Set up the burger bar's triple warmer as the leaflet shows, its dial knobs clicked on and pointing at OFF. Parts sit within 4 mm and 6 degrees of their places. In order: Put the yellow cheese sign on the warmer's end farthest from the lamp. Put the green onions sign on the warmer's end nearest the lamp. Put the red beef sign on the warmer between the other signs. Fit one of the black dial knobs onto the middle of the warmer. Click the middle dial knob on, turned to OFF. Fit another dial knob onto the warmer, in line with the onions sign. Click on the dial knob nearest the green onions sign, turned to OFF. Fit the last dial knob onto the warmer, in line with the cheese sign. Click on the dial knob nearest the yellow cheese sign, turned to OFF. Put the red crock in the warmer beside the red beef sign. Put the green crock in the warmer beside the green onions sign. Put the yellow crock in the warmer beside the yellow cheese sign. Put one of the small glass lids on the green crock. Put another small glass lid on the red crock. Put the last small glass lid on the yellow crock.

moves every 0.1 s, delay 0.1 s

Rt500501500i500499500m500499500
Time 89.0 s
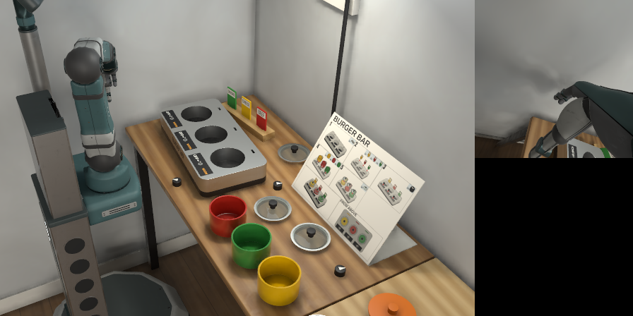C537 R387748686501600500490500600096t515488623i521606624m504606625e400667574

R507500501500502500500t500512501i500488501m500488500
R518501503500506500500t500512501i500486501
R531503504500510501500t500514501i500487500m500488500
R542504504500514501500t500512500i500488500m500488500
R550504502500516501500t500512500i500488500m500488500
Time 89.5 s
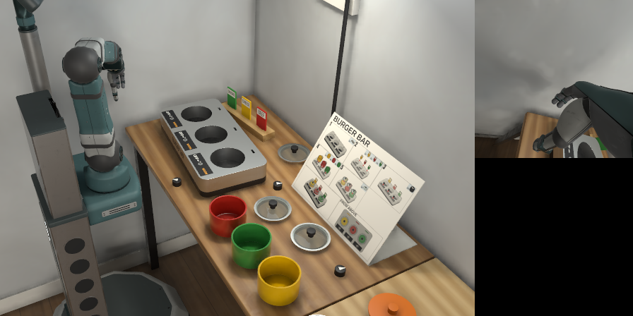C537 R395749687500600500501500600073t515503625i521590625m504593625e399667574

R556505500500518501500t500512500i500488500m500488500
R559505496501519501500t500511500i500488500m500488500
R560505493501519501500t500510500i500488500m500488500
R560505489501518500500t500509500i500495500m500489500
R559505485500518500500t500504500i500496500m500495500
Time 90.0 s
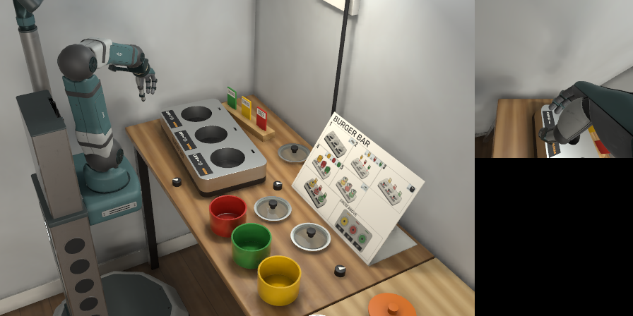C537 R422751685497600501533500595037t515520625i521570625m504573625e395666577

R558505481500519501500t500503500m500497500
R558505479501519501500t500500499
R557505475501518500500t501508498i500494499m500496499
R555505472500518500500t500501500i500499500m500499500
R552505468500518500500t500507499i500495499m500498499
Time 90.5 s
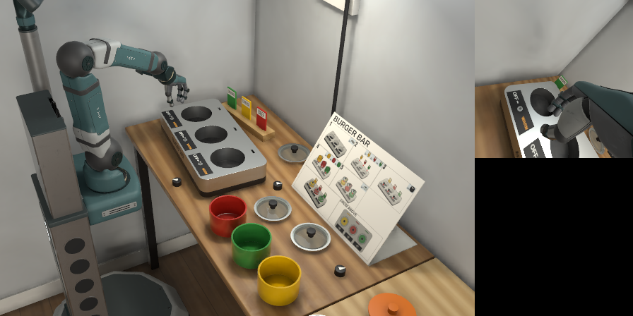C537 R447753677496600503559500581027t515525624i521567625m504568625e393666581

R551505466501518500500t499499501i500502500m500501500
R549505462501518500500
R546505460501518500500
R544505457501518500500t500499500
R542505455501518500500
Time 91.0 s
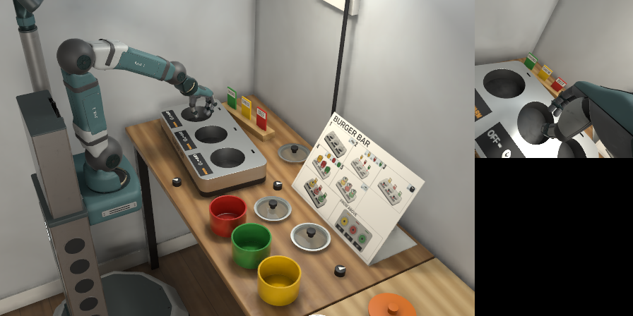C537 R471756661496600507581500558026t515526624i521567625m504568625e392666585

R539505452500518500500
R536506450500518500500
R533505448501518500500
R530505447501518500500
R527505445501518500500
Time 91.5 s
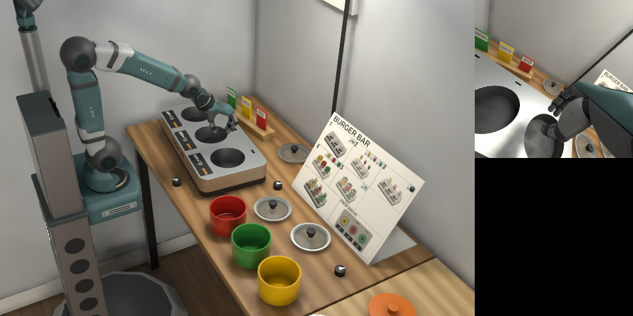C537 R491759635498599510596500526026t515526624i521567625m504568625e393666588

R524505443500518500500
R521505442500517500500
R518505441500517499500
R514505440501518499500
R510505440501518500500
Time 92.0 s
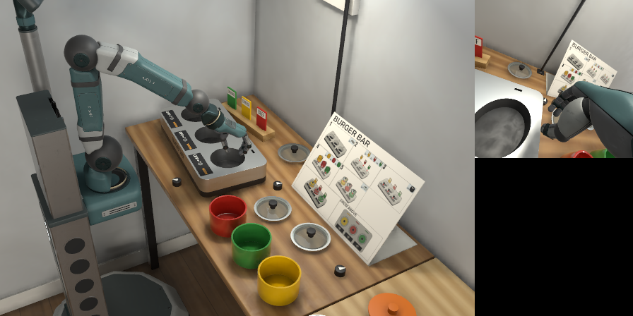C537 R501762608501599513600500495026t515526624i521567625m504568625e396665590

R507505439501517500500
R505505439500517500500
R501505439500517499500
R497505439500517499500
R493505439501517500500
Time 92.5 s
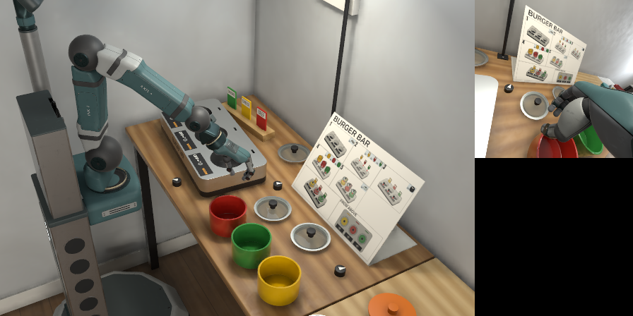C537 R504764579505599514594500465026t515526624i521567625m504568625e399665590

R490505440501517500500
R488505443500516499500
R486504449500515499500
R486504457500513500500
R488503464500510500500
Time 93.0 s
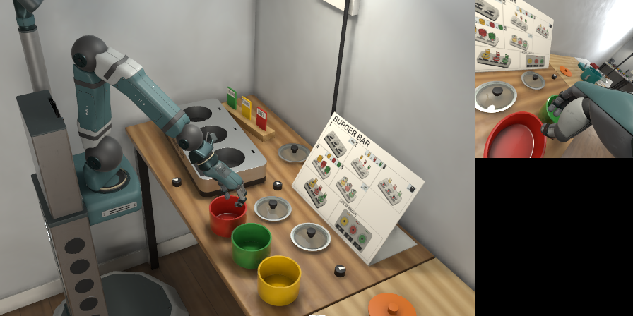C537 R499766553510598514580500440026t515526624i521567625m504568625e401665589

R491502475500507500500
R495501487
hold
hold
hold
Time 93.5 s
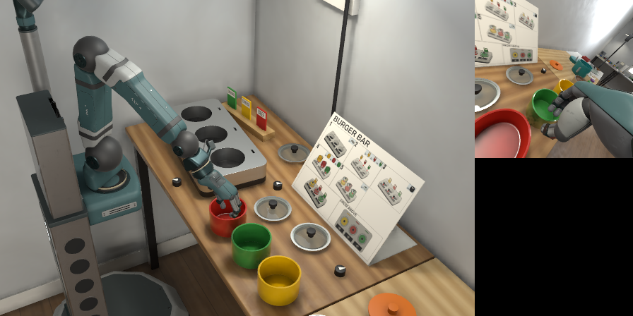C537 R496767544511598513575500434026t515526624i521567625m504568625e402665588

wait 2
B500500504
B500500510
B500500518
B499500525
B499500532
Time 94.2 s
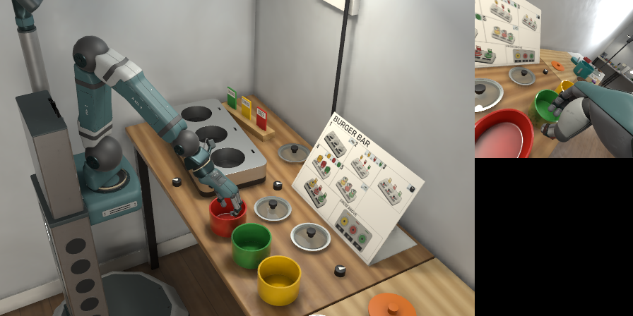C537 R497767547511598513577500436026t515526624i521567625m504568625e402665589

B499500539
R500500501 B499500546
B499500551
B499500556
B499500561
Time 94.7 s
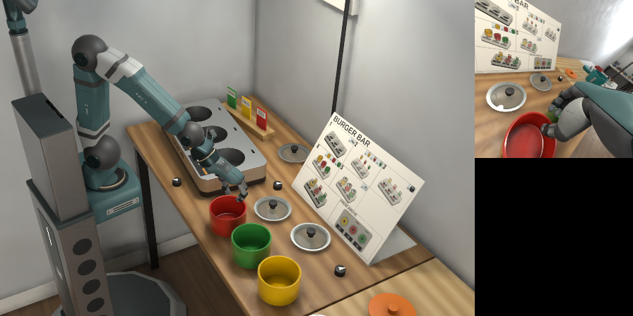C537 R500767564509598515585500448026t515526624i521567625m504568625e400665591

B499500567
B499500572
B498500576
R500500501 B498500579
B498500581
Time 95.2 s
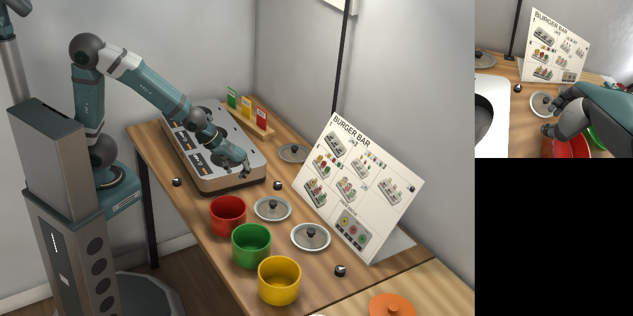C537 R501767592505598517595500470026t515526624i521567625m504568625e398665594

B499500585
B498500587
B498500588
B498500588
B499500588
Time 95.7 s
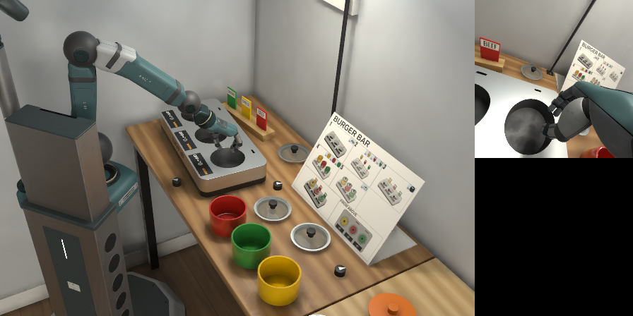C537 R492767626500598518600500500026t515526624i521567625m504568625e393665597

B498500588
B498500587
B498500586
B498500584
B498500580
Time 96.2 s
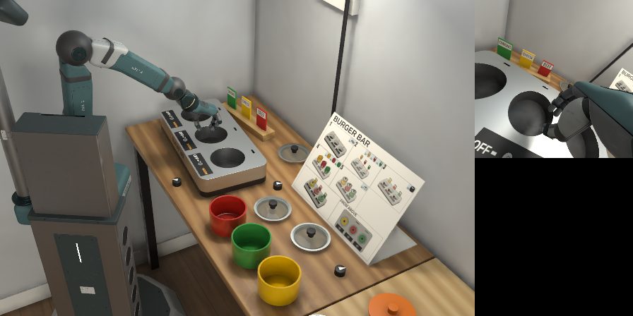C537 R475767654495598517596500529026t515526624i521567625m504568625e388665598

B499500577
B499500573
B499500569
B498500564
B498500559
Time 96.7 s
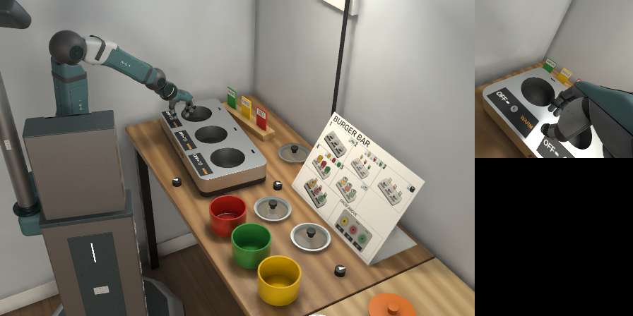C537 R448767678490598514583500556026t515526624i521567625m504568625e383665598

R500500500 B499500553
B499500546
B499500541
B499500534
R501499500 B500500528
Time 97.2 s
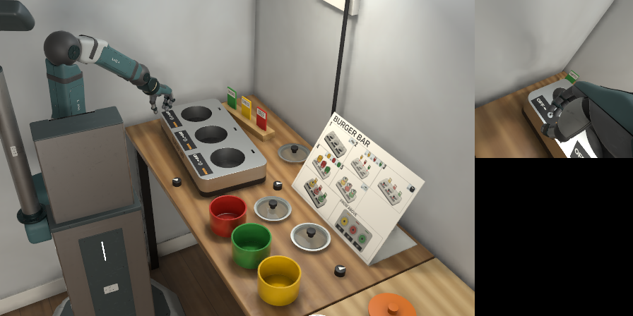C537 R431767687488598512572500570026t515526624i521567625m504568625e380665597

B500500520
B500500513
B499500506
R500500500 B492500502
B479500500
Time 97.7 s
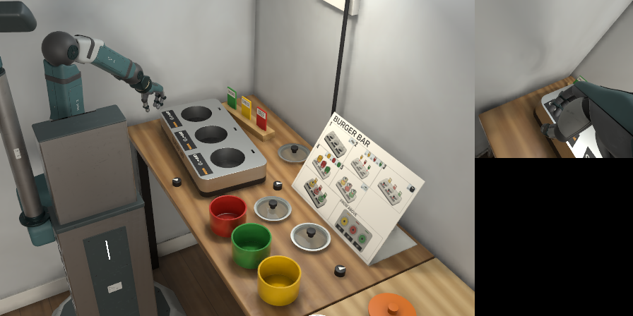C537 R422767690487598511566500575026t515526624i521567625m504568625e379665596

R501500498 B463500500
B452500500
B449500500
B456500500
B470500501
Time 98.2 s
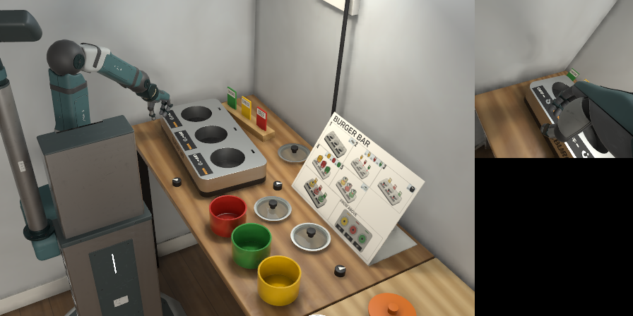C537 R431767673487598511566500575026t515526624i521567625m504568625e387665580

hold
hold
hold
hold
hold
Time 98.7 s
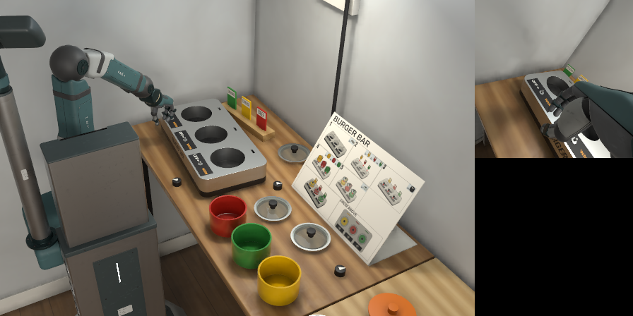C537 R434767667487598511566500575026t515526624i521567625m504568625e391665573

hold
R501500501
R510499506500501500500
R519498513500503500500
R530498520500504500500
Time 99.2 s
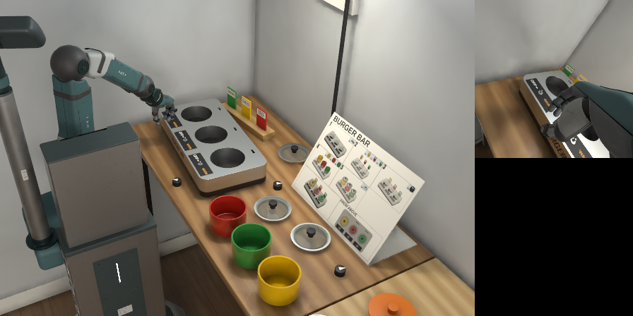C537 R436767668487598511566500575026t515526624i521567625m504568625e392666574

R538497525500505500500
R544496528500505500500
R547496530500506500500
R548496530501505499500
R548496530501505499500
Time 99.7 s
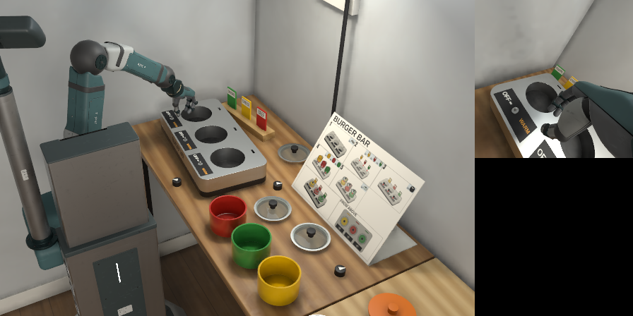C537 R455765681487598512573501569026t515526624i521567625m504568625e402669589

R548495530501504499500
R549495530501504499500
R549496530500504499500
R548496530500504500500
R548496531501503500500
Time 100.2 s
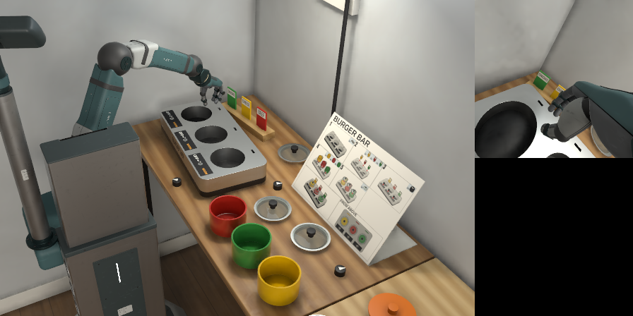C537 R480763696489599513577501563026t515526624i521567625m504568625e416678604

R548496531501503499500
R546496530501503499500
R543498528
R538503524501502499500
R531508519
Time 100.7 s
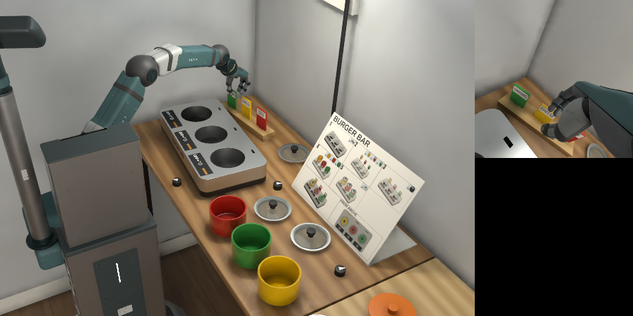C537 R504761712489599513581501559026t515526624i521567625m504568625e431695619

R519512513501501499500
R509514506
R503509502
R501504500
hold
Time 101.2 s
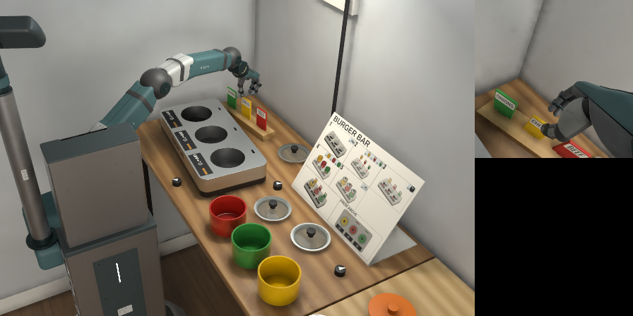C537 R513767718490599514582500558026t515526624i521567625m504568625e438708625

R500500500
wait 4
R500499500
hold
R499499500
hold
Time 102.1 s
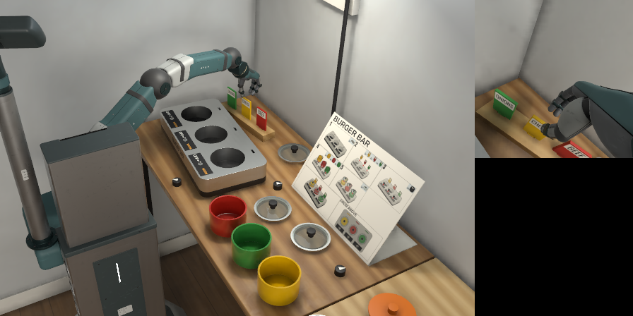C537 R513767718490598514582500558026t515526624i521567625m504568625e438708625

hold
hold
R500511501t500505500i500496500m500496500
R500521502
R500524502i500496500m500496500
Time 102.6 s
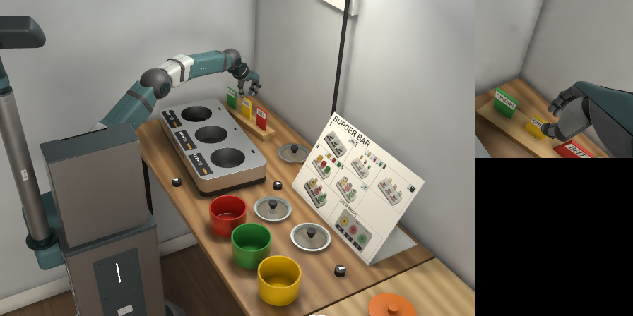C537 R513770718490598514581500558022t515528624i521565625m504566625e438708625

R500519501t500504500i500496500m500496500
R500511500i500496500m500496500
Rt500504500i500496500m500495500
R500501500t500504500i500496500m500495500
Rt500504500i500496500m500495500
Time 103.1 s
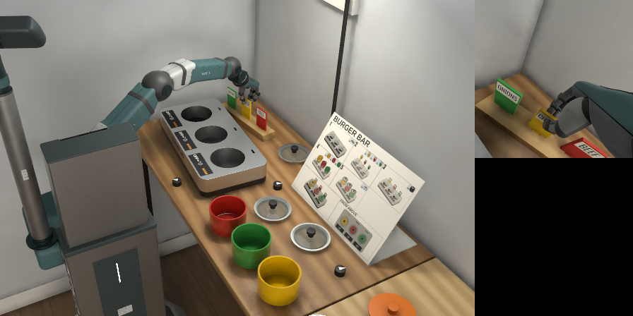C537 R513776718490598514581500558010t515534624i521559625m504559625e439711626

Rt500504500i500496500m500495500
Rt500504500i500495500m500495500
Rt500499500i500495500m500501500
Rt500502499i500499499m500499499
Rt501507498i500498499m500498499
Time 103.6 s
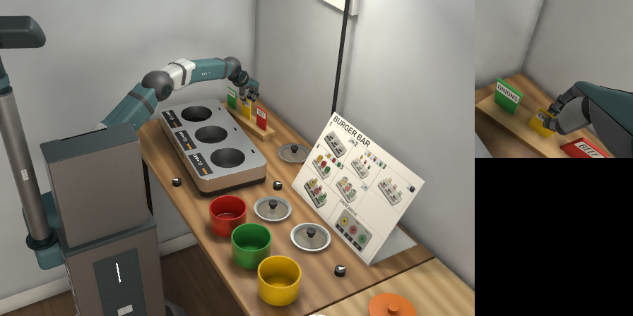C537 R513776718490598514581500558004t515535625i521554626m504555625e439711626

Rt501512497i499496498m500496499
Rt501512497i499495498
Ri499493497m500496498
R500498500m500495498
R500490500
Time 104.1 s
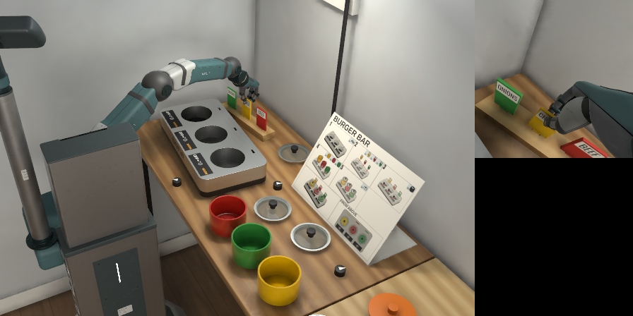C537 R513777718490598514581500558001t515538625i521555625m504554625e439711626

R500479498
R501470489500501500500
R502467477500503501500
R503471462500505501500
R503479450500506500500
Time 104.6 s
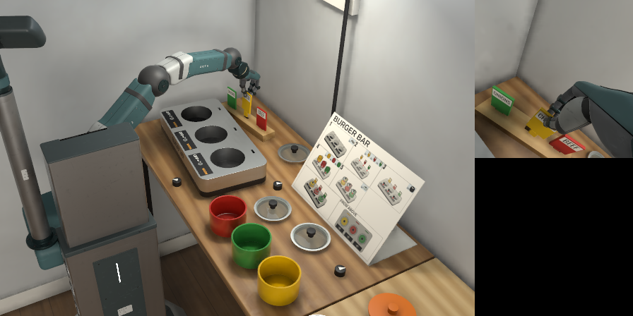C537 R514764712490598515583500556001t515538625i520554625m504554625e437704622

R502485443500506500500
R502487441499507500500
R501488442499507501500
R499488442499507501500
R498489446500507501500
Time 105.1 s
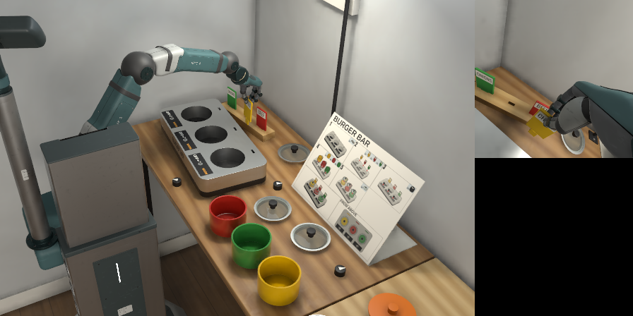C537 R514757683492598516589500545001t515538625i520554625m504554625e430685605

R497490451500507500500
R498492459500506500500t500511496i500494498
R498493468499504501500
R499496482499502501500
hold
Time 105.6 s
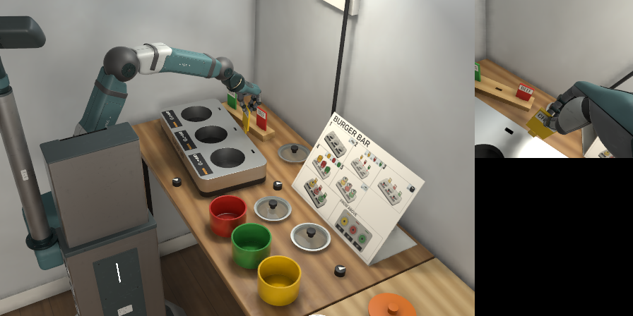C537 R512752663493598517593500536001t515538625i521555625m504554625e421675592

hold
R501500499
hold
hold
B503500500
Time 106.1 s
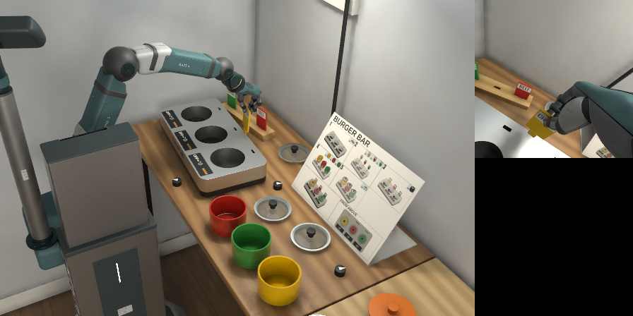C537 R512752661493598517593501536001t515538624i521555625m504554625e421674591

B513500501
B527500501
B541500500
R499500502 B551500500
B559500500
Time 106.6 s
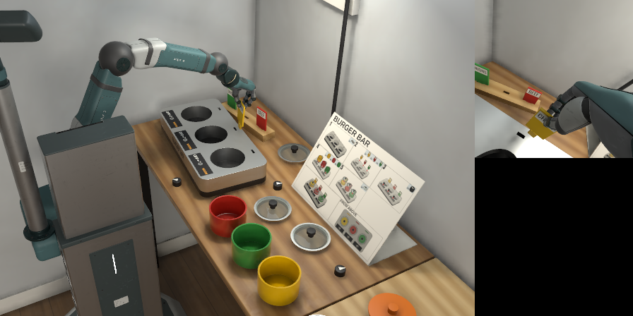C537 R506752673493598517593501536001t515538624i521555625m504554625e416674600

B563500501
B564500501
B561500501
B555500500
B544500500
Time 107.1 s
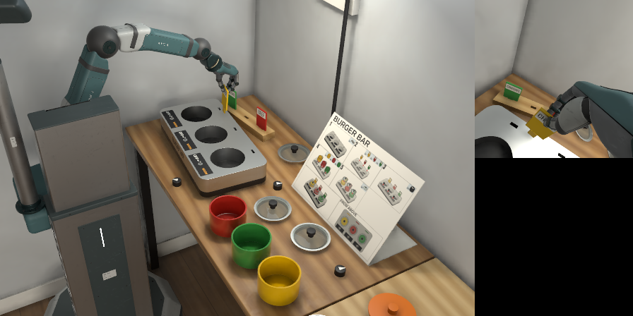C537 R491752702493598517593501536001t515538624i521555625m504554625e401674628

Rt499511496 B531500500
B517500500
hold
hold
hold
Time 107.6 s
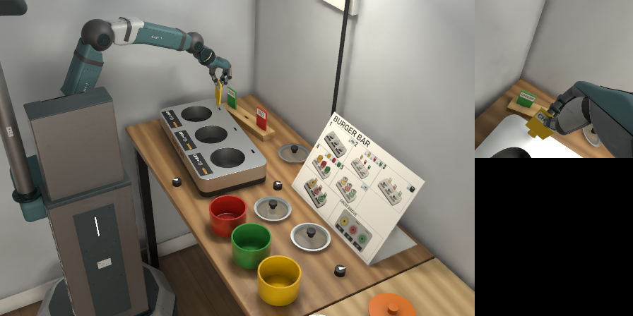C537 R486752712493598517593501536001t515538624i521554625m504554625e394674641

hold
hold
hold
R500500500499497498500
R499501501499495495500
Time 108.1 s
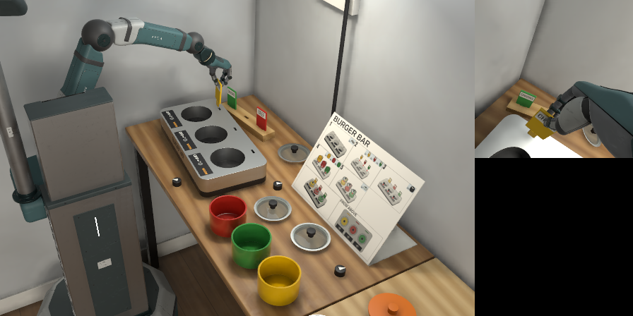C537 R486752711493598517593500536001t515538624i521554625m504554625e395674641

R499502501499495495500
R499503501499496496500
R500503501
hold
R500501500
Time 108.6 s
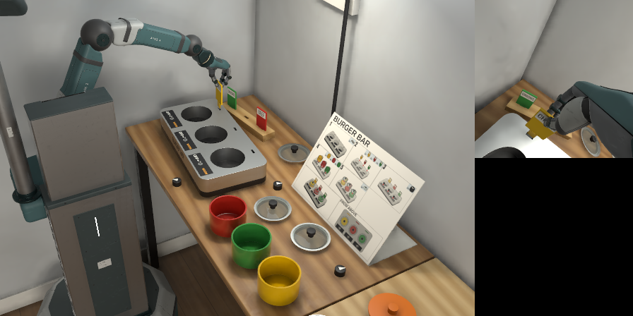C537 R486754712498599514590495543001t515538624i521554625m504554626e394674641

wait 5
R500500499
Rt499511496i500495498m501495497
R500500500
hold
hold
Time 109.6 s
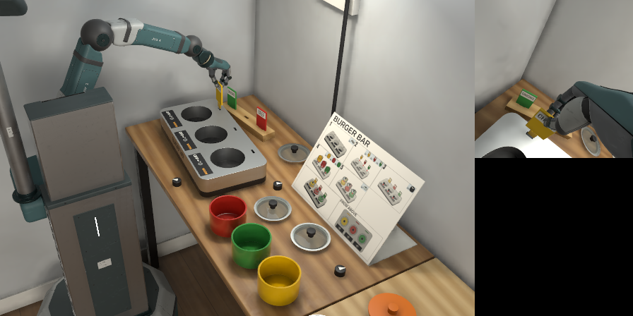C537 R486754712498599514590495542001t515538624i521554625m504554625e394674641

R500500500
R500502500500500499500
R500503499
R500505499500500499500
R500505500
R500506500
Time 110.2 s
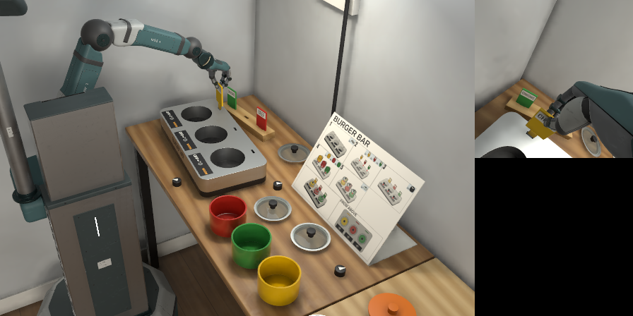C537 R486755711499599515590494543001t515538624i521554625m504554625e394674641

R500506500500500500500
R499508500
R500500500500500500500
hold
hold
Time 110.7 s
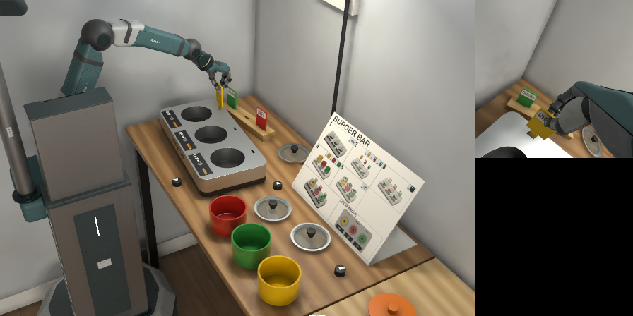C537 R486756712500599515590494543001t514538624i521555625m504554625e394674641

hold
hold
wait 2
R500496500
R500492500
R499492500
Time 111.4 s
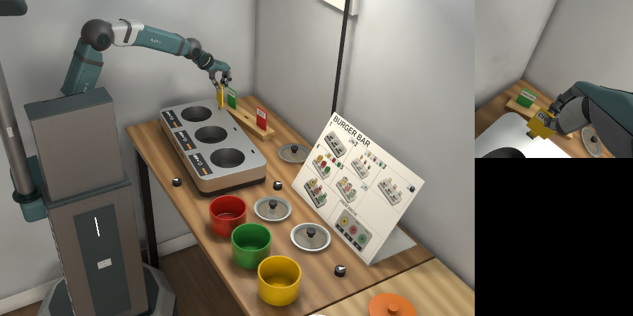C537 R486756712500599515590494543001t514538624i521555625m504554625e394674641

Rt501510497
hold
hold
R500501500
R499503500500501501500
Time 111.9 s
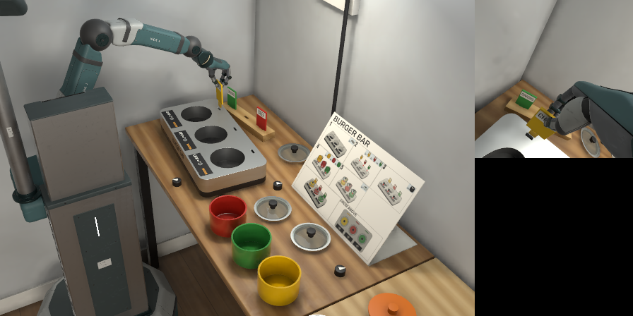C537 R486754712500599515590494543001t515538624i521555625m504554625e394674640

R499505500
R499505500
R499506500
R499506500
R500506500
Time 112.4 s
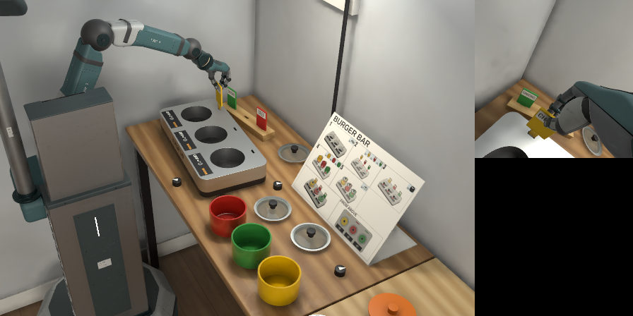C537 R486756712499599515591494542001t515538624i521555625m504554625e394674641

R500506500
R500506500
R500505500
R500505500
R500506500
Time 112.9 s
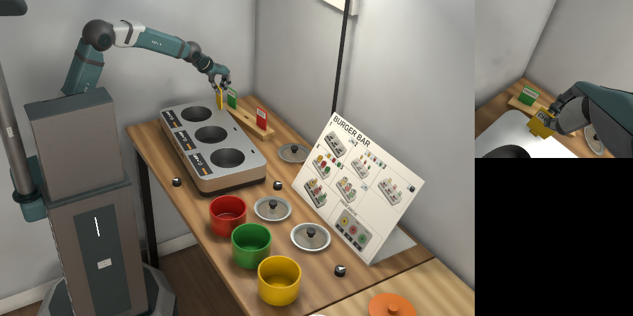C537 R486759712499599515590494542001t515538624i521555625m504554625e395675641

R500506500
R500504500
R500503500
R499502500
Rt502511496
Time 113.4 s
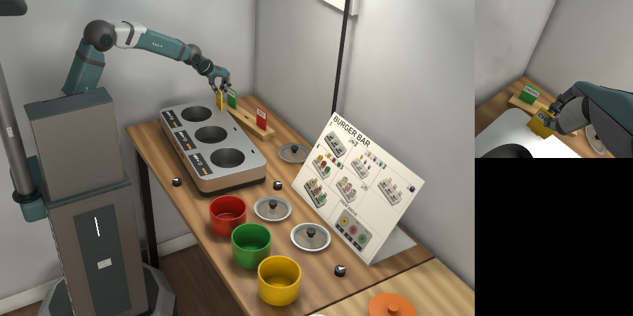C537 R486762712499599515590494542001t515538624i521555625m504554625e396675642

R500500500
hold
Rt501510497
Rt500505499i500497499m500498499
Rt500499500i500501500m500501500
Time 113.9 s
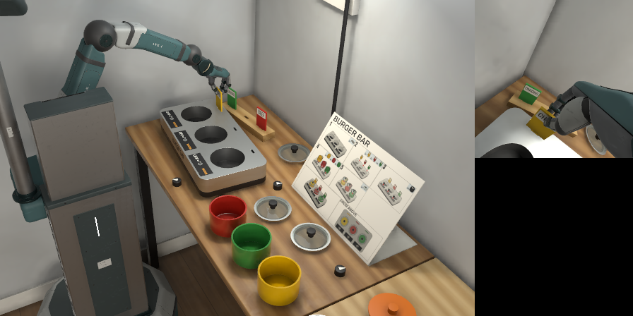C537 R486762712499599515590494542001t515538624i521555625m504554625e396675642

R500501500t500498500i500503500m500503500
Rt500496500i500504500m500504500
Rt500492500i500508500m500509500
Rt500493500
Rt500496500
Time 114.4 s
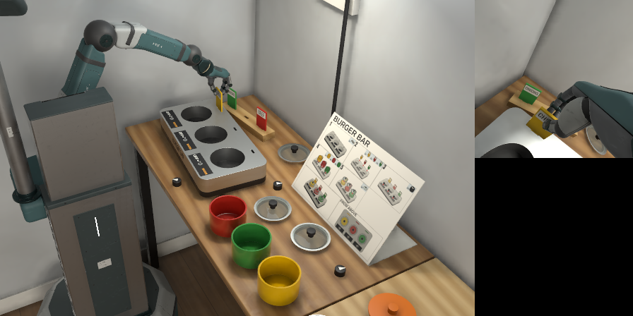C537 R486762712499599515590494542015t515531624i521561625m504561625e396675642

hold
R499498500t500497500i500504500m500504500
R499489500
R501481503
R506478512499498500500
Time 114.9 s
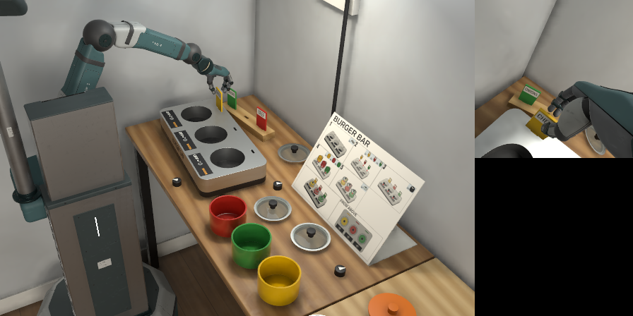C537 R485759712499599515590494542025t515527624i521567625m504567625e395675642

R511483524497495501500
R516496536496493501500
R519508542496492500500
R519515542496492500500
R517517537496493499500
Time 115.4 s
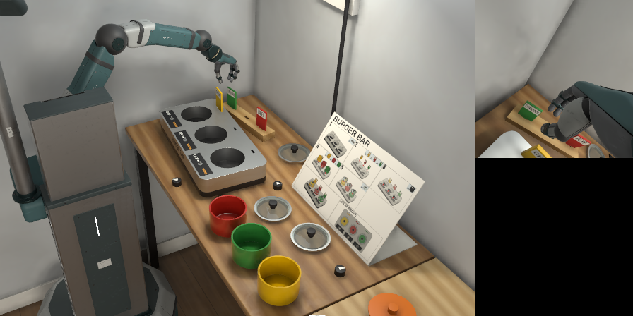C537 R493756727497600509586498552026t515526624i521568625m504568625e403682650

R513518530497494499500
R509518523498496499500
R505518514
R502516506500499500500
R500509501
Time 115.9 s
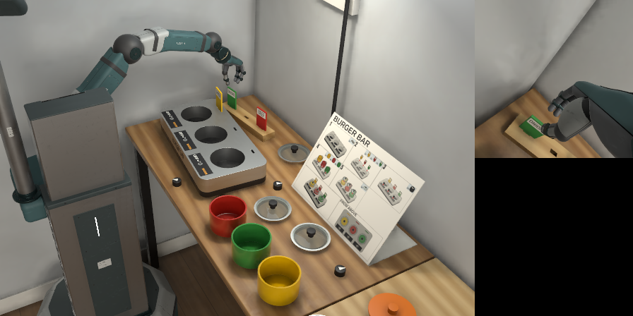C537 R498766739496600504581501558026t515526624i521568625m504568625e412695660

hold
hold
R500500500
hold
R500502500t500506500i500496500m500495500
R499510500
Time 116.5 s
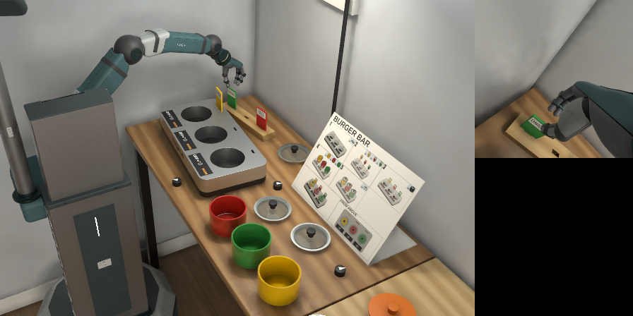C537 R498767739496600504581500558026t515526624i521568625m504568625e413696661

R499519500t500506500i500496500m500495500
R500521500t500505500i500496500m500495500
R500518500t500504500i500496500m500495500
R500510500t500504500i500495500m500495500
R500504500t500504500i500495500m500495500
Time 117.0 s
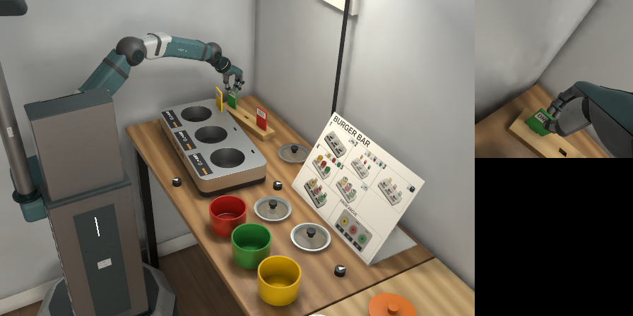C537 R498776739496600504581501558010t515535624i521561625m504559625e414698662

Rt500505500i500495500m500495500
Rt500505500i500495500m500495500
Rt500499500i500495500m500501500
Rt500504498i499498499m500499499
R500501500t501509497i499497498m500498498
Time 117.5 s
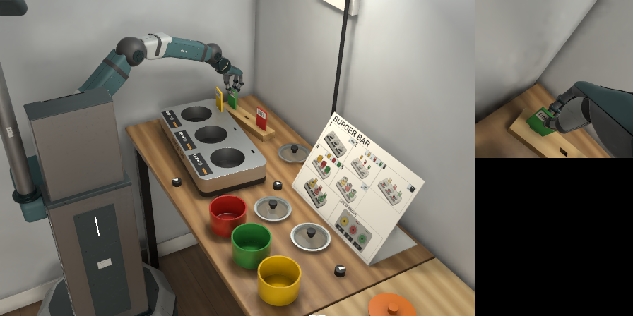C537 R498776739496600504581500558004t515536625i522555626m504555626e414698662

Rt501513495i499496497m500496498
Rt501512496i500494497
hold
R500498500t501510497
R500491500
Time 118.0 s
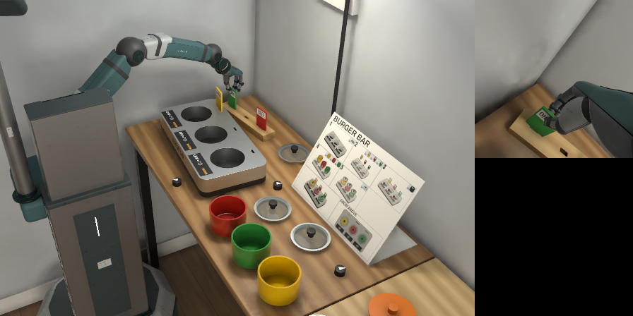C537 R498776739496600504581500558001t515539624i521556625m504555625e414698662

R500482499i499494498
R504473495501501499500
R510468490500502500500
R517471478500504500500
R522476466500506500500
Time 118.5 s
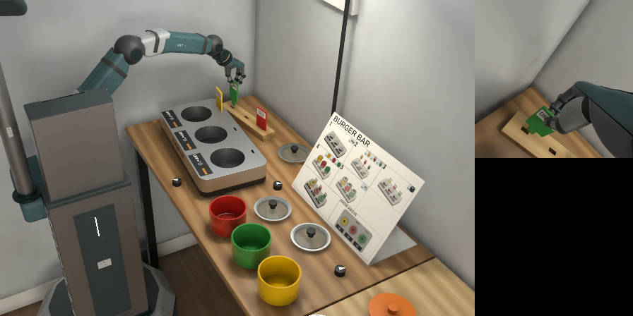C537 R501765736497600505582500557001t515539624i521556625m504555625e413695660

R516482456500507500500
R507485452500507500500
R496486450500506500500
R488486451500506500500
R482487452499505501500
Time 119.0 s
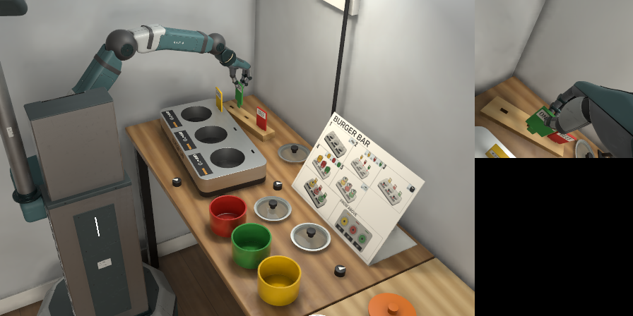C537 R504756713498600505589499546001t515539624i521556625m504555625e410686649

R479488455499504501500
R478490460499504501500
R479492465500504500500
R482498473
R486503479499502501500
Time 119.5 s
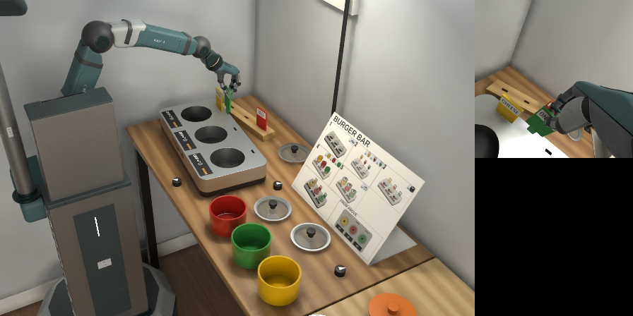C537 R493751693498600506592499539001t515539624i521556625m504555625e396674636

R493503488499501501500
R498501496
hold
hold
Rt500510497i500493498m500496498 B497500500
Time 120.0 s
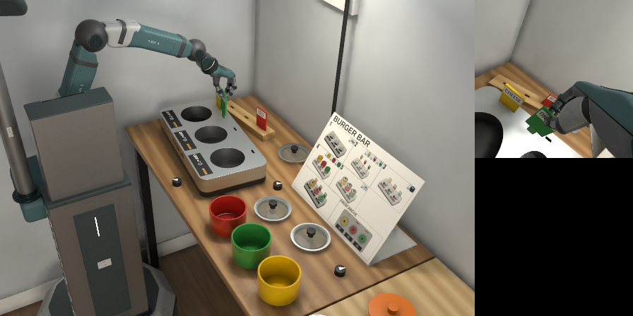C537 R491752689498600505592500538001t515539624i521556625m504555625e392672634

B488500500
R500500499 B474500500
B460500500
B449500500
B441500500
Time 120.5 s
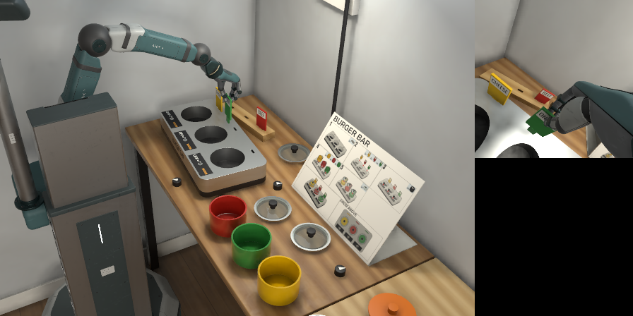C537 R496752678498600505592500539001t515539624i521556625m504555625e396672625

B437500501
B435500501
B438500500
B443500500
B453500500
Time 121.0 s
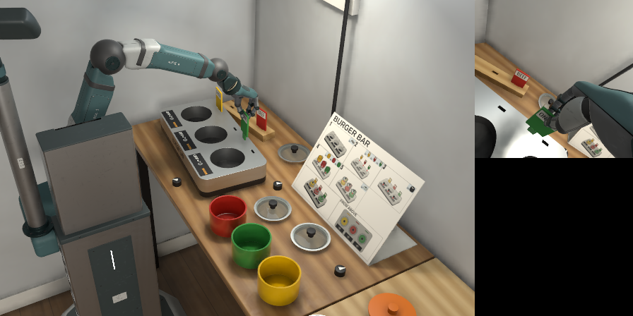C537 R511752649498600505592500539001t515539624i521556625m504555625e411672597

B464500500
B477500500
hold
hold
hold
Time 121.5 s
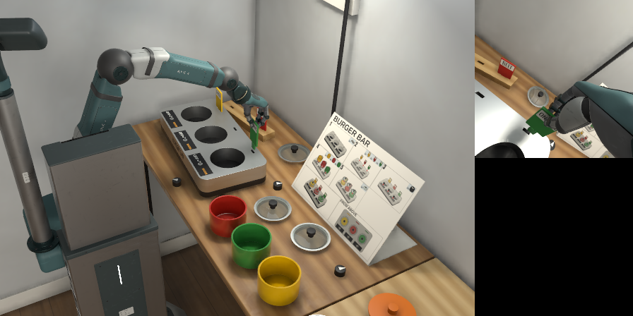C537 R518752637497600505592500539001t515539624i521556625m504555625e419672582

hold
hold
hold
hold
R499501500500499499500
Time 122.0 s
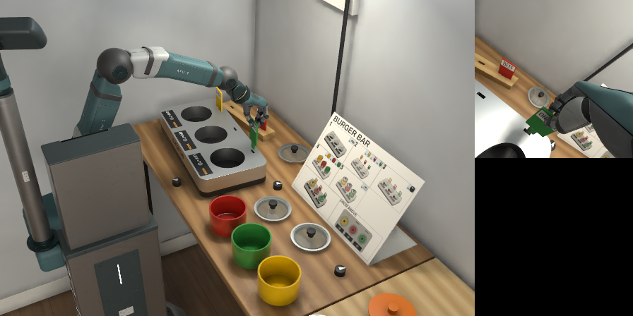C537 R517752638498600505592500539001t515539624i521556625m504555625e419672582

R498503502
R497504503500498498500
R498505503500497498500
R499505502
R499506501
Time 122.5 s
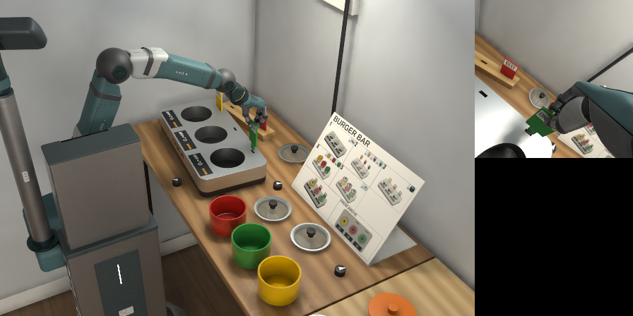C537 R517754639500600505591498541001t515539624i521556625m504555625e418671582

R500506500500500500500
R500506500
R500505500
R500505500
R500506500
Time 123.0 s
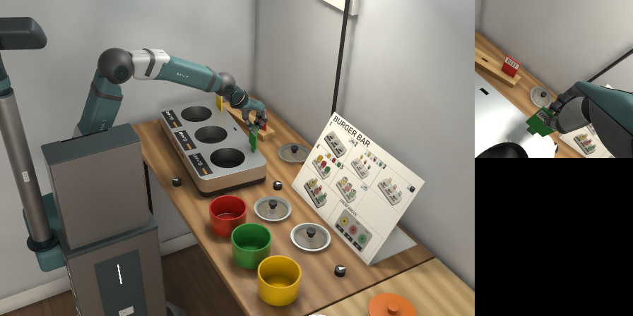C537 R516757639500600505591498542001t515539624i521556625m504555625e419672583

R500506500
R500506500
R500506500
R499506500
R499505500
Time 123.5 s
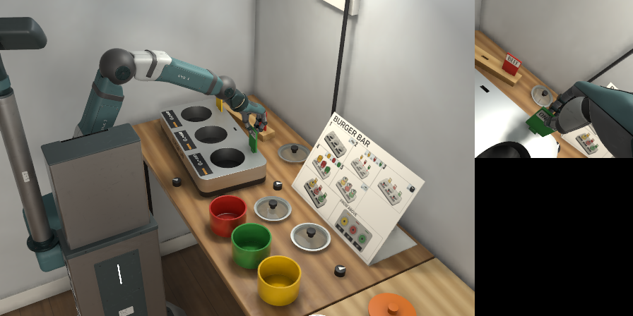C537 R517760639500600505591498542001t515539624i521556625m504555625e420672584

R500504500
R501504500
R500503500
hold
hold
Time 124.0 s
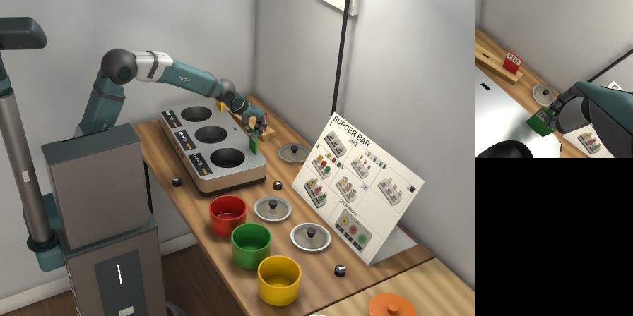C537 R516762639500600505591498542001t515539624i521556625m504555625e421673584

R500500500
hold
Rt500507498i499496498m501497499
Rt500502500i500499500m500499500
R500501500t500499500i500502500m500502500
Rt500497500i500504500m499504500
Rt500493500i500507500m500507500
Rt500490499i500508500m500508500
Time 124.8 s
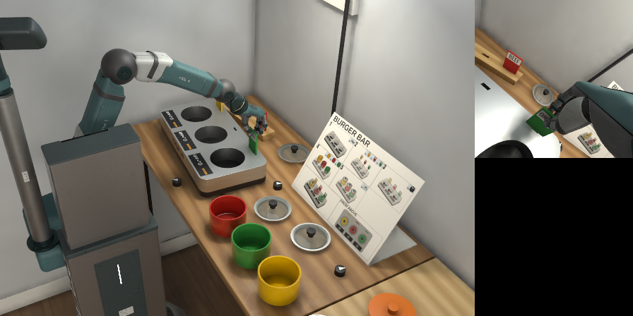C537 R516763639500600505591498542007t515536625i521559625m503558625e421673584

Rt500493500i500505500
hold
hold
hold
hold
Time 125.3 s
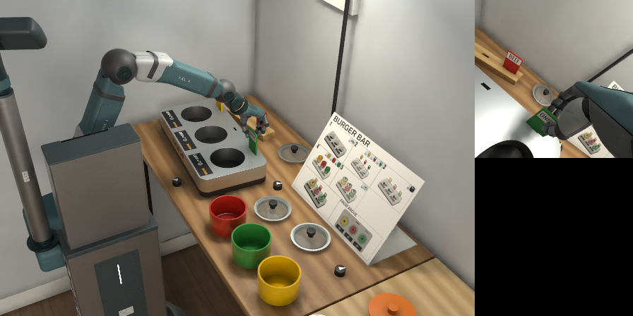C537 R516763639500600505591498542022t515528625i521565625m504565625e421673584

hold
R500489500t501498500i500503500m500503500
R501478502
R504476516500498500500
R507485532500496500500
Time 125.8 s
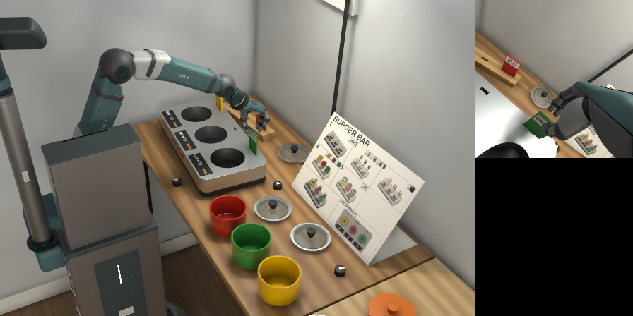C537 R517757639500600505591498542025t515527625i521567625m504568625e420672583

R510498545500494501500
R511507552500494501500
R511513554501494501500
R511515555501495501500
R511515554501495501500
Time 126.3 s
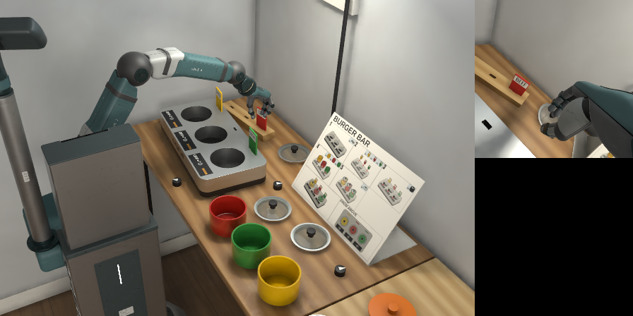C537 R522757661498600505587499550026t515526625i521568625m504568625e429680594

R510515554501495500500
R510513550501496500500
R509512545501497500500
R507510537501498500500
R505508529501498500500
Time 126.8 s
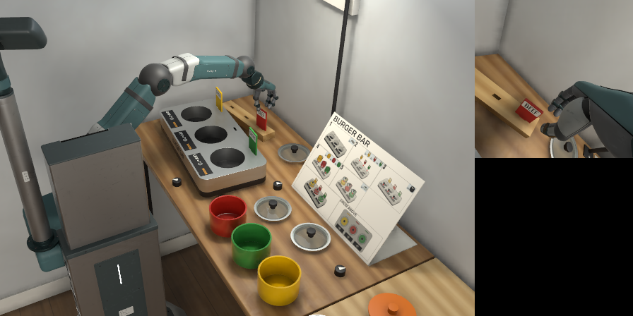C537 R528765689496600505582501557026t515526625i521568625m504568625e441696610

R502504517
hold
hold
hold
B501500500
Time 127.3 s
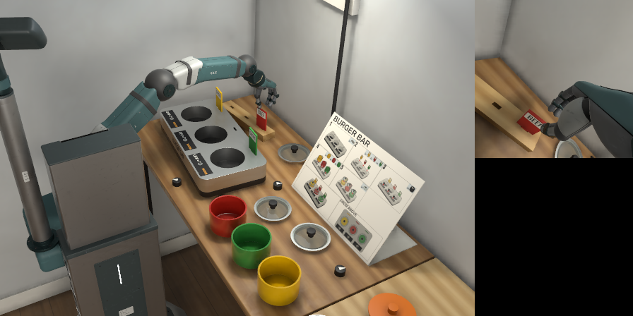C537 R529767695496600505581500558026t515526625i521568625m504568625e444703614

B505500500
R500500500 B511500500
B513500500
hold
hold
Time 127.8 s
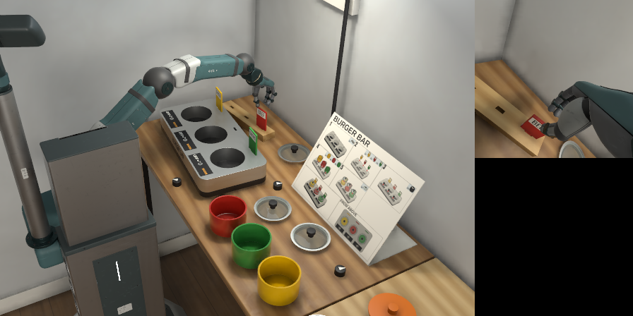C537 R527767698496600506581500558026t515526625i521568625m504568625e442703618

hold
R501510499t500507500i500495500m501495500 B500500500
R501521499
R502524498t500506500i500495500m500495500
R501518499t500506500i500495500m500495500
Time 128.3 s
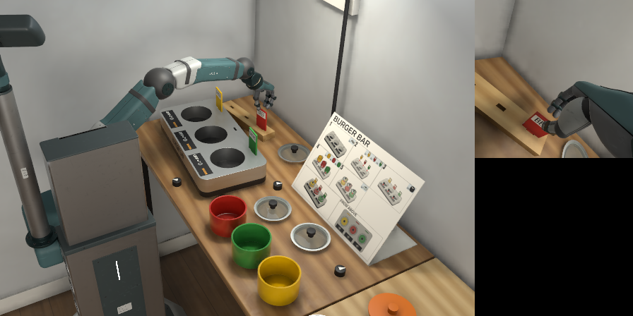C537 R528772698496600505581500558016t516532625i521564625m504564625e442704618

R500511500t500505500i500495500m500495500
R500505500t499505500i500495500m500495500
R500501500t499506500i500495500m500495500
Rt500506500i500495500m500495500
Rt500501500i500497500m500497500
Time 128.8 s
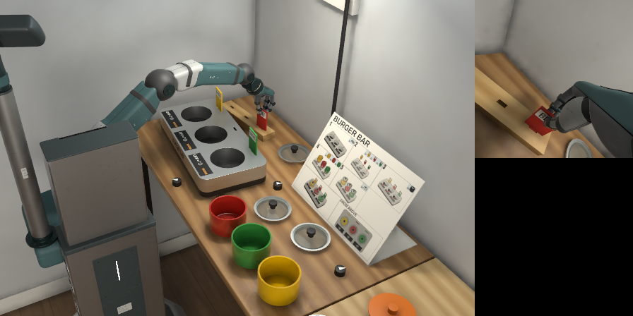C537 R528776698496600505581500558003t515538625i521557626m504557626e443706619

Rt501506498i500497499m500499499
Rt501511496i499495498m500498498
Rt501514495i499494497m500497498
Ri499493497
Rm500496498
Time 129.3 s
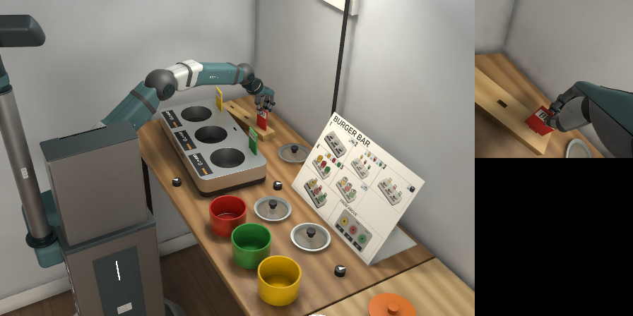C537 R528776698496600505581500558001t515540625i521557626m504557626e443706619

R500498500t501511496
R500491500
R500481499
R498470493
R497464485500501500500
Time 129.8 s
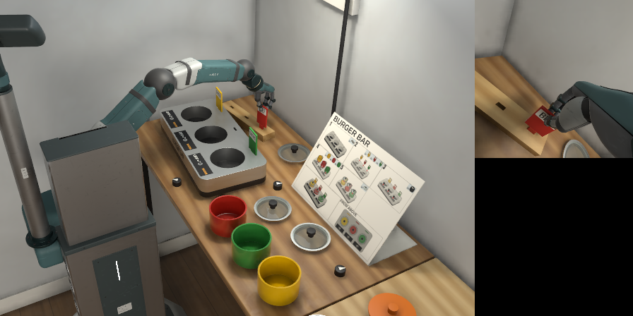C537 R528771698496600505581500558001t515540625i521556626m504557625e442705618

R495462473500503500500
R493465462500504500500
R492467455500505500500
R491469453500505500500
R492471453500505500500
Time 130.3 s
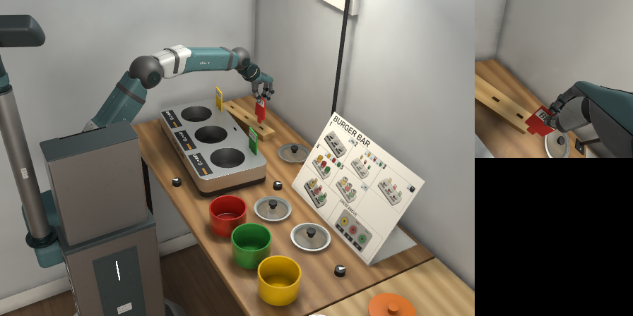C537 R524753680497600506585499553001t515540625i521556626m504557625e435689607

R492471453499505500500
R492471452499506500500
R492472454500506500500
R493474457500506500500
R494477462499505500500
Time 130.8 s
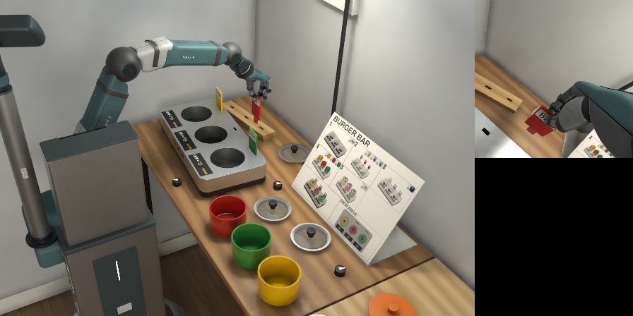C537 R520738657499600507590498544001t515540625i521556626m504557625e422675593

R495481468499504501500
R497485474499504500500
R498491485
R500497494
hold
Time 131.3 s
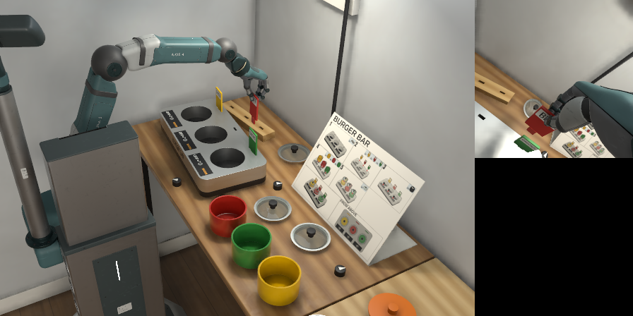C537 R517730644499600507592498539001t515540625i521556626m504557625e414671585

hold
B501500500
B509500500
B524500499
B540500499
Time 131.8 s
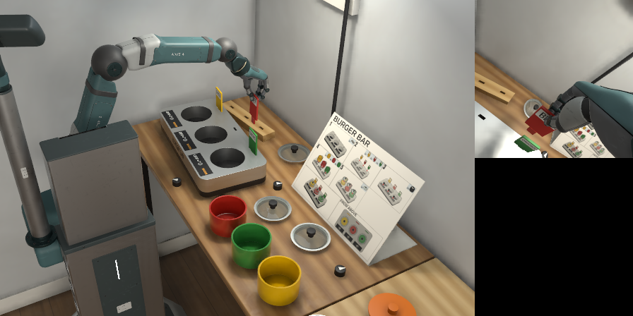C537 R517730645499600507592499539001t515540625i521556626m504557625e414671586

B552500499
B556500499
B553500498
B544500498
B530500499
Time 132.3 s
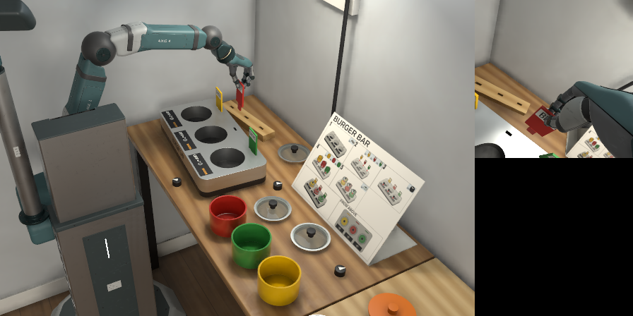C537 R504731669499600506592499538001t515540625i521556626m504557625e403671608

Rt500511496i500492497 B513500500
hold
hold
hold
R499500502500500500500
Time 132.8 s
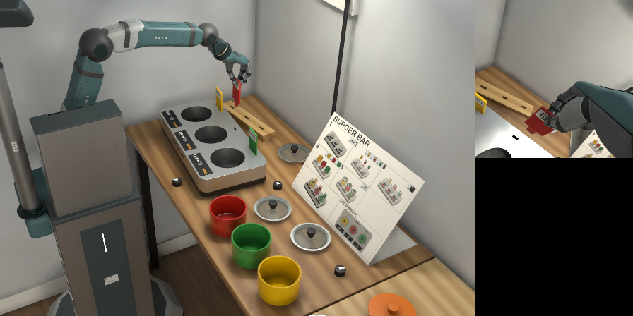C537 R502731673499600507592499538001t515540625i521556625m504557625e399671615

hold
R500499499
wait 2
R500500500
hold
R500505500
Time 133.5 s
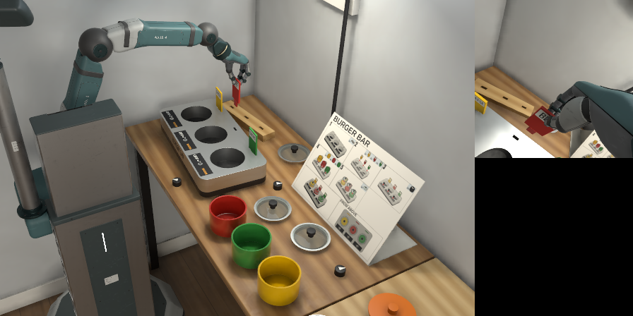C537 R502730673499600507592499538001t515540625i521556625m504557625e399671615

R499515500
R498526501501500499500
R498534502
R498537501501500499500
R498535501
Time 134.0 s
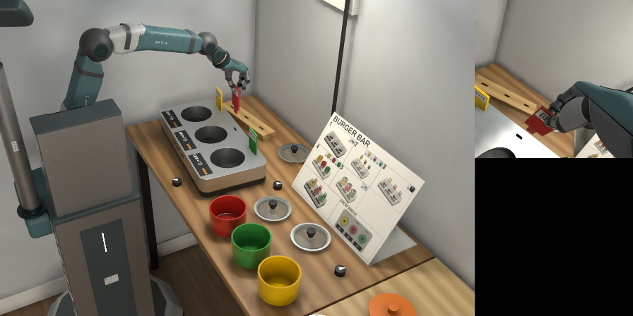C537 R502738673500600507592498538001t515540625i521556625m504557625e400671615

R498529501501500499500
R499522501
R499514500
R500507500
R500502500
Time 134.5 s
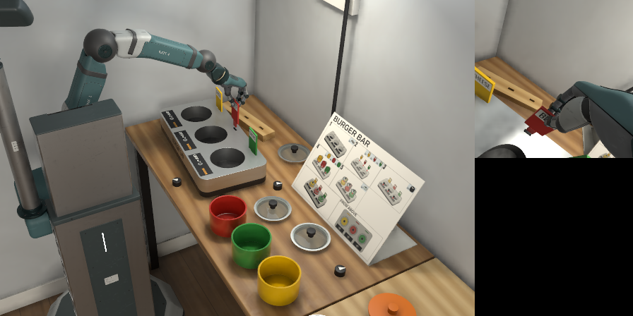C537 R501754674501600508592496538001t515540625i521556625m504557625e402672617

hold
hold
R500500500
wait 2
R500501500
R500503500
R500505500501501500500
R500506500
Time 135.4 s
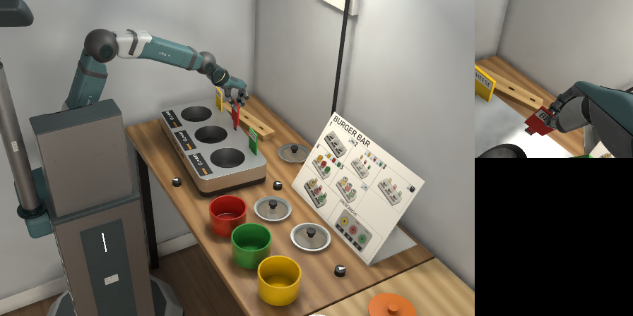C537 R501755674501600508592496538001t515540625i521556625m504557625e402672617

R500506499500500500500
R500506500
R499506500
R499505500
R500505500
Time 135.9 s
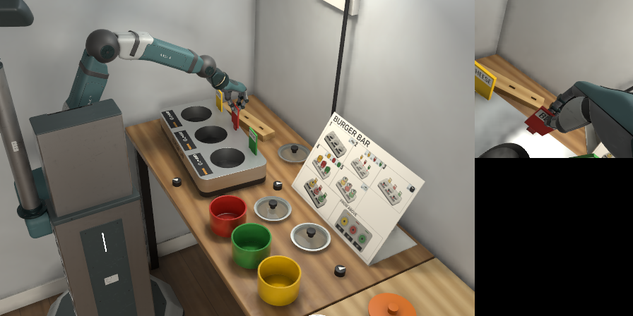C537 R501758674501600509593496537001t515540625i521556625m504557625e403673617

R501505500
R500505500
R500505500
R500505500
R500504500
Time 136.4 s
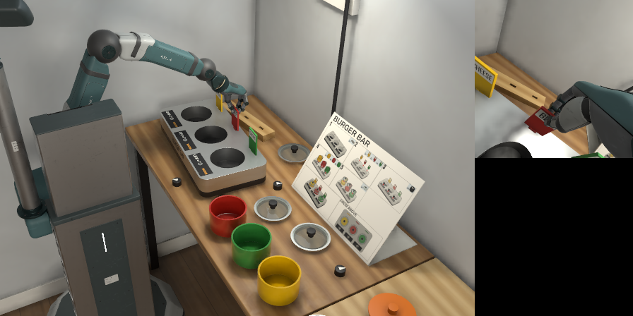C537 R501761674501600509593496537001t515540625i521556625m504557625e404673618

R500503500
hold
hold
hold
Rt501506498i500496499m500498499
Rt501500500i500499500m500499500
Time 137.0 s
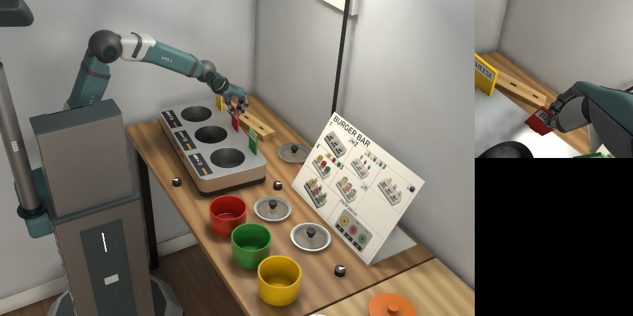C537 R501762674501600509593496537001t515540625i521556625m504557625e405674618

R500501500t500498500i500502500m500502500
Rt500496500i500504500m500505500
Rt500490500i500510500m500510500
R499499500m500507500
R499494500i500504500m500503500
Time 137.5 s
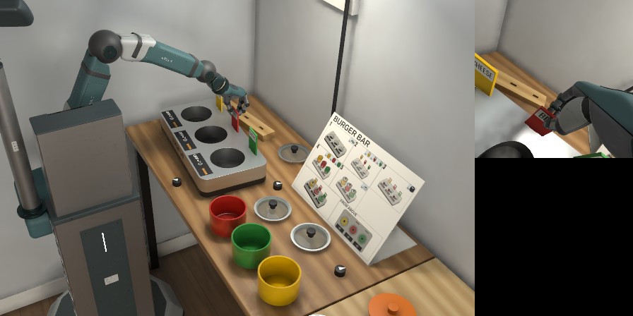C537 R501763674501600509593496537012t515535625i522561626m504562625e405674618

R500489500t500498500
R500483500
R500481500
R500482500
R500487500
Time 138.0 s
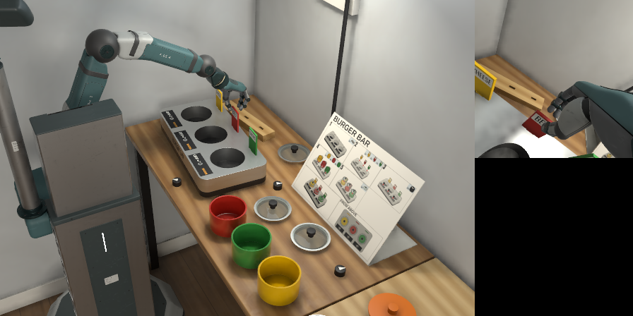C537 R501756674501600509593496537021t515528625i522565626m504565625e403672617

R500492500
hold
hold
hold
hold
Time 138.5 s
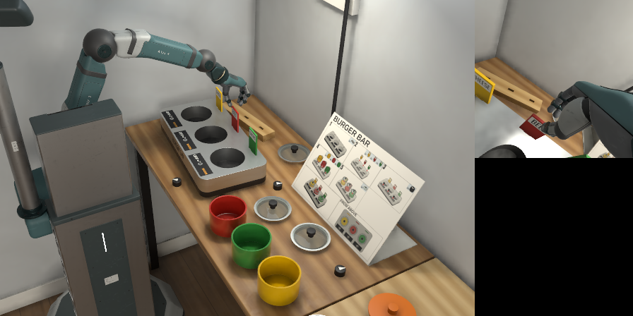C537 R501753674501600509593496538021t515528625i522565626m504565625e402672617

hold
Ri499501500
Rt500492501i499511502m501494496
Rt500478502i497525502m501482479
Rt500466500i495534499m502479462
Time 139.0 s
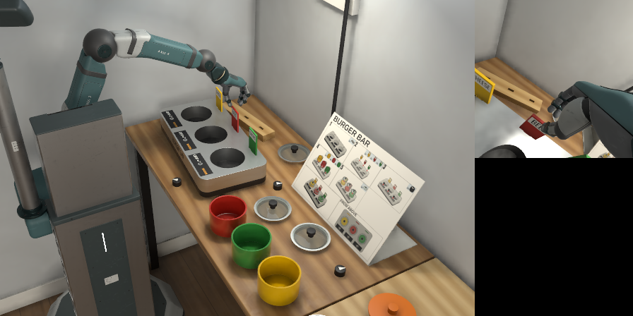C537 R501753674501600509593496538023t515527625i521568626m504563624e402672617

Rt500468497i495528496m503488459
Ri497516496m501499474
Rm500500487
hold
hold
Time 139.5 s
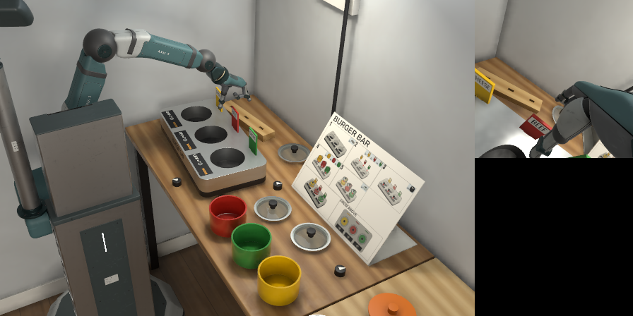C537 R501753674501600509593496538070t515489623i516605624m506545577e402672617

hold
hold
hold
R508495501t500515501i499490501
R517489503499500500500t500516501i499489501
R526484504498499500500t500514501i500486501
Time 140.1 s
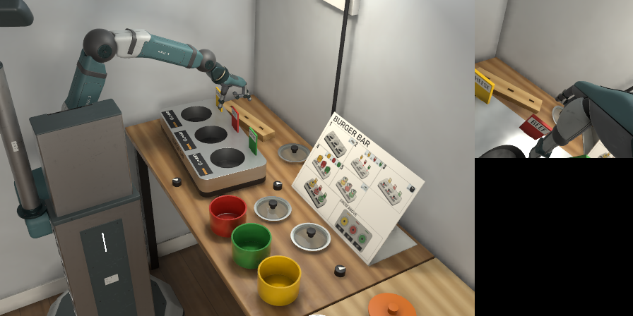C537 R502752674501600509593496537066t515492624i515603625m506543575e402672617

R531480506497498500500t500511500i500487500
R535477506497498500500t500506500i500487500
R538475506497499500500t500505500i500495500
R536477506497499500500t500504500i500496500
R532479505497498500500
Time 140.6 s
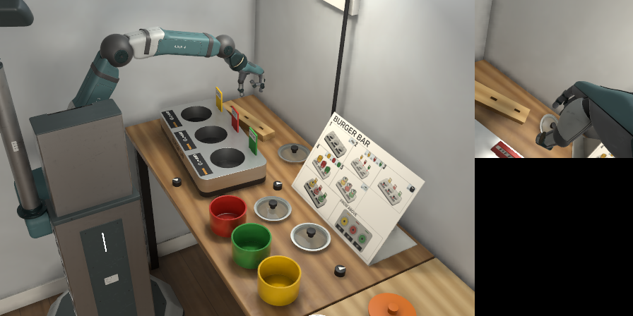C537 R516743677500600504592498540039t515509625i515583625m506543575e414679621

R527482505t500499500
R522485504499499500500t500504500i500494500m500500498
R513492502t500501500i500498500m500500499
Rt501505500i501495500m500500499
R500499499500500499500t501500500i500503500m500500501
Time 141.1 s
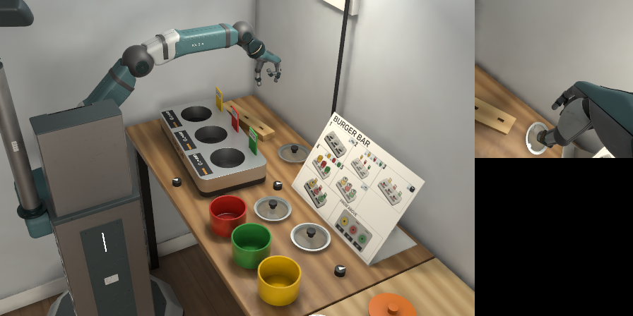C537 R531733679499600500591501542032t515513625i515578625m506543573e426689626

Ri500503500
Rt500499500 B499500500
B490500500
B476500500
B465500500
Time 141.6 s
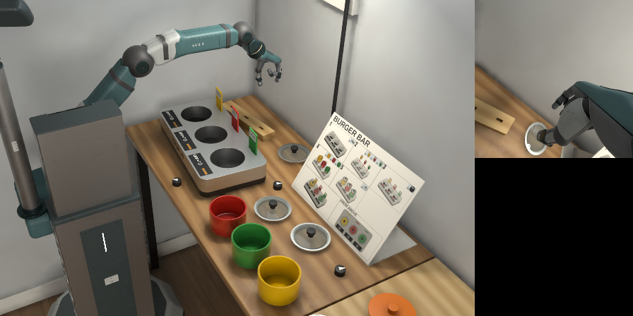C537 R531733678500600500591500542033t516514625i515580625m506543574e427689625

B464500500
B475500500
B488500498
B489500489
B478500475
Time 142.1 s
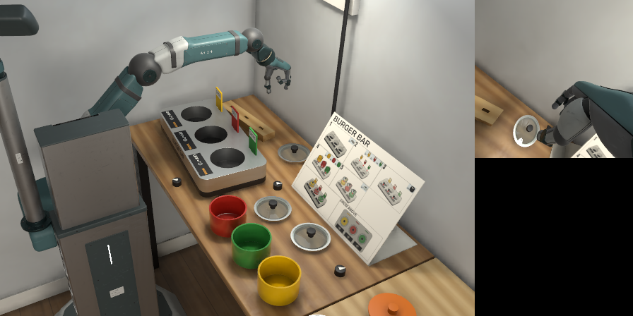C537 R538733665500600500591500541033t516514625i515580625m506543574e433689613

B464501460
R502500496 B453502447
B444503438
R500499499 B438504432
B434504429
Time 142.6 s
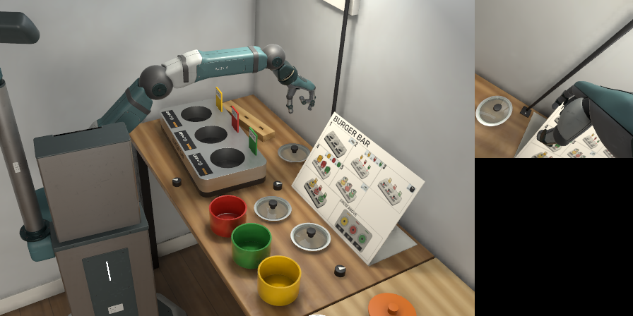C537 R555733630500600500595500530033t516514625i515580625m506543574e446689587

B434504429
B436504431
B441504435
B448503444
B458502456
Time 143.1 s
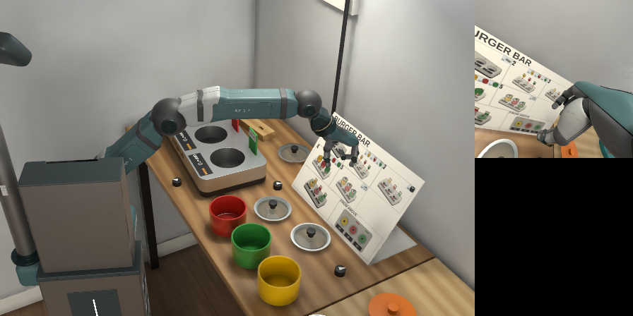C537 R576733547500600500600500502033t516514625i515580625m506543574e459689541

B470502468
R500500502 B483501481
R500500502
R500500503
hold
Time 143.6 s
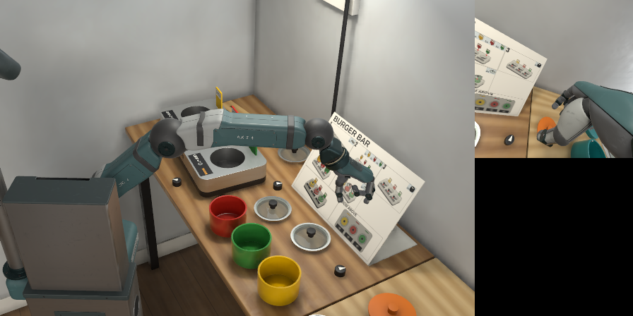C537 R578733515500600500600500492033t516514625i515580625m506543574e461689521

hold
hold
hold
R500510500
R499522499
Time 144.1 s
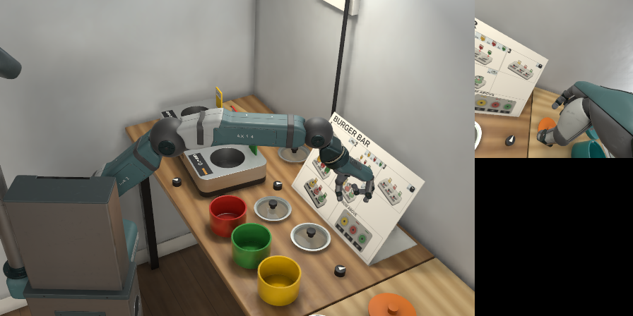C537 R578733516500600500600500492033t516514625i515580625m506543574e461689521

R499535499
R499542499
R499549498
R499553498
R499554498
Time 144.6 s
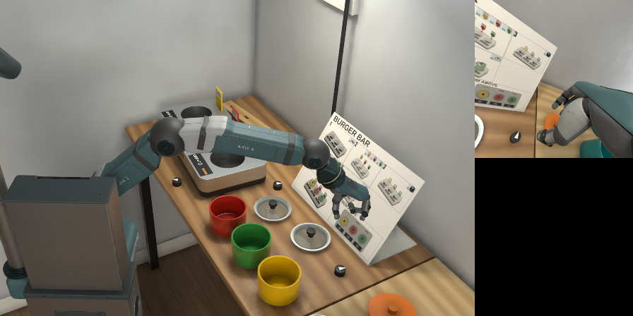C537 R578751515500600500600500492033t516514625i515580625m506543574e461689521

R499553499
R499551499
R499547499
R499542499
R499536499
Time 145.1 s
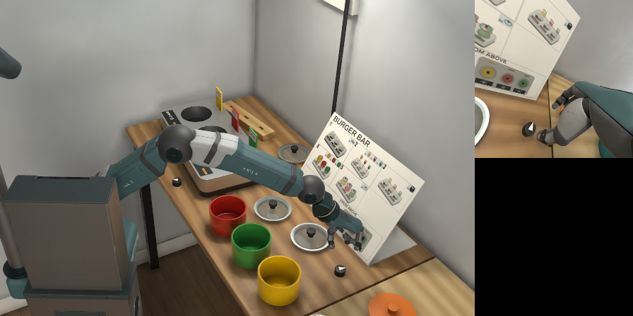C537 R577778515500600500600500492033t516514625i515580625m506543574e466694520

R500527499
R499520499
R499511500
R500504500
hold
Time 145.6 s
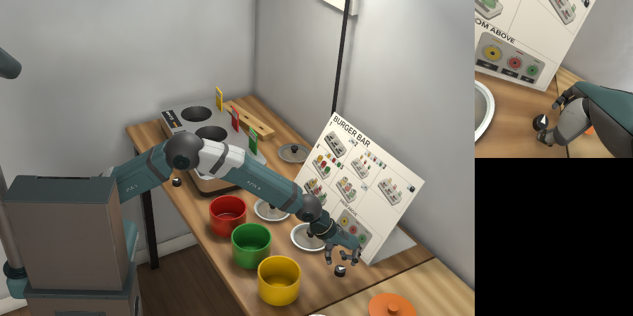C537 R577791514500600500600500492033t516514625i515580625m506543574e469699520

hold
R500508500t500505500i500495500
R500515500
R500517500t499505500i500495500
R500513500t499505500i500495500
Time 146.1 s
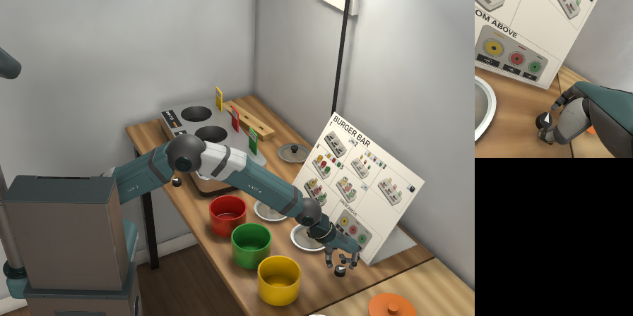C537 R577795514500600500600500492027t516518625i515576625m506543574e470700520

R499508500t500505500i500495500
R500504500t500504500i500495500
Rt500505500i500495500
Rt500505500i500495500
Rt500505500i500495500
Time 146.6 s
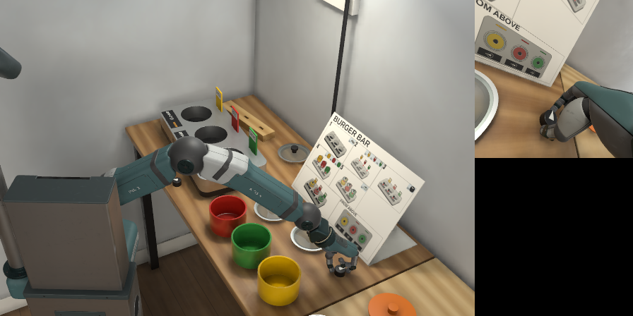C537 R577799514500600500600500492017t515524625i515569625m506543574e471702520

Rt500503499i500497499
Rt500508498i501493498m500500498
Rt501513497i502488497m500500497
R499498501t501513497i502487497m500500497
R497491503t501514497m500500497
R494483507i501487497m500500497
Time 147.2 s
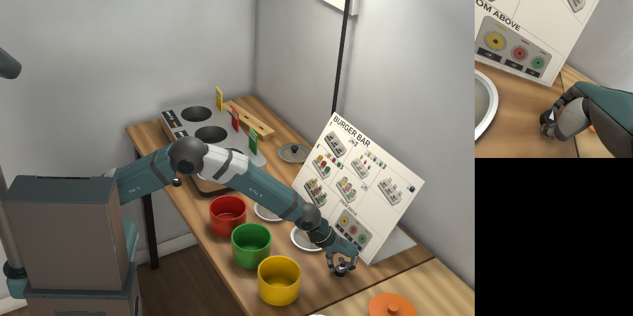C537 R577798514500600500600500492014t515526625i516567625m507543572e471702520

R485479517500498500500m500500497
R476480527500496500500m500500497
R468484536500494500500
R464488541500493501500m500500497
R462490544500492501500
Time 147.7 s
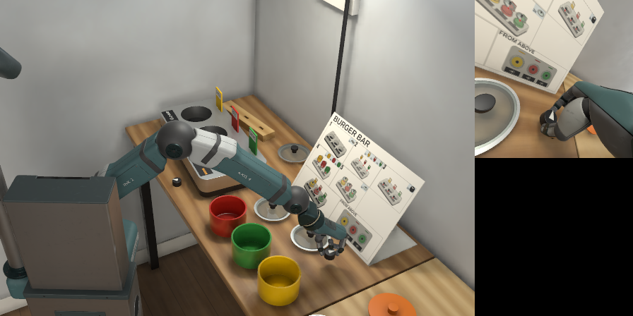C537 R570790523501600500600499496014t515526625i515568625m507544568e463691524

R462490545500492501500m500500497
R462490545500491501500
R462491545500491501500
R462491545500491500500m500501499
R462490545500490500500
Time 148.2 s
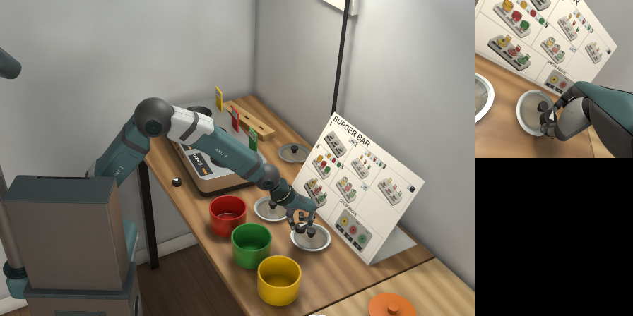C537 R548784547500600500599500512014t515526625i515568625m507544564e449680531

R462490546500490501500
R462490546500490501500
R462491546500489501500
R461490546500489500500
R462491546500488500500
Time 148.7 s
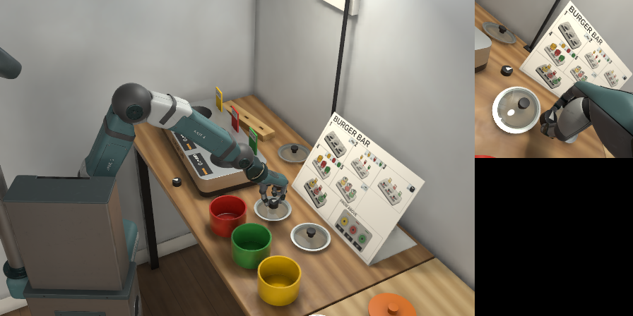C537 R529779570500600500595500530015t515526625i515568625m507544563e436673536

R462491547500488501500
R461491547500488501500
R460491547501488501500
R460492547501487500500
R461492547500487500500
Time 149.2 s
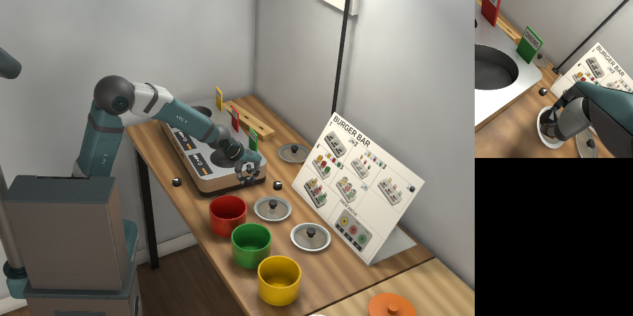C537 R510775592500600500586500550015t515526625i515568625m507544563e425670539

R461493547500487501500
R460493547500487501500
R460493547501487500500
R460493547501487500500
R459493547500487501500
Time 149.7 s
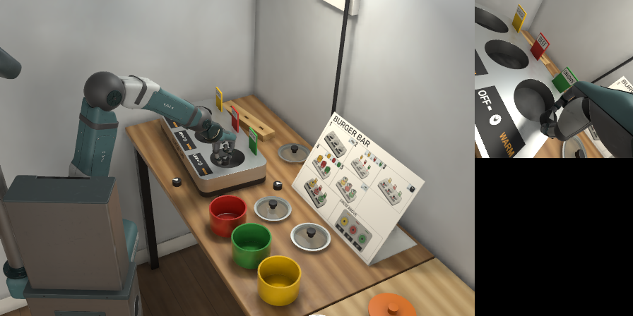C537 R491771615500600500572500569015t515526625i515568625m507544563e419669542

R459493547500487501500
R459493547500487500500
R460492547501487500500
R461494545501488500500
R462496543500489501500
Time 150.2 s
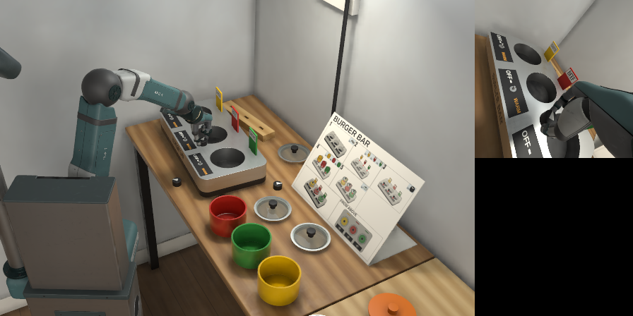C537 R473768636500600500556500583015t515526625i515568625m507544563e416670548

R466501538500491501500
R472507531501493501500
R482512519501496500500
R491514510501498500500
R496511504
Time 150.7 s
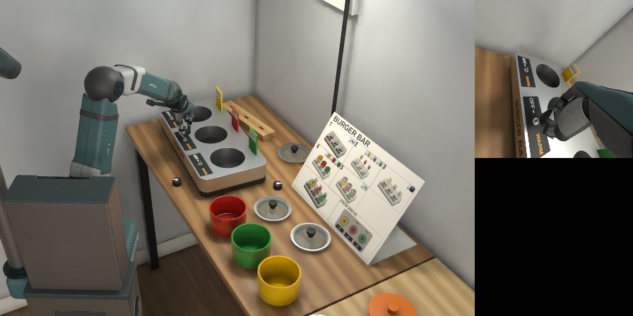C537 R457769655500600500542500591015t515526625i515568625m507544563e416673557

R498506501
hold
Rt500513496i502486496
hold
hold
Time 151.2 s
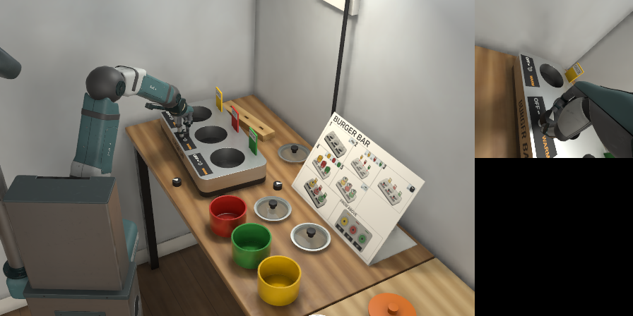C537 R456772656500600500541500591015t515526625i515568625m507544563e416674559

R500501500
R500504500
R500506499499499500500
R500505499
R500504500500500500500
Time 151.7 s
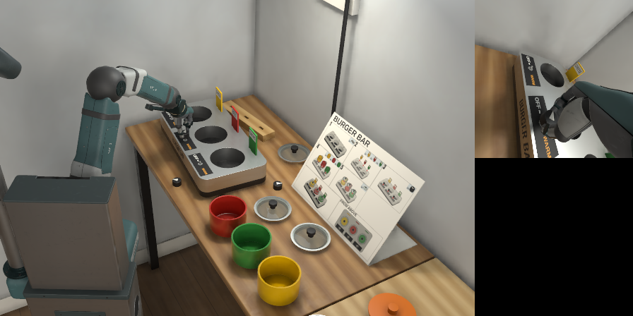C537 R456774655500600500541500591015t515526624i515567625m507544563e417674559

R500505500
R500505500
R500504500
R500503500
hold
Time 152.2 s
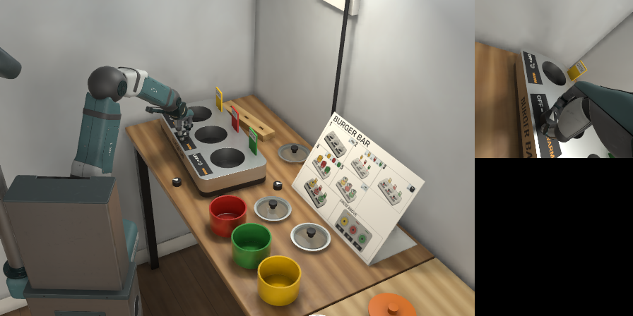C537 R456776655500600500541500591015t515526624i515567625m507544563e417674561

hold
hold
Rt500507499i501493499
R500501500t500499500i500499500
Rt500498500i500502500
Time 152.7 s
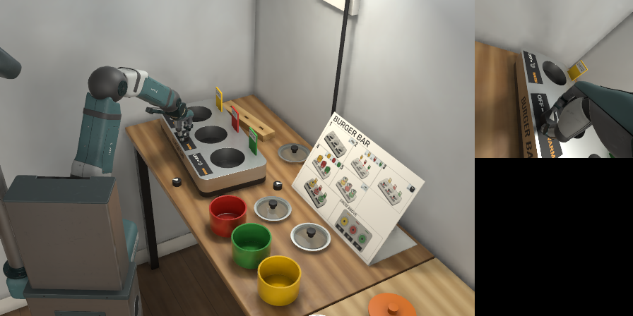C537 R456776655500600500541500591015t515526624i515567625m507544563e417675561

Rt500496500i500504500
Rt500493500i500508500m500499503
Rm500500506
Rt500497500i500504500m500499507
Rt501499500m500500506
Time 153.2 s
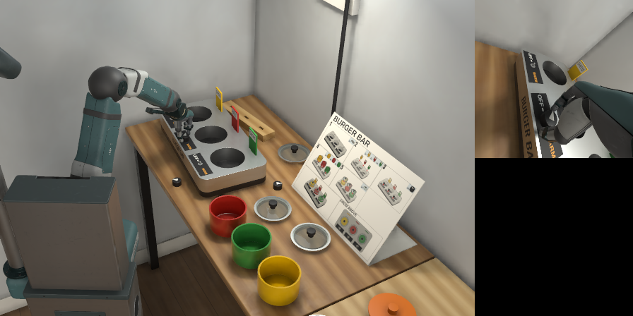C537 R456777655500600500541500591025t514519624i515575626m507544566e417675561

R499501498m500500505
R498502495
R497502494
R496501497500499500500m500500501
R495500500
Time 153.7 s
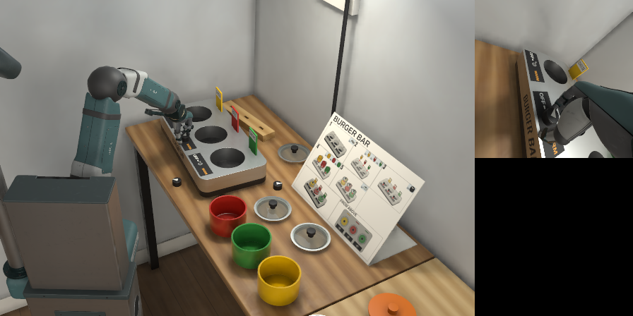C537 R455777654500600500541500591027t515518624i515576626m507544573e417674560

R494500500500499500500
R495500502i501499500
R497500505500499500500
R499496506
R500487503
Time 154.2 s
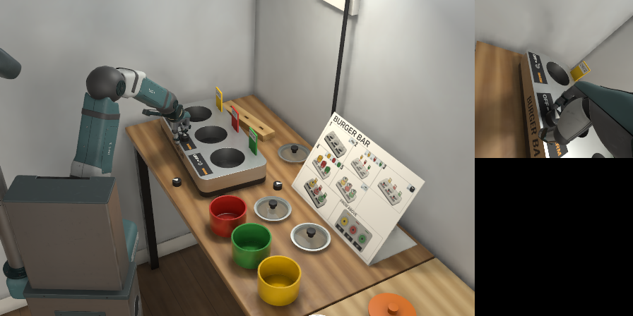C537 R453777654500600500539500592027t515517624i515576626m507544574e416674560

R500482494
R501483482500502500500
R501488479
R500494487
R500498495
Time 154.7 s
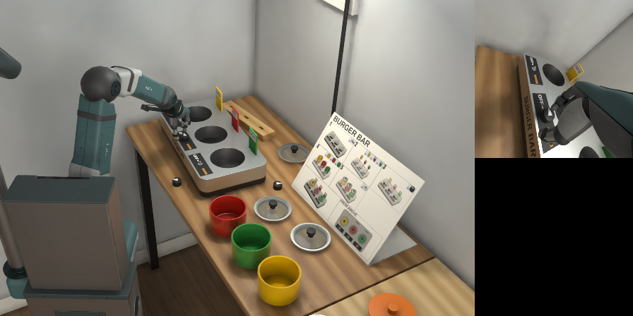C537 R453770650500600500541500591027t515517624i516576626m507544574e414671554

R501500499
hold
hold
hold
R500505501
R500510501
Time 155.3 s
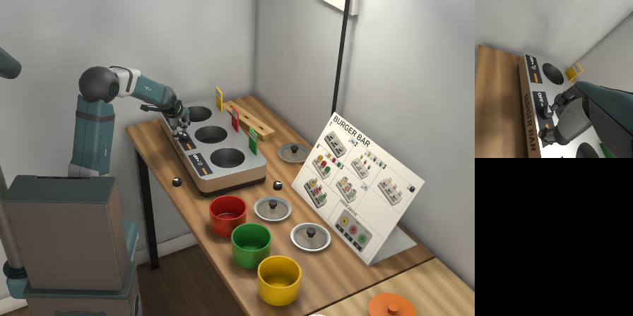C537 R453770649500600500541500591027t515517624i516576626m507544574e414671553

R500512500
R500511498
R500511497
R500514497i499500500
R499517497
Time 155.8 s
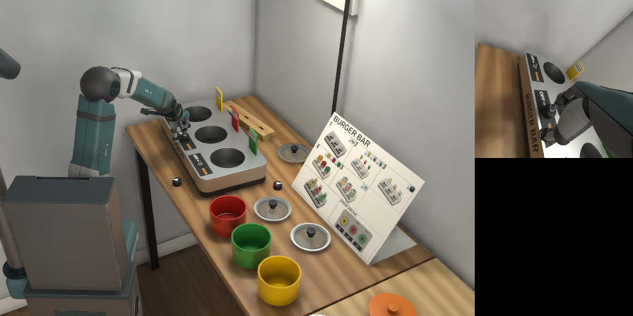C537 R453773649501600502541498591027t515517624i516576625m507544574e414671554

R499519496
R500519496
hold
Ri501498501
hold
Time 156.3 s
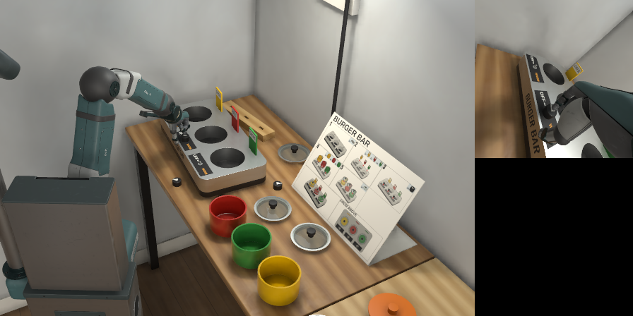C537 R452774649502600505541495591027t515517624i514577624m507544574e414671554

Ri501498502
hold
R500517496i501497502
R500508497
R500498495494501503500
R500491485i501496500
R499488471497502501500
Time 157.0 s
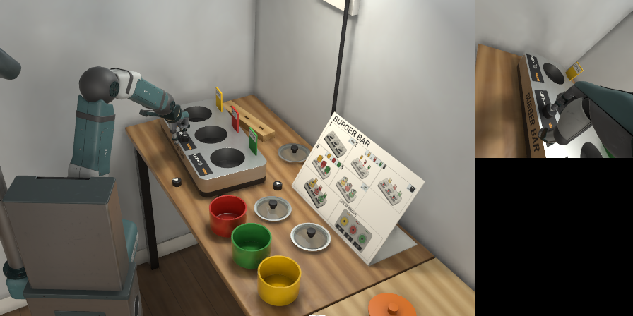C537 R452773648501600502541497591028t515517624i515578627m507544574e414671553

R498499458499503500500i500500499
R498515453499504500500i499502499
R498527454499504500500
R498530458499504500500
R499531467499504500500
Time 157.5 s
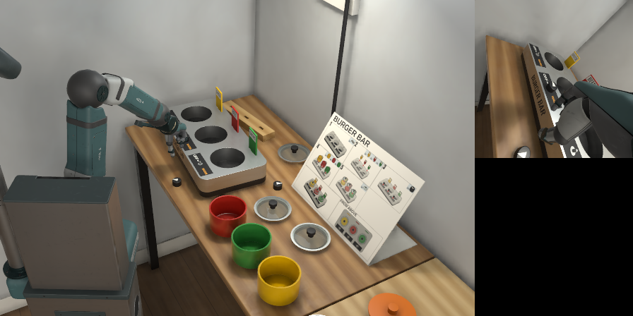C537 R451776628500600501546499589027t515517624i515575625m507544574e409667541

R500531477
R500528488499502500500
R501521495
R501512498
R501505500500500500500
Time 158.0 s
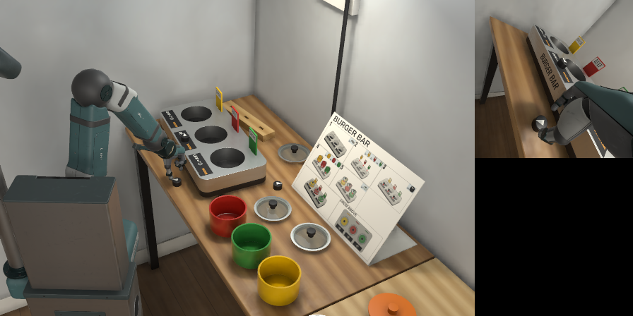C537 R450789618500600500550500587027t515517624i515576625m507544574e412668544

R500501500
hold
hold
R500508500
R500515500
R500518501
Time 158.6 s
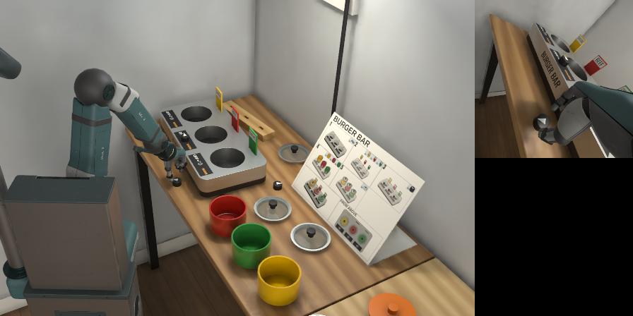C537 R450792618500600500550500587027t515517624i515576625m507544574e413669546

R500514500
R500508500
hold
R500500500
hold
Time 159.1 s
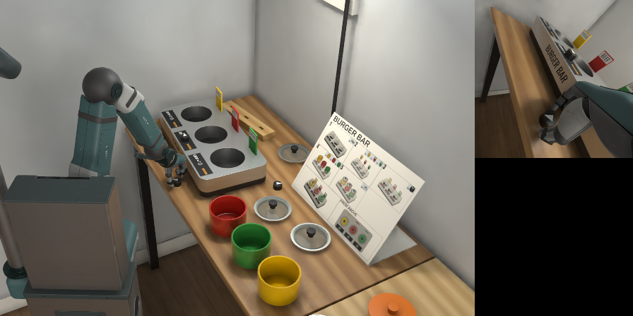C537 R450798618500600500550500587027t515517624i515576625m507544574e416671551

Rt500505500i500495500
R500501500
Rt500505500i500495500
R500501500t500504500i500495500
Rt500504500i500495500
Rt500504500i500494500
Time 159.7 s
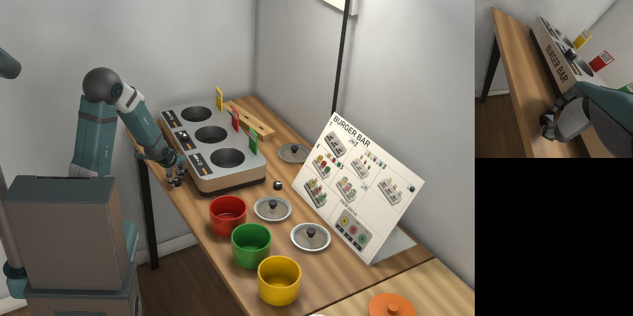C537 R450799618500600500550500587018t515523625i515569626m507544574e416671551

Rt500502499i501497499
Rt500506498i501493498m500500499
Rt501512497i502489497m500500497
Rt501514497i502488497
Rm500500497
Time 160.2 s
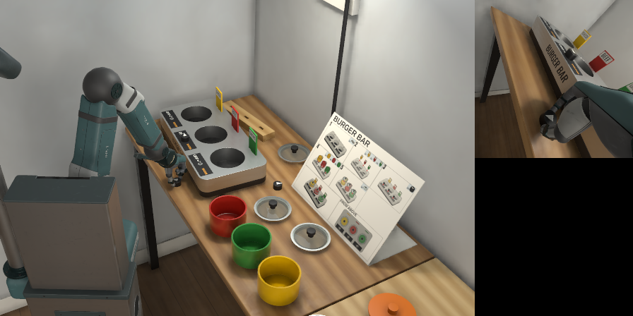C537 R450799618500600500550500587015t515525624i516567625m507544572e416671551

R500499500i501488497m500500497
R500491500m500500497
R500481500m500500497
R500469499
R502460500m500500497
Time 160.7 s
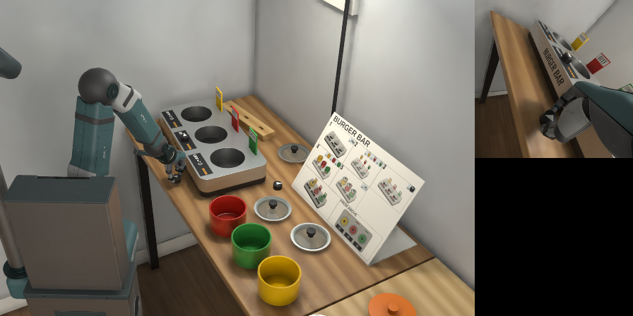C537 R450793618500600500550500587015t515525624i515567625m507544567e414669548

R510455501500502500500
R521455501500505500500m500500497
R531462502500507500500
R538471502500508500500
R538482502500507500500m500501499
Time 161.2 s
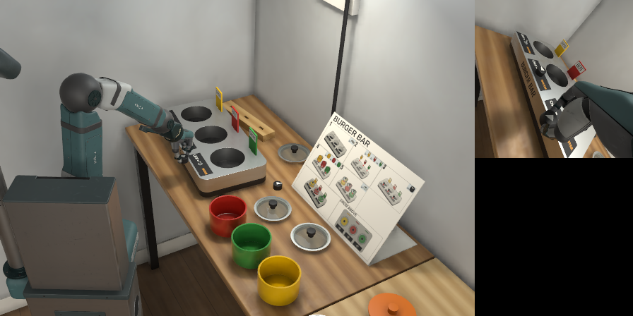C537 R459772618500600500556500583015t515525624i515567625m507544564e407666534

R534492501500506500500
R522503500500504499500
R511511499
R504510499
R501505499
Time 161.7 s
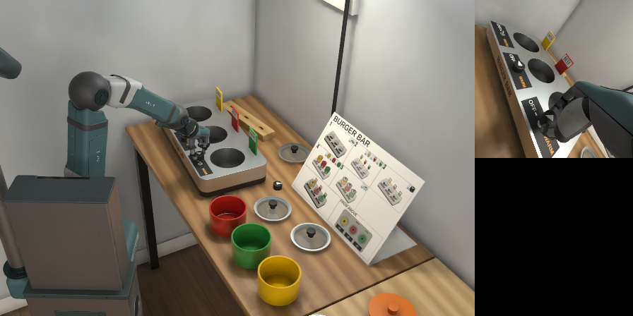C537 R471771619500600500562500578015t515525624i515567625m507545563e411667538

R500502499
hold
hold
R501501500
R501504500500501500500
R500505500
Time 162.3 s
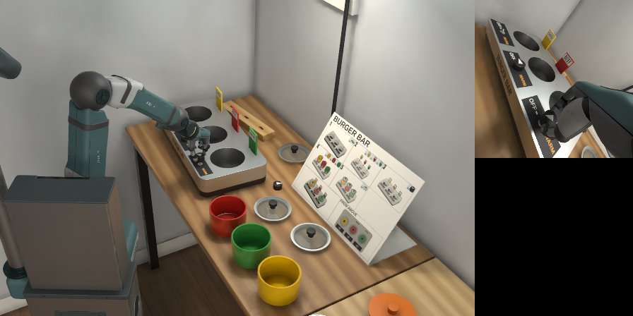C537 R471772619500600500562500578015t515525624i515567625m507545563e412667539

R500505499
R500505499
R500505500
R500505501
R500505500
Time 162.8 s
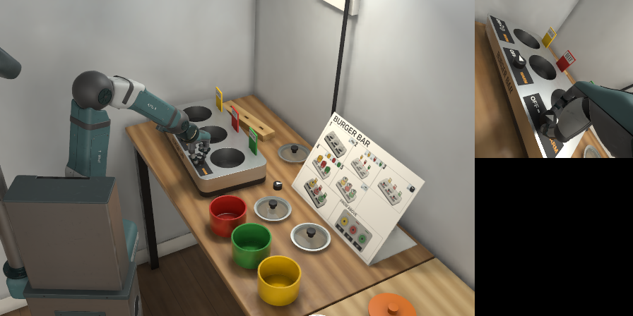C537 R471775618500600500563500578015t515525624i515567625m507545563e413667540

hold
hold
R500500500
hold
hold
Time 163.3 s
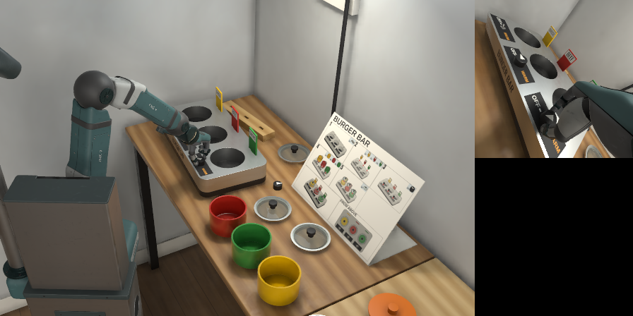C537 R471777619500600500563500578015t515525624i515567625m507545563e414668541

R500501500t501507499i501493499
Rt500501500i500499500
Rt500498500i500502500
Rt500496500i500504500
Rt500493500i500507500m500499502
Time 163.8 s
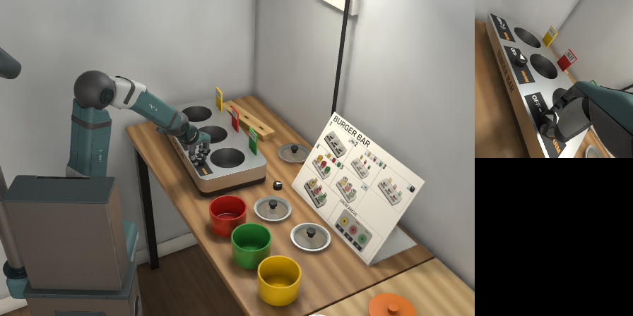C537 R471777619500600500563500578017t515524624i515568626m507545563e414668541

Ri500507500m500499506
Rt500497500i500504500m500498507
Rm499499507
R499501499m499500505
R496502496m500501504
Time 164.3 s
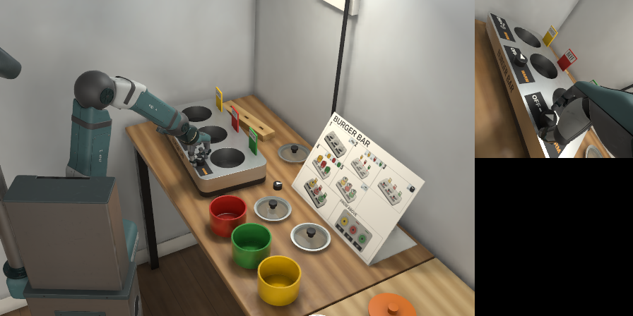C537 R471777618500600500563500578026t515518624i515576625m507543570e414668541

R496502494m500501502
R499501494
R503500494499501500500
R503500493499502501500
R504500494500502501500
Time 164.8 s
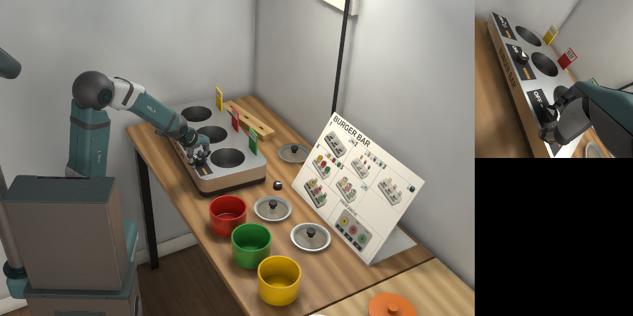C537 R471778616500600500563500578027t515518624i515576626m506544574e413667540

R506500498500502500500
R506496501i500498500
R504488501i500499500
R496483498500499500500
R484483495500498500500
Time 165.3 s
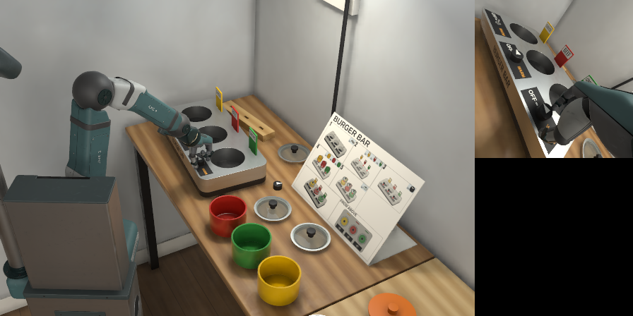C537 R473776615500600500565501576026t515518624i515576626m506544574e413667539

R480488494500497500500
R487493496
R495498499
hold
hold
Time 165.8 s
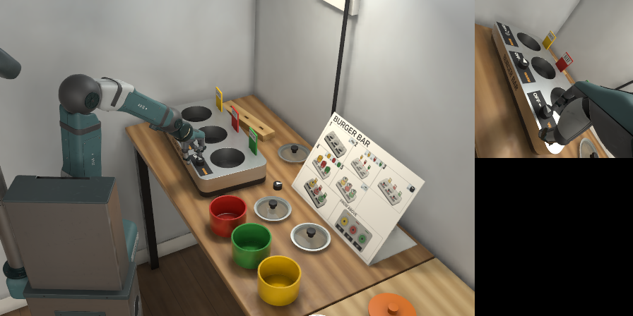C537 R467770613500600500563500578026t515518624i515576626m506544574e407666532

hold
R499505500
R499510501500499500500
R499512500
R499511499
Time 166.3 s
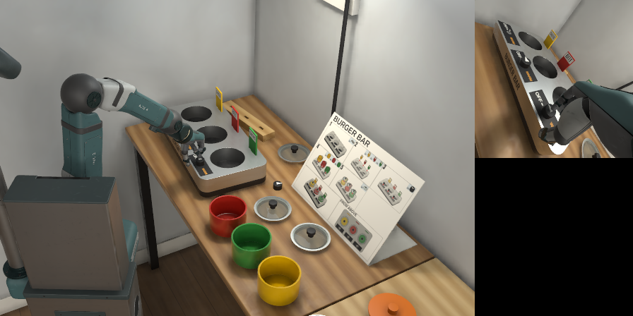C537 R467773613500600500562500578026t515518624i515575626m506544574e408666533

R498511497i500501500
R498514498499500501500
R498517497
R498520496
hold
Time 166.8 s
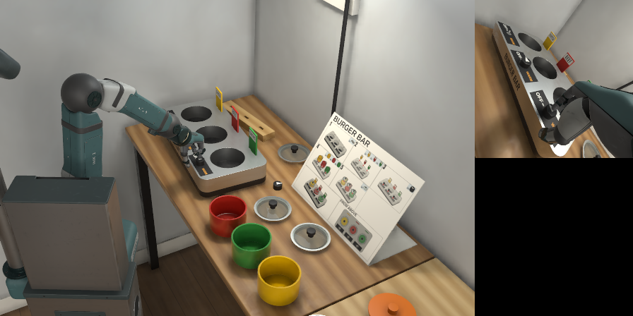C537 R466773614502600503562496578027t515518624i515576625m506544574e408666534

R498519497
Ri501499502
hold
hold
R499509497t500495500i502505502
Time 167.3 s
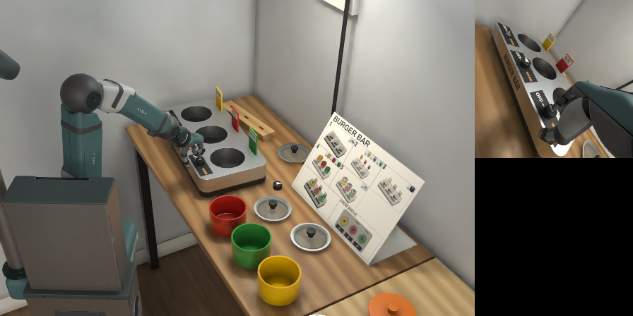C537 R466774613503600505562494578027t515518624i514576625m506544574e408666534

R500498497
R509487499495502503500t500496500i502505501
R521479500497504502500
R537484500499507501500i499500499
R548496500499509500500
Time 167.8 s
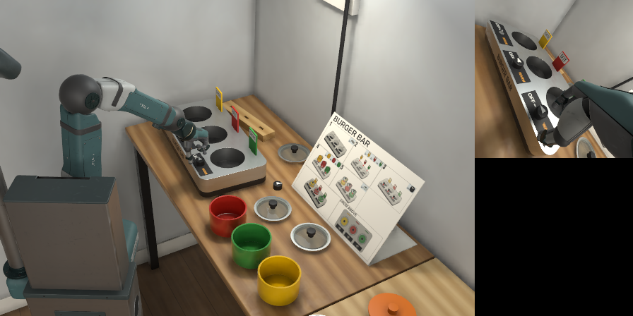C537 R471768613500600500565500576034t515513624i516582626m506544574e407666532

R554506501499509500500i499498499
R555508500500509500500
R555509499500508499500
R554510499500507499500
R554511500500507499500
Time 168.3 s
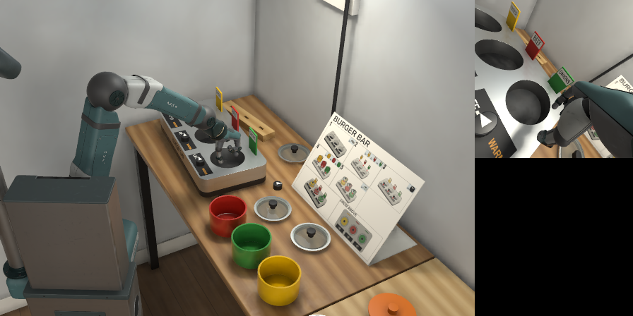C537 R499771613500600499576501565033t515513624i515580625m506544574e421669543

R554511500501507499500
R554513499501507499500
R552516499500506499500
R548520500500505499500
R542523500500504499500
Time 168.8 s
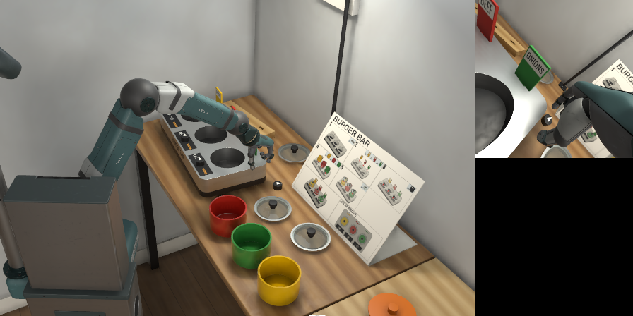C537 R525778613499600500583501556033t515513624i515580625m506544574e439678551

R532525499500503499500
R523525499500502499500
R513523500
R506519500
R501511499
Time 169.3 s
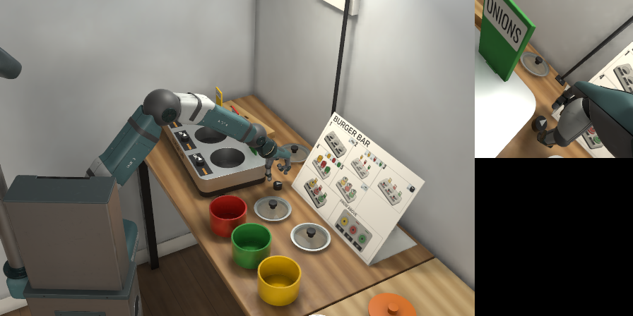C537 R538790613499600499585501552033t515513624i515580625m506544574e452689556

R500504499
hold
hold
R500508499501501500500t500505500i500495500
R499515499
R499518499i500495500
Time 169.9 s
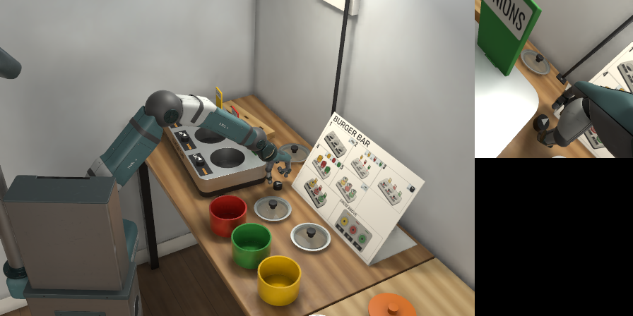C537 R538793613500600500585500552032t515514624i515579625m506544574e453690557

R500514500t500504500i500495500
R500508499t500504500i500495500
R500504500t500504500i500495500
Rt500504500i500495500
Rt500504500i500495500
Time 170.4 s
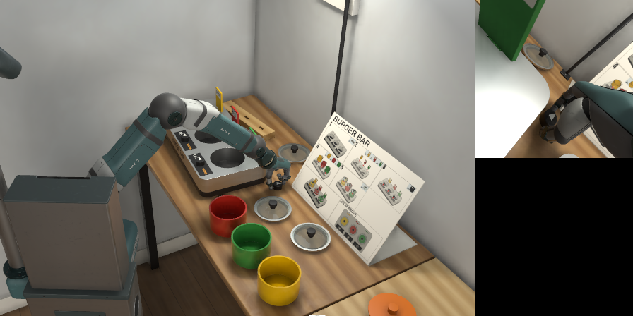C537 R538799613500600500586500551021t515521624i515571625m506544574e455693558

Rt500504500i500495500
Rt500501500i500498500
Rt500504499i500496499
Rt501509498i501491497m500500497
Rt501513497i502487496
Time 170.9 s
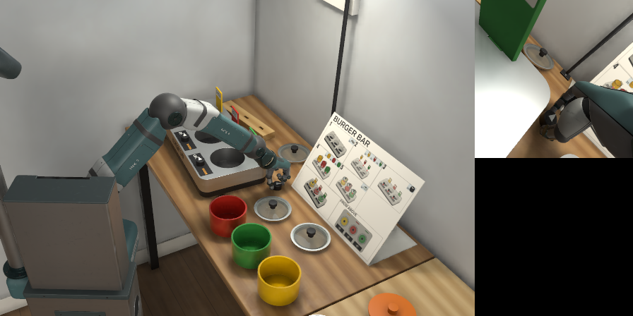C537 R538799613500600500586500552017t515523624i515567626m506544574e455693558

Rm500500497
R500498500t501513497m500500497
R499490500m500500497
R498479500m500500497
R495466502500499500500
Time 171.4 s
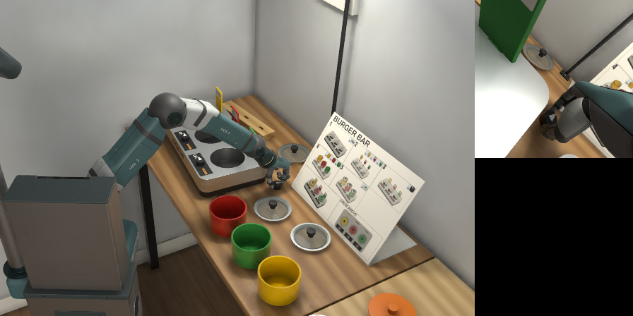C537 R538798613500600500586500552015t515524624i516566625m506544570e455692558

R491457504500498500500m500500497
R484452507500497500500
R477450509500496500500m500500497
R471451512500495500500
R466455514500495501500
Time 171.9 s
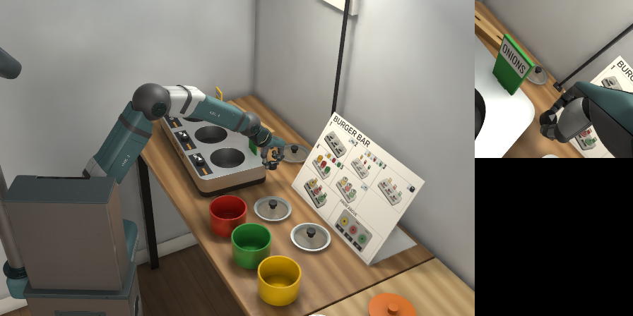C537 R532776615501600500584499555015t515524624i516566625m506544565e444682553

R461461517500493501500m500501498
R457467519500492501500
R453477522500491500500
R449486525500490501500
R448496528500489501500
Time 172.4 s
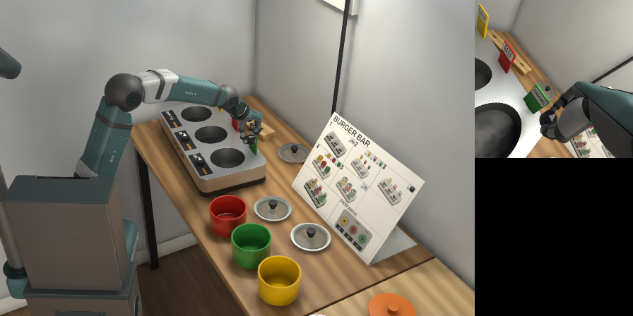C537 R512757624501600500576499565016t515524624i516566625m506545562e429673549

R448502530500489501500
R449506532500489500500
R450507534500488500500
R452507537500488500500
R454506539500489501500
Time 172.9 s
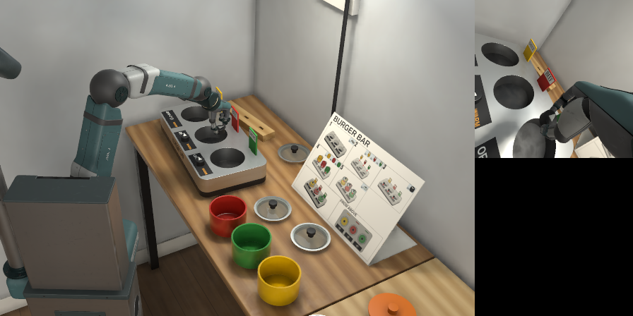C537 R486757639501600500561500579016t515524624i516566625m506545562e421671550

R456506542500489501500
R457507543500489500500
R459507545501489500500
R460506546501490500500
R462506547501491500500
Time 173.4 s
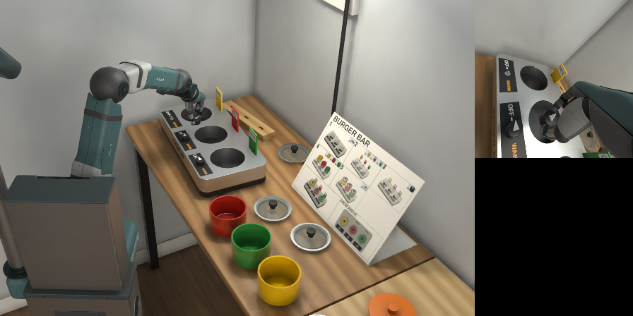C537 R465761660500600500544500590016t515524624i516566625m506545562e419674560

R463507547500491500500
R464508546500492500500
R466509543501493500500
R471512536501494500500
R477515528501495500500
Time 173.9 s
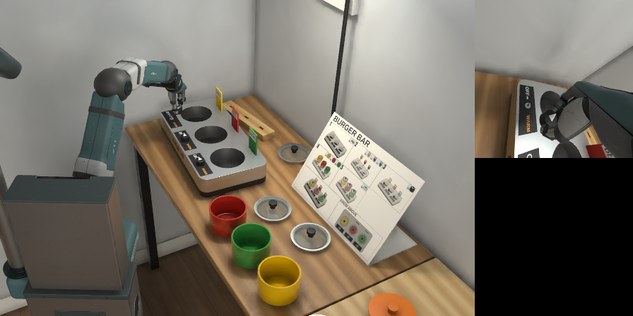C537 R447764684500600500529500596016t515524624i516566625m506545562e417683576

R485517518
R493516509t502513497
R498510503
R499505500
hold
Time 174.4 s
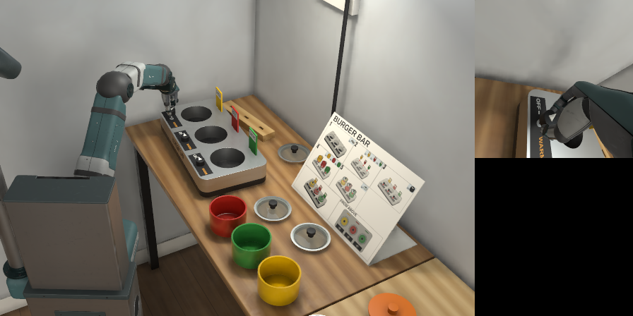C537 R440772693500600500525500597016t516524624i516566625m506545562e416689583

R500500500
hold
R500501500
hold
hold
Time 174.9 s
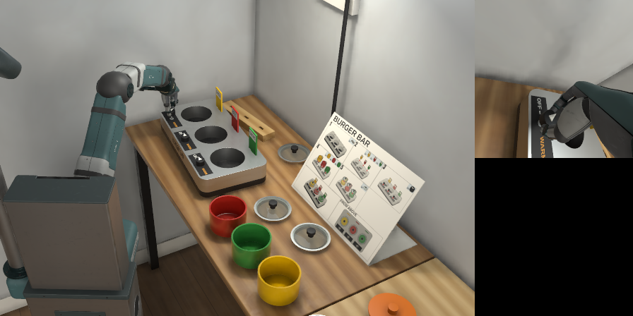C537 R440773693500600501525499597016t516524624i516566625m506545562e416689583

hold
R501502500
R501504500499500500500
R501506500
R500505500
R500505500
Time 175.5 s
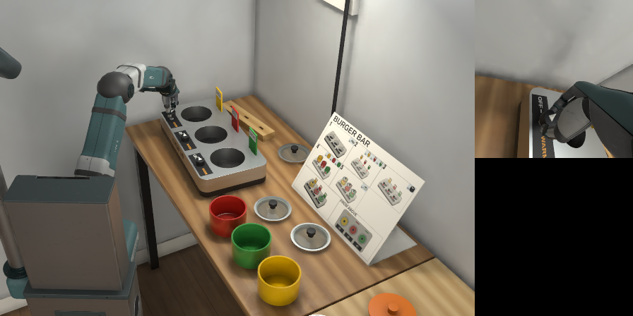C537 R441774693500600500525500597016t516524624i516566625m506545562e416690584

R500505500
R500505500
R500504500
R500503500
hold
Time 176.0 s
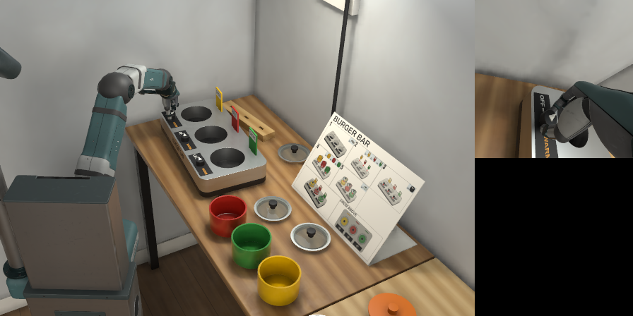C537 R440777693500600500525500597016t516524624i516566625m506545562e417691584

hold
hold
R500500500t501508499i500493499
R500501500t500501500i500499500
Rt500498500i500502500
Rt500496500i501503500
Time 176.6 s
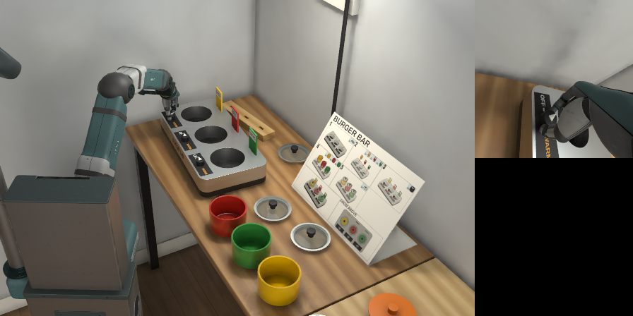C537 R440777693500600500525500597017t516523624i516567625m506545562e417691585

Rt500494500i500507500m500499502
Ri500507500m500499506
Rt499497500i499505500m500499508
Rm500499507
R499500498i499501500m500500506
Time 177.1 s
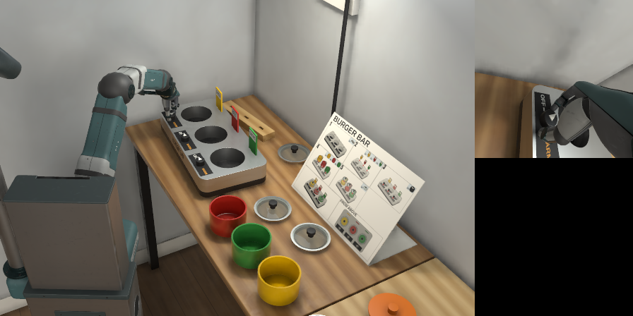C537 R440777693500600500525500597026t515518624i516575625m506543569e417691585

R498500493500499499500
R496500492i500501500
R494500495500499500500t500501500
R493500499
R494500499500499500500
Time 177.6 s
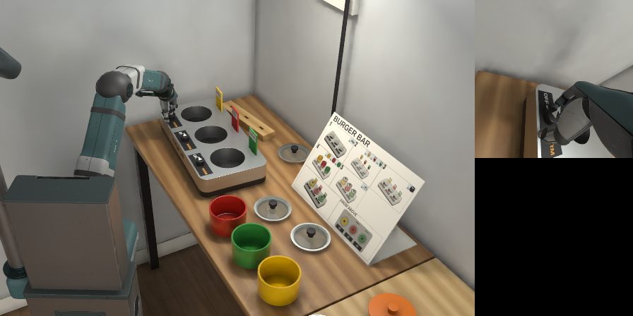C537 R439777690500600500524500597027t515518624i515577625m506543574e416689583

R494500498
R494500497500499500500i500498500
R494500499
R495500503500499500500
R496496504
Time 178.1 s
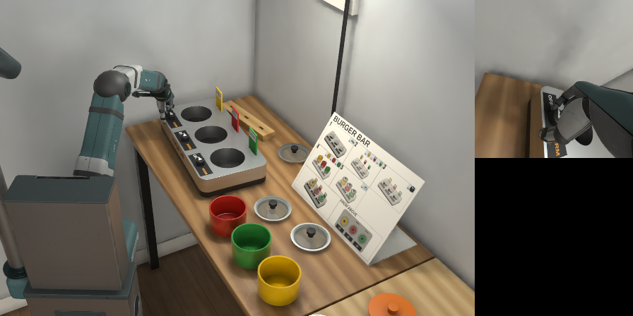C537 R435777690500600500522500598026t515518624i515576625m506543574e415688582

R498488503
R503482495500501500500i500501500
R510483485500502500500
R511487483500503500500
R507493489
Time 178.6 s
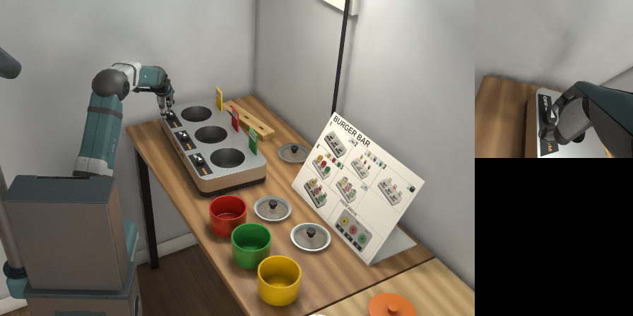C537 R437771687500600500523500597026t515518624i515576625m506543574e414686580

R503498496
hold
R501500500
hold
hold
R500506500
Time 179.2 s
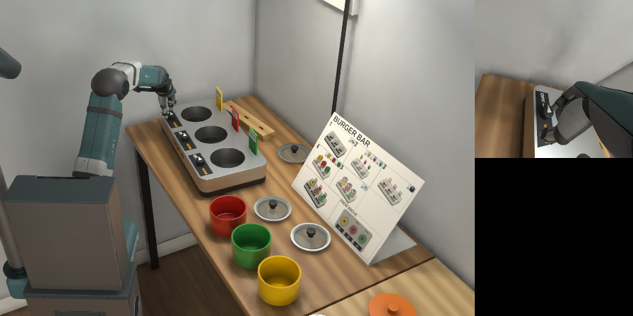C537 R438770685500600500524500597026t515518624i515576625m506543574e415684577

R500511500
R500512500
R500510499
R500511498
R500514498
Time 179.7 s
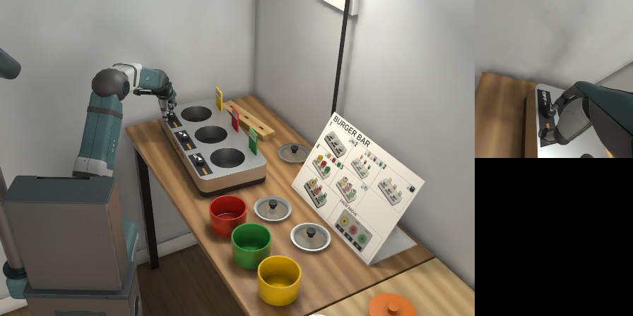C537 R438773685501600501524499597026t515518624i515576625m506543574e415685578

R500517497i500499500
R500520497
R500520497i500498501
hold
hold
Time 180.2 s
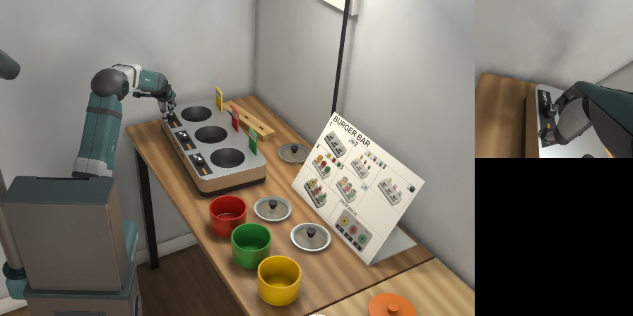C537 R438774685501600505524495597027t515518624i515577624m506543574e415684578

R501508497
R501497495
R506485488495501501500i501496501
R513475476497503501500
R519479462499505500500i500499500
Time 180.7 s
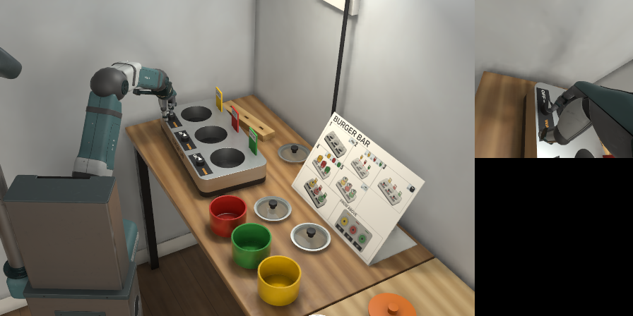C537 R440770682500600501526499597026t515518624i515575626m506543574e415683575

R523492454499507500500i500501499
R525500450499508500500
R527502448499508500500
R527503448500508500500
R527503448499509500500
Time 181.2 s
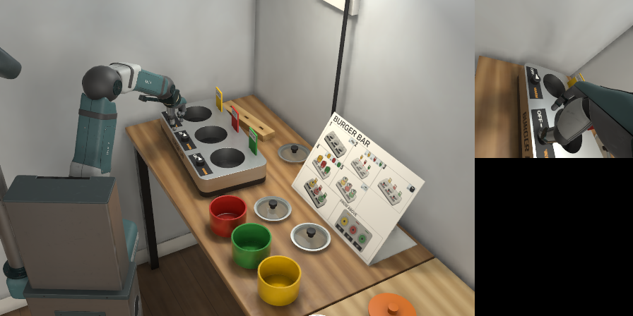C537 R451766657500600501538499593026t515518624i515576625m506543574e414673558

R528503448499510500500
R528503448499510500500
R528503448499511500500
R528503447499511500500
R528504447499512500500
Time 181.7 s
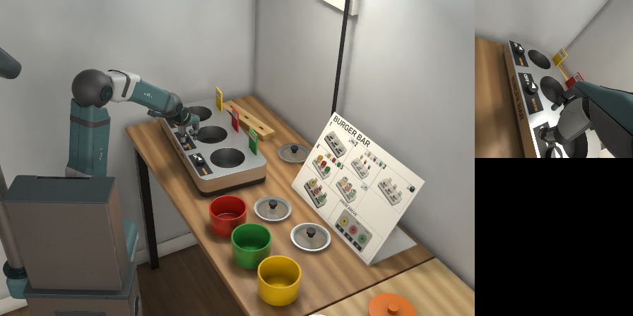C537 R463768631500600500554500584026t515518624i515576625m506543574e412668543

R529503447500512499500
R529503447500513499500
R528503447499514500500
R529503447499514500500
R529503447499514500500
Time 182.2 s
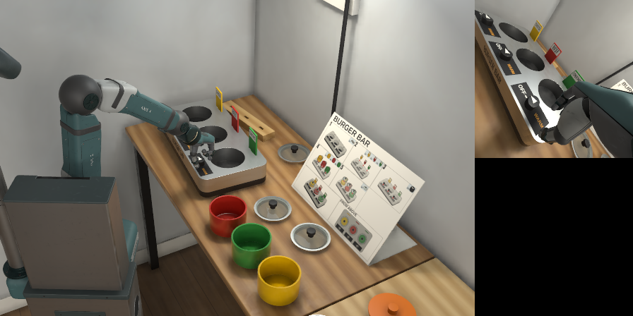C537 R476770604500600501572500570026t515518624i515576625m506543574e407666532

R529503445499515500500
R528503446499516500500
R528504448499515499500
R527506450499515499500
R523509456499513500500
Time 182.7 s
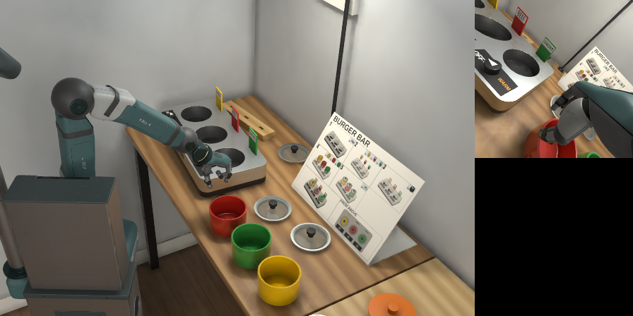C537 R488771581500600500586500550026t515518624i515576625m506543574e404665527

R519512464499510500500
R513515476499507499500
R507516487
R503511494
R502505497
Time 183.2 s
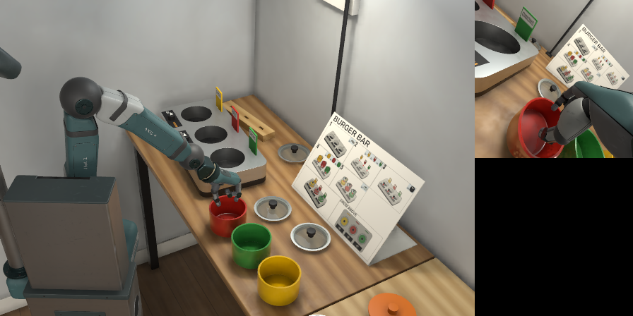C537 R495778566500600500593500536026t515518624i515576625m506543574e409666528

hold
hold
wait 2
Rt500493501i500509500m500501505
Rt499476500i501527496m498512524
Rt498460493i504543488m497546540
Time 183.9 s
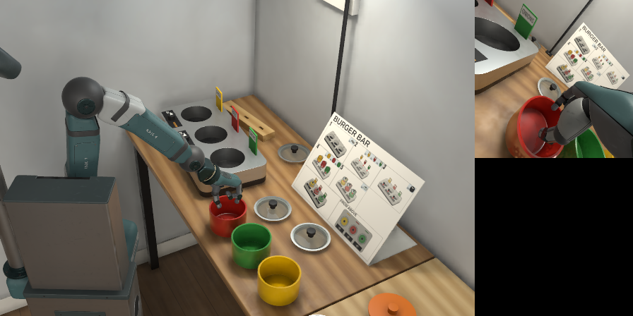C537 R495779565500600500593500536029t515517625i515578625m506544575e410666529

Rt500457483i505539485m498577529
Rt501469482i505528485m500573507
Rt501484487
Ri501506496
Rt500498498
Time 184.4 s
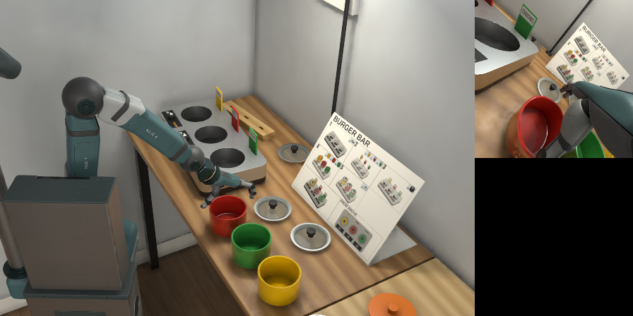C537 R495779565500600500593500536096t515465608i521628608m504626610e410666529

R500501500t500503504i500495504m500497504
R500508499500501500500t500504505
R500516499i500495504m500496504
R501519499500501501500t500504503i500496504m500495504
R500516500t500504502i500497503m500495504
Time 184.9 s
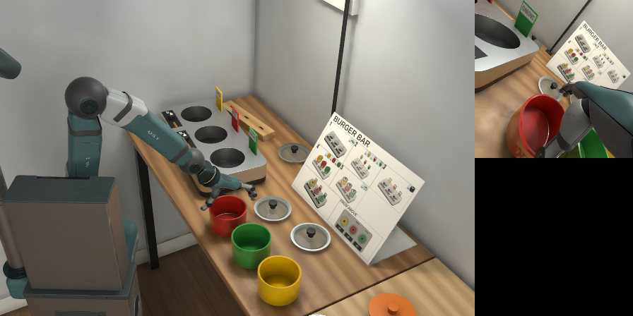C537 R496782565500600500593500536096t515468611i521625611m504626612e412666530

R500509500i500495504m500495504
R500504500t500503502i500494504m500495504
Ri500495504m500495504
Rt500502501i500495503m500495503
Rt500502501i500495503m500495503
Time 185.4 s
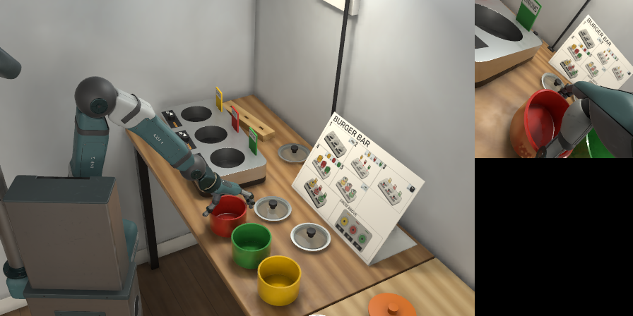C537 R496787565499600500594501535096t515472614i521618616m504619618e417667531

Rt500503502i500495503m500495503
Rt500504503i500496503m500495503
Rt500505503i500501500m500495503
Rm500495503
Rt501499499m500495502
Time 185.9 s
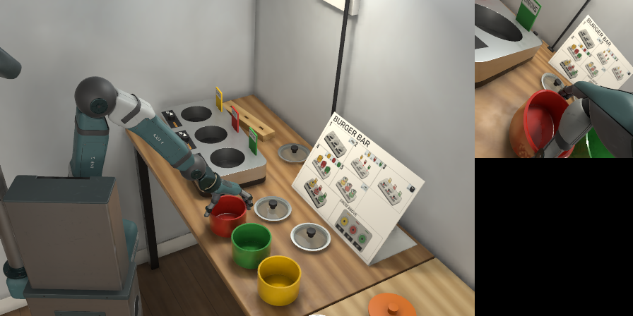C537 R496787565500600500594500535096t515477617i521614620m504610623e417667531

Rt501505502i500493503m500498500
Rt500518505i500484505m500493500
Rt500533508i500477506m500489501
Rt500536507i500476506m500486502
R500499500500500500500
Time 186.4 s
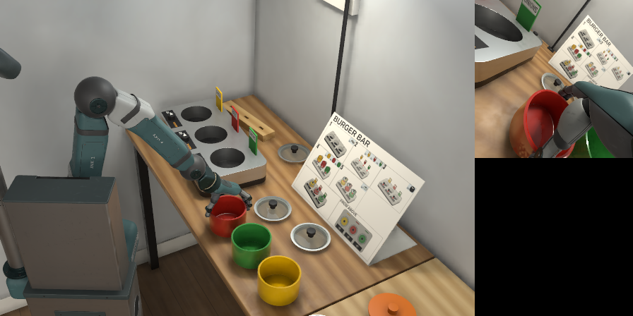C537 R495787565500600500594500535096t515481619i521610621m504608624e416667531

R500492502m500486501
R500482505500499500500m500485501
R500470513500497499500t501533505
R499463522500494500500
R499461533500491500500
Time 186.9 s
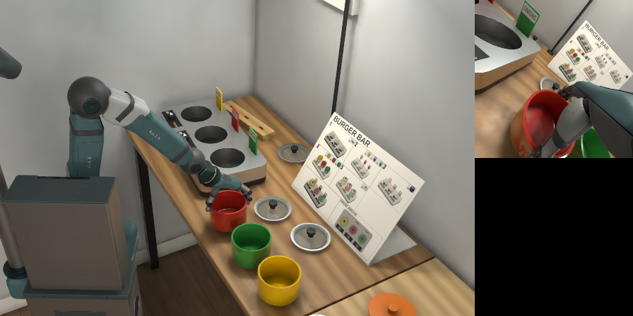C537 R495780567500600500593500537096t515483620i522611621m504610624e411666530

R498462541500490500500
R497466547501489500500t499530504i499474506m500482502
R496471551501489500500
R494478553500489500500
R493482556500488500500
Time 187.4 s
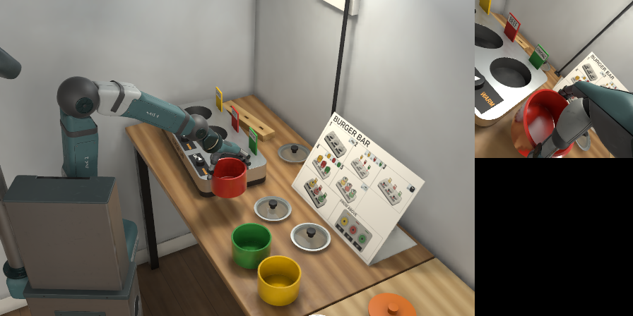C537 R495763588500600500585500553096t516484621i521613620m504611623e407666529

R491487557501489500500t498529504m501481502
R490490558501489500500
R489492558501489500500
R488494558501490500500
R487496558501490500500t497529504i499473506
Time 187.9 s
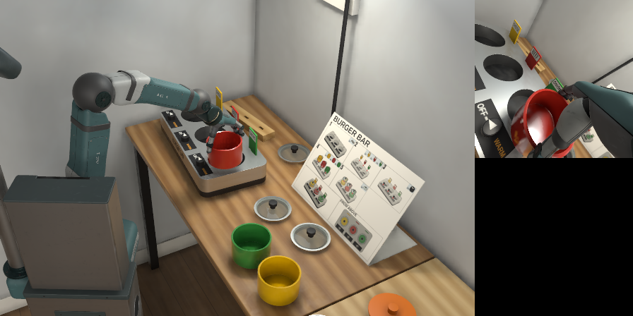C537 R492756613500600499574501568096t516484621i522613620m505611623e415667538

R486498558501490500500
R485498558501491500500
R484499556501492500500
R484500554501492500500
R484502551501492500500
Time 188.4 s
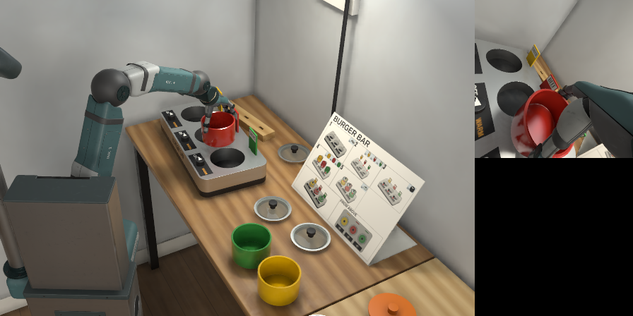C537 R485755645499600499560501580096t515484621i522612620m505611623e422672553

R485507544501494500500t498528504i498473506m500480502
R488511534501495500500
R492514521
R496515510
R498510503
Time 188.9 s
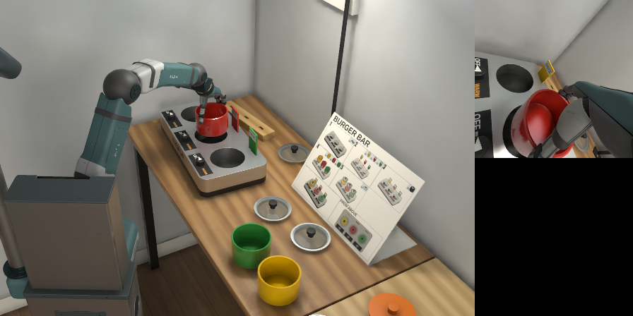C537 R480759665499600499551501586096t515484621i521612620m504611624e425679566

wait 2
Rt497527504m501480502
hold
R500499499
R500500499
R499502499499501501500
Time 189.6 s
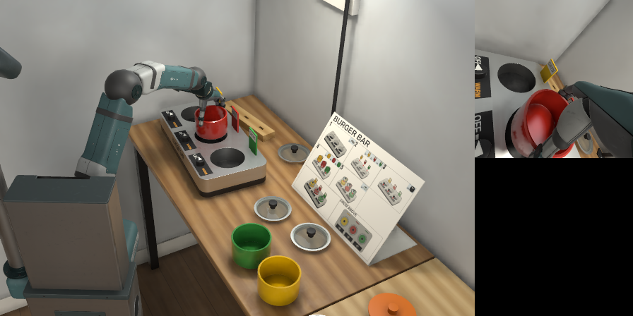C537 R479762666499600500551500586096t515483621i521612620m505611624e426680567

R499504498498502503500
R499508498
R500511499500501501500t498526504i499473506
R500515499
R500518500
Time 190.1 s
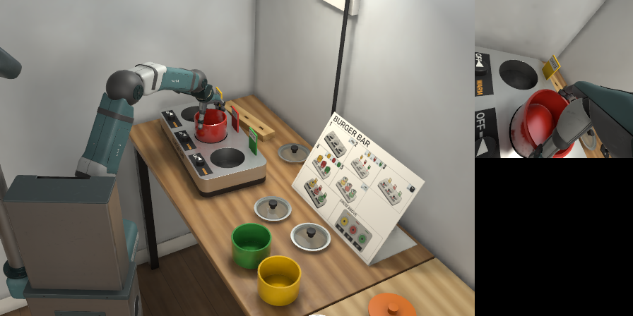C537 R479766665496600499553503585096t514483621i521612620m505611624e427681568

R500519500
R500517500
R499514499
R499512499
R500507500
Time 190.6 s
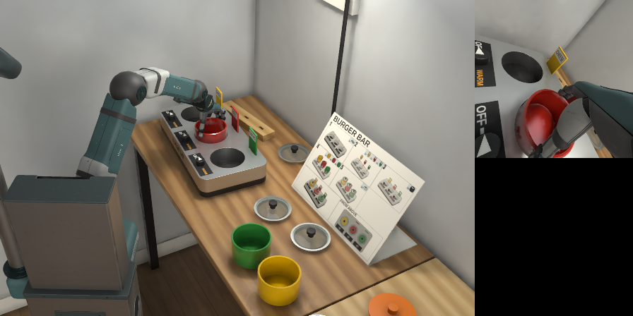C537 R479776665496600499553503585096t514483621i522612620m505611624e428683571

R500504500t499525504m500479502
hold
hold
hold
R500500500t499518503i499479505m500484502
R500501500t499506502i499493503m500495501
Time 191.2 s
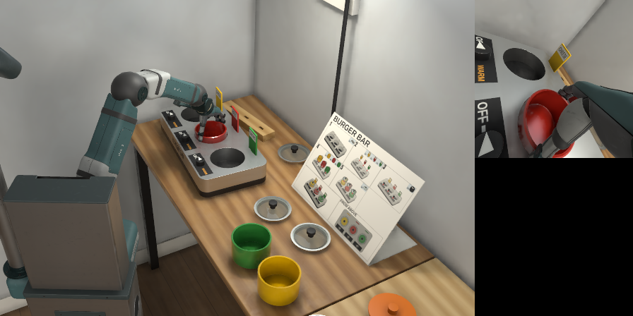C537 R478778665497600499553503585096t515483621i521612620m505610624e429684572

Rt500499499i500501499m500501499
Rt499497498i500503498m500503498
Rt499496497i500504497m500505497
Rt504490493i500510492m500511491
Rt501491495i500508495m500509494
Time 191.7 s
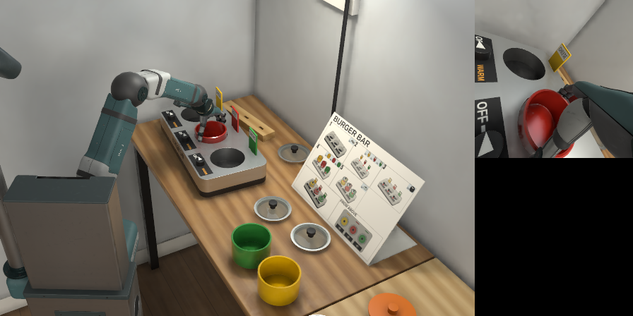C537 R479779665497600499553503585096t515478618i521616618m504615621e429684572

Rt497496497i500503498m500505496
R500498500t498497497i500502499m500504497
R500488499
R501478496
R505476482500502500500
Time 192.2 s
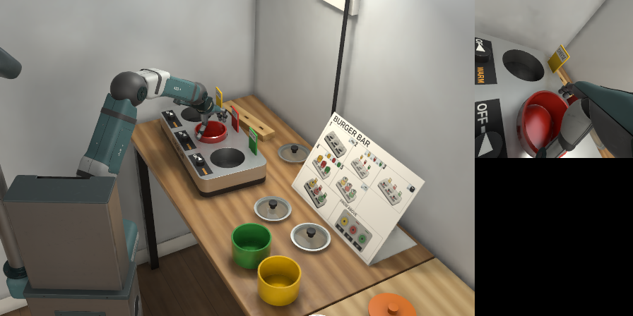C537 R479776665497600499553503585096t515469612i522623613m504625613e428684571

R510480466500505500500
R513488452500507500500
R515495446500507500500
R516500444499508500500
R517502444499509500500
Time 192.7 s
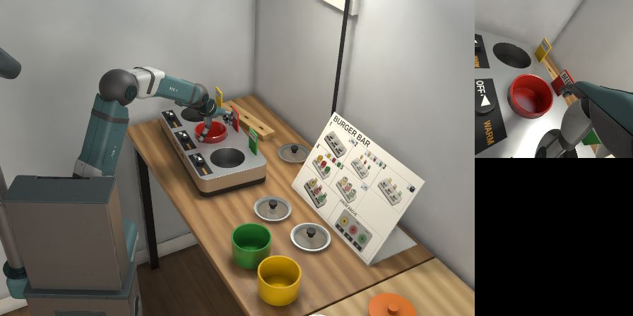C537 R484769644497600500562502579096t515469611i522624612m504625613e425675558

R517502443499509500500
R517501443500509499500
R517501443500510499500
R518502443499511500500
R518502442499512500500
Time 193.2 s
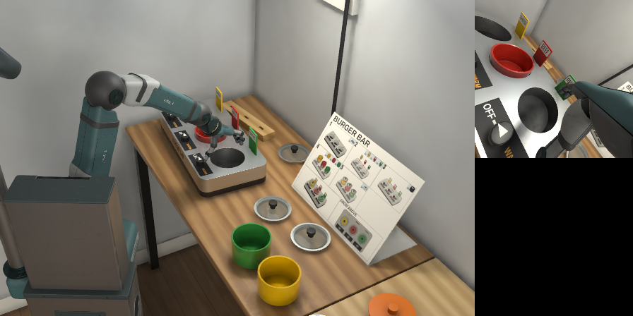C537 R491769616498600500574501567096t515469611i522624612m504625613e420669543

R518502441499512500500
R517501442499512499500
R518501442499513499500
R518501442499514500500
R518502441499514500500
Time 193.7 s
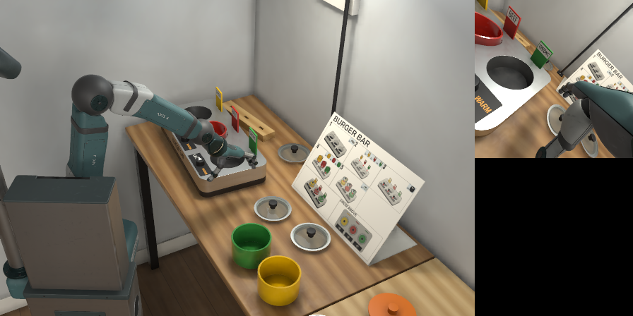C537 R498770590499600501586501551096t515469611i521624612m504625613e414667533

R518502441499514499500
R518502440499514499500
R518501441499515499500
R517502440499515500500
R517502442499514500500
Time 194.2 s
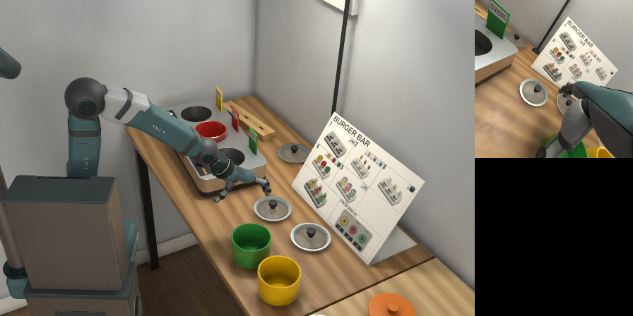C537 R506771561499600501596500528096t515469611i521624612m504625613e411666529

R516504445499513500500
R514508452499511499500
R511512460499509499500
R507514473499506500500
R504516485499503500500
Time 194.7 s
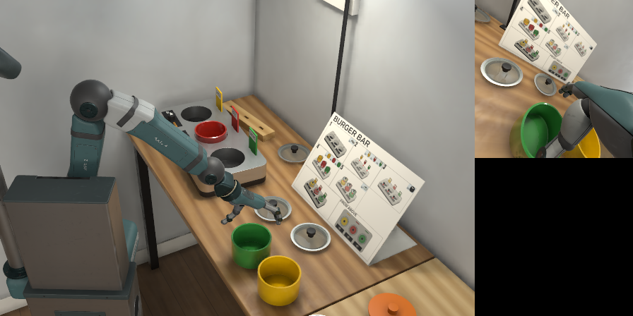C537 R513775535500600500600500505096t515469611i521624612m504625613e415666526

R502511493
R501505497
hold
hold
hold
R499509499500501500500t500504503i500494504m500495504
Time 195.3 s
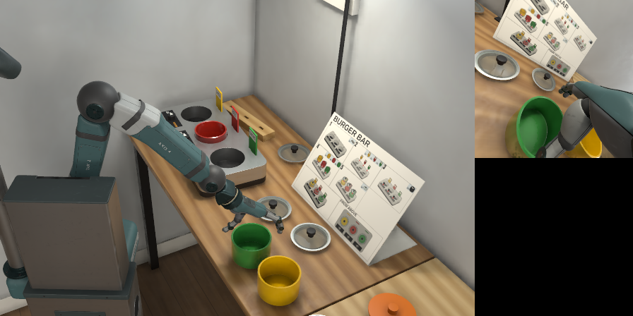C537 R513779533500600499600500504096t515469611i521624612m504625613e419667526

R499518499501501500500
R500520500i500495504m500495504
R500516500t500502501i500496503m500495503
R499509500t500502501i500496503m500495503
R499504500t500502501i500494503m500495503
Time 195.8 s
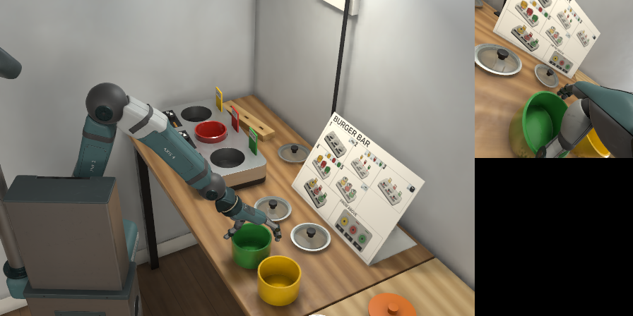C537 R513786532500600500600500503096t515473615i521618617m504619618e425669526

R500501500t500503502i500495503m500495503
Rt500504503i500495503m500496503
Rt500504503i500501499m500496503
Rt500500499m500495503
Rt500499499m500495503
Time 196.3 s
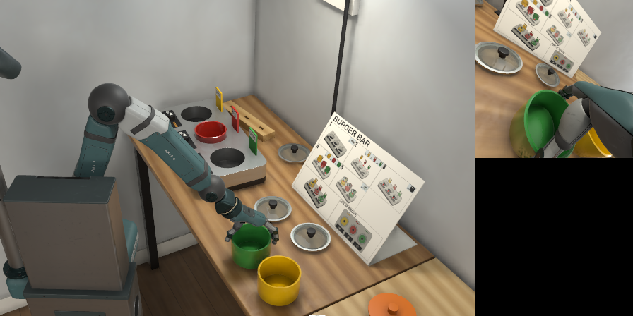C537 R513787532500600500600500503096t515477617i521613620m504612623e425669526

Rt500499499i500501499m500499500
Rt500514505i500493503m500496500
Rt501528508i499484505m500491500
R500499500t501537508i499478506m500487502
R500491503m500485502
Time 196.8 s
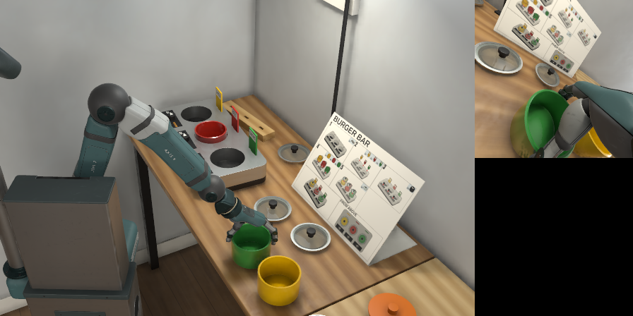C537 R513787532500600500600500503096t515481619i521610620m504609624e425669526

R499482507500498500500i499480505m500484502
R496476519500495500500
R493473533500491500500t499531505
R491475545500488500500
R489478552500487500500
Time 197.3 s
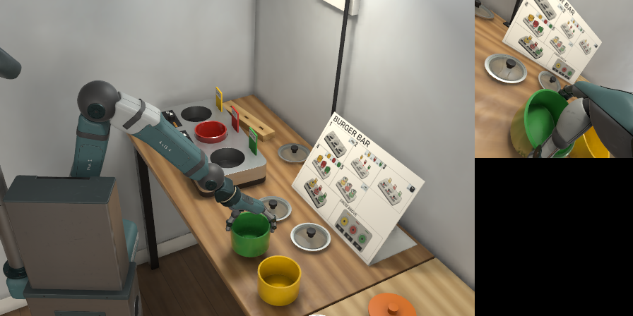C537 R512780538500600500600500507096t516483620i521611620m503610624e418667527

R489480555501486500500
R489481557501486500500
R488481557501486500500t498529504i500477505m502482501
R488481557501486500500
R487482558501486500500
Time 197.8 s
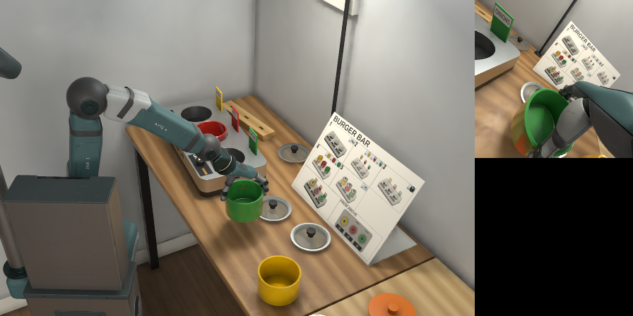C537 R507769566500600500594500533096t516485621i521612620m504611624e412666529

R487483559501487500500
R487484558501487500500t497528503m500480502
R487485558501487500500
R487487559501488500500
R487489559501488500500
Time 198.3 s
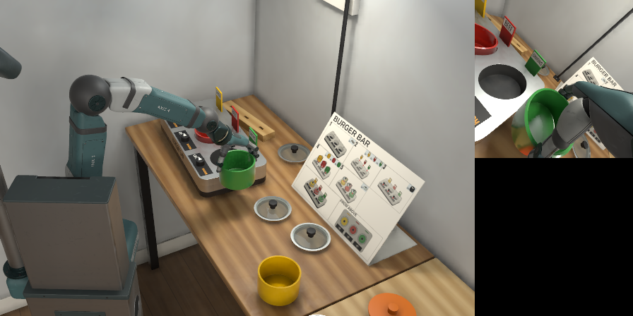C537 R501761595500600499584500555096t516485621i522612619m504612623e414667533

R487491557500489501500t497527503i498475506m501479502
R488493555501490500500
R489498548501492500500
R490504539501493500500
R493511525t496526503
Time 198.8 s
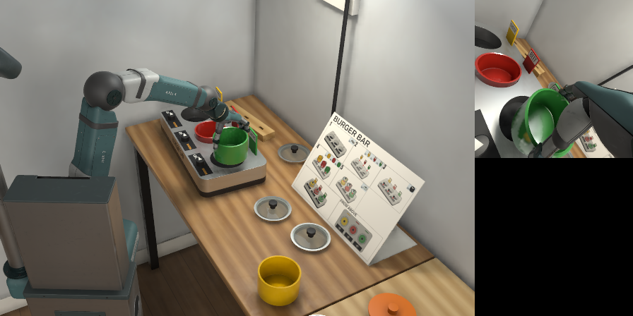C537 R496757622499600499572501569096t516485621i522613619m504612623e420669543

R496514513501498500500
R498510504
R499503501
hold
R500499500
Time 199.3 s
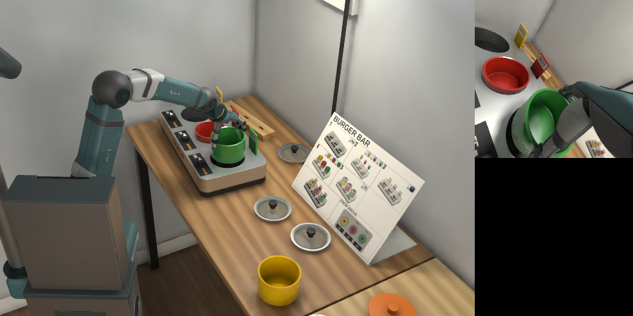C537 R494763629499600500569501572096t515485621i522613619m504612623e423671548

Rt497525503i499474506
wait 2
R499497498499500501500
R498497497498500502500
Rt497524503m501478502
hold
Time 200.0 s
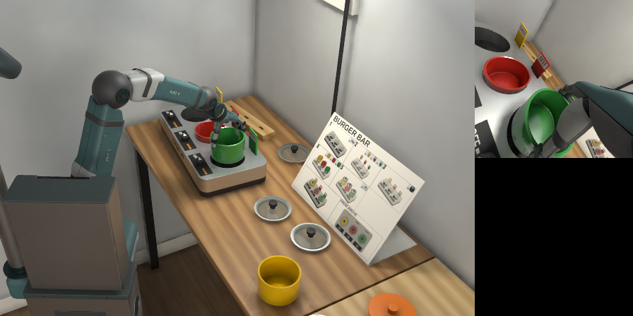C537 R494762628498600499569502572096t515485621i522612619m504612623e423671548

R500499500
hold
Rt498523503i498473506m501478503
hold
R500499500
R500502500499500501500
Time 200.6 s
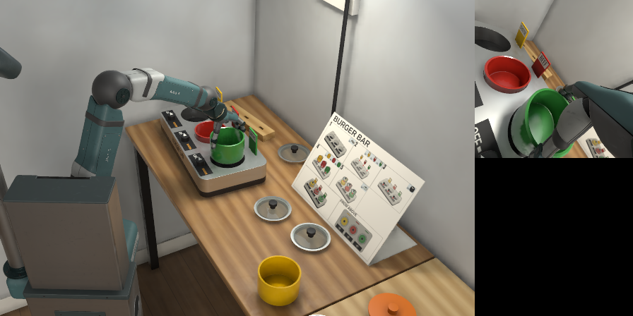C537 R494762628498600498569503572096t515485621i522612620m505612624e423671548

R500505500
R500508500
R499511500
R500515500t498522503m501477502
R500518500
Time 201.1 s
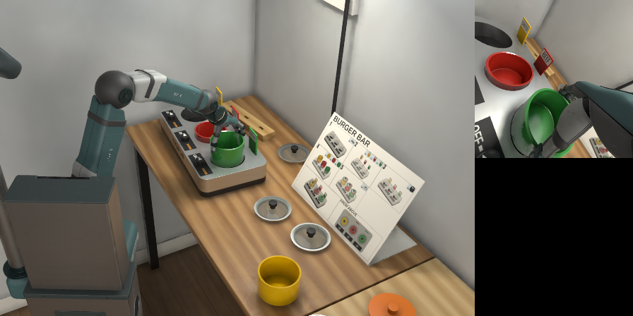C537 R494766628497600497569504572096t515485621i522612620m505612624e424672549

R500519499
R499518499
R500514500
R500512500
R500508500
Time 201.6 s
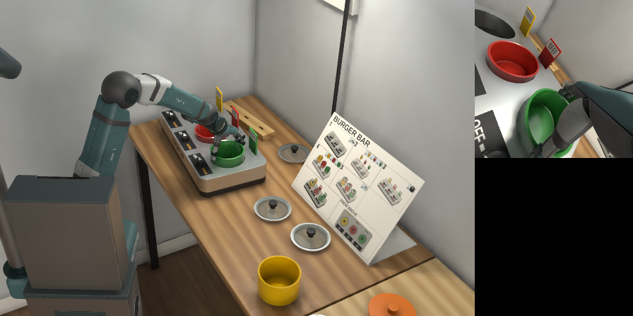C537 R494776628497600497569504572096t515485621i522612620m505611624e427674553

R500504499
hold
Rt498521503i498472506
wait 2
R499501500t499511502i499486504m500488502
Rt500501500i500501500m500501500
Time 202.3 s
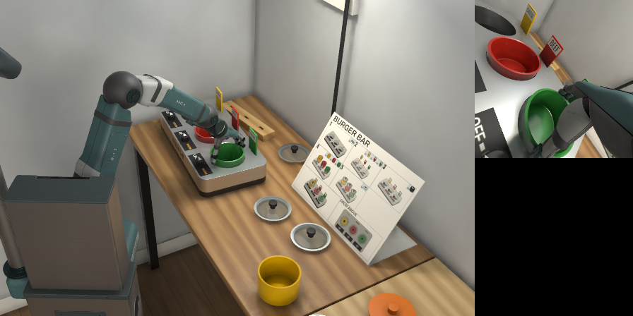C537 R494778628497600497569504572096t515484621i522612620m505611624e428674553

Rt500498499i500502499m500502499
Rt499496497i500503497m500504497
Rt499492496i500509493m500510492
Rt499489492i499512491m500509492
R500500500t502492495i499506496m500505495
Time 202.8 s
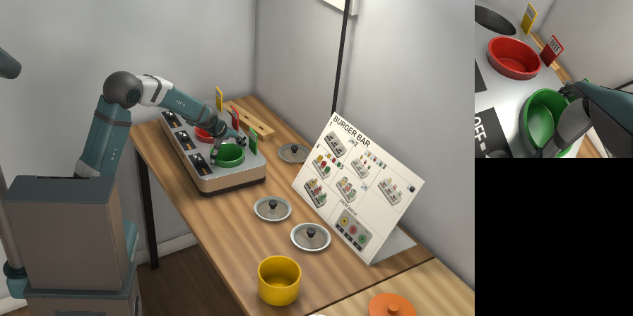C537 R494779628497600497569504572096t515477618i522620614m504619618e428674553

Rt500498497i499498502m500501499
R500498500t500501500i500496504
R500489500m500499501
R501479497500501500500
R505476483500503500500
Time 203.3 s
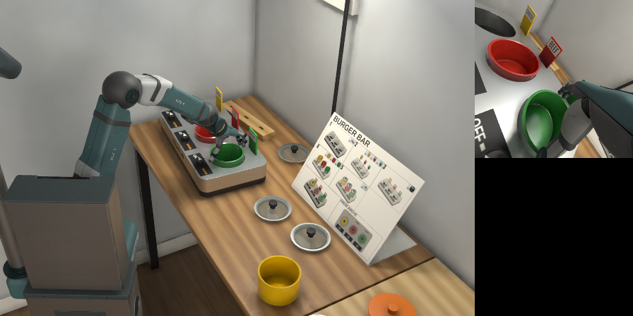C537 R494776628497600497569504572096t515472614i521621615m504622616e428674553

R510480466500506500500
R514488453500509500500
R517495448500511500500
R518500445500512499500
R518501444500512499500
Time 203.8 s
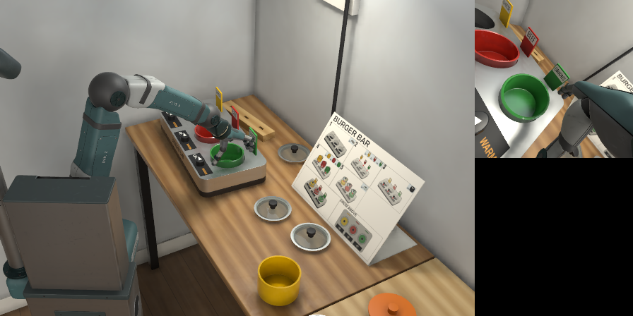C537 R499769608497600498579504561096t515473614i521621615m504621616e422670543

R518501443500512499500
R518502443499513500500
R519502443499513500500
R519501442499513500500
R519501441500514499500
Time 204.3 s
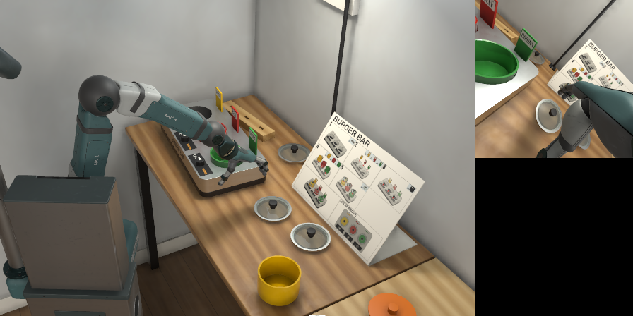C537 R508770580497600499591503542096t515473614i521621615m504621616e418667534

R518502442500514499500
R518502441499514499500
R519502441499514500500
R518502441499514500500
R518502441499514499500
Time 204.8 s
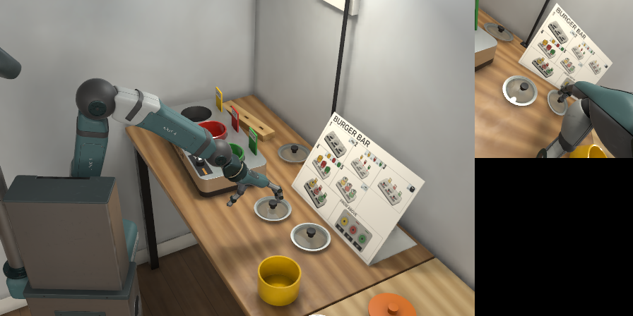C537 R516770552498600500598502518096t515473614i521621615m504621616e418667529

R518501441499513499500
R518501441499513499500
R518501441499513499500
R517502442499513499500
R517503443499512499500
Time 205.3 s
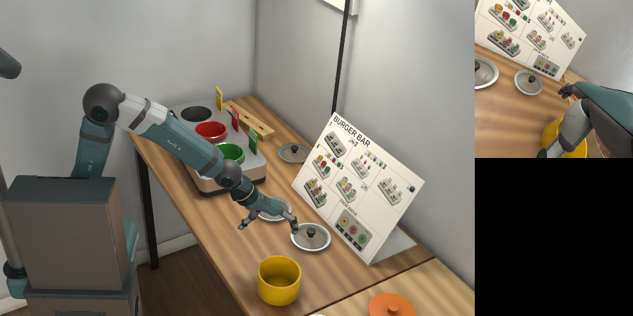C537 R524771523499600500600501495096t515473614i521621615m504621616e423668525

R516504446499511499500
R513508453499509500500
R510511462499507500500
R507515475499505499500
R503516486
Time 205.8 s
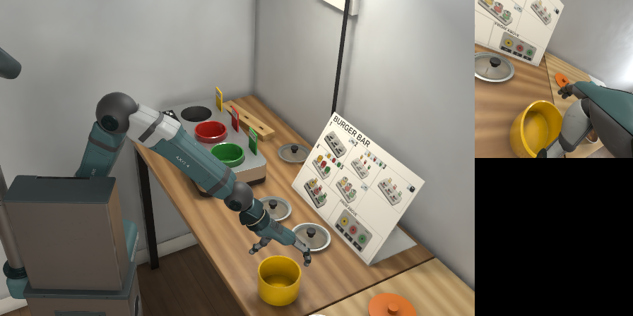C537 R531775501499600500598501478096t515473614i521621615m504621616e431671519

R501511494
hold
R500501499500500500500
hold
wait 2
R499509501
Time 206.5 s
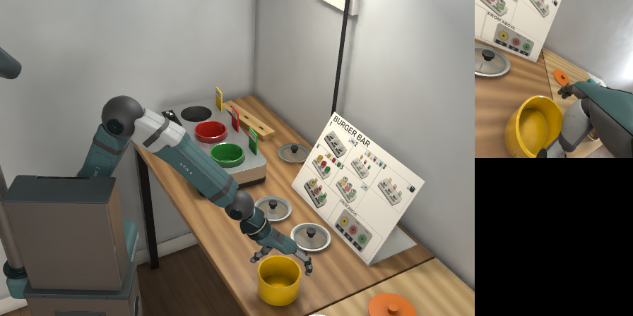C537 R531779498500600500597500477096t515473614i521621615m504621616e434672518

R499517501
R499520500
R500516500
R500509500
hold
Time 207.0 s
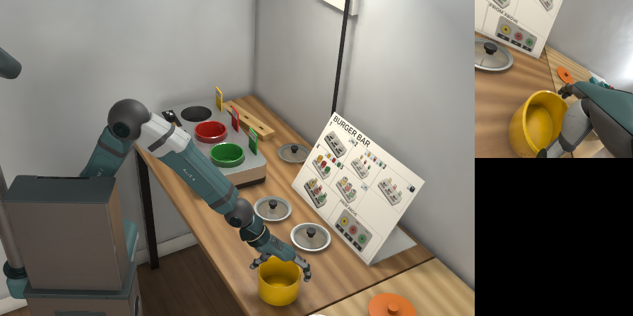C537 R531786498499600500597500477096t515473614i521621615m504621616e438674517

hold
hold
R500501500t500505504i500494504m500495504
hold
Ri500494504m500495504
Rt500501500i500495503m500494503
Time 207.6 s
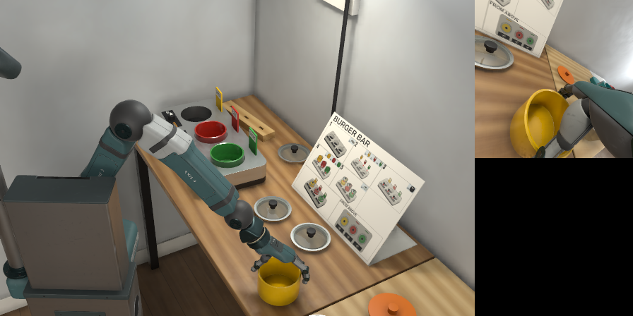C537 R531787499499600500597500477096t515476617i521616618m504617619e439675517

Rt500497497i500495503m500494503
Ri500499500m500494503
Ri500501499m500495503
Rm500496503
Ri500501500m499500500
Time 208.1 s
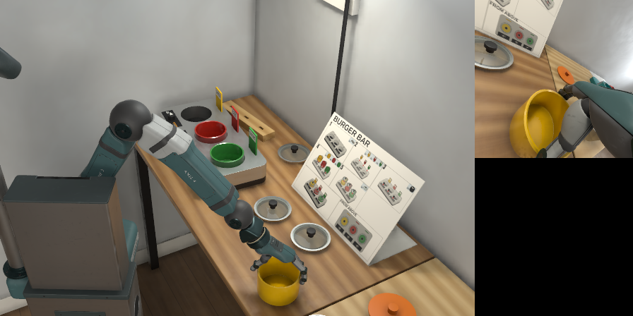C537 R531787499500600500597500477096t515474615i521614619m504609624e439675517

Rt501511505i500492503m500496500
Rt501524509i499483505m500491500
Rt502533509i499477505m500487501
R500499500m500486501
R499492503t501531506i499479505m500484502
R497483507500499499500t500530506
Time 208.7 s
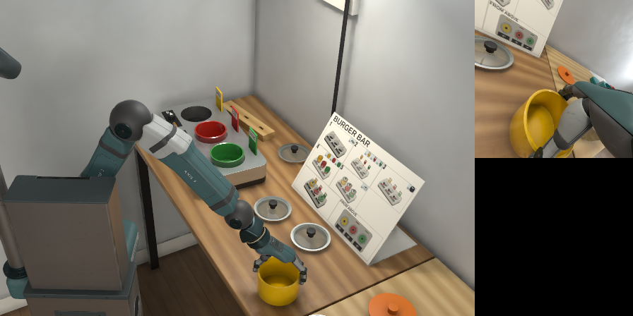C537 R531787499499600500597501477096t516481619i521609621m504608624e439674517

R493477519500496499500t498529505i499478505m501483502
R489475532500493500500t497528505i499476506m501482502
R485479543500491500500
R483482550500490500500
R482485553500489500500t497527505
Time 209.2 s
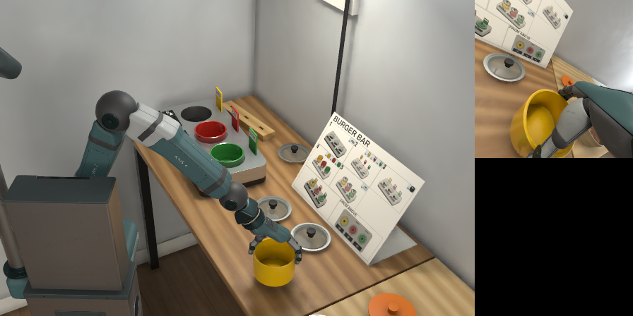C537 R527777511500600500599500486096t516482620i521610621m503609624e429670522

R482486555500488500500
R482486555500487500500
R482486555501487501500
R481486556501487501500t497527505m502481502
R482486556501487500500
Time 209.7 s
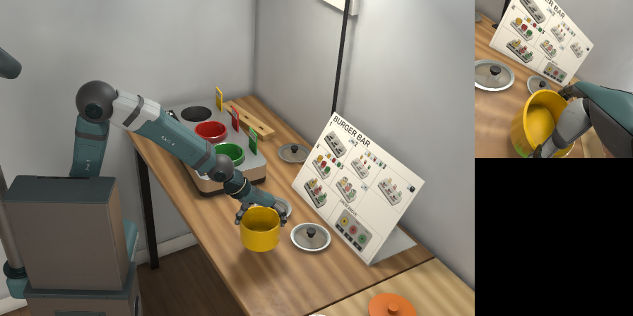C537 R519771534500600499600500505096t516482620i521610621m503609624e417667527

R482486556501486500500
R481486556500486500500t496526504
R481485556501486500500
R481485557501486500500
R481485557501486500500
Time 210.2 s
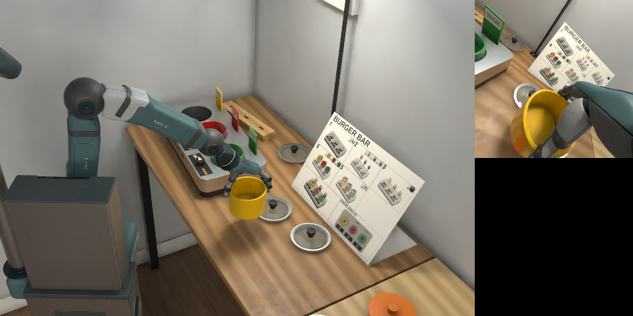C537 R510764562500600499596500529096t515482620i522611621m504609624e410666528

R481486556501486500500
R481487556501487501500t498524504i499474506m501479502
R481488557500487501500
R480490557501487500500
R479492557501487500500
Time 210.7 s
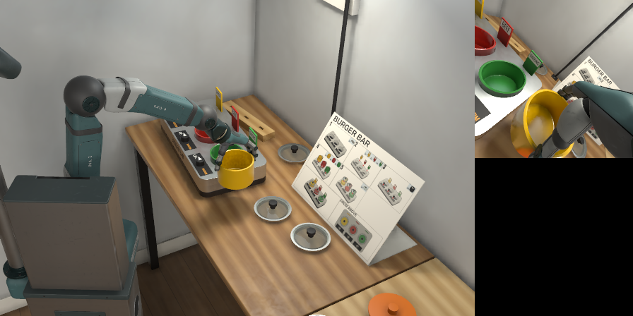C537 R501758589499600499586501551096t515482620i522611621m504610625e411666531

R479494557501487500500
R480496557500488500500t498523504i497474505
R480498557501489500500
R479499557501489500500
R479499557501489500500
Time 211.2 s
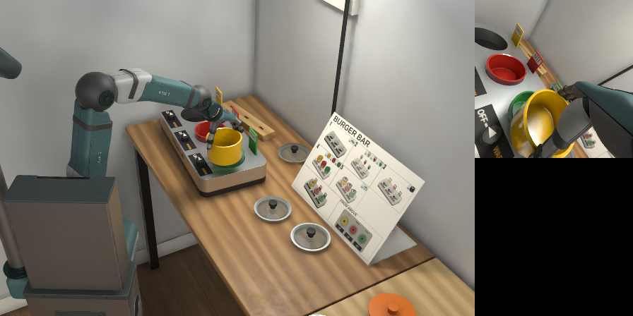C537 R491755620500600499571501571096t515482620i522610621m504609625e416668540

R479498557501490500500
R479498557501490500500t498522504m501478502
R480498556501491500500
R480499556501491500500
R480499556501492500500
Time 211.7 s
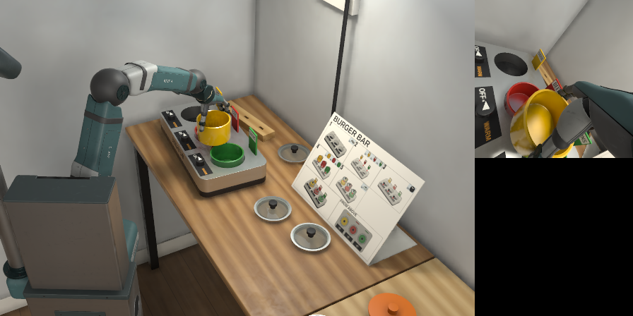C537 R481755648500600499557501582096t515482620i522610621m504609625e421673554

R479499556500492500500t497521504
R480499556500492500500
R480499555501493500500
R480499555501494500500
R481499552501494500500
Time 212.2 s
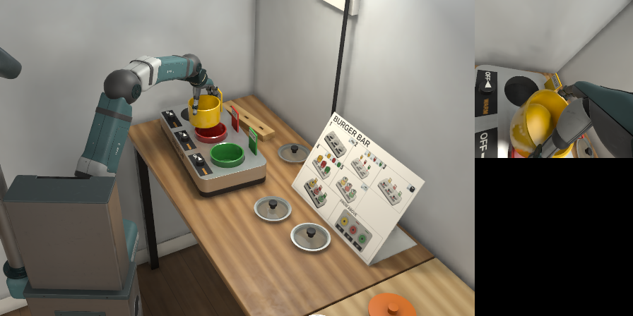C537 R473755674499600498545502589096t515481620i522610621m504609625e425683572

R482501550501494500500
R484506542501495500500
R487510533501497500500
R492514520501498500500
R497514509i498474506
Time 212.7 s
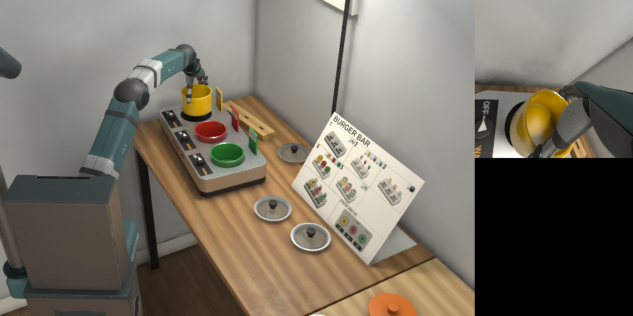C537 R464758700499600498536502593096t515481620i522610621m504609625e426700590

R499509502
R499503500
hold
hold
hold
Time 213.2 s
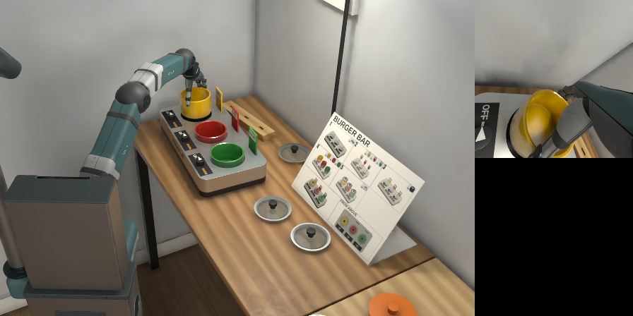C537 R463763703499600499535501594096t515481620i522610621m504608625e426703592

R501500499500501500500
R501503499500501501500
R500507499
R500510499
R500515499t498521504i498473505m501478502
R500518500
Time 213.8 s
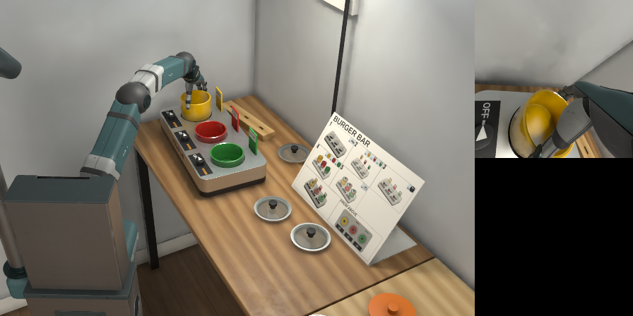C537 R463767702499600499536501593096t515481620i522610621m504608625e426703592

R500519500
R500517500
R500514499
R500512499
R500507500
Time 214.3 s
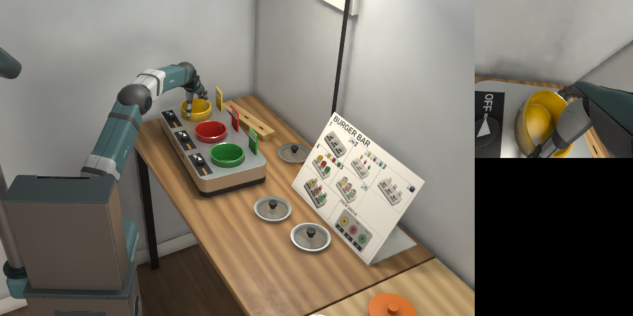C537 R463776702499600499536501593096t516481620i522609621m504608625e427705593

R500503500
R500500500
hold
hold
R500500500t497511503i499487504m501489502
Rt500501500i500500501m500500501
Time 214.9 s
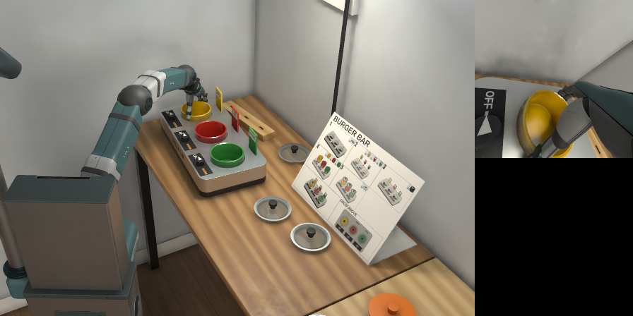C537 R463778702499600499536501593096t516481620i522609621m504608625e427706594

R500500499t500498499i500502499m500502499
Rt500496497i500502498m500503497
Rt500494495i499509492m500511491
Rt499491492i499512490m500513489
Rt498495496i499507495m500509493
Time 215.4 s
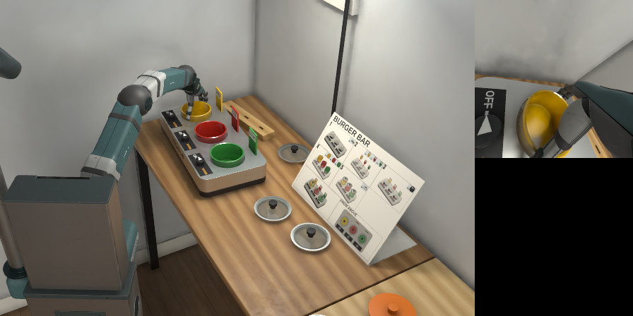C537 R463778702499600499536501593096t516475616i521618616m504616620e427706594

R500499500t499499499i500501500m500503498
R500495500t501501501i500498503
R500489500t501501501m500499501
R500483500i500499501
R500481500
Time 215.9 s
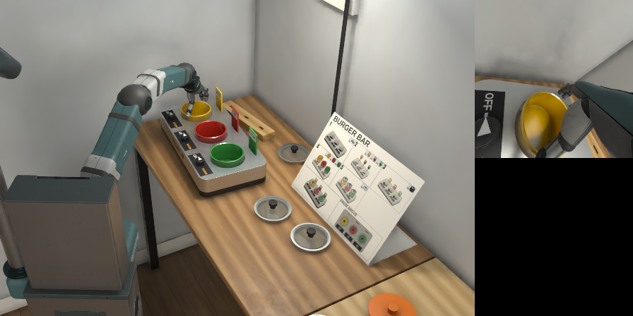C537 R463775702499600499536501593096t515472614i521621615m504622616e427705593

R500483500
R500487500
R500492500
hold
hold
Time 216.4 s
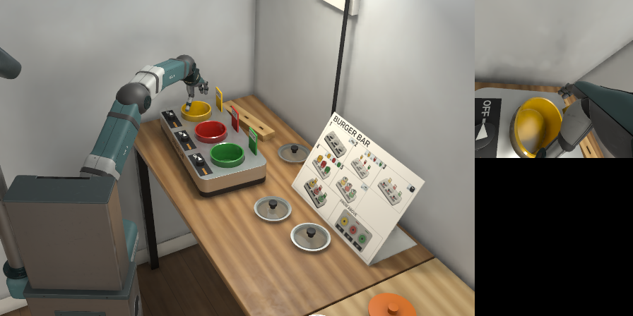C537 R463769702499600499536501593096t515472614i521621615m504621616e426704592

hold
R505494491500502500500t500507504i500488508m500488508
R511488482500503500500t500511507
R518482472500504500500t500510506i500486508m500487507
R523481466500505500500t500507504i500485505m500487504
R526481460499506500500t500508504i500487503m500488502
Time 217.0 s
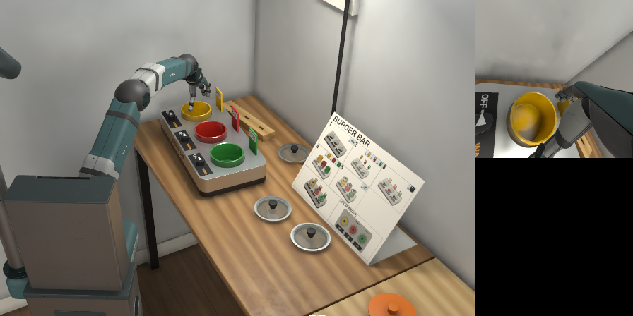C537 R466765697498600499539501592096t515480619i521611622m504611623e427697587

R529482456499507500500t500515504i500491501m500489501
R531486454500508500500i500489500m500489500
R532490453500508500500t500508501i500489500m500489500
R532494452500508500500t500511500i500490500m500489500
R532496452499509500500t500510500i500490500m500488500
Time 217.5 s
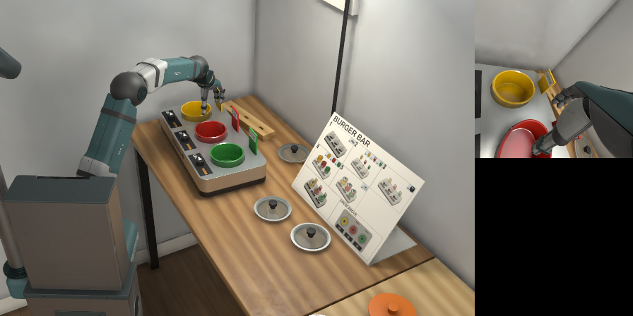C537 R481757673499600500551501586077t515497625i521589626m504591626e428684572

R532497452499509500500t500510500i500496500m500495500
R532497452499509500500t500510500i500496500m500495500
R532497452500509500500t500501500m500498500
R533496452500510500500t500511499i500489499m500493499
R533497452500510500500t500503500i500498500m500498500
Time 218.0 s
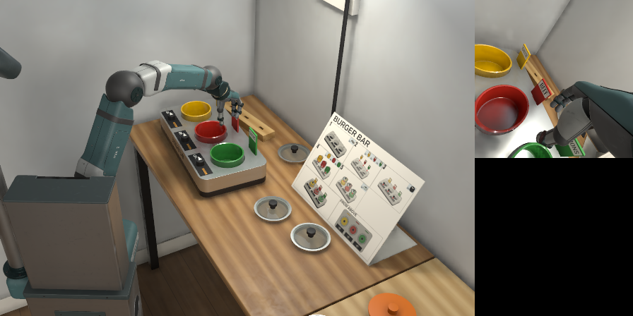C537 R497755649499600500564501577053t515511625i521580626m504580626e428677558

R533499452499510500500t500503500
R532502451499510500500m500502500
R532505451500510499500
R532508452500510499500
R532511452500510500500
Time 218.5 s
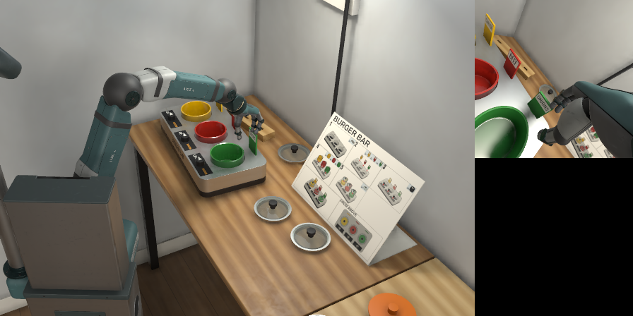C537 R512755624499600500577500563048t515515625i521578626m504578625e429673549

R532514452499511500500
R532516453500510500500
R531517452500510500500
R531517453500510499500
R531517452500510499500
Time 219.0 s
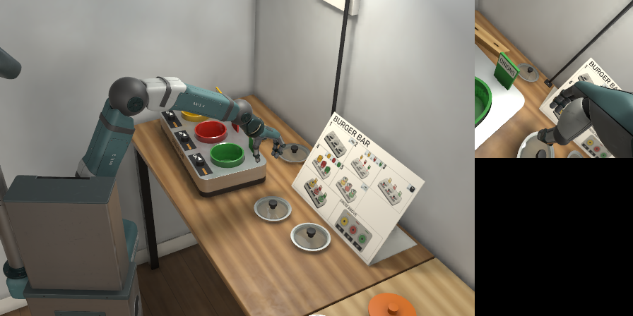C537 R528762600499600500588500548048t515515625i521578626m504578625e434674544

R531516453500510500500
R530516453499510500500
R530516452500510500500
R530517452500510499500
R530517453500509499500
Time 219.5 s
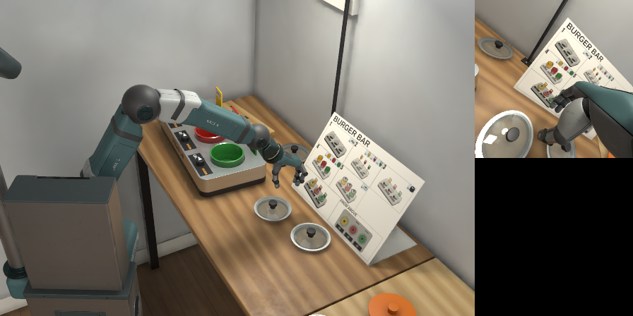C537 R543771576499600500595500530048t515515625i521578626m504578625e443677539

R529517455499509499500
R527517458500508500500
R522519464500507500500
R517520472500505499500
R511520482500503499500
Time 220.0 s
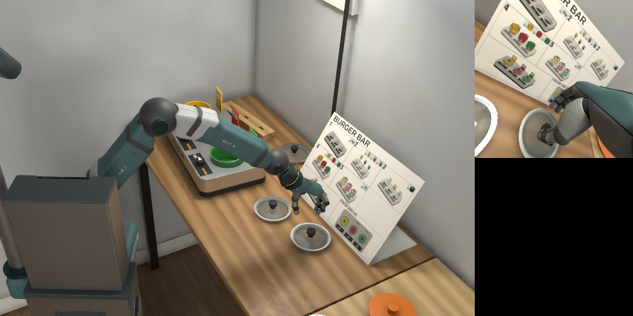C537 R557780555500600501599500515048t515515625i521578626m504578625e454684534

R505518490
R502511496
R500505498
R500501500500500500500
R500500500
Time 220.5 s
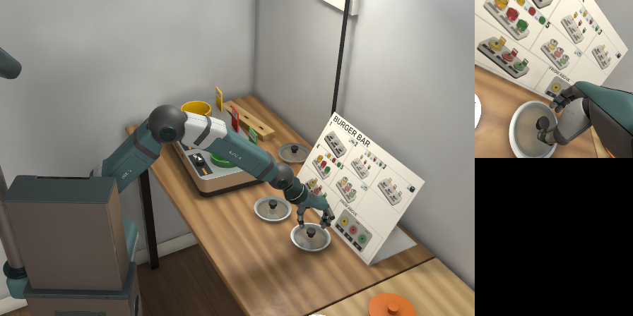C537 R560788550500600500599500513048t515515625i521578626m504578625e458687533

hold
hold
R499506500t500506500i500494500m500495500
R499513499
R499515499t500506500i500494500m500495500
R499512500t500506500i500493500m500495500
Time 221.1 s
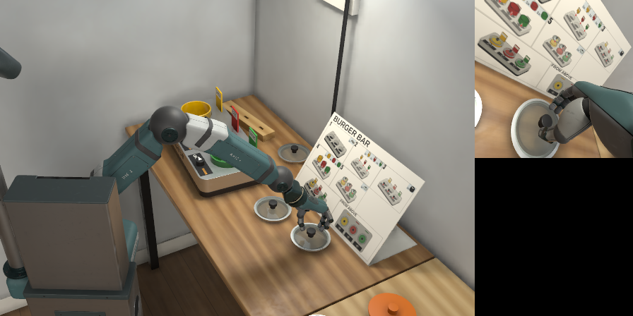C537 R560791550500600500599500512038t515520625i521573626m504574625e459688533

R499507500i500494500m500495500
R500504500t500505500i500493500m500495500
Rt500506499i500493499m500495500
R500500500t500506499i500493499m500495500
Rt500501500i500499500m500495500
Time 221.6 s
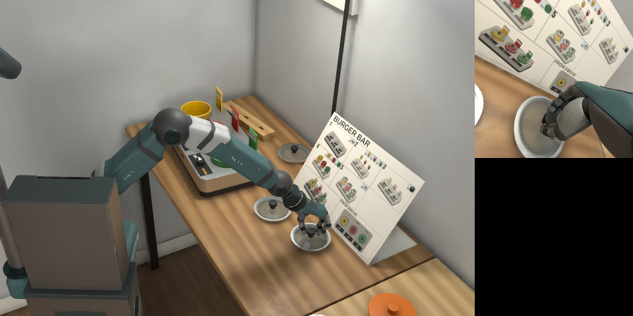C537 R560794550500600500599500512024t516526625i521564626m504567625e461689533

Rm500495500
Rm500495500
Rt500507498i500494498m500499499
Rt501516496i500489497m500497498
Rt501519494i500487496m500496497
R500498500t501518495i499488496
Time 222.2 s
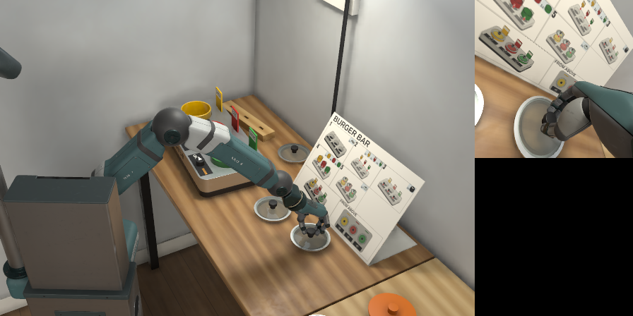C537 R560794550500600500599500513020t515527624i521562626m504563625e460689533

R498491502500499500500m500495498
R496482505
R488477514500497500500
R480476523500495500500
R473477532500493500500t502519495i499487496
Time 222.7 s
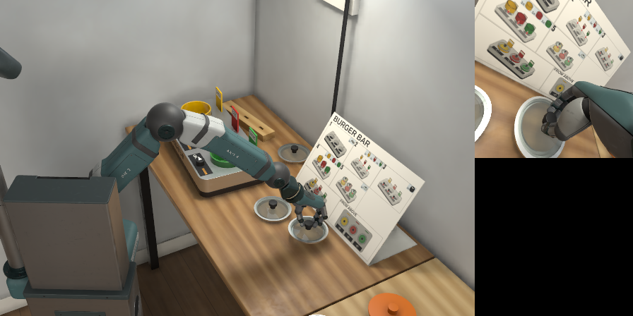C537 R556787554500600500599500516019t515528624i521562625m504563625e457686534

R469478537500492500500t503521494i499486496m501494498
R466480540500491501500t503523492i499484494m501493497
R466481541500491501500t503524492m500492497
R466482541500491500500m500492497
R466482541500491500500
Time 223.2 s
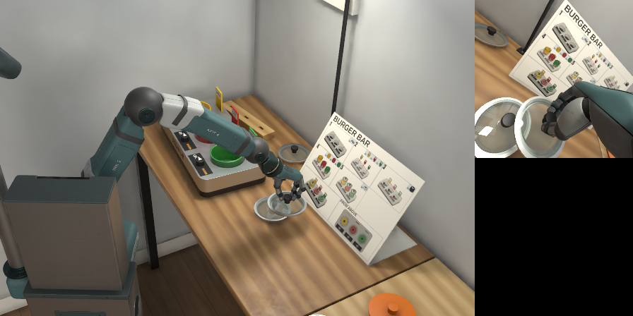C537 R540776573500600500595500530019t515528624i521562626m504563625e444677538

R465482541500490501500
R465482542500490501500
R465482543500490500500
R465483542501490500500
R465483543500489500500
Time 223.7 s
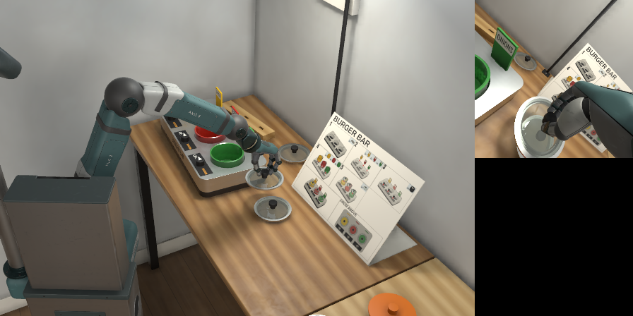C537 R523767593500600500588500547019t515528624i520562626m504563625e432672541

R465484543500489501500
R465486543500489501500
R464486542501489500500
R465488541501490500500
R467492539500490501500
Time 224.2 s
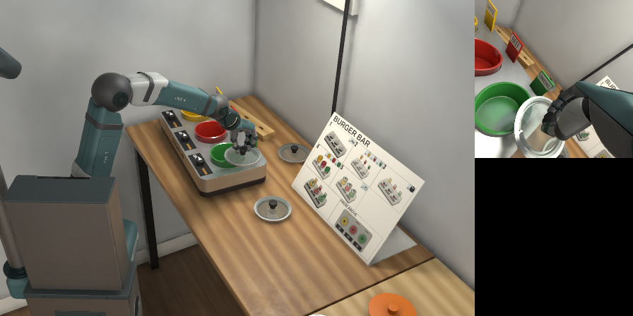C537 R505760614501600500577499563019t515528624i520562626m504563625e424670543

R471498535500491501500
R476504528500493500500
R485510518501496500500
R493513509
R497510503
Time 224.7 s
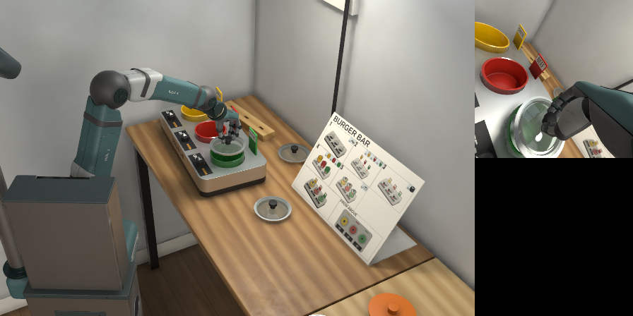C537 R495761628500600500569500572019t515528624i520562626m504563625e422671547

R498504501
R499501500
hold
hold
hold
R500503501
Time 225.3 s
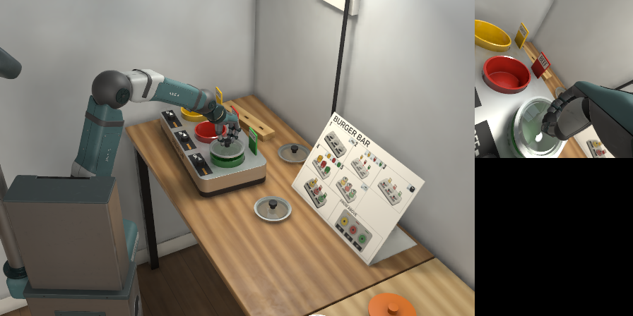C537 R494764629500600501569500572019t515528624i520562626m504563625e423671548

R500507501501501500500
R500509500
R500508500501501500500t501524492
R500507500
R500505500
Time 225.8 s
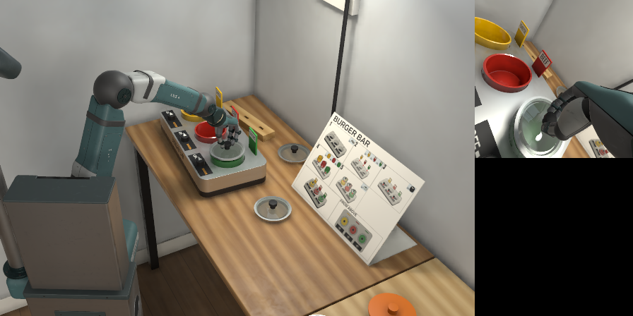C537 R494766629500600501570499572019t515528624i520562626m504563625e424672549

hold
hold
hold
R500501500t501512497i500492498m500496499
Rt501500500i500499500m500499500
Rt500498500i500502500m500502500
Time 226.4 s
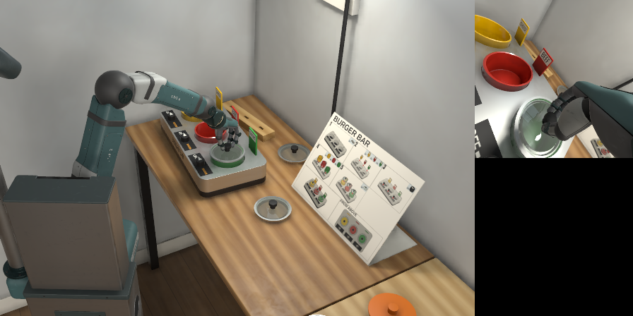C537 R494768629500600502570499571019t515528624i521562626m504563625e424672549

Rt500496500i500504500m500504500
Rt500491499i500512499m500511499
Rm500510500
Rt500496500i500507500
Ri500501500m500502500
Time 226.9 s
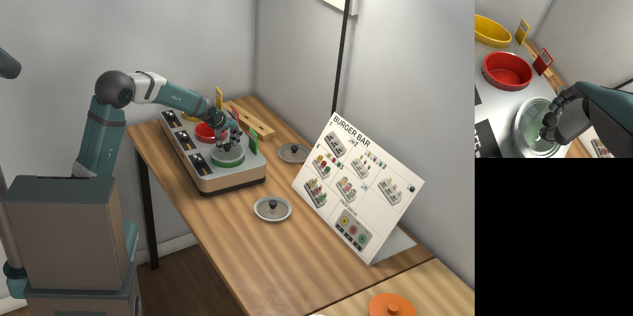C537 R494769629500600502570499571040t515519624i521574625m504574625e424672549

R501493499t500497500i500504500m501504500
R502483498500501500500
R509483489500503500500m500503500
R521492476499506500500
R530503465499509500500
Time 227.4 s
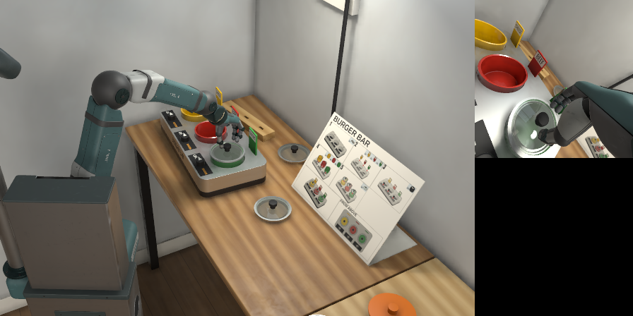C537 R496763626500600502572499569047t515516624i521578625m504578625e423671547

R534511461499510500500
R535516459499510500500
R535518458499510500500
R536519458500511499500
R536519458500511499500
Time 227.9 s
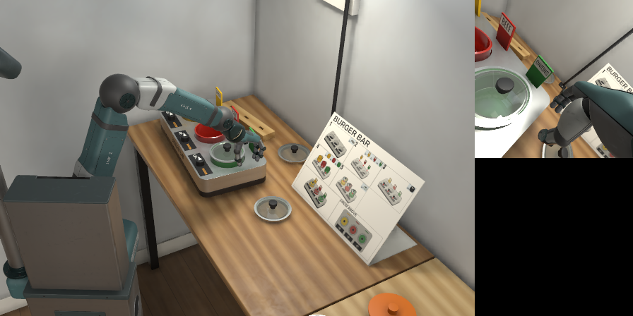C537 R513770606499600501583500555048t515516624i521579625m504578625e428672544

R534518459499510500500
R533519461499509500500
R529520466499507499500
R523521472499506499500
R515520480500504500500
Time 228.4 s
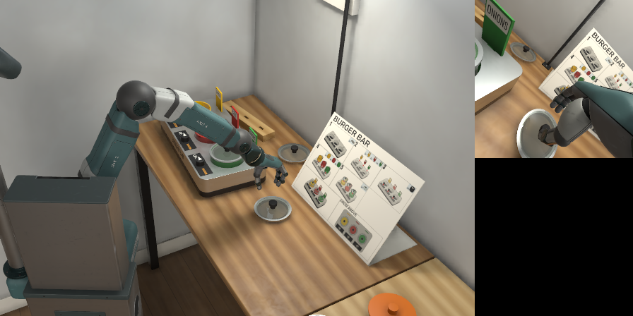C537 R529780587500600500591500541048t515516624i521579625m504578625e438675543

R508519488500502500500
R504513495
R502507498
hold
R500500499500500500500
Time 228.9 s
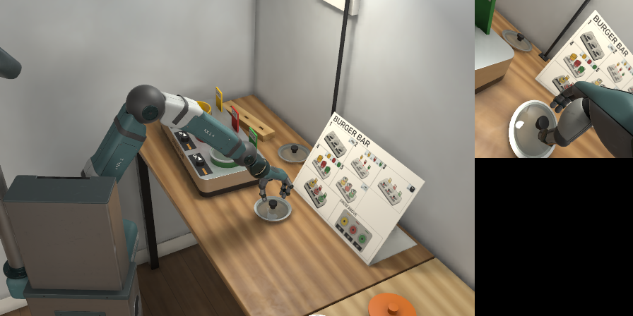C537 R532787583500600500592500538048t515516624i521579625m504578625e444679543

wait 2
R500501500t501502500i500499500m500499500
R499507500t501506500i500495500m500495500
R499514500501501500500
R499516500i500495500m500495500
R499512500t500503500i500495500m500495500
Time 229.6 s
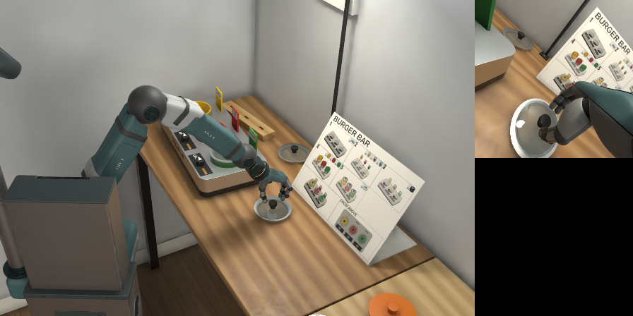C537 R532790583500600500593500538039t515520624i521575625m504574625e445680543

R499507500t500503500i500496500m500495500
R500503500i500495500m500495500
Rt500503500i500496500m500495500
R500500500t499503500i500496500m500495500
R500500500t499503500i500495500m500495500
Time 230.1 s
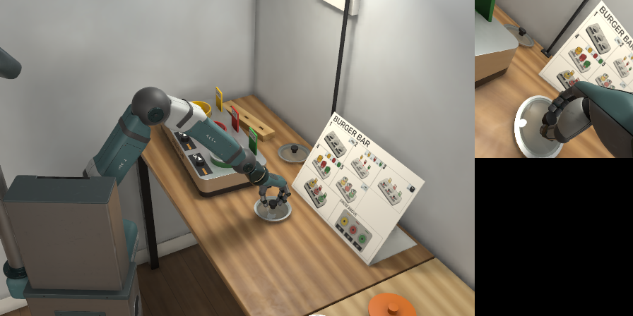C537 R532794583500600500593500537030t516523624i521569625m504568625e447681544

Rt500504500m500495500
Rt500504500i500495500m500501500
Ri500498499m500499499
Rt501512497i500492497m500495498
Rt502519494i500487495m501493497
Rt501515495i500490497m501495498
Rt501516495i499489497m500494498
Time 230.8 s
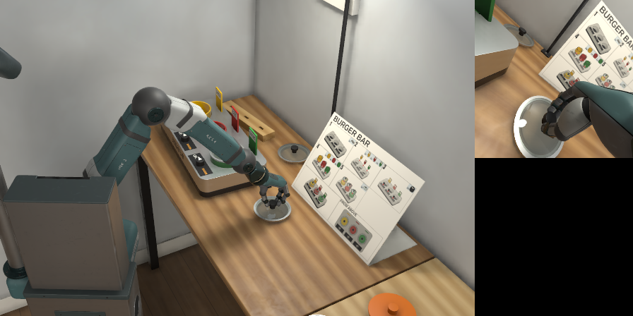C537 R532794583500600500593500537019t515528624i522563625m504563625e447681544

R500498500t501515496
R499490501500499500500
R497480504
R491470510500497500500
R484463516500496500500t502517495m501494498
R478460523500494500500t502520494i499488496
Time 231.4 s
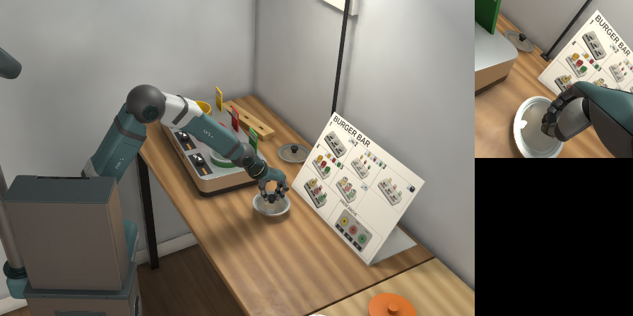C537 R531789584500600500592500538019t515528624i521563625m503562625e443678543

R473458527500493500500t502522493i499486495m501493497
R471459530500492500500t502523493i499485495m501492497
R469461531500491500500
R468464534500491501500i500485495
R468468537500490501500
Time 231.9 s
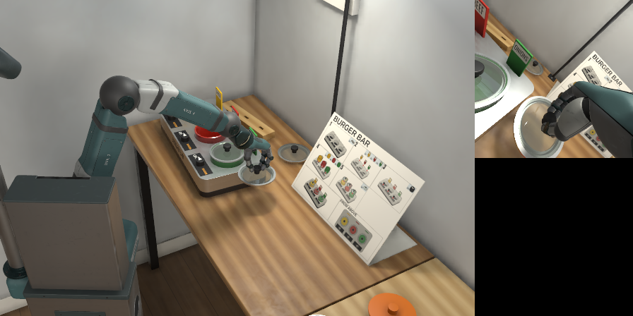C537 R519768596501600500587499549019t515528624i520563625m504562625e427671541

R467474541500489501500
R467481545500489500500
R468488549501489500500
R470495551500489500500
R471499553500489501500
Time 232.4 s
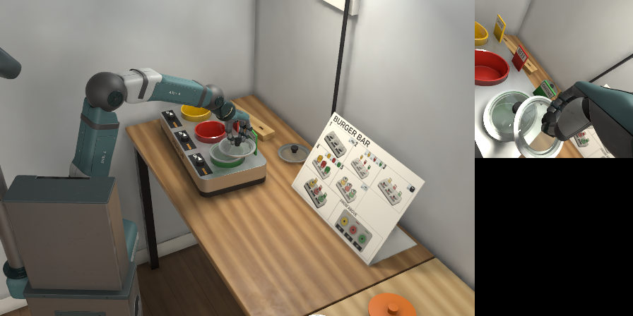C537 R501754619500600500575500566019t515528624i522562625m504562625e420669542

R473502554500489500500
R474503554501490500500
R474504554501490500500
R474505552501491500500
R475506549500492500500
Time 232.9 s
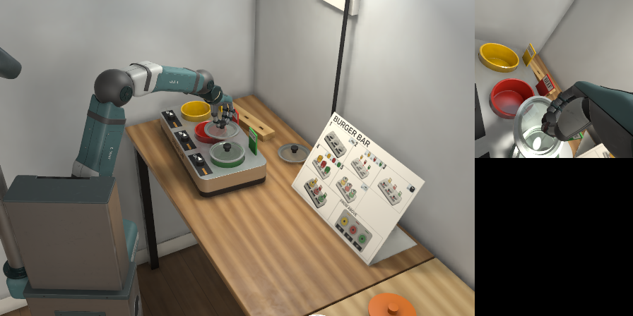C537 R488755646500600500561500580019t515528624i522562625m504562625e423673554

R478510541500493500500
R482514533501494500500
R488516520
R494515509
R497511503
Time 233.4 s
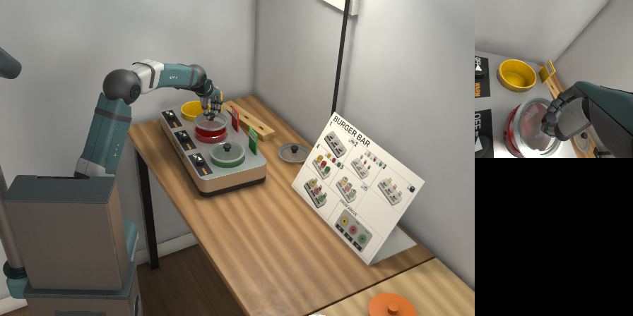C537 R479760665500600500551500586019t515528624i522562625m504562625e425679566

R499505501
hold
hold
hold
R500503500500499499500
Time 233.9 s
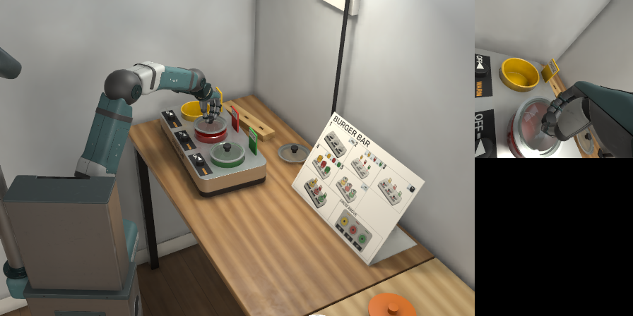C537 R478763666500600501551500586019t515528624i522562625m504562625e426680567

R500507499500498498500
R500509499
R500508500
R500507500
R500505500
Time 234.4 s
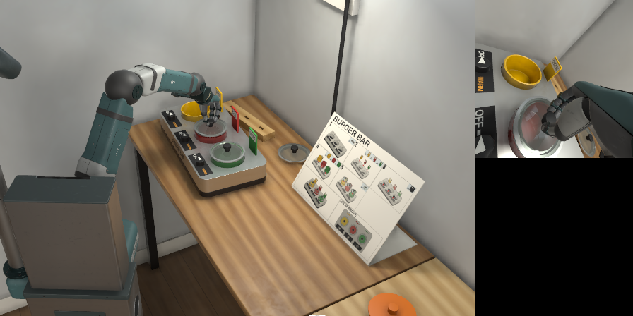C537 R479767666501600501549499587019t515528624i522562625m504562625e426681568

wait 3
R500500500t501512497i499492498m500496499
R500501500t499500500i500499500m500499500
Rt500498500i500502500m500502500
Rt500496500i500504500m500504500
Rt500491500i500511500m500512500
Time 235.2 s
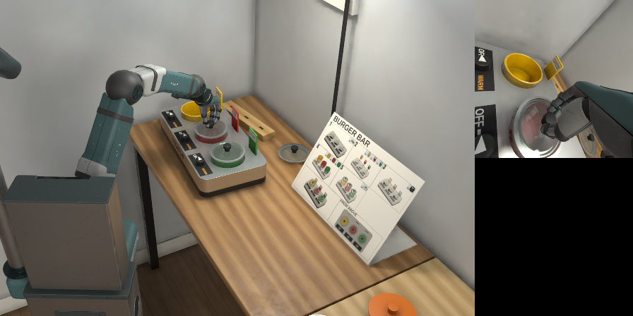C537 R479768666501600501549499587023t515526624i522564626m504564626e426681568

Rt500491500
Rt500496500i499506500
Rm500502500
R500494500t500497500i499504500m500504500
R501483499
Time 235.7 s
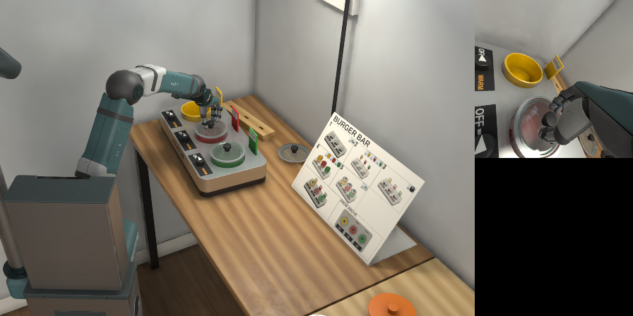C537 R479768665501600501549499587041t515518624i521574626m504575626e426681568

R510475495500502500500
R525474489500505500500
R539478484500507500500
R548484479500509500500
R553490477500510500500
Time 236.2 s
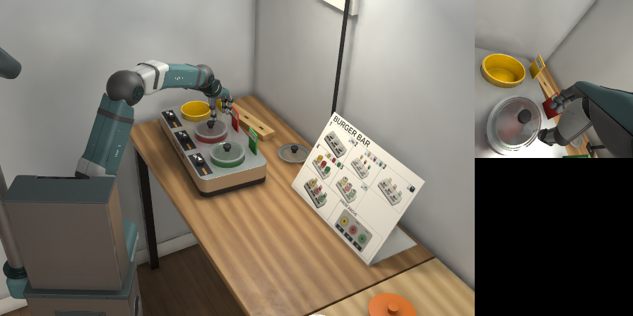C537 R490757661501600501556499583048t515515624i521578626m504579626e427679565

R554492477500510500500
R554494477499510500500
R555494476500510500500
R555495476500509500500
R555494476500509500500
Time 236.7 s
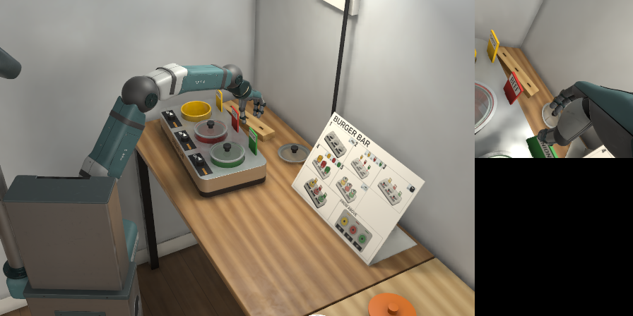C537 R517753649501600500570499571048t515515624i521578626m504579626e437683563

R554494476500509500500
R553494476500508500500
R551495477500508500500
R547495479500507500500
R541496482500506500500
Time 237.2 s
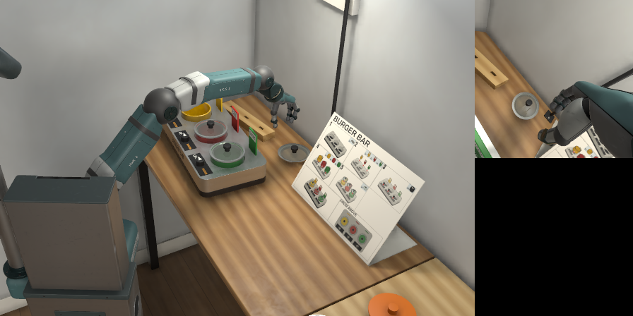C537 R542750638500600500579500561048t515515624i521578626m504579626e451692563

R534497484500505499500
R523498489500503499500
R511498494
hold
hold
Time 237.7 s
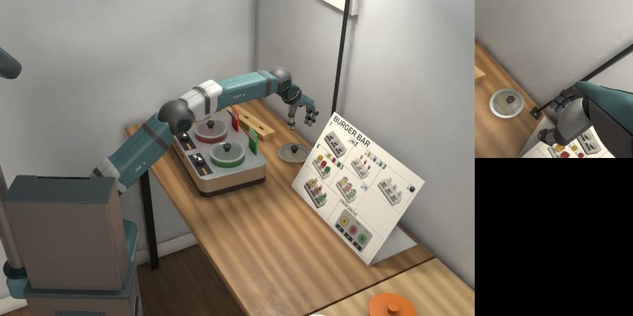C537 R556749631500600500583500555048t515515624i521578626m504579626e460701564

hold
R500500499 B504500501
B516500501
B532500498
B546499491
B553498488
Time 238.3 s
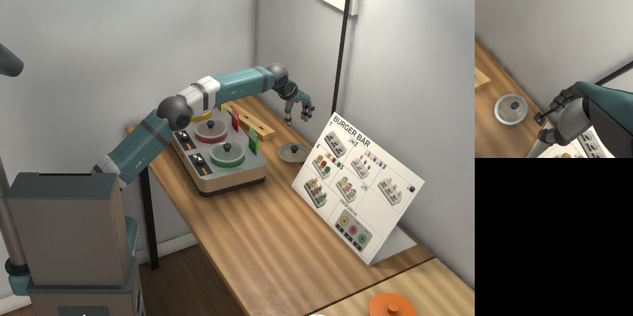C537 R553749640500600500582500557048t515515624i521578626m504579626e459701571

B552498489
B545498492
B532498494
B516498495
hold
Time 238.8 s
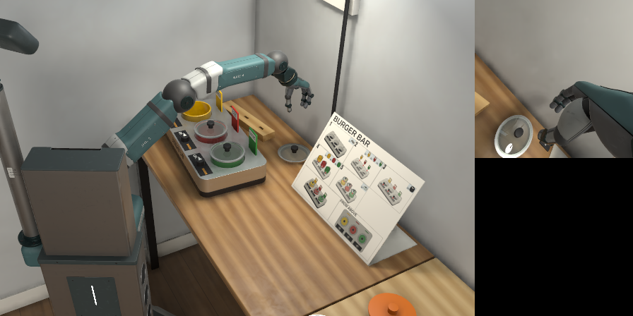C537 R556749662500600499583500556048t515515624i521578626m504579626e460701594

hold
hold
hold
hold
hold
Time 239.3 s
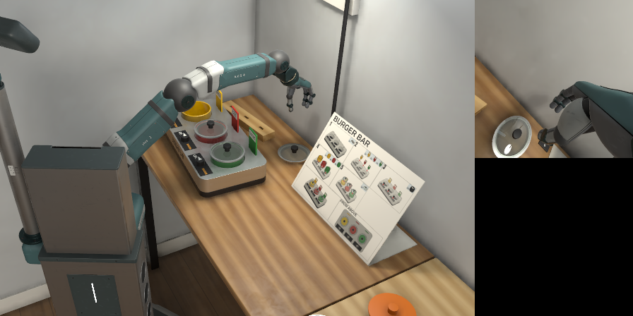C537 R557749662500600500584500555048t515515624i521578626m504579626e460701595

hold
hold
hold
R500511500 B500500500
R500524500
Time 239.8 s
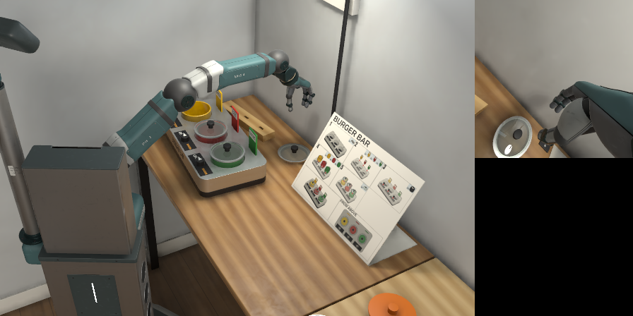C537 R557749662500600500583500555048t515515624i521578626m504579626e460701595

R500537500
R500545501
R500550501
R500549501
R500545500
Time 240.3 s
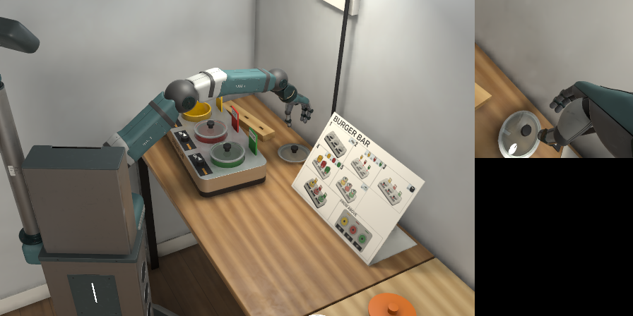C537 R557768662500600500583500555048t515515624i521578626m504579626e461703595

R500537500
R499529500
R500521500
R500512500
R500505500
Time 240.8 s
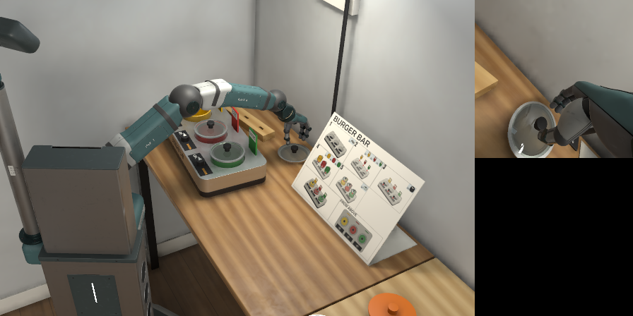C537 R557786662500600500583500555048t515515624i521578626m504579626e464708597

hold
hold
hold
R500507499500501501500t500502500i500499500m500499500
R500514499t501508499i500495499m500497499
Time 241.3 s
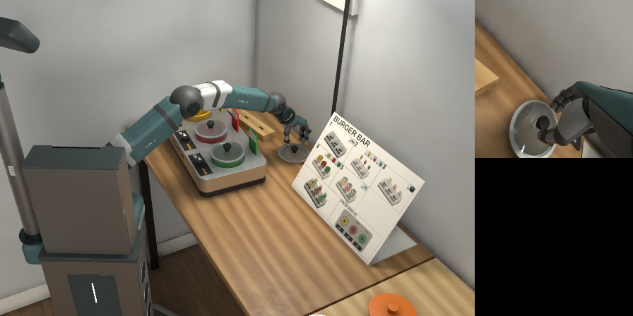C537 R557787662500600500583500555048t515515624i521578626m504579626e464708597

R500516500t500504500i500497500m500496500
R500512500t501509499i500494499m500496499
R499507500t500499500i501500500m500499500
Ri500501500
R500500500
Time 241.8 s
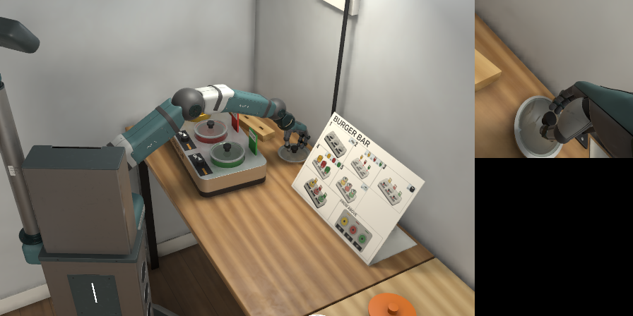C537 R557794662499600500584501554035t516523624i521572625m504574625e465711598

hold
Rt500504500i500496500m500495500
hold
R500500500i500496500m500495500
R500501500t500503500i500496500m500495500
Rt500503500i500496500m500495500
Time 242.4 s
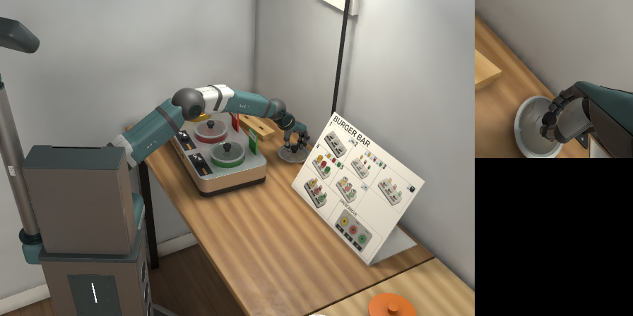C537 R557794662499600500584501554031t515523624i521570625m504570625e465711598

Ri500496500m500495500
Rt500503500i500496500m500495500
Rt500503500i500496500m500495500
Rt500499500i500495500m500500499
Rt500504499i500498499m500498499
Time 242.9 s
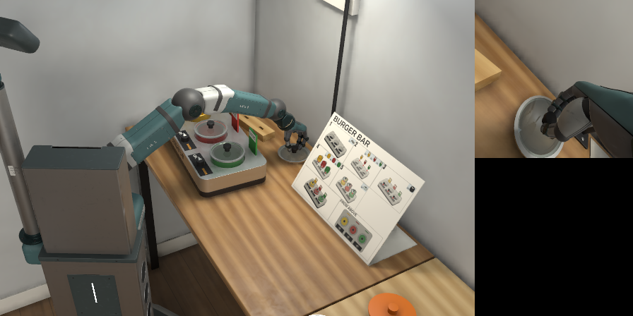C537 R557794662499600500584501554023t516526624i521565625m504564626e465711598

Rt501513497i500493498m500495498
Rt501518495i500492497m500494498
Rt501516496i500491497
R500498500t501516496i499491497m500494498
R498490501
R495480503
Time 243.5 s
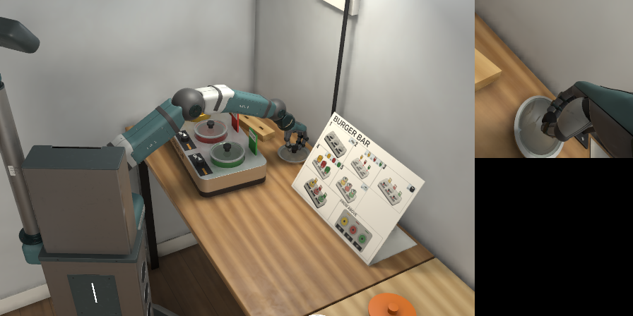C537 R557794662499600500584501554020t516528624i521563625m504563625e465711598

R488469508500498500500t501517495i500490497
R480464514500496500500
R471461519500495500500t501519494i500488496m501493497
R466460522500494500500t501521493i499487496m501492497
R463460523500494500500t502522493
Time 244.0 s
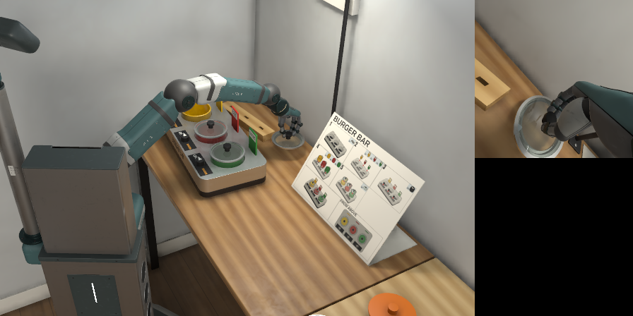C537 R549779667500600500581500558019t516528624i522563625m504563625e459702598

R462461523500494500500
R461462522500493500500i499486495m500491497
R461461521500493500500
R459463521500493501500
R457466522500493501500
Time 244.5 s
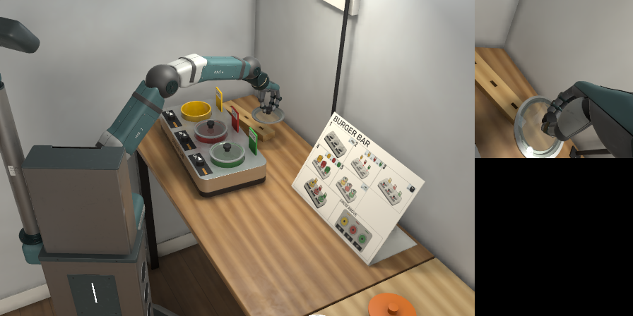C537 R530759679500600500574500568019t516529624i521563625m504563626e447691598

R453473522500492501500
R450479522500491500500
R447486522500491500500
R445492522500491501500
R444497520500491501500
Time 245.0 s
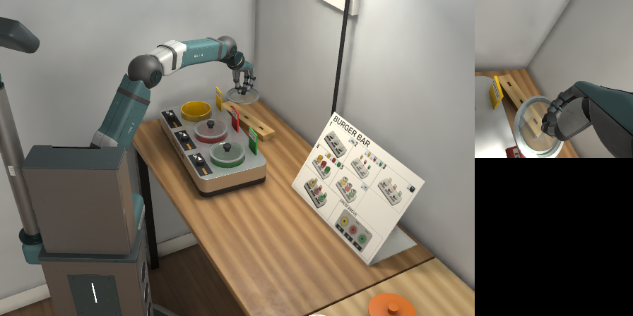C537 R506746690500600500563500578019t516528624i521563625m503562626e435683597

R443499519500490500500
R443500517500490500500
R444503516500490501500
R448512513500491501500
R455522511500492501500
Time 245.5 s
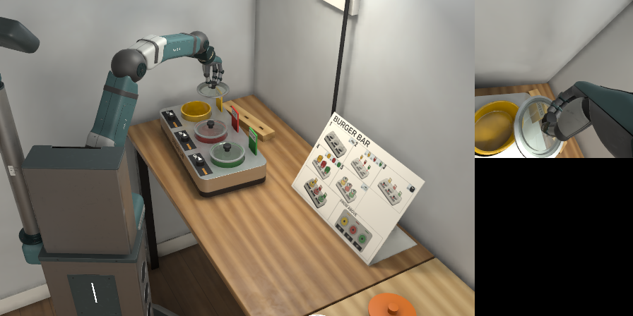C537 R477746699500600500549500587019t516528624i521563625m503562626e424678596

R468529507500495501500
R482532504500497501500
R492528502
R497521501
R499512500500500500500
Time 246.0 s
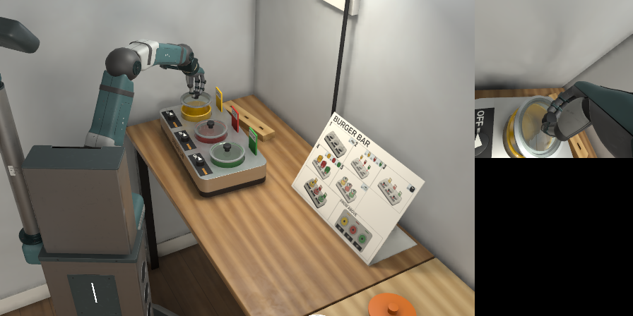C537 R463760703499600500541501591019t516528624i521563625m503562626e421679599

R500504500
R500501500
hold
hold
hold
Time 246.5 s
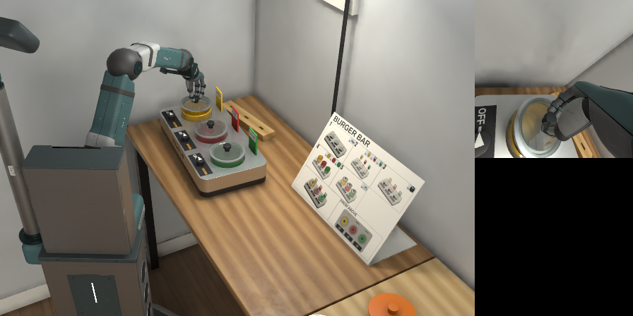C537 R463764703499600500541501591019t516528624i521563625m503562626e421680600

R499503499500498498500
R498507499500496497500
R498508499
R499508500500498499500
R500506500
R500505500500500500500
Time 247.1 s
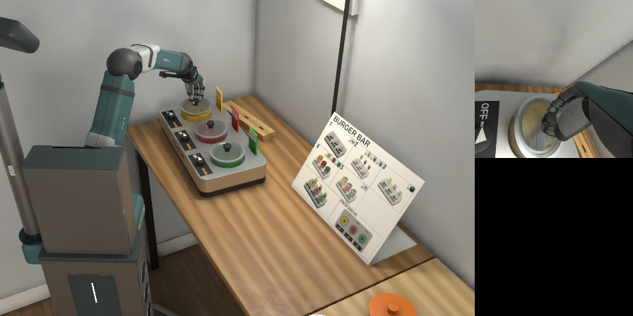C537 R463767703502600500538500593019t516528624i521563625m503562626e421680600

hold
hold
hold
R500500500t500511497i500493498m501496498
R500501500t500501500i500499500m500499500
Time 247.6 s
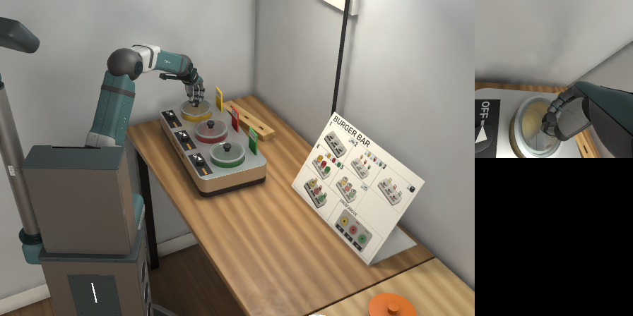C537 R463768703502600500538500593019t516528624i521563625m503562626e421680601

Rt500498500i500502500m500502500
Rt500496500i500504500m500504500
Rt500491500i500510500m500512500
Ri500510500m500511500
Rt500496500i500506500m500507499
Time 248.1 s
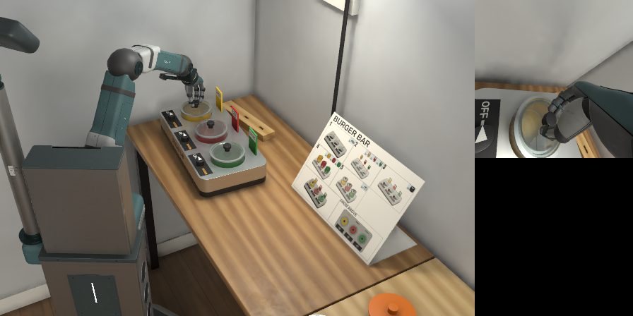C537 R463768703502600500538500593034t515521624i521570625m504571626e421680601

hold
R500494499t500491500i500510500m501509500
R499483498t500479500i500521500m500521500
R496473489t500480500i500521500m500520500
R491468477
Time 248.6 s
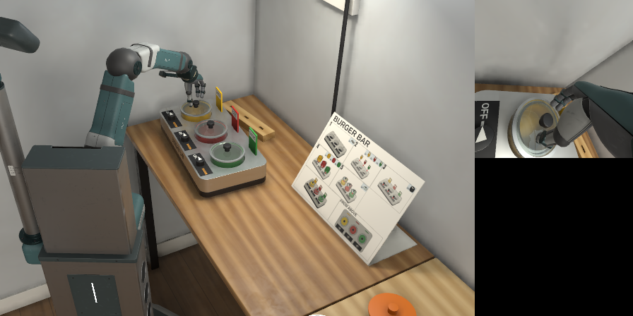C537 R462764702502600500538500593068t515505625i521589626m504589626e421679600

R486468464
R483470457
R481473453t500499500
R481475453
R482477455
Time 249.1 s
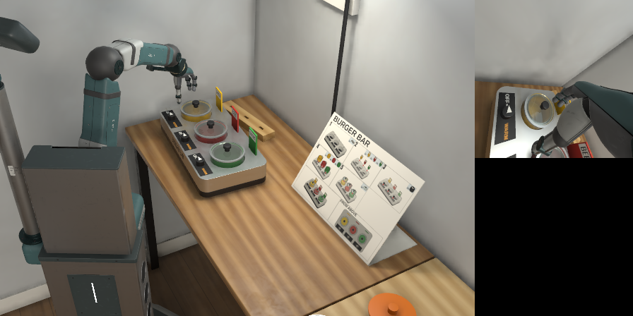C537 R454749682503600500538499593085t515497624i521597626m504597625e412669580

R484480460
R487483467499501501500
R490486474
R494491482
R497496492
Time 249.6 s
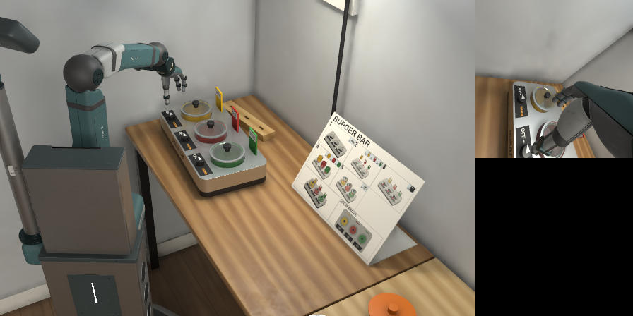C537 R447740665502600500539499592085t515497624i521597626m504597625e403665559

hold
hold
hold
hold
hold
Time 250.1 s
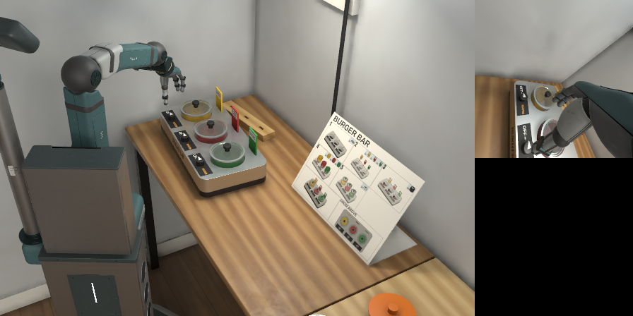C537 R446739663502600500539500592085t515497624i521597626m504597625e402665557

hold
hold
hold
hold
hold
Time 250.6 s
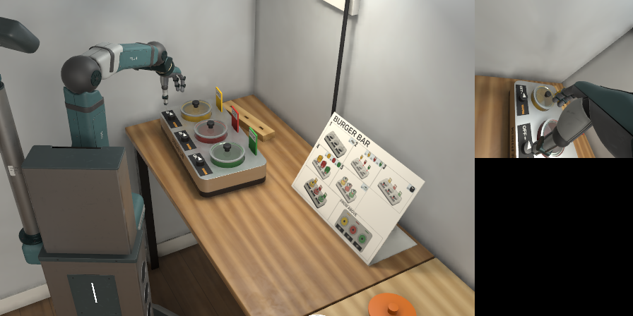C537 R446739663502600499539500592085t515497624i521597626m504597625e402665557

done
